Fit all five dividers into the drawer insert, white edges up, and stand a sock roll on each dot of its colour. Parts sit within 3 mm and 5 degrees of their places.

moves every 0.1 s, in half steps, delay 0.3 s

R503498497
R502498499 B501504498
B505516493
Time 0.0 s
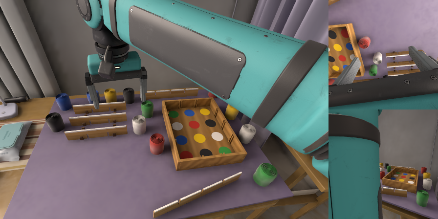C541 R480576344500600500405500469110

B510531486
B514546479
B517555475
B519559473
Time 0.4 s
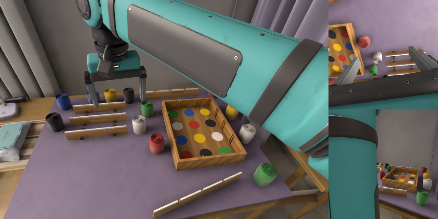C541 R477575347500600500404500471110

B519557475
B516549478
B512538483
B507523489
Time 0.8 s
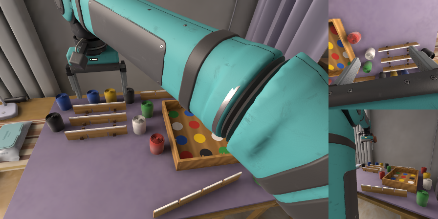C541 R464576354500600500403500477110

hold
R506496498
hold
hold
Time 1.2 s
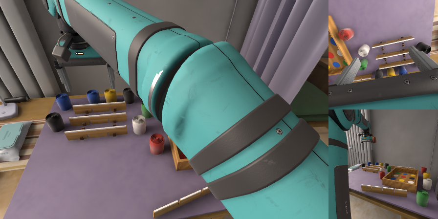C541 R455576360500600500402500481110

hold
hold
hold
R516504491500506500500
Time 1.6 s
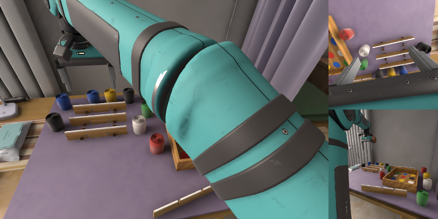C541 R456576360500600500402500481110

R532514482500514500460
R562530464500526500460
R585544452500538500460
R605554440500546500460
R612558436500550500465
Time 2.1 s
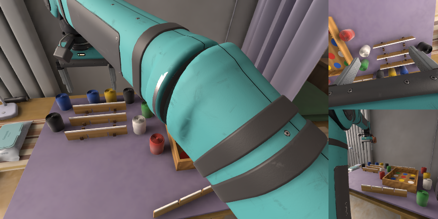C541 R458577359500600500401500485095

R613560435500550500500
R615560437500552500500
R615562437502552499500
R616562435502552499500
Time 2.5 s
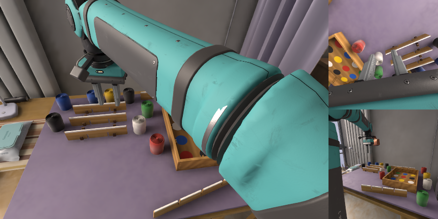C541 R472584351500600499400500506031

R615562434502550499500
R615562434500550500500
R613560435500550500500
R613562435500552500500
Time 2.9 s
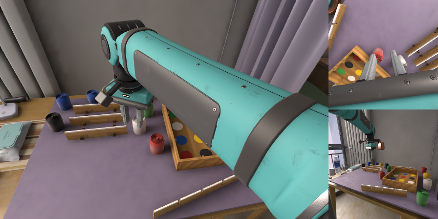C541 R492596340500600500407500537032

R613560435502552499500
R613562435500552497500
R615562437500552497500
R612562436499550498500
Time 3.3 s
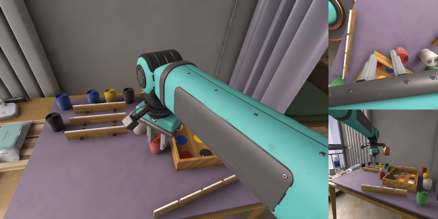C541 R510606330499600500421500561032

R609568439500550500500
R600570441502546499500
R581566453500536497500
R556556467500524497500
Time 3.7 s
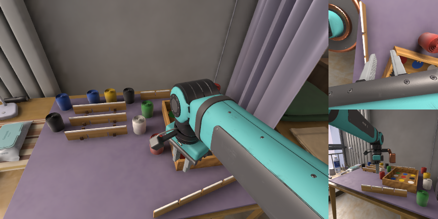C541 R528616321499600500441500581032

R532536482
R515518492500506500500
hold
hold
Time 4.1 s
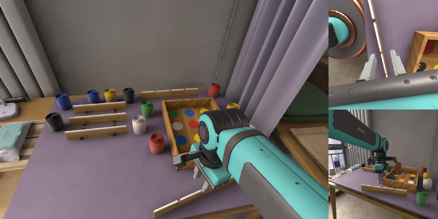C541 R540627314500600500458500591032

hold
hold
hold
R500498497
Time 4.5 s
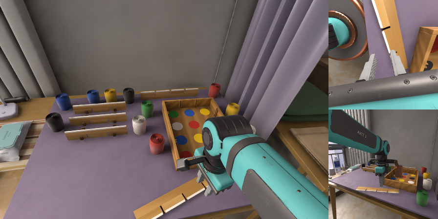C541 R541628313500600500460500592032

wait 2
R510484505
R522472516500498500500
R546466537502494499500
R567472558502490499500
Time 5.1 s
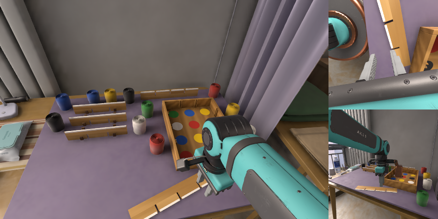C541 R541628313500600500460500592032

R583488573500488497500
R589504577499488498500
R575522564499490498500
R555532545502492499500
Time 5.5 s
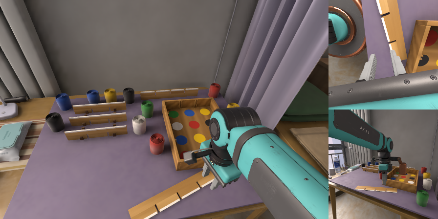C541 R548624319500600500457500590032

R531526523
hold
R504504502
hold
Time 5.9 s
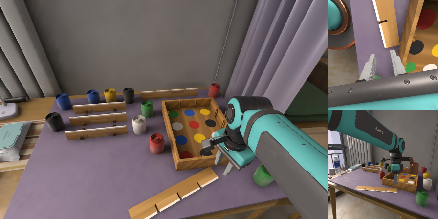C541 R559626329500600499452501588032

hold
hold
R492486494
R481474487
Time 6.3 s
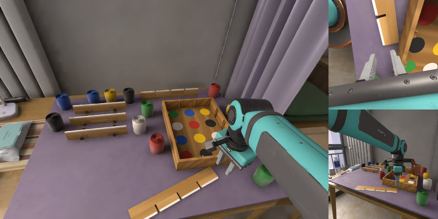C541 R561628330501600500451500587032

R456468474
R430470463
R405480450
R392490443498500501500
R390502442
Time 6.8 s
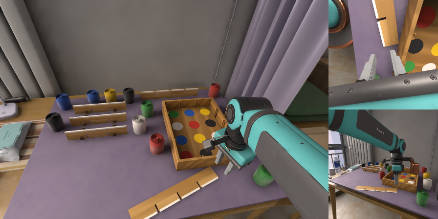C541 R557625328501600500451500587032

R400514447
R421526458
R447530470
R470524484
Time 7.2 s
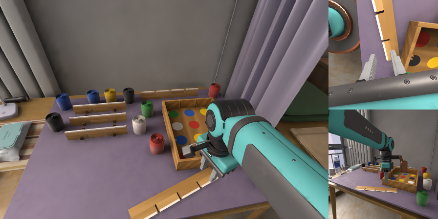C541 R543623321501600500452500587032

hold
hold
hold
R500498497
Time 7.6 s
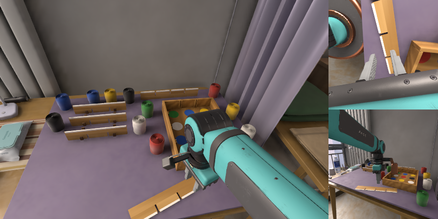C541 R532628315501600500452500587032

hold
R496504498500500500538
R489514499
R477534501
R463554503
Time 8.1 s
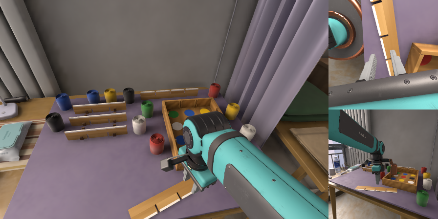C541 R532628315500600500452500587032

R459564504
R460558503
R473546502500500503500
R484538500
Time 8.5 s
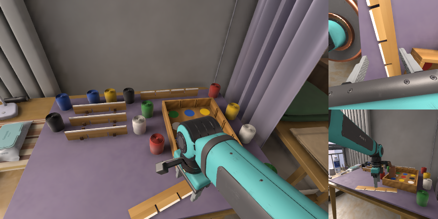C541 R527635316501600500452501587070

R494534500
R499528498
R500520497
hold
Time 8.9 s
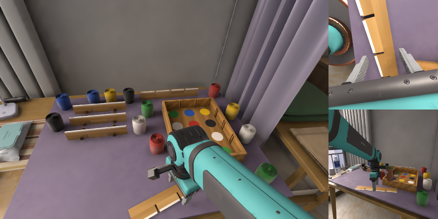C541 R523642316500600499452500587070

hold
hold
R500498500502500499497
hold
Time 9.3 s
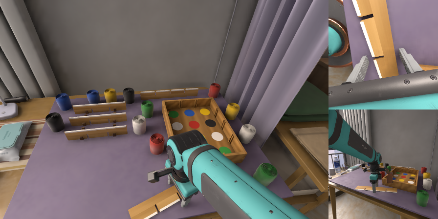C541 R523646316499600499452500587070

hold
hold
R500498497
R500498497500500500497
hold
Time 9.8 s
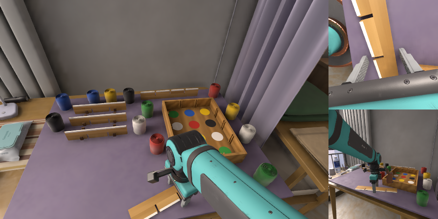C541 R523646316500600500452500587066

R502498499500500500497
hold
R502498499500500500497
hold
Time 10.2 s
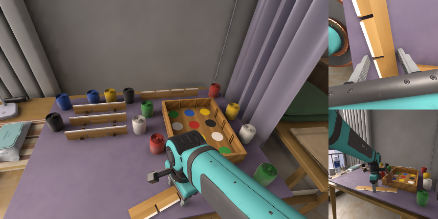C541 R523646316500600500452500587060

R499498498500500500497
hold
R499498498500500500497
hold
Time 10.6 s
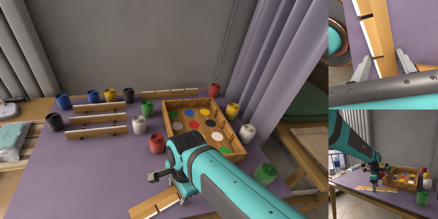C541 R523646316500600500452500587054

R502498499500500500497
hold
R502498499500500500497
hold
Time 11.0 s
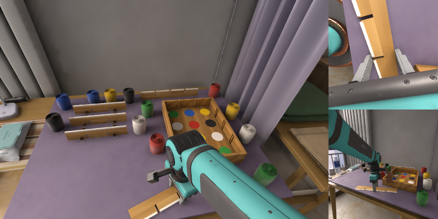C541 R523645316500600500452500587049

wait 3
R500480497
R500458497
R500420497
R500392500
R504386507
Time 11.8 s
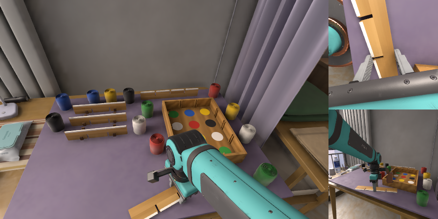C541 R523645316500600500452500587049

R508400522500502500500
R522432552500508500500
R533462586500514500500
R544484613500518500500
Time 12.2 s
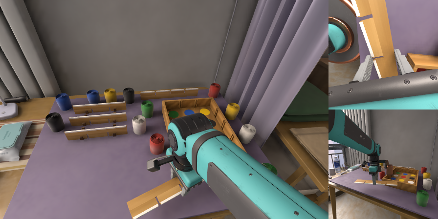C541 R524629317500600500452500587049

R550496629500520500500
R555498635500520500500
R556498637500520500500
R556498640502522499500
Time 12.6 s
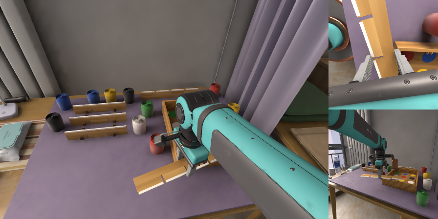C541 R529623332500600500459500591049

R556500640502522499500
R556500640502522499500
R553500637502520499500
R548504625502518499500
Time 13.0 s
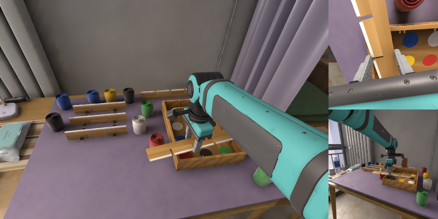C541 R538623354500600499470501595049

R543512606502516499500
R529526573
R517534541
R507528517503504500500
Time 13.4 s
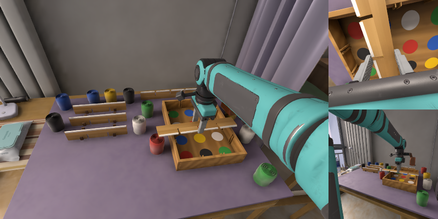C541 R545623375500600499480501598049

hold
hold
R499500498500500500500
R499498498
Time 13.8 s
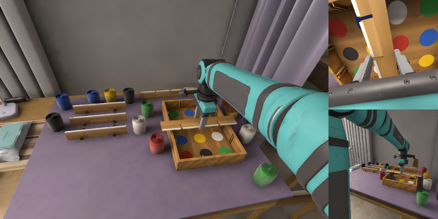C541 R548628381500600500483500599049

hold
R500500497500500500490
R500506497500500500490
R500510500500500500490
R500510500
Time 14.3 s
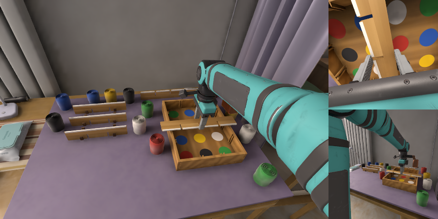C541 R548628381500600500483500599049

R500508500500500500540
R500502497500500500540
R500500497500500500540
R500498497500500500528
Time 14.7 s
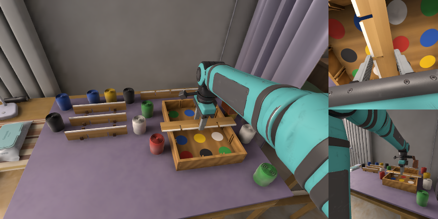C541 R548630381500600500483500599049

hold
hold
R500498500506500500500
R498498501517500501500
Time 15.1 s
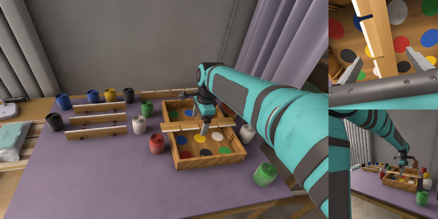C541 R548631381500600500483500599100

R498498504531500505500
R498496507542500506500
R499494508549500507500
R498494510552500508500
R498492510553500509500
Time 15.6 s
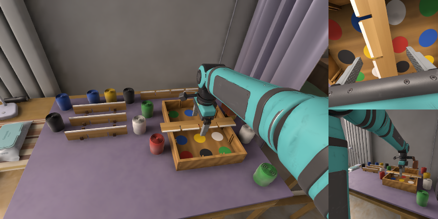C541 R547631381498600509483491598100

R496490511553500509500
R498488513553500509500
R499486511553500509500
R498486510552500508500
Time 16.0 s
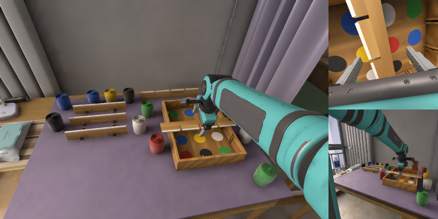C541 R547630383494594532484467593100

R498484510550500509500
R498484507546500507500
R500486506537500505500
R501488502527502503500
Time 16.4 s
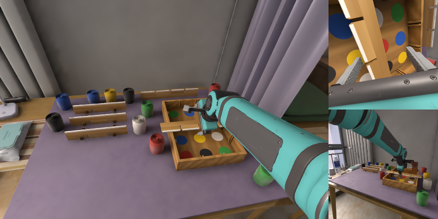C541 R547629385489579560486439578100

hold
hold
R500498500
R500498500500500500460
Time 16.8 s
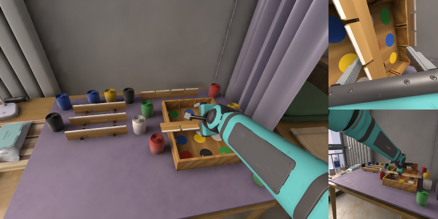C541 R546627386487567573488425566100

R500498500500500500460
R500498497500500500460
R500498497500500500460
R500498497500500500460
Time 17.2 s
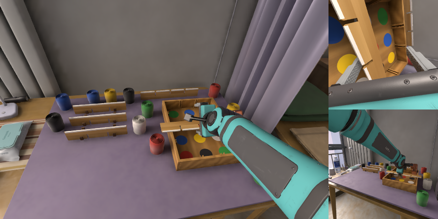C541 R547627387487564576489423563088

R502498499500500500461
hold
R500500497
hold
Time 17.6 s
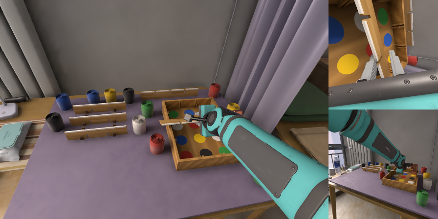C541 R547627386487564576489423563009

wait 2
R499484496
R499470496497498500500
R499464496493490498500
R500468497489480496500
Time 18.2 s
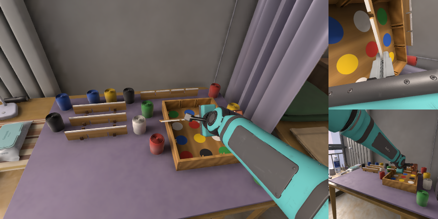C541 R547626387487564576489423563003

R500478497485472495500
R497484497483466496500
R496488495482464495500
R498490494481462493500
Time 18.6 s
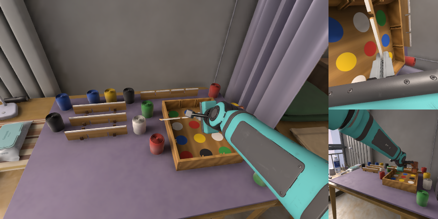C541 R547622386484567572484426565003

R496490495481462490500
R498492494481462490500
R496494495482462489500
R496494495482462489500
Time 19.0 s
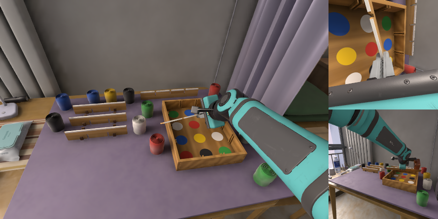C541 R546620386473575561469434568003

R496494495484462488500
R496494495485462486500
R495496497485462486500
R493496495485462483500
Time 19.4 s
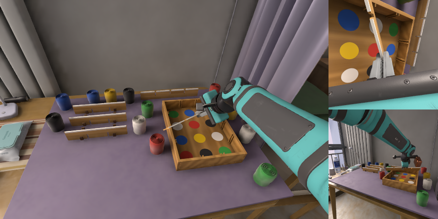C541 R545619385467582547451443566003

R493496495485462483500
R492496494487464482500
R492494494488464484500
R490496495490464482500
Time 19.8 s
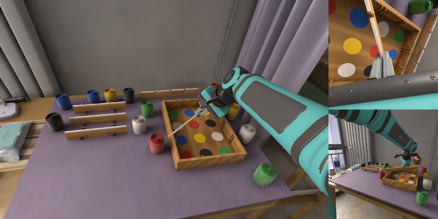C541 R545619385465588533434452558003

R490494495491462481500
R490496495491462481500
R490496495493462480500
R490498495493462480500
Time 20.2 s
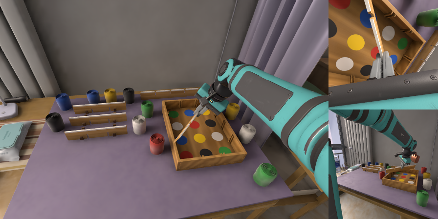C541 R544619384468592522421462547003

R489496494493462480500
R491498492496462480500
R491498492496464480500
R491498492497464479500
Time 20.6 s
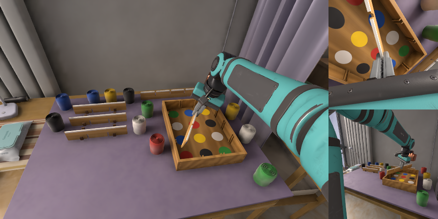C541 R542619384475596512409473531003

R491498492500464479500
R489502491500462479500
R491502492501462480500
R491504492501466480500
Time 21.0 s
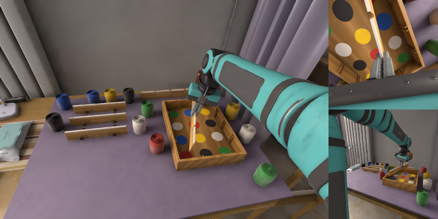C541 R541619383485599505402484512003

R492506494502474485500
R495508494501482489500
hold
hold
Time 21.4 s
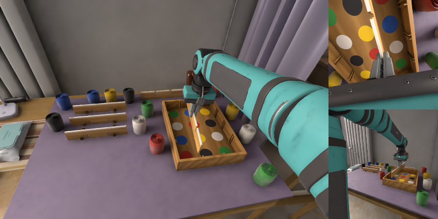C541 R539619382495600503400495491003

hold
hold
R502504499503498500500
R502512499
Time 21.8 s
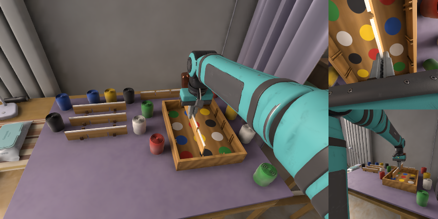C541 R538621381500600503401500483003

R502516499
R500518497
R500514494
R501512492
R501510492500500500500
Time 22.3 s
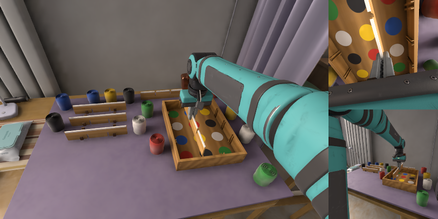C541 R539623381500600504402500483003

R500512494
R502516496497500500500
R500522497494500500500
R500528497494500500500
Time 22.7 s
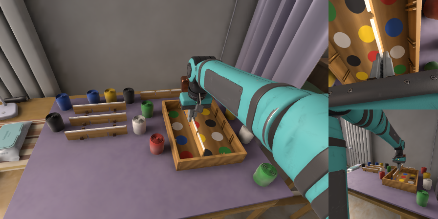C541 R539625381500600504402500483003

R499534498494500500500
R502540499496500498500
R502542499
R500538497
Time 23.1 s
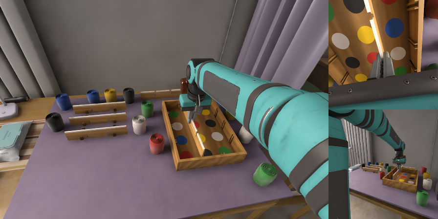C541 R539628381500600502402500483003

R500530497
R500520497
R500512497
hold
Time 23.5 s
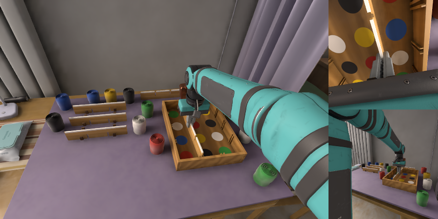C541 R539635381500600500402501483003

hold
R500498500500500500500
hold
hold
R500498497
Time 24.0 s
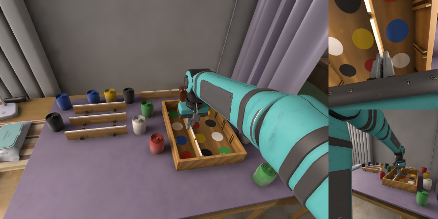C541 R539637381500600501402501483003

R500498497500500500523
hold
hold
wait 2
R502484499
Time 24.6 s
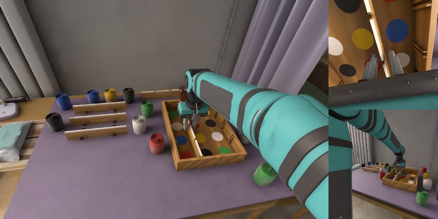C541 R539637381500600501402501483026

R500468500498500501500
R498446504498504501500
R495430512498510501500
R491434529500522500500
R486448547500534500506
R483468563500544500500
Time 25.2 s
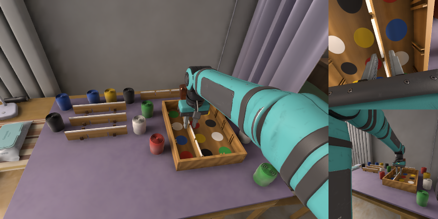C541 R538632382500600500401500484026

R480484571500550500500
R480492574500552500500
R478496575500552500500
R477498576500552500500
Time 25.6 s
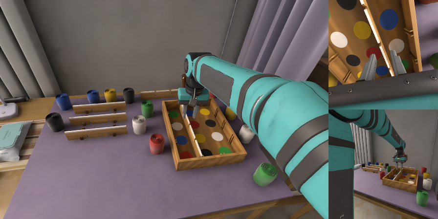C541 R536624389500600500400500502032

R477498576500552500500
R477498574500554500500
R477498574500554500500
R478498575500554500500
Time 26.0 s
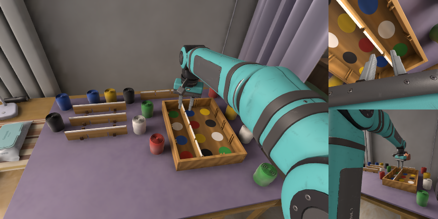C541 R533624401500600500405500530032

R478498575502552499500
R479498577502552499500
R478498575502552499500
R478498575500554500500
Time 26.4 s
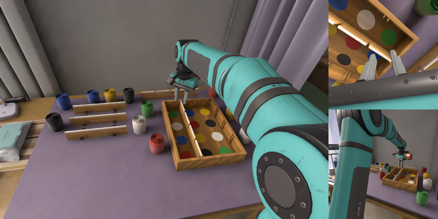C541 R529624413500600500418500557032

R478498575500554500500
R478498575500554500500
R478498575500552500500
R478502575500552500500
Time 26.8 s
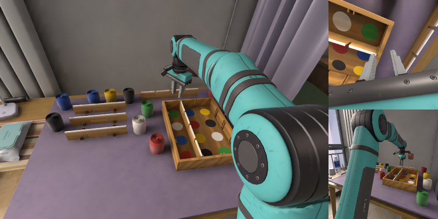C541 R525624425501600500437501578032

R478508572501550502500
R482518561501542502500
R486528547501532502500
R491526529500520500500
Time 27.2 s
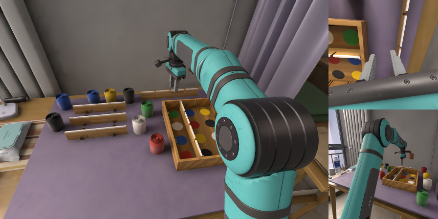C541 R522624438501600499462501593032

hold
hold
hold
hold
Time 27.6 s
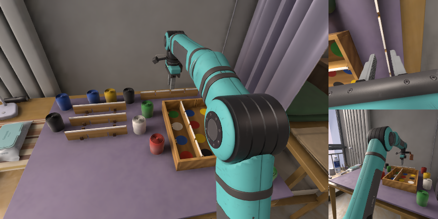C541 R520628445500600499479501598032

hold
R500512497
R500528497
R500546497502502499500
R500556497
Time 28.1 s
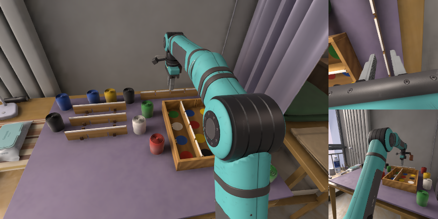C541 R520629446500600499480501598032

R500550497
R500538497
R500520500501500502500
hold
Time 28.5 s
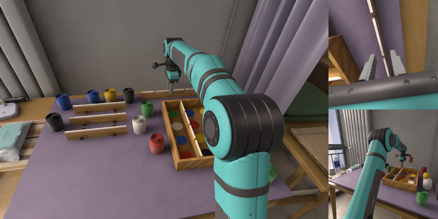C541 R519636445501600500481500598032

hold
R500498497500500500468
R500498497
hold
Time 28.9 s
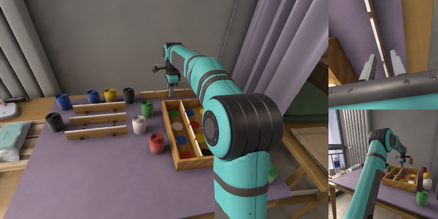C541 R519640446500600500481500598032

hold
R502494499
R502480499
R502458496
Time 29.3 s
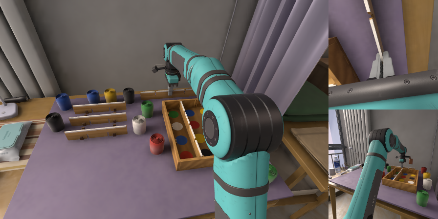C541 R519640445500600500481500598003

R505432488500492500500
R513412475500484500500
R525406459500472500500
R536412444502462499500
R543430433502454499500
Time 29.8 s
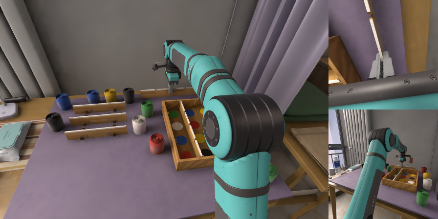C541 R520634445500600500479500598003

R544450429502450499500
R546472428500448497500
R546488428500448497500
R545496426500448497500
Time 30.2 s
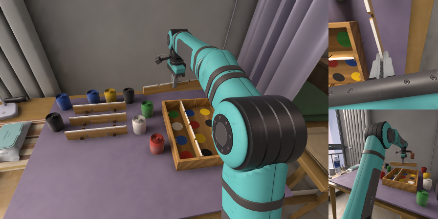C541 R525621437501600501460500592003

R545498426500448500500
R545500426500448500500
R546500428500448500500
R545500426502448499500
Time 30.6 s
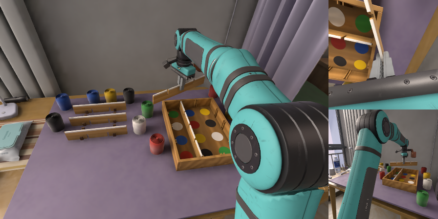C541 R532619427501600501438500579003

R545500426502448499500
R545500426502448499500
R546502428502448499500
R546502428502448499500
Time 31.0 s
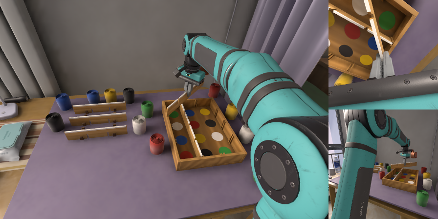C541 R540619414501600502416500555003

R545502426502448499500
R545500426502448499500
R545502426500448500500
R543500428500448500500
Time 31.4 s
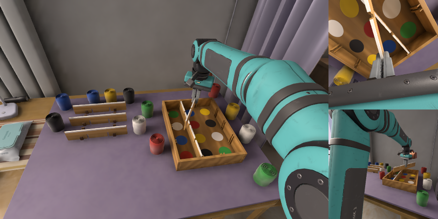C541 R547620403501600503404500529003

R543502431501452502500
R535500443501460502500
R526500456501470502500
R514500474500482500500
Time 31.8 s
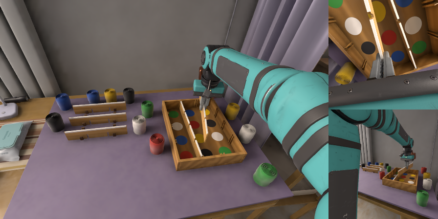C541 R554621392500600503400500500003

R507498486
R502498493
hold
hold
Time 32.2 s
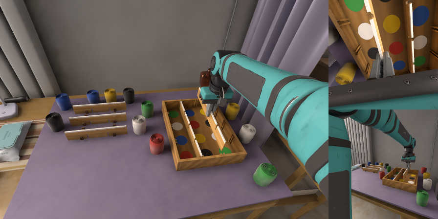C541 R558621385499600504401499484003

hold
R500504497502498499500
R500510497
R500514497
R499516496
R500514494
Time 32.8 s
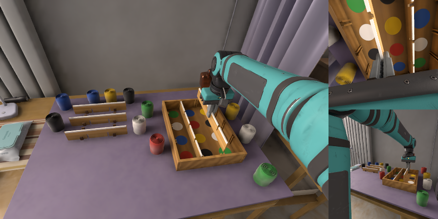C541 R558621385499600504401500483003

R501512492
R501510492
R500510494500500500500
R500514497497500500500
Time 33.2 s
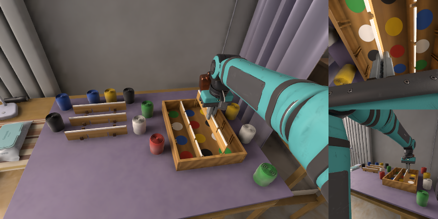C541 R558624385499600504402500483003

R500522497496500498500
R500528500494500500500
R500534500493500498500
R500540500
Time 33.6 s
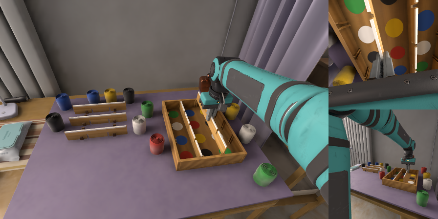C541 R558627384499600504402500483003

R500540500
R500536500
R499528498
R500520497
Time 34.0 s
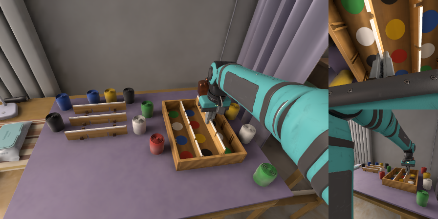C541 R558632384500600500402500483003

R500512497
hold
hold
hold
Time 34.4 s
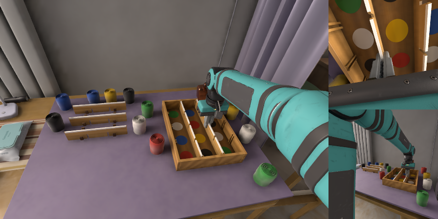C541 R558637385500600500401500483003

hold
R500500500500500500522
hold
hold
hold
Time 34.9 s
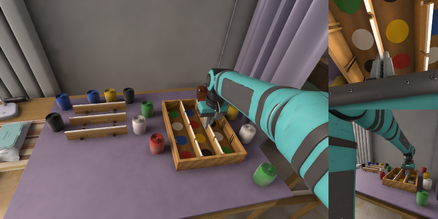C541 R558637384500600500401500483005

R500488497
R500470497
R495448497500498500500
R486428496500494500500
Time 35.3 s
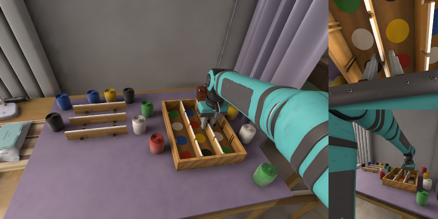C541 R558638385500600500401500483025

R466428495500486500500
R441440493500474500500
R417460490500462500506
R400476489500454500500
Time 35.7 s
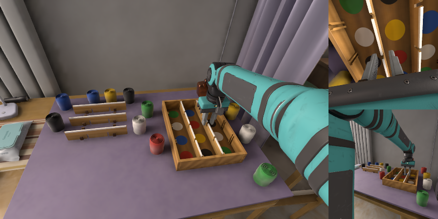C541 R557629384500600500402500480025

R392486489500450500500
R389494488500450500500
R386496488501450502500
R386498488501450502500
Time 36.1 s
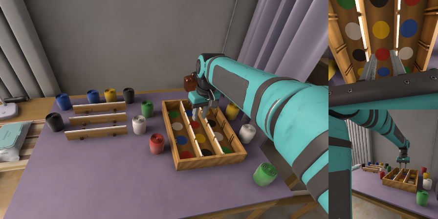C541 R545624383500600500407500462031

R386498488500450503500
R387498487498448501500
R387498487498448501500
R387498487500448500500
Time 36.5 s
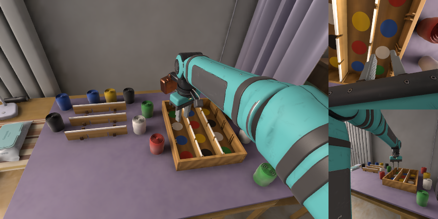C541 R525623381500600501424501436031

R386498488501450502500
R387498490501450502500
R387498490500450503500
R389498488498450501500
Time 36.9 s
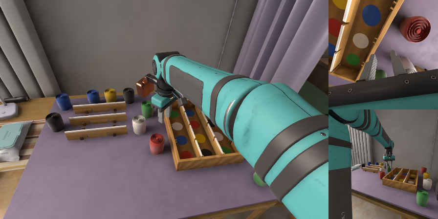C541 R507623380501600500445501417031

R389498488498450501500
R389500488500450500500
R389498488501448502500
R387498487501448502500
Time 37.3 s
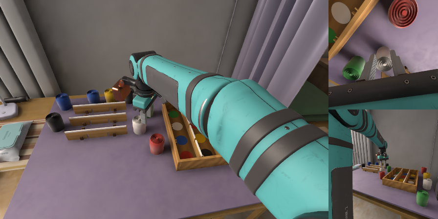C541 R491623378500600500466500406031

R389502488498450501500
R393506490498452501500
R409516490498458501500
R430526493500468503500
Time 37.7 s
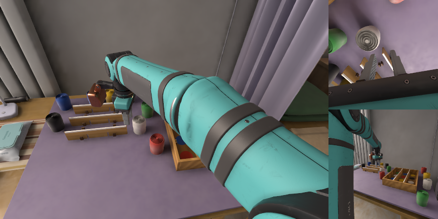C541 R471624376500600501498501400031

R457526493501480502500
R479518497
R493508498500496500500
hold
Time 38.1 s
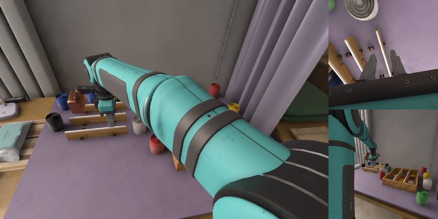C541 R458627375500600500518500402031

hold
hold
hold
hold
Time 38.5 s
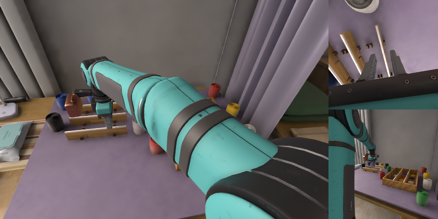C541 R457629375500600500519500402031

R503496497
R504496499
hold
R504496499
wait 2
R492506497
R479516494
R460532490
R447542488
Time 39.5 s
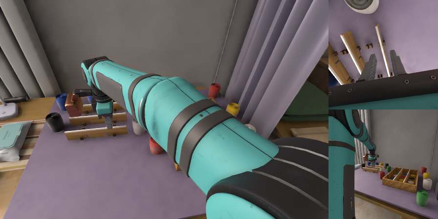C541 R457629375500600500519500402031

R443546489
R447542491
R458532492
R471520494
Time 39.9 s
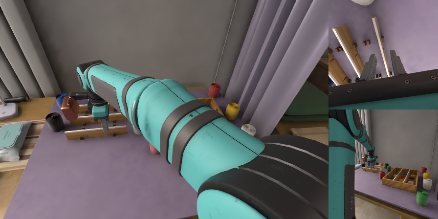C541 R451634374500600500519500402031

R485512495
hold
hold
R502496499500500500468
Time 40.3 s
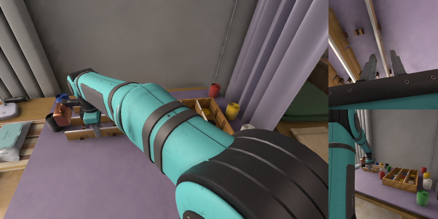C541 R445639373500600500519500402031

hold
hold
hold
hold
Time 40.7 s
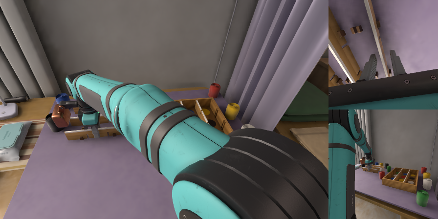C541 R444640372500600500519500402021

hold
R502478499
R502454499
R503416497
R509390498
R529390496
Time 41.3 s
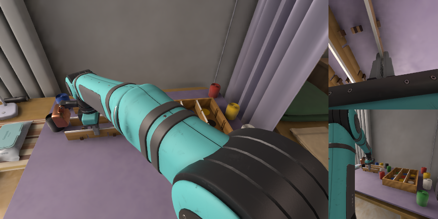C541 R444639372500600500519500402003

R554410495500500503500
R593442490
R623468488
R646486484498502501500
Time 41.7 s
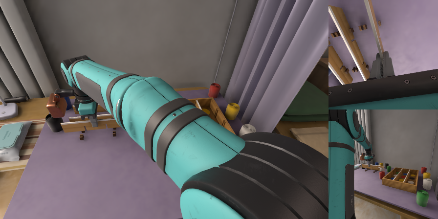C541 R446624372500600500519500402003

R654494485
R656496483498502501500
R656498483
R656498483501500502500
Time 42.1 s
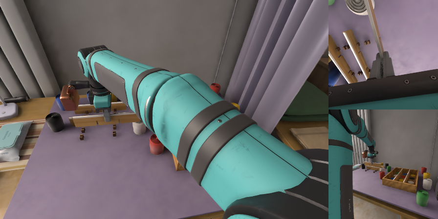C541 R464618371498600500519500402003

R656498483501500502500
R657498485
R657498485498502501500
R657498485
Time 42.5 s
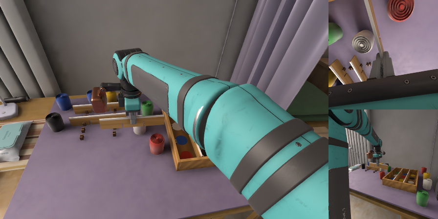C541 R488618369497600499519500402003

R656498483498502501500
R656496483
R656498483
R654502485500500500500
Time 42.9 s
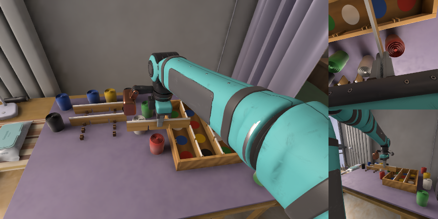C541 R510618367496600499518500402003

R647508486
R623512488500502500500
R593514490500502500500
R556510494
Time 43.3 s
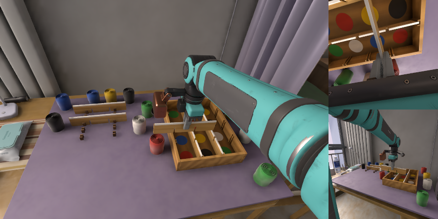C541 R534618365495600499518500402003

hold
hold
hold
hold
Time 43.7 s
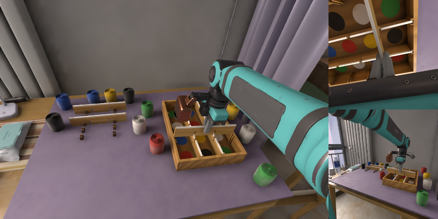C541 R551621363494600499517500401003

hold
hold
R497498497
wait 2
R499498498
hold
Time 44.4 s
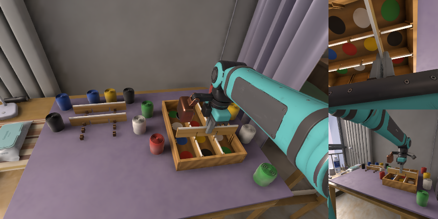C541 R552621363494600499517500401003

hold
R500504500
R500510500
R500516500
R500516500
R503514500
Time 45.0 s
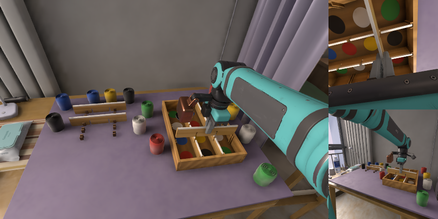C541 R552622363494600499517500401003

R507512499
R507510499
R504512499502498499500
R500514497502500496500
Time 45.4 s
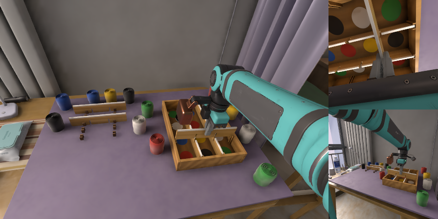C541 R552624364494600499517500401003

R499520498502500493500
R497526497501500492500
R496532498501500492500
R496538498
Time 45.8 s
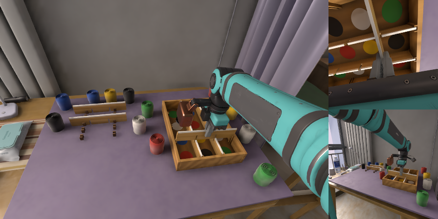C541 R552627364495600499517500401003

R499540498
R499536498502500499500
R499530498
R499520498
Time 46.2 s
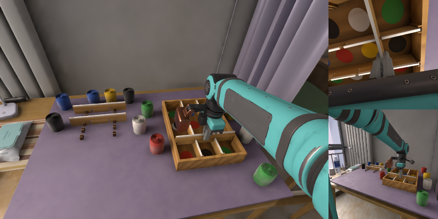C541 R552633363500600500517500401003

R499512498
hold
hold
hold
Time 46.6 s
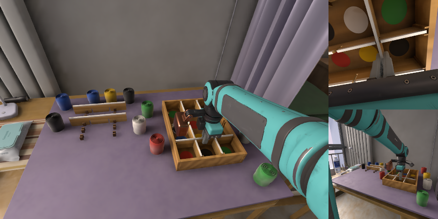C541 R552637363500600500517500401003

R502500499500500500523
hold
hold
hold
R499488498
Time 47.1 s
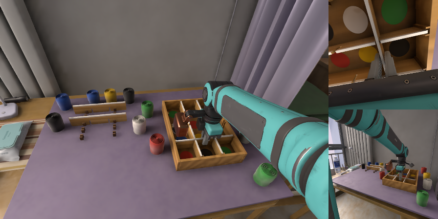C541 R552638364500600500517500401026

R499470498
R493446501
R484426503
R457426511
R420440525
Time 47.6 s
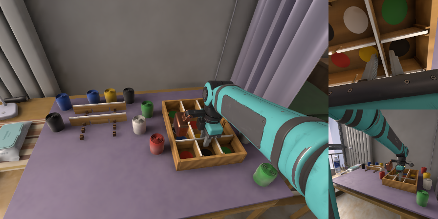C541 R552636364500600500517500401026

R386462536500498500506
R363480543
R354492546
R351496546
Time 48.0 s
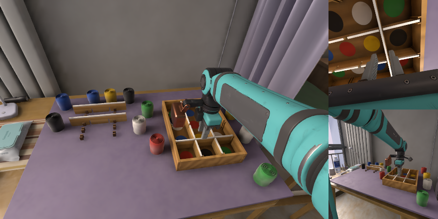C541 R547626365500600500517500401026

R350498547
R350500547
R350500547
R350500547
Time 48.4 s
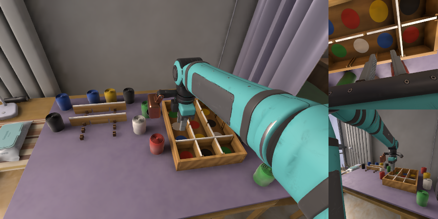C541 R522623373501600500518500402032

R350498547501498502500
R351498548
R351498548
R351498548
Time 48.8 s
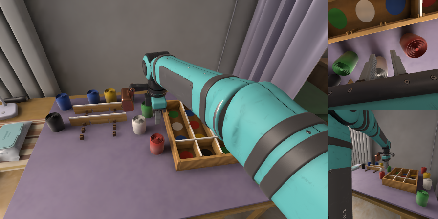C541 R498624381501600500518500402032

R354502546
R361506545500498503500
R381516538
R413528528
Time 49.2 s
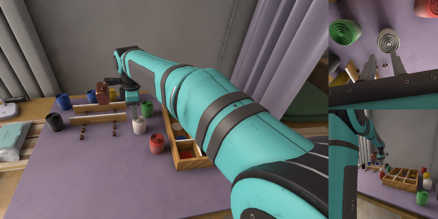C541 R477624387501600500519500402032

R448528516
R476520505
hold
hold
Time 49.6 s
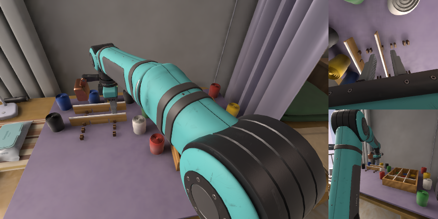C541 R457626394500600500520500402032

hold
hold
hold
R503496500
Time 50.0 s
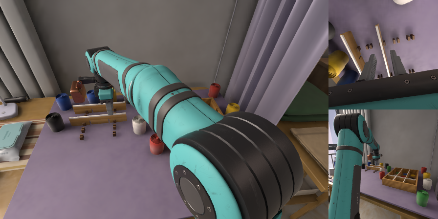C541 R454629395500600500520500402032

R504496499
hold
R504496499
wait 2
R492506497
R479516494
R460532490
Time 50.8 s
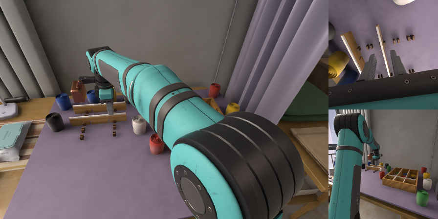C541 R454629395500600500520500402032

R445542489
R441546488
R444544488
R458532492
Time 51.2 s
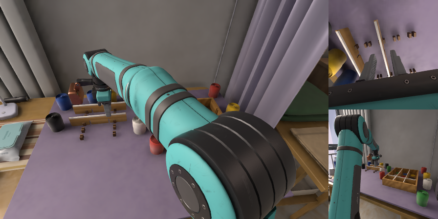C541 R449633394500600500520500402032

R472520493
R485510495
hold
hold
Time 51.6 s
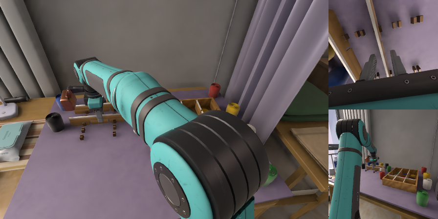C541 R441639392500600500520500402032

R502498499500500500468
hold
hold
R502496499
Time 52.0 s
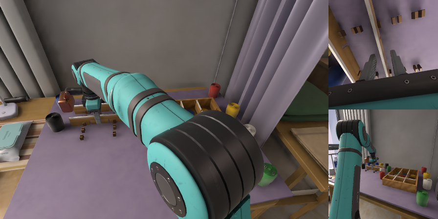C541 R440640392500600500520500402031

hold
hold
R502478499
R502456499
R504420499
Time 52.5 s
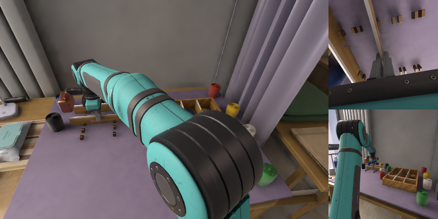C541 R440640392500600500520500402003

R510398499
R531404496
R560424493
R597450489501502502500
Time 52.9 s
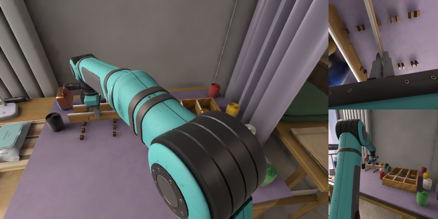C541 R440631392500600500520500402003

R627464487
R646474484500502503500
R653480483
R654486485
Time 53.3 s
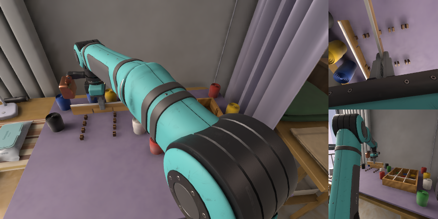C541 R452621391499600500519500402003

R654490485
R655494486500502500500
R656496483
R656498483498502501500
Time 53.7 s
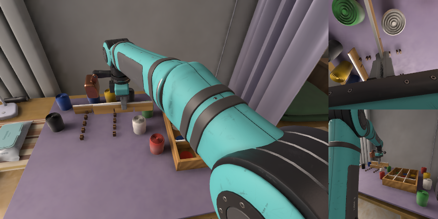C541 R476619389498600500519500402003

R656496483
R654498485500500503500
R654498485
R654502485501502502500
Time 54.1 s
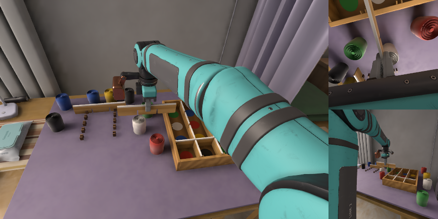C541 R500619387497600499518500402003

R654504485500502500500
R653508486
R647510486
R624510487500500500500
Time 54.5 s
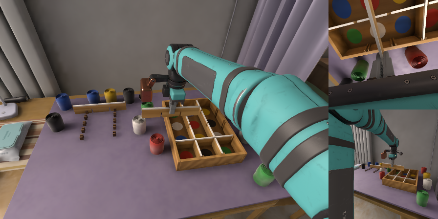C541 R524619385495600500517501402003

R594506489
R554502492500500500500
R526500496
hold
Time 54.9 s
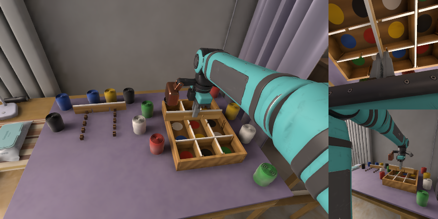C541 R545621383495600499517500402003

hold
hold
hold
hold
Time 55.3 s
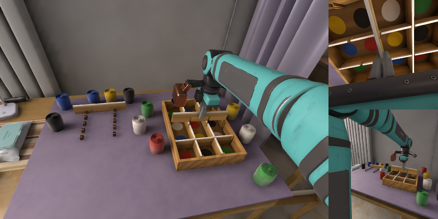C541 R549621383495600499517500401003

hold
R499498498
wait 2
R497504500
R496510498
R496516498
R499516498
R504514499
R507512499
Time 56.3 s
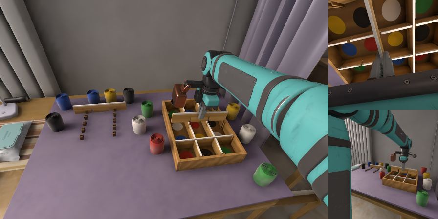C541 R548622383495600499517500401003

R509512498
R504512499500500500500
R502514499500500497500
R497518497500500494500
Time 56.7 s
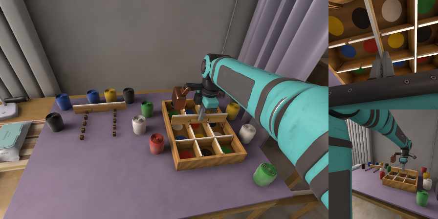C541 R549625383495600499517500401003

R496526498501500492500
R496532498502500490500
R496538498
R497540497
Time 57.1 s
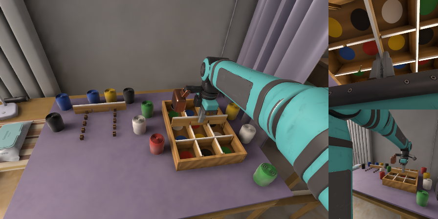C541 R549628383497600499517500401003

R499536498
R499530498
R499520498
R499512498
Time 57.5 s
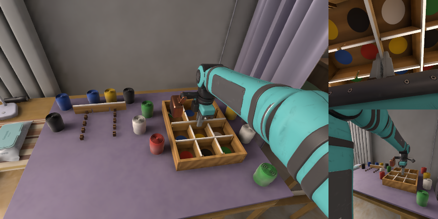C541 R548635383500600500517500401003

hold
hold
hold
R499498498
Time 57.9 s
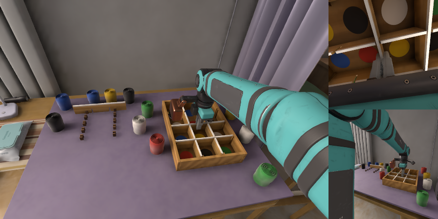C541 R548637383500600500517500401003

hold
hold
hold
R499498498500500500523
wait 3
R500490497
R500476497
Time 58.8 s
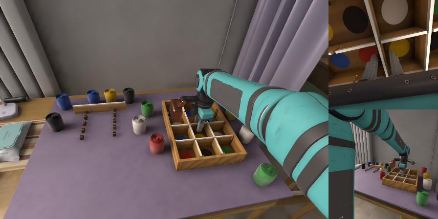C541 R548638383500600500517500401026

R499456498
R491436502
R473426508
R441434517
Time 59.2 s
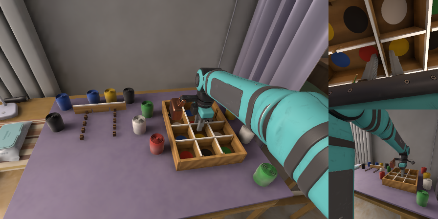C541 R548636383500600500517500401026

R409452527500500500506
R383474536
R368488541
R361494542
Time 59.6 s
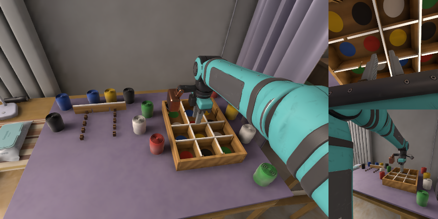C541 R543626385500600500517500401026

R360496543
R360498543501498502500
R360498543
R360498543
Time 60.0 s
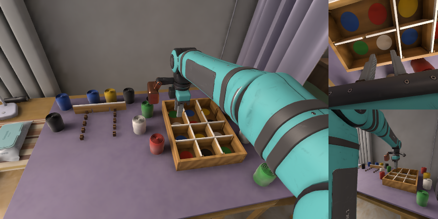C541 R520623392500600500517500401032

R360498543
R361498542
R361498542
R363498543
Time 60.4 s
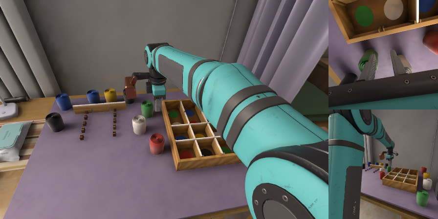C541 R498624399500600500518500402032

R361498545501498502500
R361498545
R364500542
R374506539
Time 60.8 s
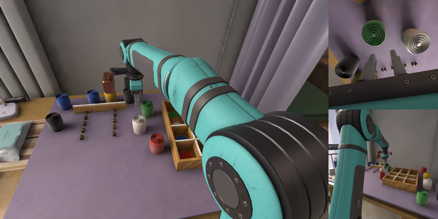C541 R476624406500600500518500402032

R393514533
R425524523
R457528514
R481520506
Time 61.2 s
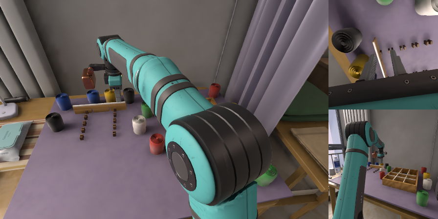C541 R455625412500600500519500402032

hold
hold
hold
hold
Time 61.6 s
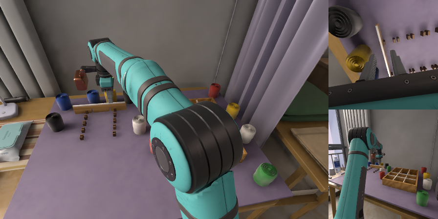C541 R449629414500600500519500402032

hold
hold
R504496499
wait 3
R493506495
R481516493
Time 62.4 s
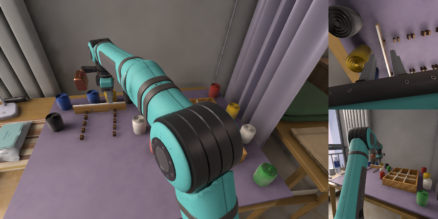C541 R449629414500600500519500402032

R462532490
R448542490499498498500
R444546488
R445544489
R460532490
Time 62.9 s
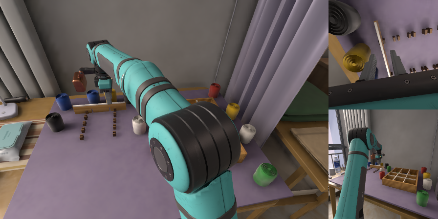C541 R446632414500600500519500402032

R472520493
R485510495
hold
hold
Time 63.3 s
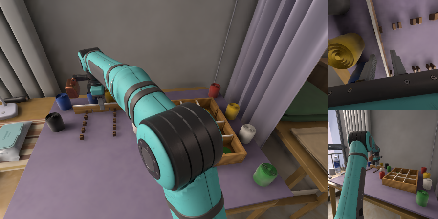C541 R438639412501600500519500402032

R502496499501500502468
hold
hold
hold
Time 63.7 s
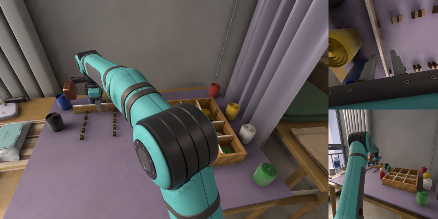C541 R436640412501600500519500402032

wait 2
R503480497
R504460499
R516436497
R531420496498500501500
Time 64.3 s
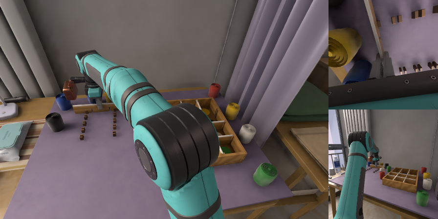C541 R436640412500600500519500402003

R563414493
R593416490498502501500
R619426487
R634442486
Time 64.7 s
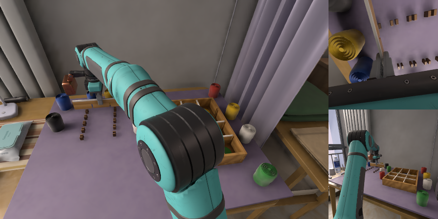C541 R439631412500600500520500402003

R640462484498500501500
R644478485
R647490486500502503500
R647496486
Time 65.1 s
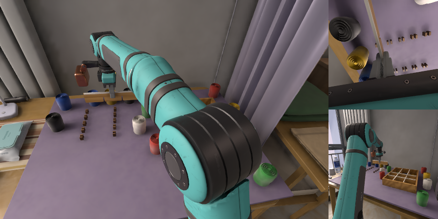C541 R459619410499600500519500402003

R648496484
R648498484
R648498484498500501500
R648496484
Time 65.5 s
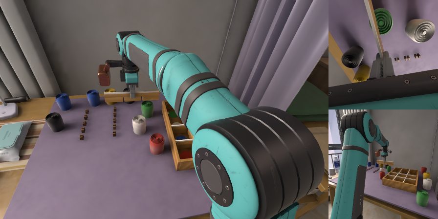C541 R479619408497600499518500402003

R648496484
R647498486500502500500
R647502486501502502500
R647504486
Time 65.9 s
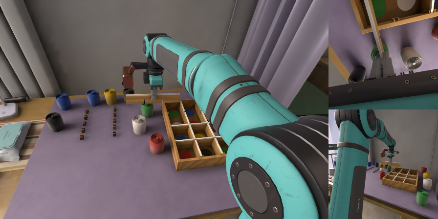C541 R505618406496600499518499402003

R647508486
R641508485498500501500
R616508486
R586508491
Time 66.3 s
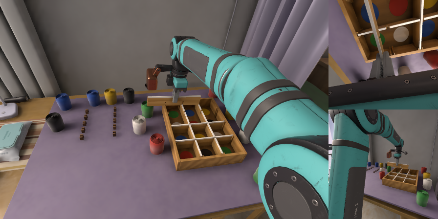C541 R528619404495600499517500402003

R550504493
hold
hold
hold
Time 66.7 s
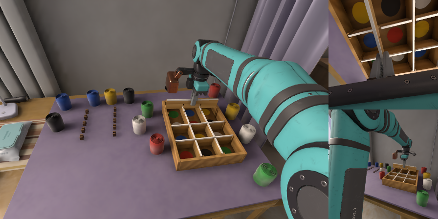C541 R544621403494600498517499402003

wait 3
R497498497
hold
hold
R496502498
R496510498501502502500
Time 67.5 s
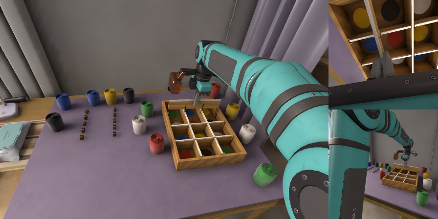C541 R545621403495600498517499402003

R496514498
R499516498
R504514499
R507512499
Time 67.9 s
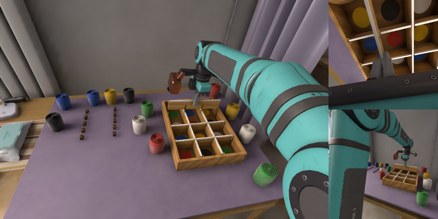C541 R544622403494600499517499401003

R507512499502500499500
R504512499500500497500
R499514498502500496500
R496518498502500493500
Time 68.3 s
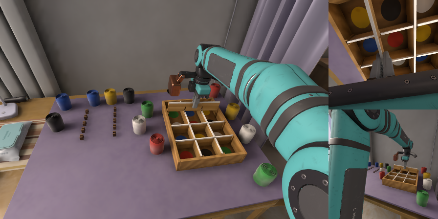C541 R545625403494600499517500401003

R495526497501500492500
R496532495501500492500
R497538497500500494500
R497542497
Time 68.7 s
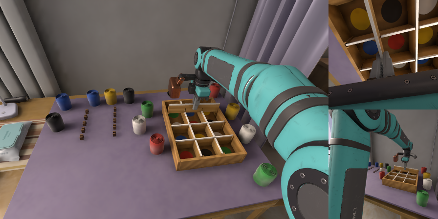C541 R545627403496600499517500401003

R499536498
R499530498
R499520498
R499514498
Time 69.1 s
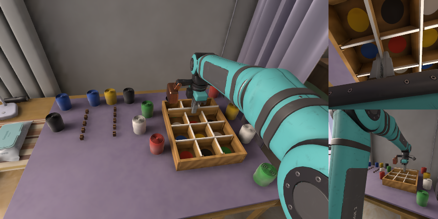C541 R545634403500600500517500401003

hold
hold
hold
R499498498500500500500
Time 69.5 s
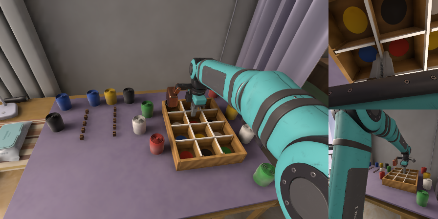C541 R545637403500600500517500401003

hold
hold
hold
R500498497500500500523
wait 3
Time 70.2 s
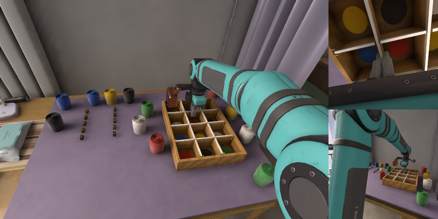C541 R545637403500600500517500401003

R500496500
R499484498
R499468498
R504444499
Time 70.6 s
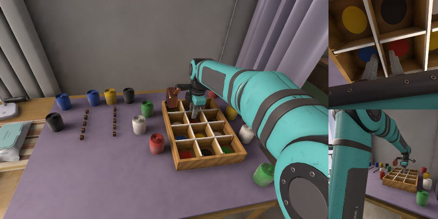C541 R545637403500600500517500401026

R514424501
R545424506
R579432511500500500540
R611454517500500500540
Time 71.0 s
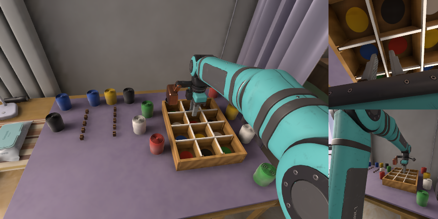C541 R545631403500600500517500401026

R629472520500500500540
R639488522500500500520
R642494522
R642498522
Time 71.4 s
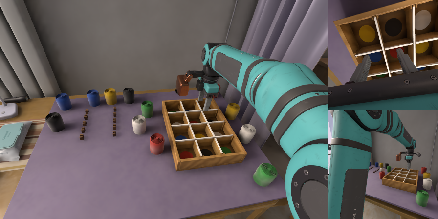C541 R560622405500600500517500401078

R639498522
R618504516
R588510513
R553510506
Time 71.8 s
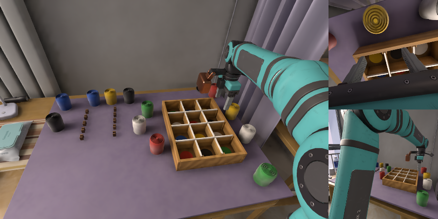C541 R582622409499600500517500401080

hold
hold
hold
hold
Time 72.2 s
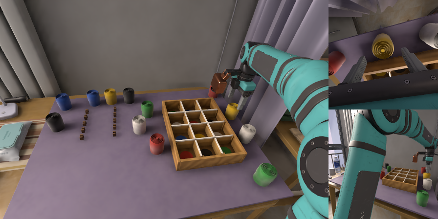C541 R594624411499600500517500401080

R499508498
R499522498
R499536498
R496544498
R496538498502500499500
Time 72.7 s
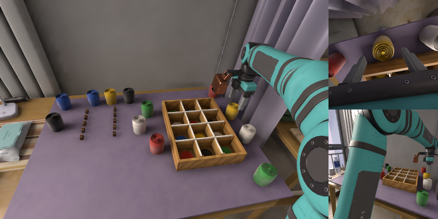C541 R594625411500600500517500401080

R497528497
R497514497
hold
R499500498
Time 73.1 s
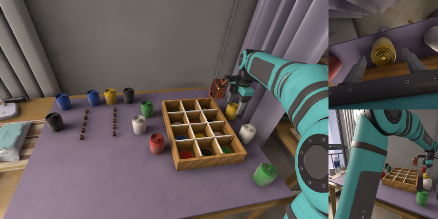C541 R594632411500600500517500401080

R499498498500500500460
R499498498500500500460
R499496498500500500464
hold
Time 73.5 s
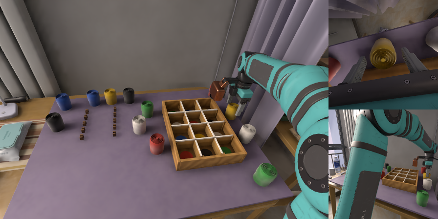C541 R594632411500600500517500401080

R499494498
R497478497
R493456498
R477420501
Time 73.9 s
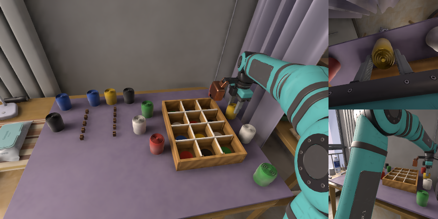C541 R594632411500600500517500401046

R457396506
R429400509500500500495
R404422512
R381454516
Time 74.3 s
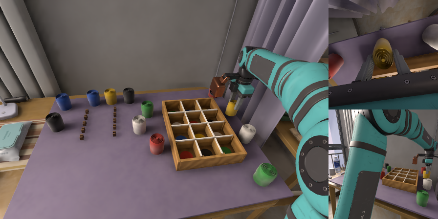C541 R592625412500600500517500401042

R367480518
R381498516
R407508512
R446508505
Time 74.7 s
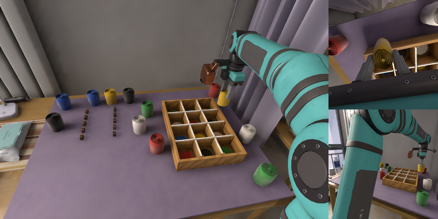C541 R575614414501600500517500401042

hold
hold
R499498498
hold
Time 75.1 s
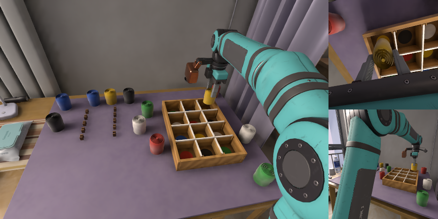C541 R563615416500600500517500401042

hold
R499514498
R499532498
R499554498
R499566498
R499564498
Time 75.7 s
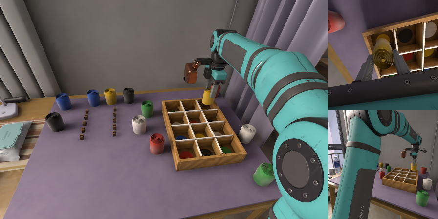C541 R563616416500600500517500401042

R500554497
R499536498
R500520497500500500526
hold
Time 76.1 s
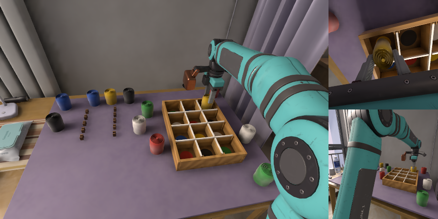C541 R563625416500600500517500401042

hold
hold
R499498498
hold
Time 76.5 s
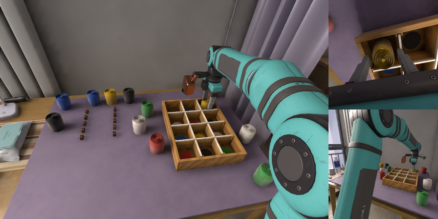C541 R563630416500600500517500401068

hold
R499480498
R500462500
R506446510
R514444528500500500512
R530460559
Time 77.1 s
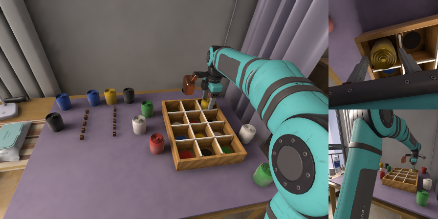C541 R563629416500600500517500401068

R545476591
R556492616
R563498626
R564502627
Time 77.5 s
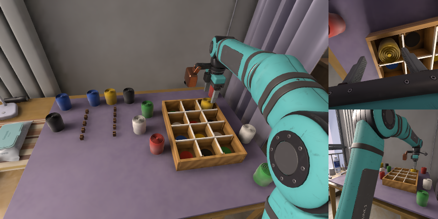C541 R566621424500600500517500401080

R561504622
R550508602
R538512576
R521510542
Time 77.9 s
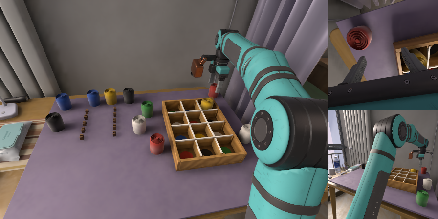C541 R576622444500600499517499401080

hold
hold
hold
hold
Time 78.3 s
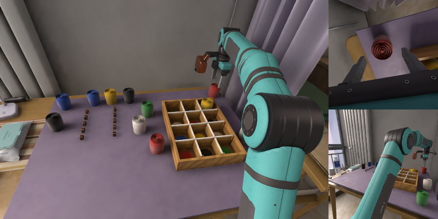C541 R581624454500600499517499401080

R499508498
R499520498
R497536497502500499500
R497544497
R497538497
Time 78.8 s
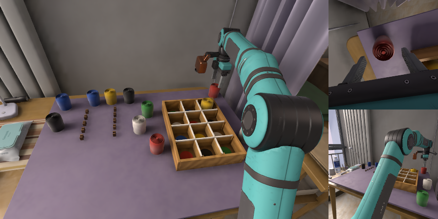C541 R581625454500600500517500401080

R499528498
hold
hold
hold
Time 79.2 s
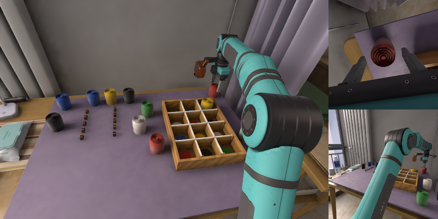C541 R581631454501600500517500401080

R499498496500500500460
R499498496500500500460
R499498498500500500473
R499496498
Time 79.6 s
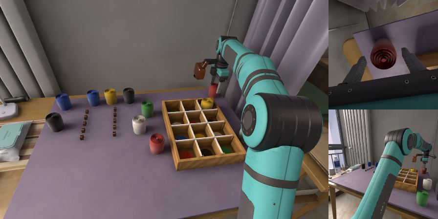C541 R581633454500600500517500401077

R499494498
R496478495
R492458488
R480432465
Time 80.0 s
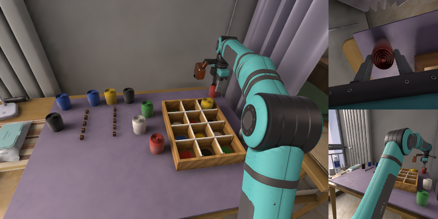C541 R581633454500600500517500401045

R466414440
R450404413500500500495
R442402397
R435416387
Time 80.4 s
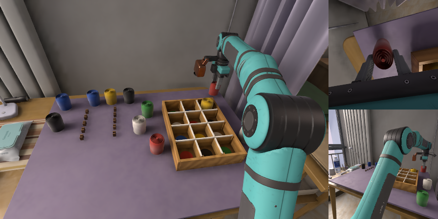C541 R579625450500600500517500401043

R431432379
R426456373
R424474367
R422490366
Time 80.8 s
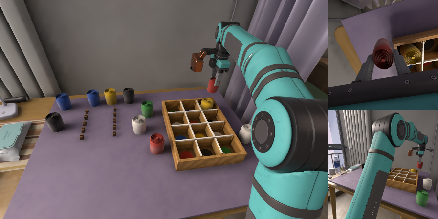C541 R570611434501600500517500401042

R421498364
R422512366
R428524372
R442534397
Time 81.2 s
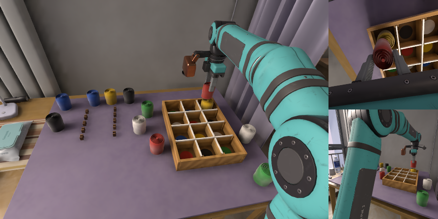C541 R558609413501600500517500401042

R458534425
R476524457
hold
hold
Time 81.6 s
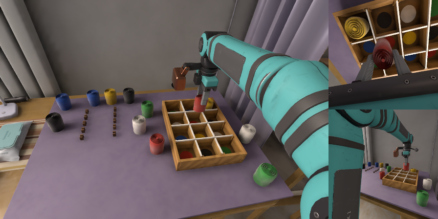C541 R548613395501600500517500401042

R500500497
hold
hold
hold
R499512498
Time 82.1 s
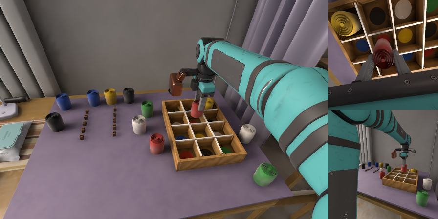C541 R547615393500600500517500401042

R499530498
R499554498
R502566499
R502564499
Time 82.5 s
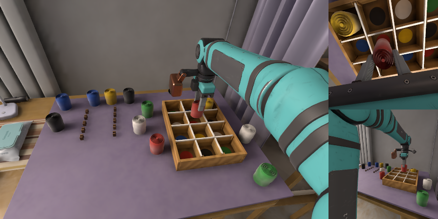C541 R546616393500600500517500401042

R500552497
R500534497
R500520497501500502526
hold
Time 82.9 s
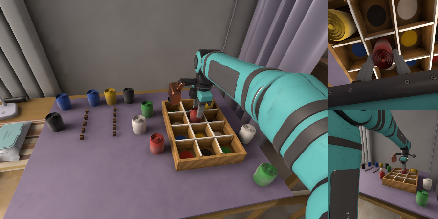C541 R547627393500600500517500401042

hold
hold
R499498498
hold
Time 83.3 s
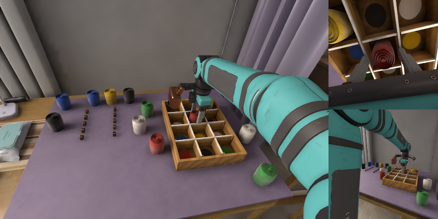C541 R547630393500600500517500401068

hold
R500480497
R497462497
R489448488
R473446476502500499512
R446460454
R418476431
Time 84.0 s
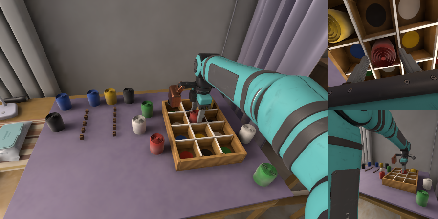C541 R546626393500600500517500401068

R398490417
R389496406
R386500403
R386500403
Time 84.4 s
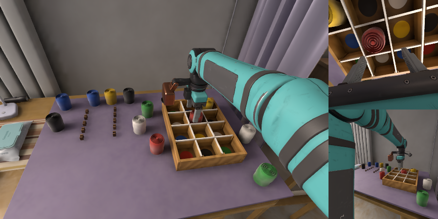C541 R536621384501600501517501401080

R386500403
R390502408
R409506423498500501500
R434512443
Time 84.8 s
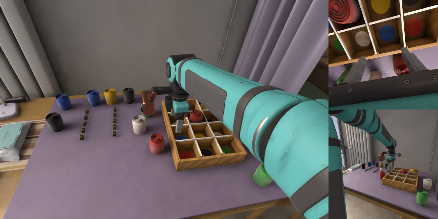C541 R518622369501600501517501401080

R463512466
hold
hold
hold
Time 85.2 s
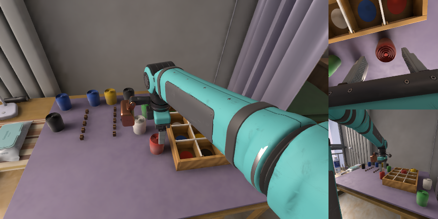C541 R506623359501600501517500401080

hold
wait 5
R503518500
R501538502
R501552502
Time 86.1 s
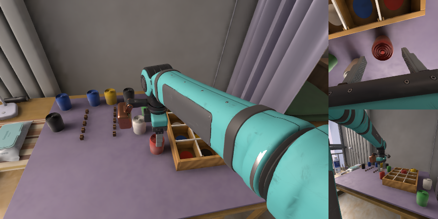C541 R505624358500600500517500401080

R500548500
R502530499
R502514499
hold
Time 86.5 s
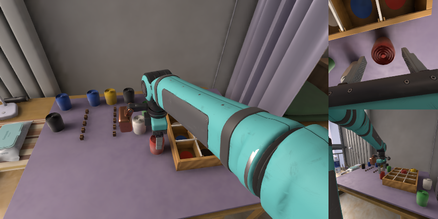C541 R505630359501600500517500401080

R500500500500500500460
R500498500500500500460
R500498500500500500471
hold
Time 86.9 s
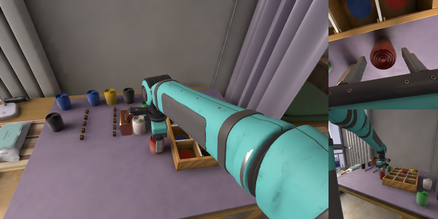C541 R505632359500600500517500401068

R500496497
R503480497
R505456496
R516418494
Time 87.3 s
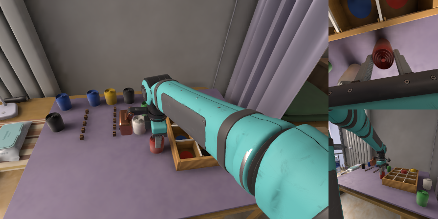C541 R505632359501600500517500401044

R530392489501500502495
R558400481
R587424472
R616460465
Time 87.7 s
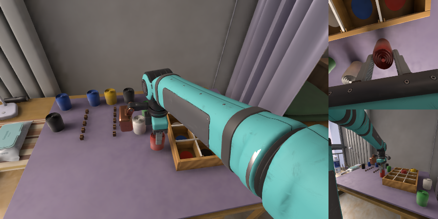C541 R507623358500600500517500401042

R630482460
R619500462499500498500
R591510471
R555510481
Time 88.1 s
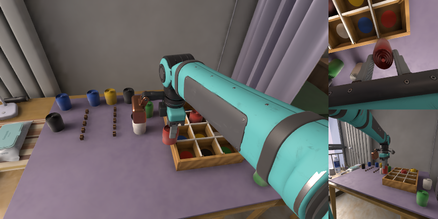C541 R522614354499600501517501401042

hold
hold
hold
hold
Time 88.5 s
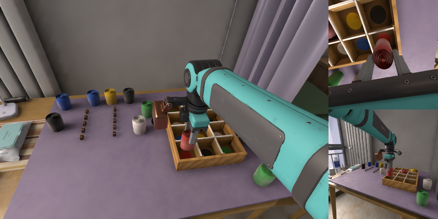C541 R534615350500600500517500401042

R500514497
R500532497
R500554497
R502566499
R502564499
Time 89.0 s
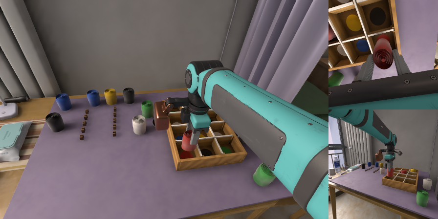C541 R534616350500600500517500401042

R502554499
R500536497
R499522498500500500526
R499510498
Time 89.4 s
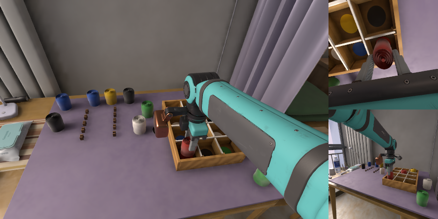C541 R534626350500600500517500401042

hold
hold
hold
hold
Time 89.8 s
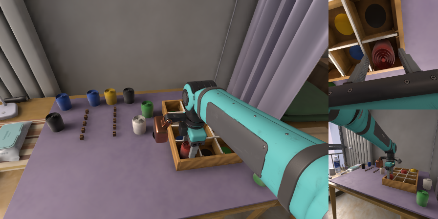C541 R534630350500600500517500401068

R502478499
R497460500
R485446508
R466446522500500500512
R435462544
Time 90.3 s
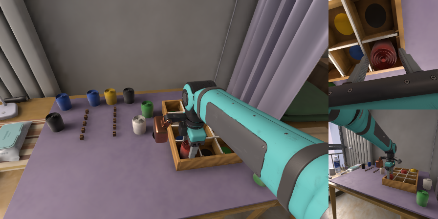C541 R534628350500600500517500401068

R405478565
R384492577
R374498584
R371500587
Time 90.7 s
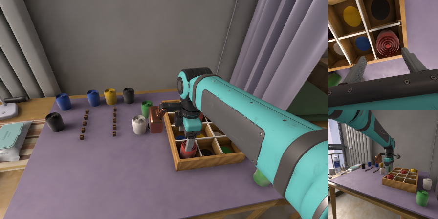C541 R526621356500600500517500401080

R371500587
R371502587
R377504584
R396508570
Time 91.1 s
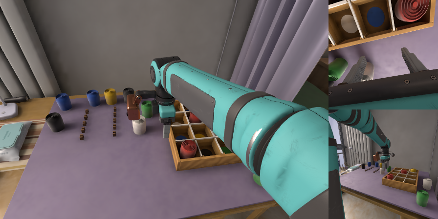C541 R506621369501600500517499401080

R423512552
R456510528
hold
hold
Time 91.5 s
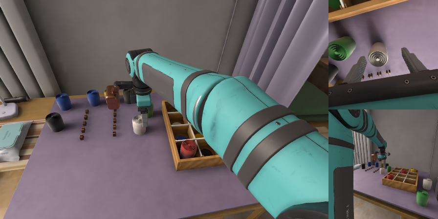C541 R488623381501600499517499401080

R500498500501500502500
hold
hold
R503508500
R503520500
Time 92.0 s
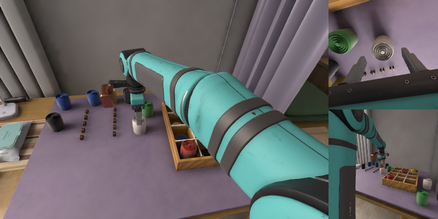C541 R485624383500600500517500401080

R503536500
R502544499
R502540499
R502530499
hold
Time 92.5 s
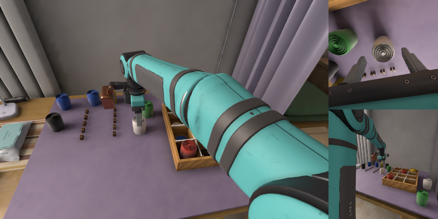C541 R485626383500600500517500401080

hold
hold
R502498499500500500460
R502498499500500500460
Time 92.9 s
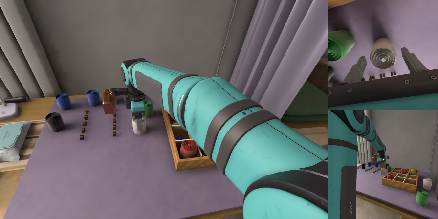C541 R485632383500600500517500401080

R502498499500500500465
hold
R502494499
R504482499
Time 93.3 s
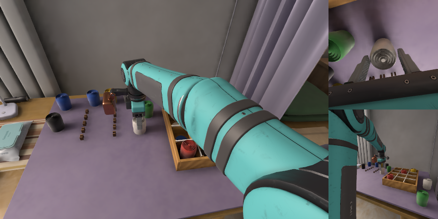C541 R485633383500600500517500401054

R510464499
R534444502
R560430508
R588422513
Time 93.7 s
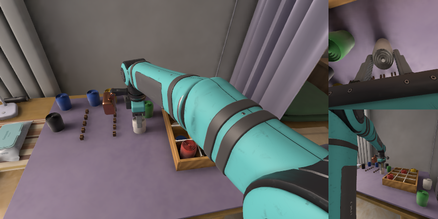C541 R485632383500600500517500401044

R605420514500500500494
R619432515
R628450515
R632470517
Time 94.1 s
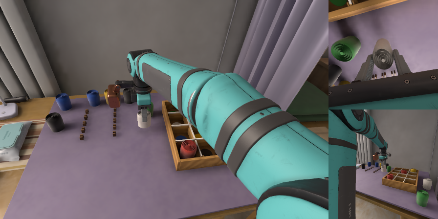C541 R494621385500600500517500401043

R631486518
R608500514
R580510510
R546510504
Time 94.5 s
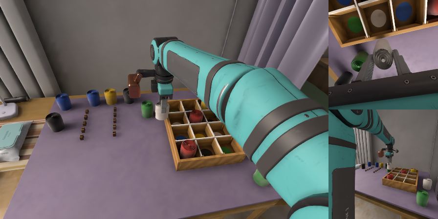C541 R511614387500600500517500401042

hold
hold
hold
hold
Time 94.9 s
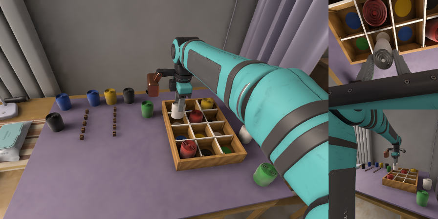C541 R527615390500600500517500401042

R500514497
R500532497
R500554497
R500566500
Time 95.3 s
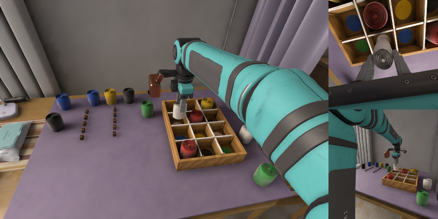C541 R527615390500600500517500401042

R500564500
R500552500
R500534497
R500520497501500502526
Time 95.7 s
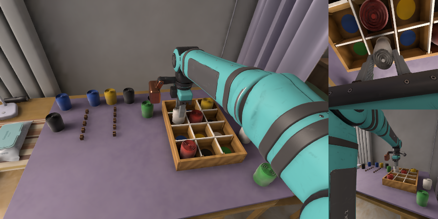C541 R527624390500600500517500401042

hold
hold
hold
hold
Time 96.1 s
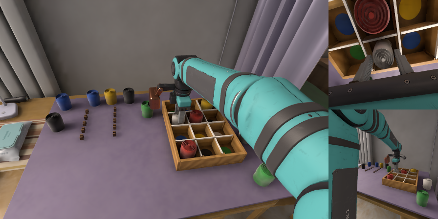C541 R527630390500600500517500401068

hold
R500482497
R499464498
R488448505
R475444514500500500512
R445458532
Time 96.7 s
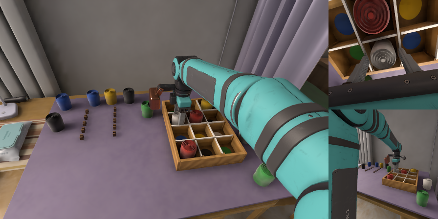C541 R527629390500600500517500401068

R418476546
R393490560
R381498567
R376502568
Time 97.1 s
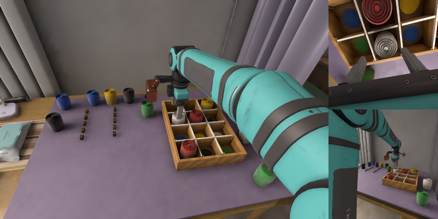C541 R522622392500600500517500401080

R382504566
R403508553
R429512538
R459510520
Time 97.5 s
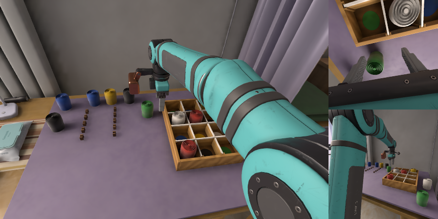C541 R504622403500600500517500401080

hold
hold
hold
hold
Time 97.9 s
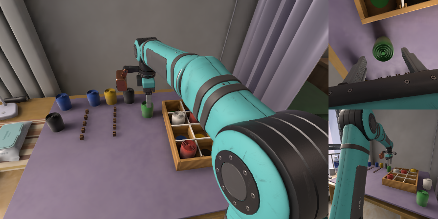C541 R492624409500600500517500401080

R503518497
R502538496
R502550496
R500546497
R500530497
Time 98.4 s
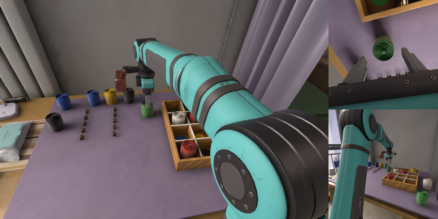C541 R492626409500600500517500401080

R502514499500500500500
hold
R502498499500500500460
R502498499500500500460
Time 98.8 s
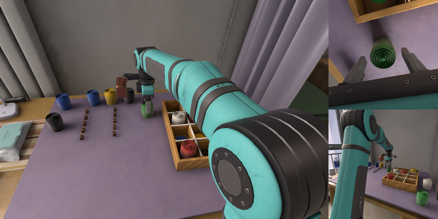C541 R492632409500600500517500401080

R502498499500500500467
hold
R502494499
R503478497
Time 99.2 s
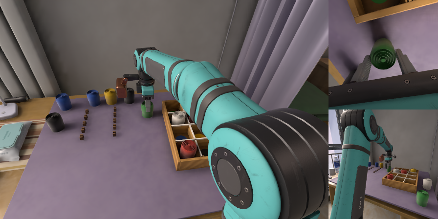C541 R492632409500600500517500401052

R509456498
R527422498
R550398499
R578402498500500500495
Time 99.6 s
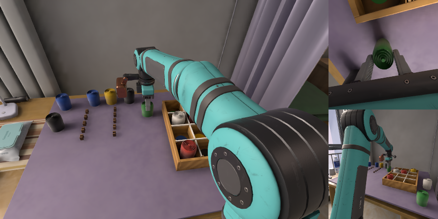C541 R492630409500600500517500401043

R599422498
R622454499
R632476499
R619496499
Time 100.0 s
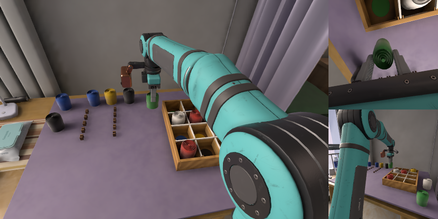C541 R502616409500600500517500401042

R591508497
R554510498
hold
hold
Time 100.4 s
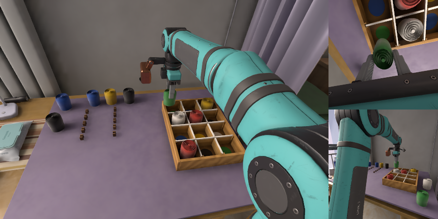C541 R521614409499600500517500401042

hold
hold
R499514498
R499530498
R499554498
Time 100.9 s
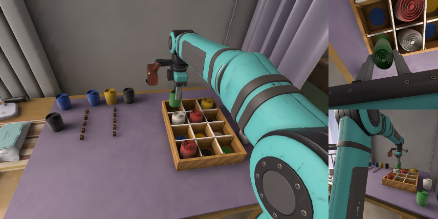C541 R524615409500600500517500401042

R499566498
R499564498
R500554497
R502534499
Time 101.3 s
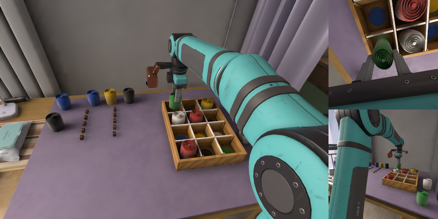C541 R524621409500600500517500401042

R502520499500500500526
hold
hold
hold
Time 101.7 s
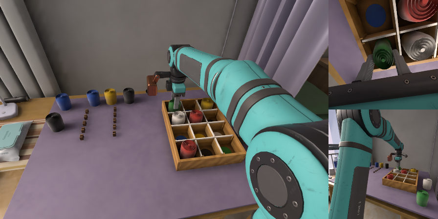C541 R523629409500600500517500401042

R500498497
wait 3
R500482497
R499464498
R490448504
R474444510500500500512
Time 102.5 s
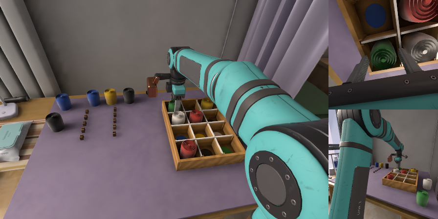C541 R524630409500600500517500401068

R443458523
R413474537
R388490548
R376498553
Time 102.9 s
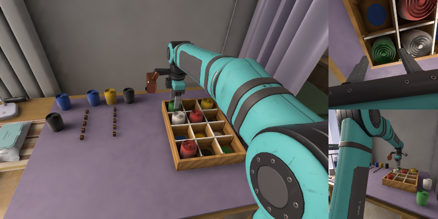C541 R522624410500600500517500401080

R370500555
R370500555501500502500
R369500557
R370500555
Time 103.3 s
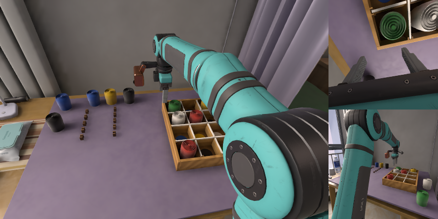C541 R505621418500600499517499401080

R372500554
R378502552
R399506543
R427510532
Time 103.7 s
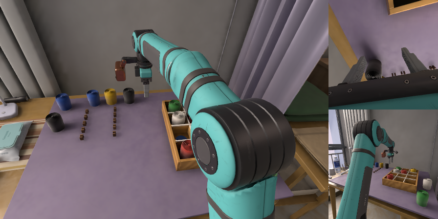C541 R486622425500600500517500401080

R459508517
hold
hold
hold
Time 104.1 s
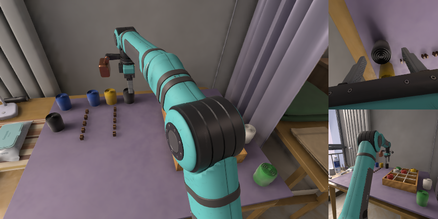C541 R469623433500600500517500401080

R502498499
hold
R502504499
R502514499
R502528499
R502542499
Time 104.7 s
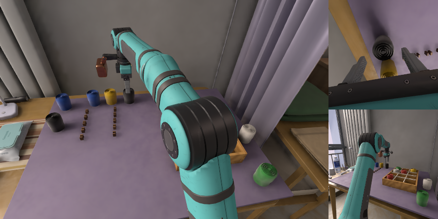C541 R466624434500600500517500401080

R502542499
R502534499
R502522499
hold
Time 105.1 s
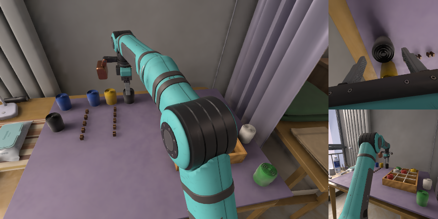C541 R466628434500600500517500401080

hold
hold
R503496497500500500460
R503496497500500500460
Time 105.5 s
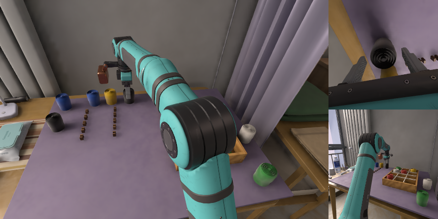C541 R466633434500600500517500401080

R503496497500500500460
hold
hold
R502498499500500500469
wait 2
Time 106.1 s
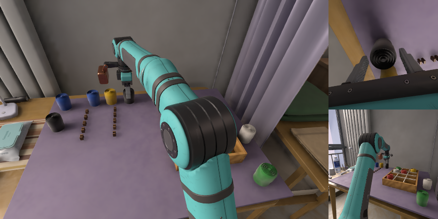C541 R466633434500600500517500401055

R503488497
R507472496
R528454489
R558442478
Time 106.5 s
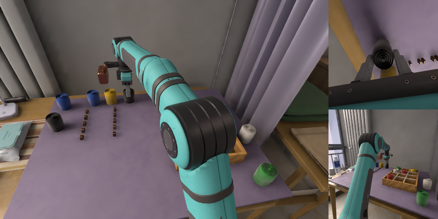C541 R466633434500600500517500401044

R592438465501500502495
R616436454
R630438448
R637438447
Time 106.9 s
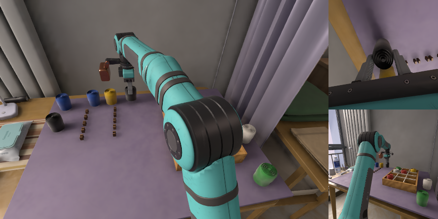C541 R473625431500600500517500401043

R637438447
R638438448
R638446445500500497500
R643460444
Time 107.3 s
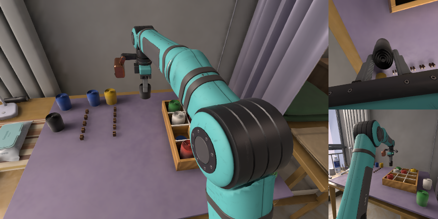C541 R493616424499600500517500401042

R644474443
R647486443
R647492443
R647496443
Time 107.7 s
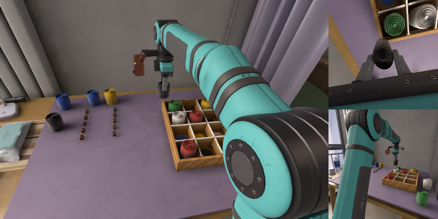C541 R516609415500600501517501401042

R646498442
R646498442
R641502443
R634510446
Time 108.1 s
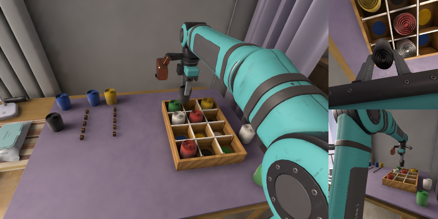C541 R536609408500600500517500401042

R612524455
R580536467
R547536480
R522526489
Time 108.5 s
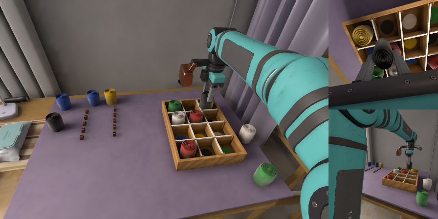C541 R560610399500600500517500401042

hold
hold
hold
hold
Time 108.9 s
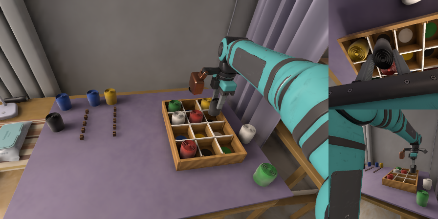C541 R567615396500600500517500401042

hold
hold
R497498500
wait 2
R499512498
R497530497
R497552497
R497566497
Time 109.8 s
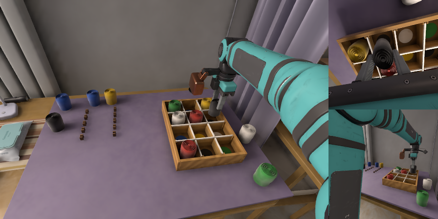C541 R566615397500600500517500401042

R499564498
R499554498
R499536498
R499520498500500500526
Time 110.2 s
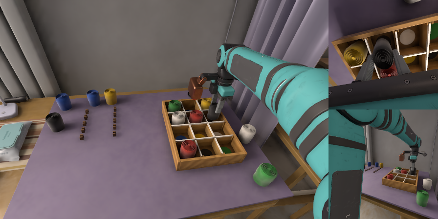C541 R566623396500600500517500401042

hold
R500502497
hold
hold
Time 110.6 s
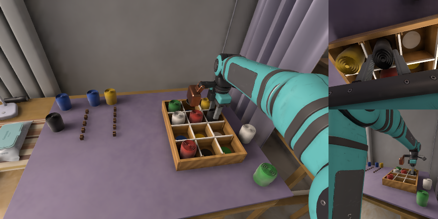C541 R566630397500600500517500401045

hold
R499482498
R500464497
R509448492
R522444483500500500512
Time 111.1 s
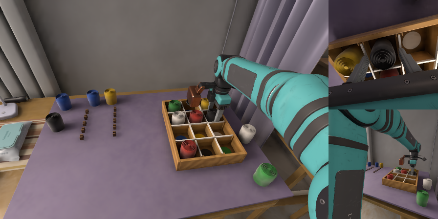C541 R566630396500600500517500401068

R550456466
R578474450
R602490434
R614496427
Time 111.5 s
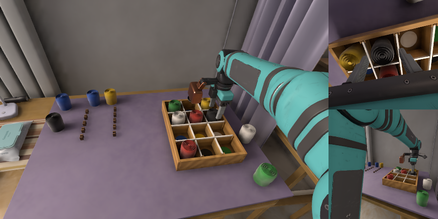C541 R567624396500600500517500401078

R617502424500500500500
R611504426
R590508439
R567510455
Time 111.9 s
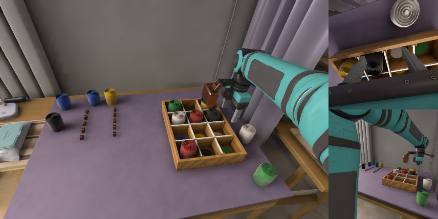C541 R584621386500600500517500401080

R539508474
R518506487
hold
hold
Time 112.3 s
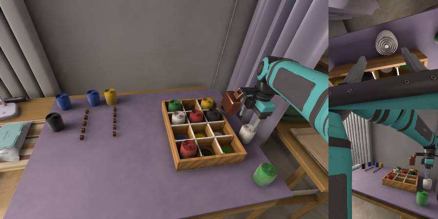C541 R597622378499600500517500401080

hold
R497508497
R497522497
R496536498
R496544498
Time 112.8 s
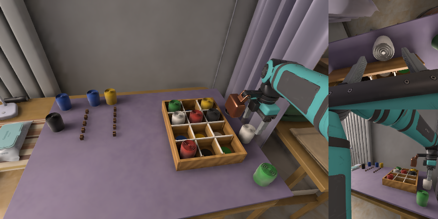C541 R599624376500600500517500401080

R496540498
R497528497
R497514497
hold
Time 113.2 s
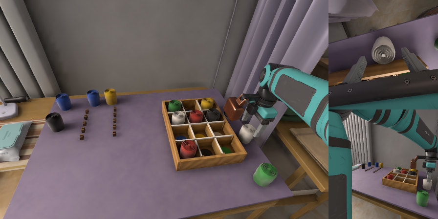C541 R599629376500600500517500401080

hold
R499498498500500500460
R499498498500500500460
R499498498500500500460
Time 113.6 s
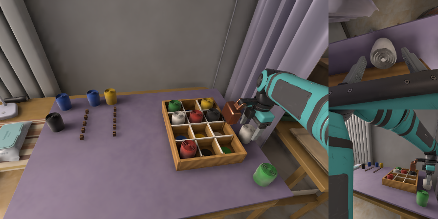C541 R599632376500600500517500401080

hold
R500494497
R497478497
R495456497
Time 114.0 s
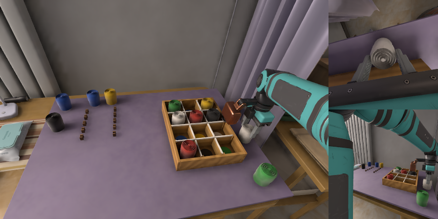C541 R599632376500600500517500401051

R482422497
R465396499
R438400502
R411422501500500500494
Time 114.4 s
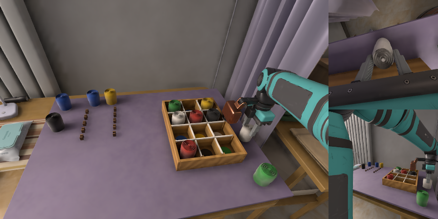C541 R598629376500600500517500401044

R385456502
R371480501
R384498501
R409508500
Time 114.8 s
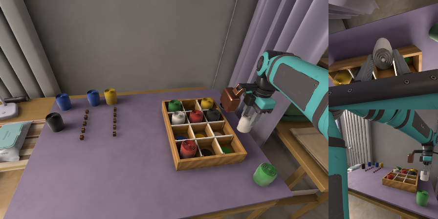C541 R589615376500600500517500401042

R446508499
hold
hold
hold
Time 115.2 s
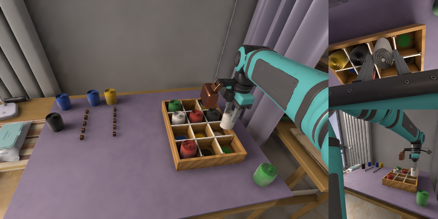C541 R573614377501600500517500401042

hold
R499516498
R499534498
R497556500
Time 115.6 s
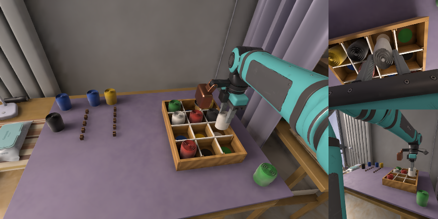C541 R570615377500600500517500401042

R499566498
R499564498
R499554498
R499536498
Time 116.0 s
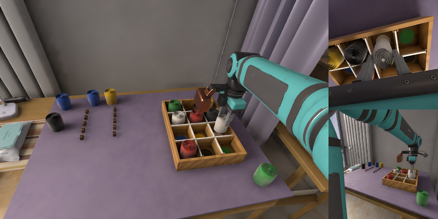C541 R570621377500600500517500401042

R499522498502500499526
hold
hold
hold
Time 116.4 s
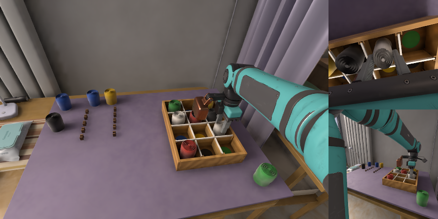C541 R569629377500600500517500401042

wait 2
R500480497
R500462494
R507446483
R518444469500500500512
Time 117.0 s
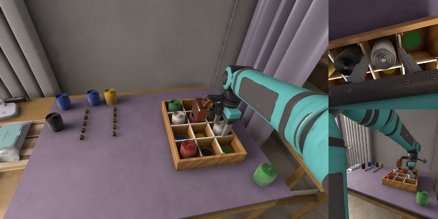C541 R569630377500600500517500401068

R537458436
R556476409
R569490384
R575496373
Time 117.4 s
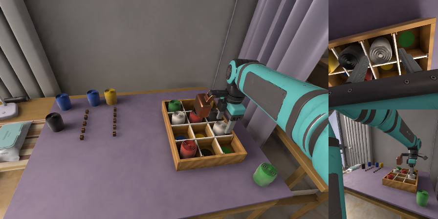C541 R572622373500600500517500401080

R577500369
R578500368
R577502369
R573504374
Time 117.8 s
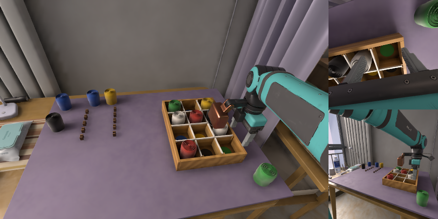C541 R582621357500600500517500401080

R561508396
R546512422
R527510455
hold
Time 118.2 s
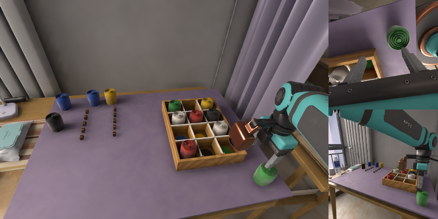C541 R595622335500600501517501401080

hold
R502498496500500500500
hold
hold
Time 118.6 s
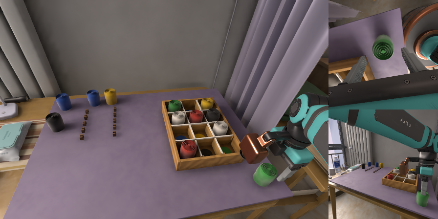C541 R598624330500600500517500401080

hold
R500510500
R500522500
R500538500
R502544499
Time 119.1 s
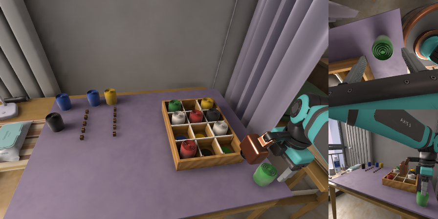C541 R598624330500600500517500401080

R500540497
R500530497
R499516498
hold
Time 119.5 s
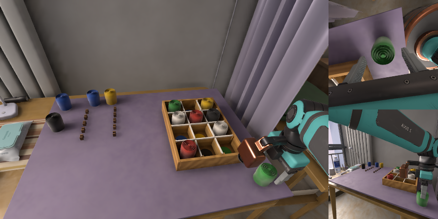C541 R599630330500600500517500401080

hold
R500498497500500500460
R500498497500500500460
R500498497500500500473
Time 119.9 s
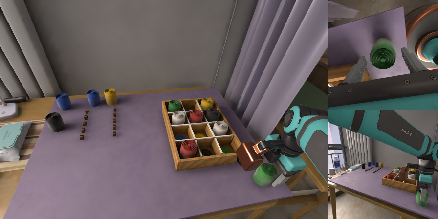C541 R599632330500600500517500401080

hold
R500496500
R500484500
R495466504
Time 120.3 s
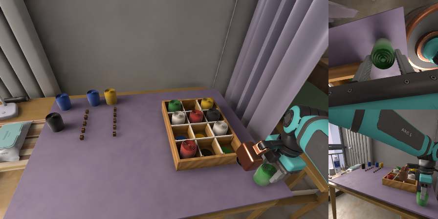C541 R599632330500600500517500401048

R483438515
R468416531
R455406545
R444414557500500500495
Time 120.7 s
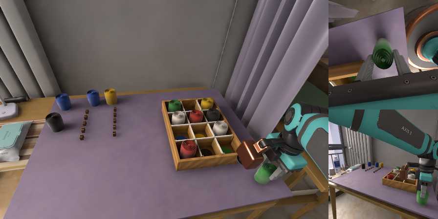C541 R598629331500600500517500401043

R431438573
R421464586
R413484592
R415496591
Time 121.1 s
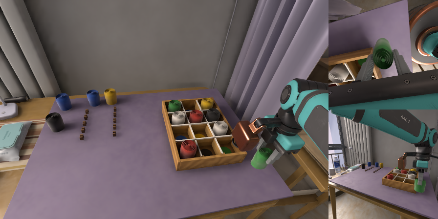C541 R590615339501600500517500401042

R429504573
R448510553
R470510529
hold
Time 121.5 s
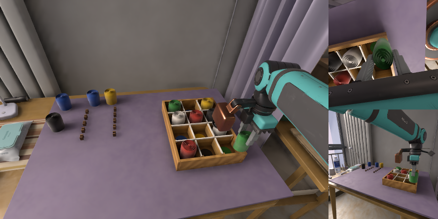C541 R577614353501600500517499401042

hold
hold
hold
hold
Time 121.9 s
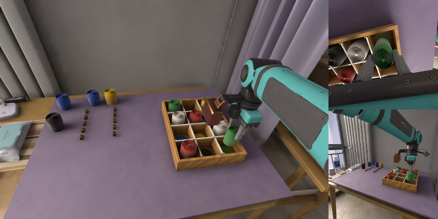C541 R573615357500600500517500401042

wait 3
R500514497
R500532497
R500554497
R499566498
R499564498
R499554498
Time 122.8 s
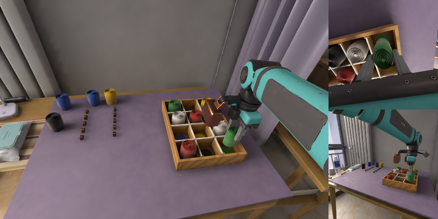C541 R573618357500600500517500401042

R499536498
R500520497500500500526
hold
R502502499
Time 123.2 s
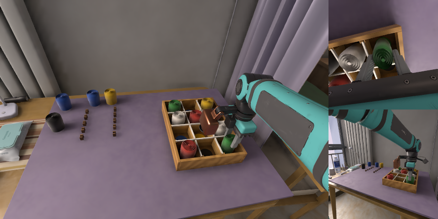C541 R573628357500600500517500401042

hold
hold
R499498498
hold
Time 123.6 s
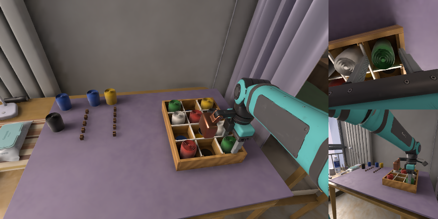C541 R573630357500600500517500401068

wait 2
R500480497
R497462500
R487448506
R471446515500500500512
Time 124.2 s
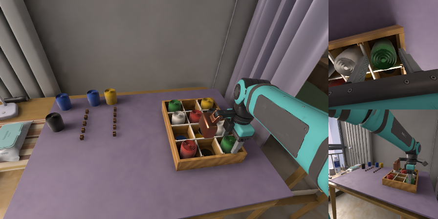C541 R573630357500600500517500401068

R440460534
R410476549
R387490565
R375496570
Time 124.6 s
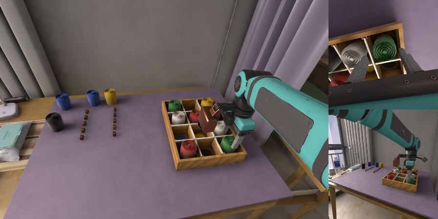C541 R570622359500600500517500401080

R370498574
R369496572
R368498574
R368498574
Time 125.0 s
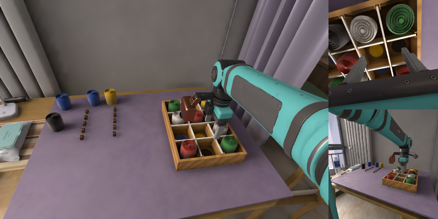C541 R554621368501600500517499401080

R369498575
R369498575
R370498574
R370500574
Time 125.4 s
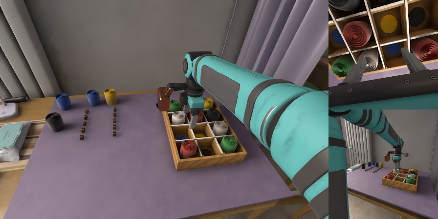C541 R531621381501600500517499401080

R370500574
R370500574
R370500574
R370500574
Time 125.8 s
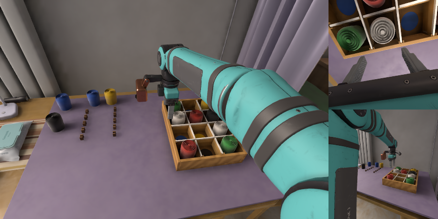C541 R510621393501600500517499401080

R370500574
R370500574
R370498574
R372498572
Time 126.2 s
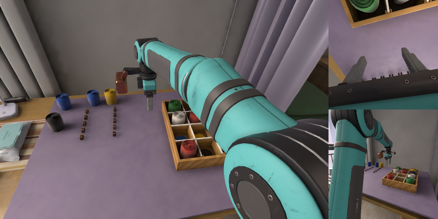C541 R489622405501600500517499401080

R373498574
R373500574
R373500574
R378502570
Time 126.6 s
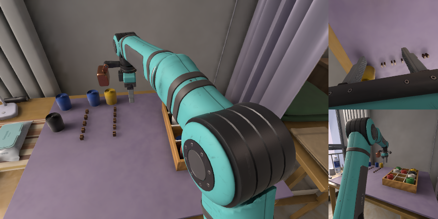C541 R469622417501600500517499401080

R401506557
R428510542
R459508523
hold
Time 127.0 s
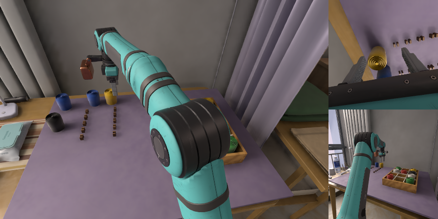C541 R449622428501600500517499401080

hold
hold
hold
hold
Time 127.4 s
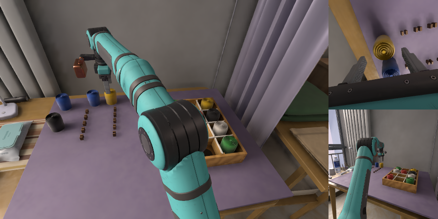C541 R444624431501600500517500401080

hold
R504496499
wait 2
R506518498
R505538496
R505550496
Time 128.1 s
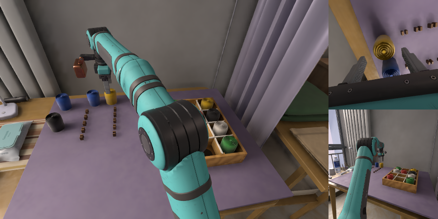C541 R444624431500600500517500401080

R505546496
R505528496501500502500
R503514497
hold
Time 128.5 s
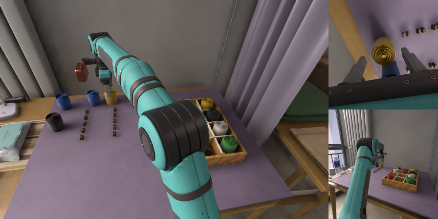C541 R444629431500600500517500401080

R502498499500500500460
R502496499500500500460
R503496497500500500464
hold
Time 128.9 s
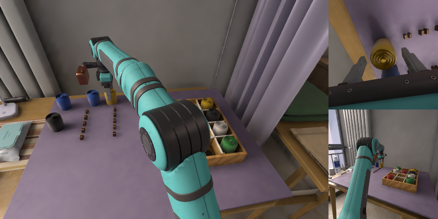C541 R444633431500600500517500401074

R503494497
R505480496
R513464491
R540452479
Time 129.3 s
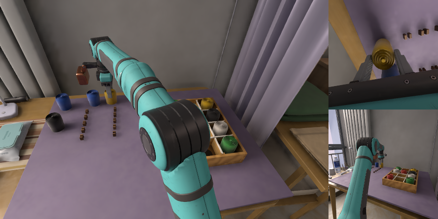C541 R444633430500600500517500401045

R571450462
R601454446500500500495
R621458434
R630460426
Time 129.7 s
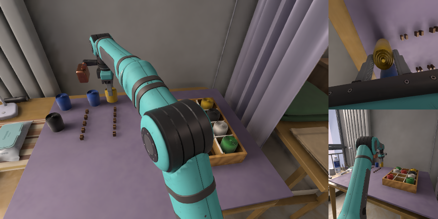C541 R449627428500600500517500401042

R634460425
R634460425
R634460425
R634460425
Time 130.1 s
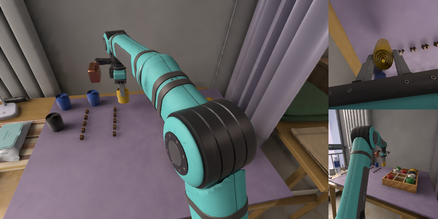C541 R468621418500600500517500401042

R634460425
R634460425
R635460427
R634464425
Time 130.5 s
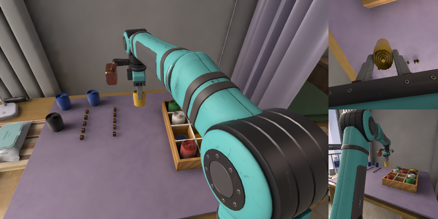C541 R489615406500600500517500401042

R634468425
R634478425
R637486425
R637494425
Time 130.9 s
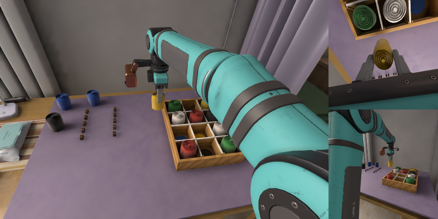C541 R510610395500600500517500401042

R635498424500500500500
R634508425
R625520430
R599532446
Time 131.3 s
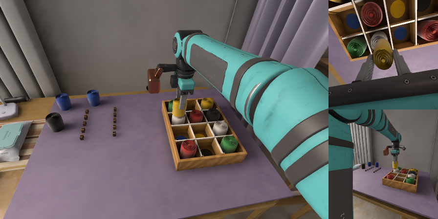C541 R531609384499600500517500401042

R568538462
R535530480
hold
hold
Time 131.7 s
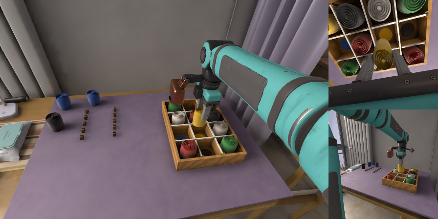C541 R549613374499600500517500401042

R500498497
hold
hold
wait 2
R497498497
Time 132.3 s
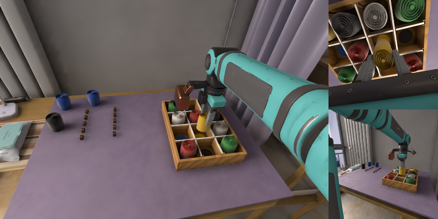C541 R551615373500600500517500401042

hold
hold
R499498498
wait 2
R499514498
R499532498
R500554500
R500566500
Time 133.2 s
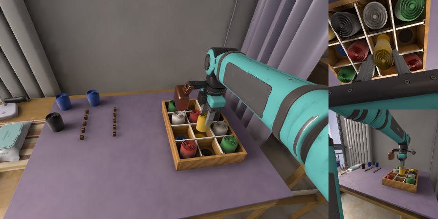C541 R550615373500600500517500401042

R502564499
R500554497
R500536497
R500520497500500500526
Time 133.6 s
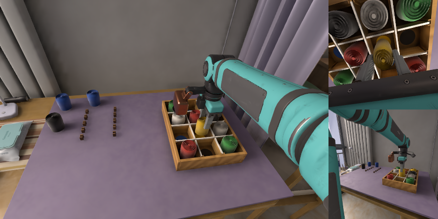C541 R550624374500600500517500401042

hold
hold
hold
R499498498
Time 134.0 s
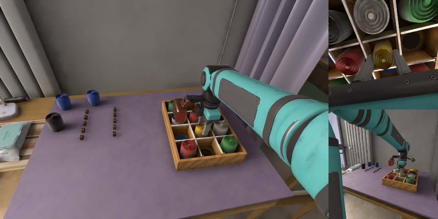C541 R550630373500600500517500401065

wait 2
R500480497
R497464500
R487448503
R470446511500500500512
R437460526
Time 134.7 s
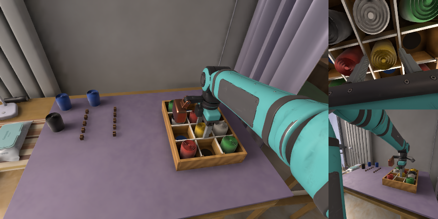C541 R550629373500600500517500401068

R407474539
R381490549
R367496555
R363498556
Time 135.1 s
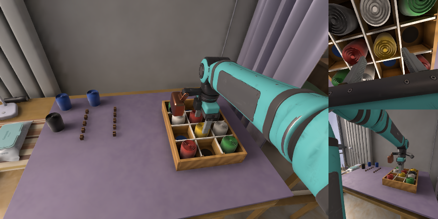C541 R545622376500600500517500401080

R362498558
R363500556
R363500556
R363500556
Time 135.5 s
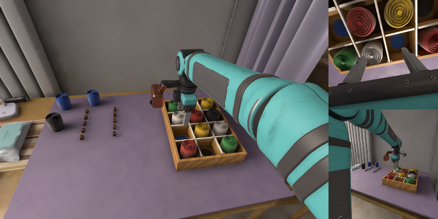C541 R527621383500600500517500401080

R362498558
R362498558
R362498558
R363500556
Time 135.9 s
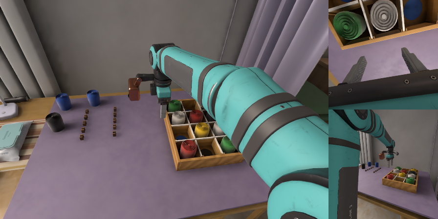C541 R503621393500600500517500401080

R364500558
R364500558
R364498558
R365498555
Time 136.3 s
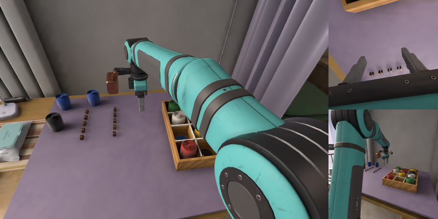C541 R480621403500600500517500401080

R365498555
R365500555
R364500558
R366500556
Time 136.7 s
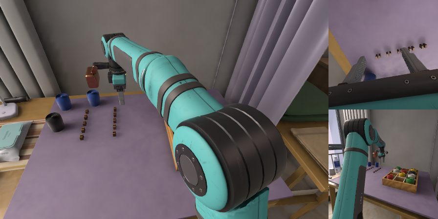C541 R459622412500600500517500401080

R373500555
R395506544
R424510532
R456508517
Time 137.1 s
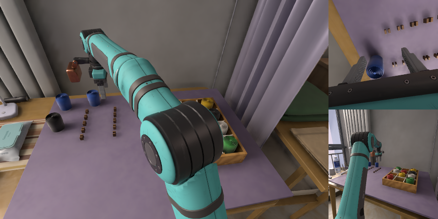C541 R440622420500600500517500401080

hold
hold
hold
R503498500
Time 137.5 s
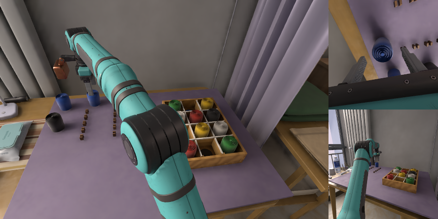C541 R424624426500600500517500401080

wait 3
R504496499
hold
hold
R503518497
R503538497
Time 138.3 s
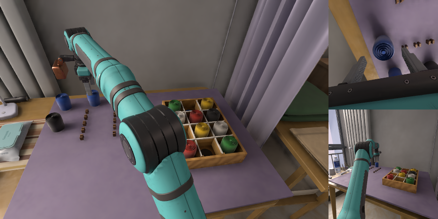C541 R424624426500600500517500401080

R503550497
R500546497
R500528497
hold
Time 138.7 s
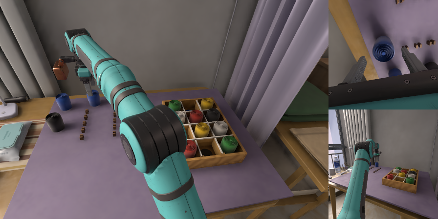C541 R424626426500600500517500401080

hold
R503496500500500500460
R503496500500500500460
R503498500500500500471
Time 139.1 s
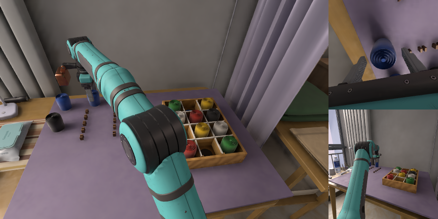C541 R424632426500600500517500401080

R503498497
R503494497
R506482498
R516466497
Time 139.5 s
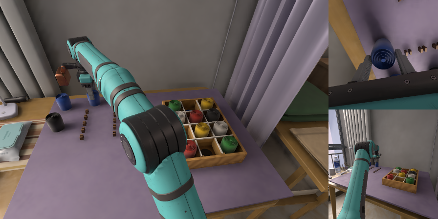C541 R424632426500600500517500401051

R546454492
R580452488
R616456484500500500495
R636460482
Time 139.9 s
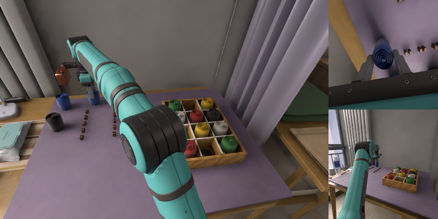C541 R425630426500600500517500401043

R649462481
R653462480
R656462480
R654462479
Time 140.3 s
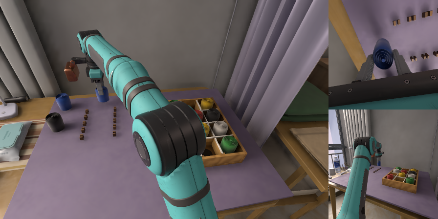C541 R439624424500600500517500401042

R654464479
R654464479
R654464479
R653464480
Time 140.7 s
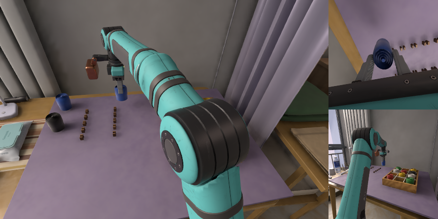C541 R466618421500600500517500401042

R653462480
R653464480
R654470479
R656476480
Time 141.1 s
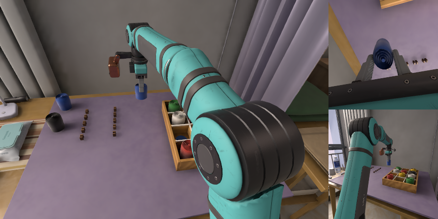C541 R490613419499600500517500401042

R656486480
R656492480
R647506480
R635516480
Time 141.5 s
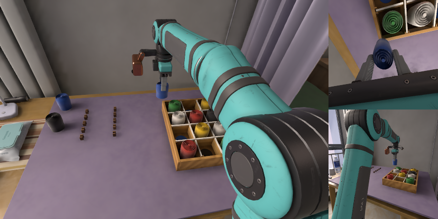C541 R515609416499600500517500401042

R602532485
R566540490
R533532495
hold
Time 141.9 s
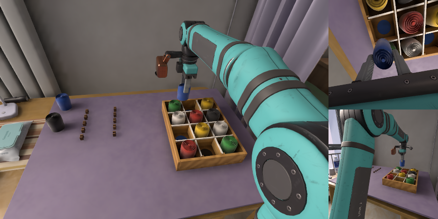C541 R538610413499600500517500401042

hold
hold
hold
hold
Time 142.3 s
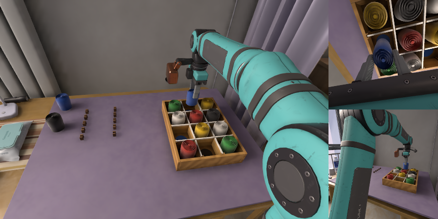C541 R544615413500600500517500401042

hold
R497498497
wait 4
R499512498
R499530498
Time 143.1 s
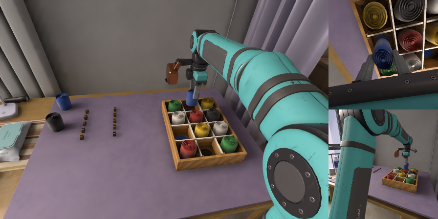C541 R543615413500600500517500401042

R499554498
R499566498
R499564498
R499552496
R500534497
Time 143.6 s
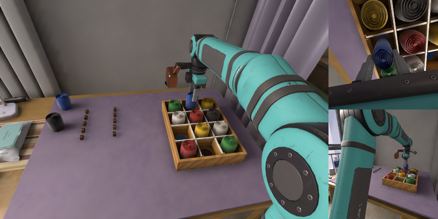C541 R543622413500600500517500401042

R500520497502500499526
hold
R499502498
hold
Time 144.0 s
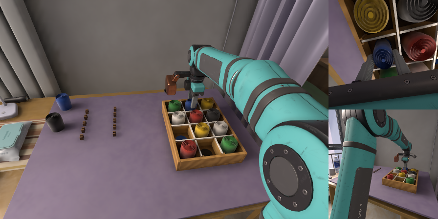C541 R543629413500600500517500401043

hold
hold
R500480497
R497462497
R485446495500502500500
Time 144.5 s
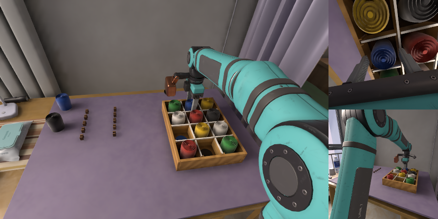C541 R543630413501600500517500401068

R467444492500504500512
R431460486500510500500
R398476478500512500500
R371490472500516500500
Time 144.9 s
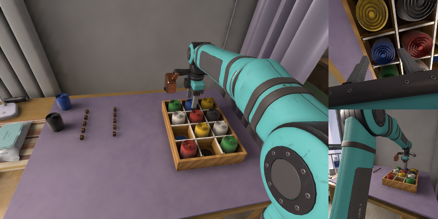C541 R542625412501600500517500401068

R359496469500516500500
R355498468500518500500
R355498468501518502500
R355498468500518503500
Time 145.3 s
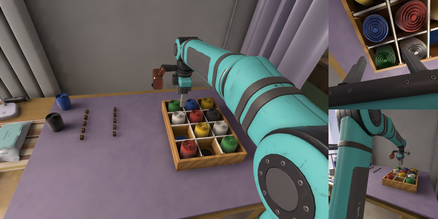C541 R524621409501600500509500400080

R353498469500518503500
R353498469500516503500
R352500468500516500500
R353498466500516500500
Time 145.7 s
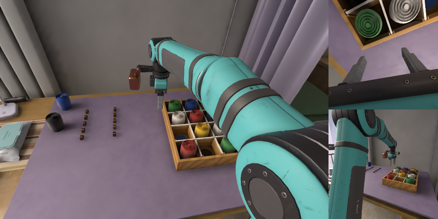C541 R501621404501600500499500400080

R355498468500518500500
R356500469500518503500
R356498469500518503500
R355498468500518503500
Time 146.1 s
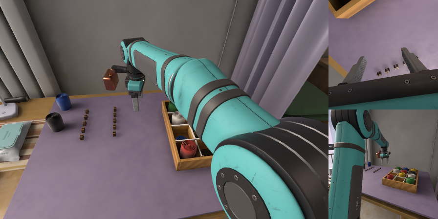C541 R478621399501600500490500401080

R355498468501518502500
R355498468501518502500
R356498469500518500500
R356498469498516501500
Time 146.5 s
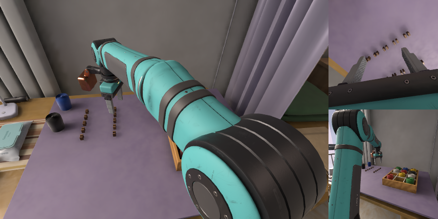C541 R454621394501600500480500402080

R356498469498516501500
R355498468500516503500
R355498468501518502500
R356498469501518502500
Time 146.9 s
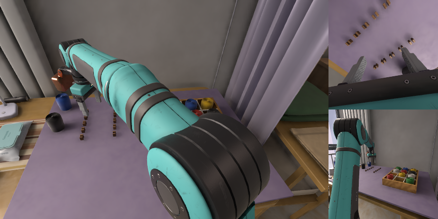C541 R434622390501600500472500404080

R362502470501516502500
R387506474498514501500
R418510479498510501500
R454508490
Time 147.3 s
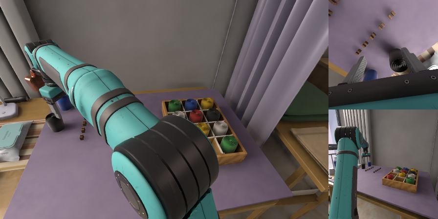C541 R408622384501600500461501408080

hold
hold
hold
hold
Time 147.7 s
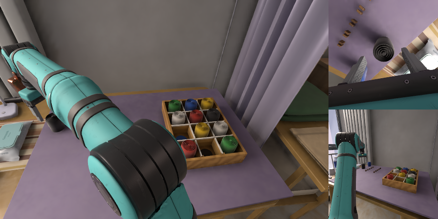C541 R397624382501600500457500410080

hold
hold
R506496498
hold
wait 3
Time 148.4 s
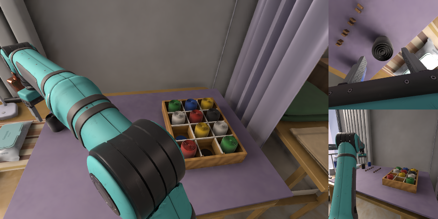C541 R398624382500600500457500410080

R502508499
R500520500
R500534500
R498542501
R501538502
R501528502501500502500
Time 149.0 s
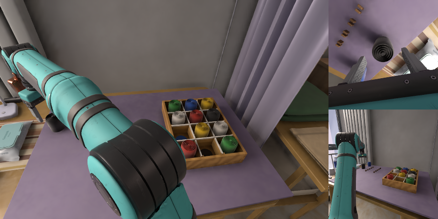C541 R398625382500600500457500410080

R501514502
R502504499
hold
R502498499500500500460
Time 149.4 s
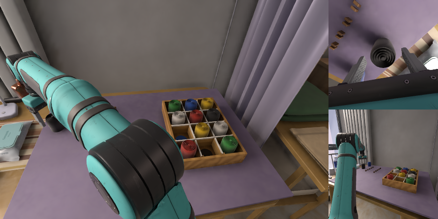C541 R397632382500600500457500410080

R502498499500500500460
R502496499500500500469
hold
R503494497
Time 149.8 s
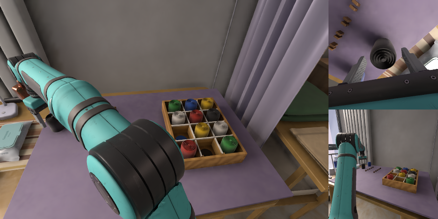C541 R397632382500600500457500410070

R507480496
R517466495
R547458490
R581458483
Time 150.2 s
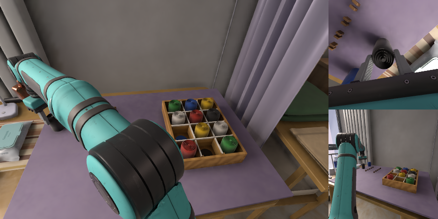C541 R397632382500600500457500410045

R615464476500500500494
R638468472
R649472470
R654474469
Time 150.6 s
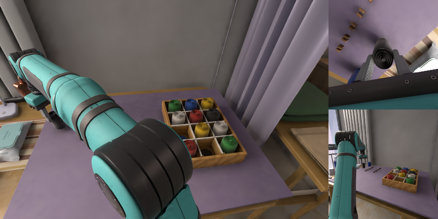C541 R405627381500600500457500409043

R654472469
R657472469
R655472470
R657474469
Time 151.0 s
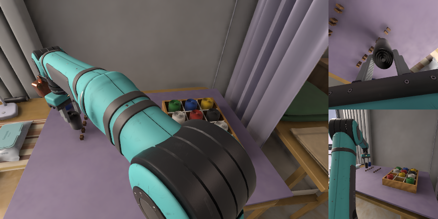C541 R428623377499600500457500409042

R655474468
R655474468
R655474468
R654474469
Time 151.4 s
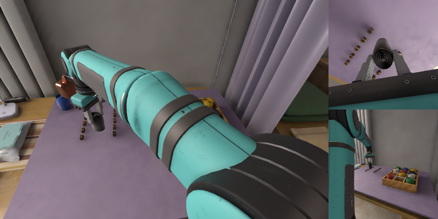C541 R449620373499600500457500410042

R655474470
R655472470
R657472469
R657472469
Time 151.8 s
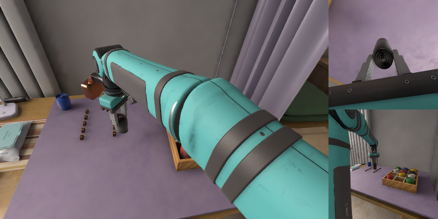C541 R476616368499600500457500409042

R655474468
R654476469
R654478469
R655482470
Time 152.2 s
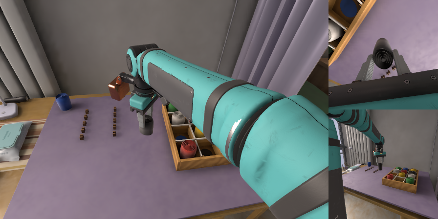C541 R497612364499600500457500410042

R657486469
R655494470
R648504471
R634516473
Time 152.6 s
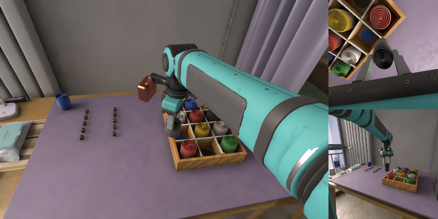C541 R521609359499600500457500410042

R602530480
R568538486
R536532492
R516518497
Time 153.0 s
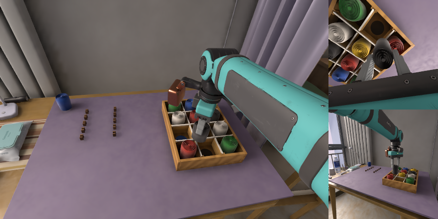C541 R547610355499600500457500410042

hold
hold
hold
hold
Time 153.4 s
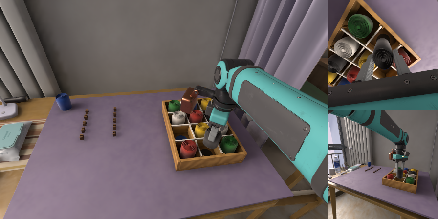C541 R554615354500600500457500410042

hold
R499498498
hold
R497500497
hold
R499498498
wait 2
R499514498
R499532498
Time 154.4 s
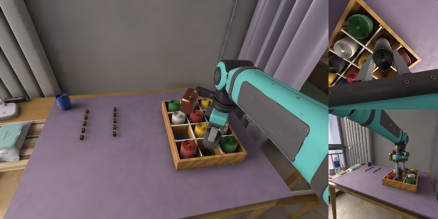C541 R553615354500600500457500410042

R499554498
R499566498
R499564498
R500554497
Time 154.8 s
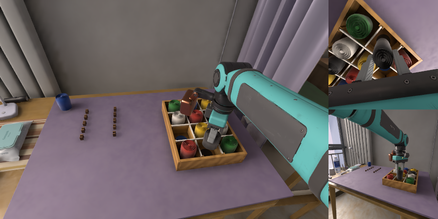C541 R553619354500600500457500410042

R502536499
R502522499502500499526
hold
R499502498
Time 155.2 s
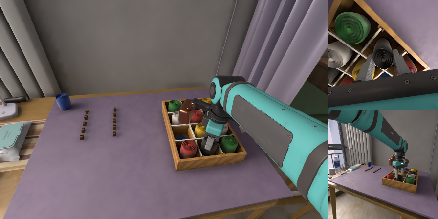C541 R553629354500600500457500410042

hold
hold
hold
R500480497
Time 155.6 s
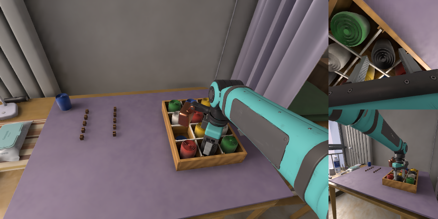C541 R553630354501600500457500410068

R497462500
R486446505
R468444512501500502512
R433460524
R403474538
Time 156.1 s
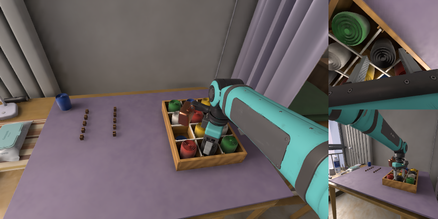C541 R553627354501600500457501410068

R378490546500500503500
R365496552
R360498553
R359498552
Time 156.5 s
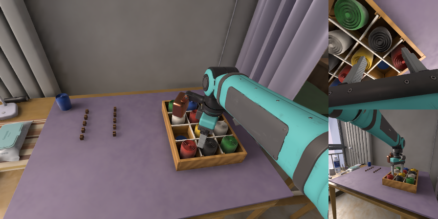C541 R543621358500600501457501410080

R359498552
R359500552501500504500
R358500553
R359500555
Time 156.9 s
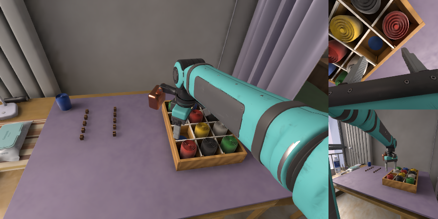C541 R524621365500600501457500410080

R359500555
R359500555
R360500553503500503500
R360500553
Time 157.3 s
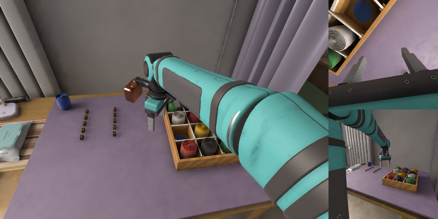C541 R499621375498600501457500410080

R360498553
R360498553501500504500
R362498555
R363500553
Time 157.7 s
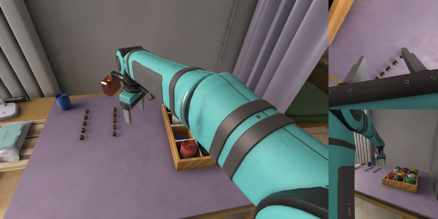C541 R479621382498600501457500410080

R363500553
R360500553
R362498555503500503500
R362498552
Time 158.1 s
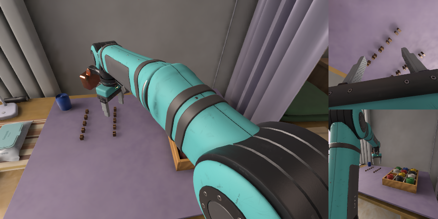C541 R454621392497600502457500410080

R363498553
R362498552501500504500
R363498553
R363498553
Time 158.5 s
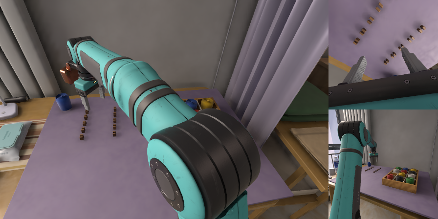C541 R432622400496600502457500410080

R365498552
R369502551
R392506541501500502500
R421510532
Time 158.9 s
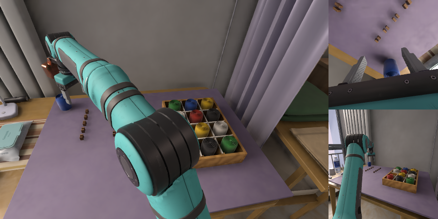C541 R410622409495600502457500410080

R455506515
hold
R496498501
hold
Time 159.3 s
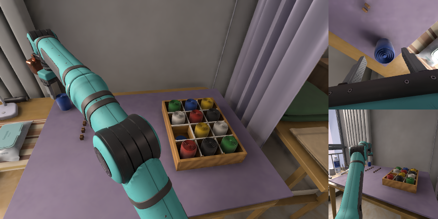C541 R394623415495600503457500410080

hold
hold
hold
R504496499
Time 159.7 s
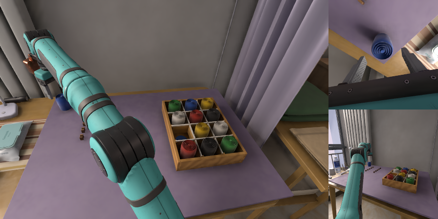C541 R391624416494600503457500410080

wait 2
R504518499
R504538499
R504550499
R504544499500500503500
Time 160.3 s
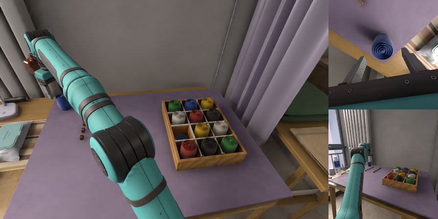C541 R391624416494600503457500410080

R504528499
hold
hold
R502498499500500500460
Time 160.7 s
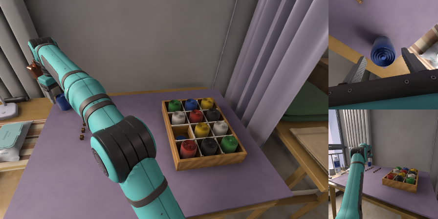C541 R392631416494600503457500410080

R502496499500500500460
R502496499500500500462
hold
R503494497
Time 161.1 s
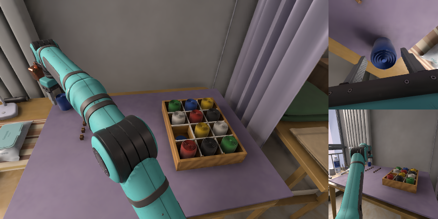C541 R392632416493600503457500410065

R506482498
R515466492
R542458484
R574458472
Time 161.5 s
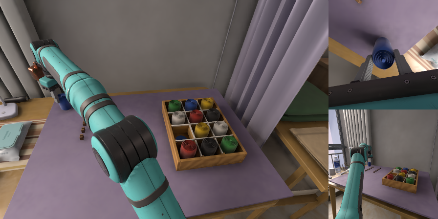C541 R392632416493600503457500410045

R609466463
R631470455500500500495
R642474450
R647476449
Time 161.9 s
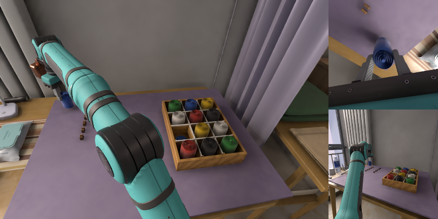C541 R401626413493600503457500410042

R647476449
R647476449
R648476447
R648476447
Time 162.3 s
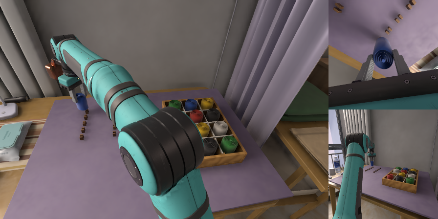C541 R420623407493600503457499410042

R648476447
R648476450
R647476449
R648476450
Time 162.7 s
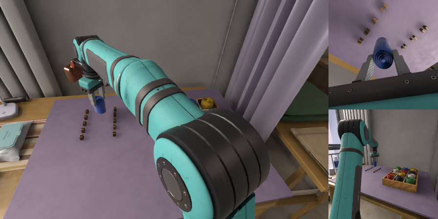C541 R446620398493600503457499410042

R648476447
R647476449
R647476449
R647478449
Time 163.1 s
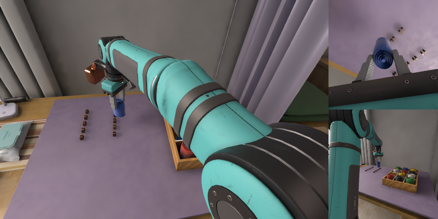C541 R469617391493600503457499410042

R647478449
R647478449
R647476449
R647478449
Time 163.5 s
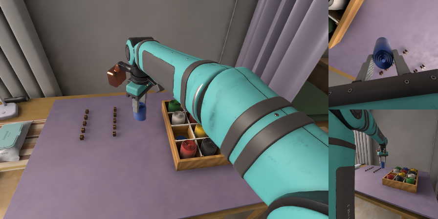C541 R492614383493600503457499410042

R645488450
R636500452
R610516462
R577526472
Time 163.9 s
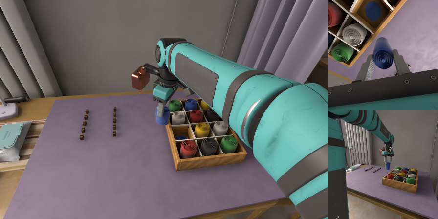C541 R515611375493600503457499410042

R542524484
hold
hold
hold
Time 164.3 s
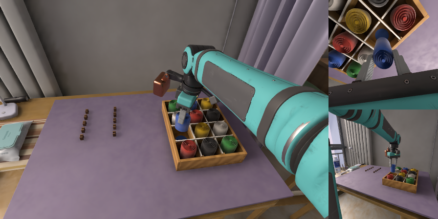C541 R530614370493600503457499410042

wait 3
R499498498
hold
hold
R499516498
R497532497
R497556497502500499500
R499566498
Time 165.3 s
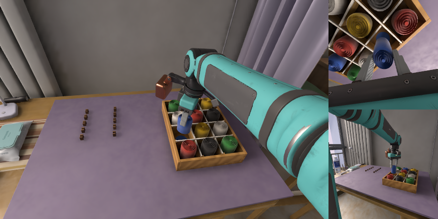C541 R531615370493600503457500410042

R500566497
R500554497
R500536497
R500520497501500502526
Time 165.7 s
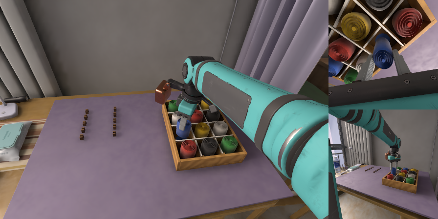C541 R530623370494600503457500410042

hold
hold
hold
hold
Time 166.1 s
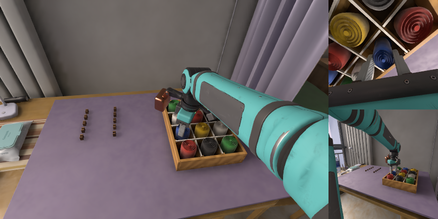C541 R530630370494600503457500410058

hold
R502480499499500498500
R502458499
R510418502497500497500
R522390504499500496540
R549374510498500494540
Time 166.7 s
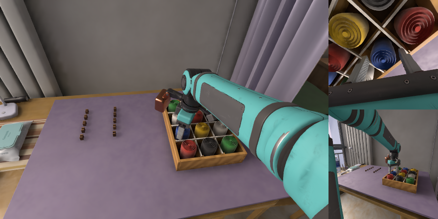C541 R530629370494600503457500410068

R573376516498500494540
R594382522496500493519
R599392525496500493500
R587410520
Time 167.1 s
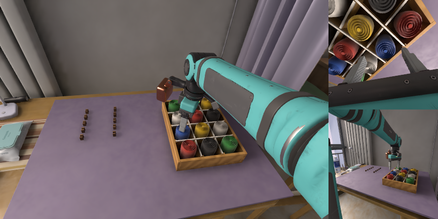C541 R534613371496600502457500410101

R567434516
R541460507
hold
R507492499500500497500
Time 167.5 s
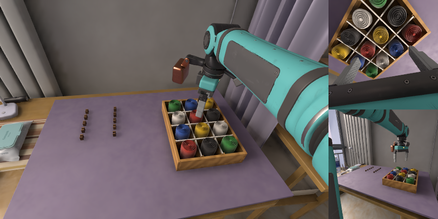C541 R549597375499600501457500410110

hold
hold
R499498498
hold
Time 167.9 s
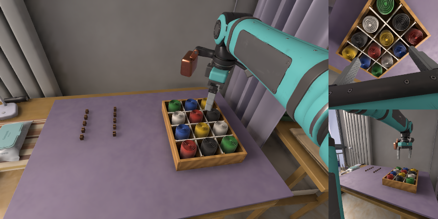C541 R552593376500600500457500410110

hold
hold
hold
hold
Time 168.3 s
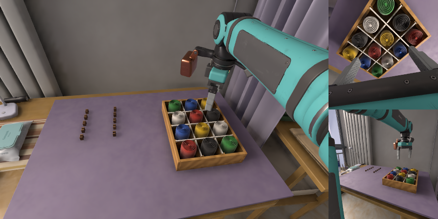C541 R552593376500600500457500410110

hold
hold
hold
hold
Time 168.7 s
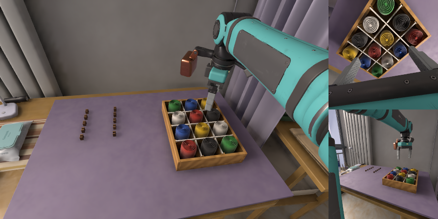C541 R552593376500600500457500410110

done
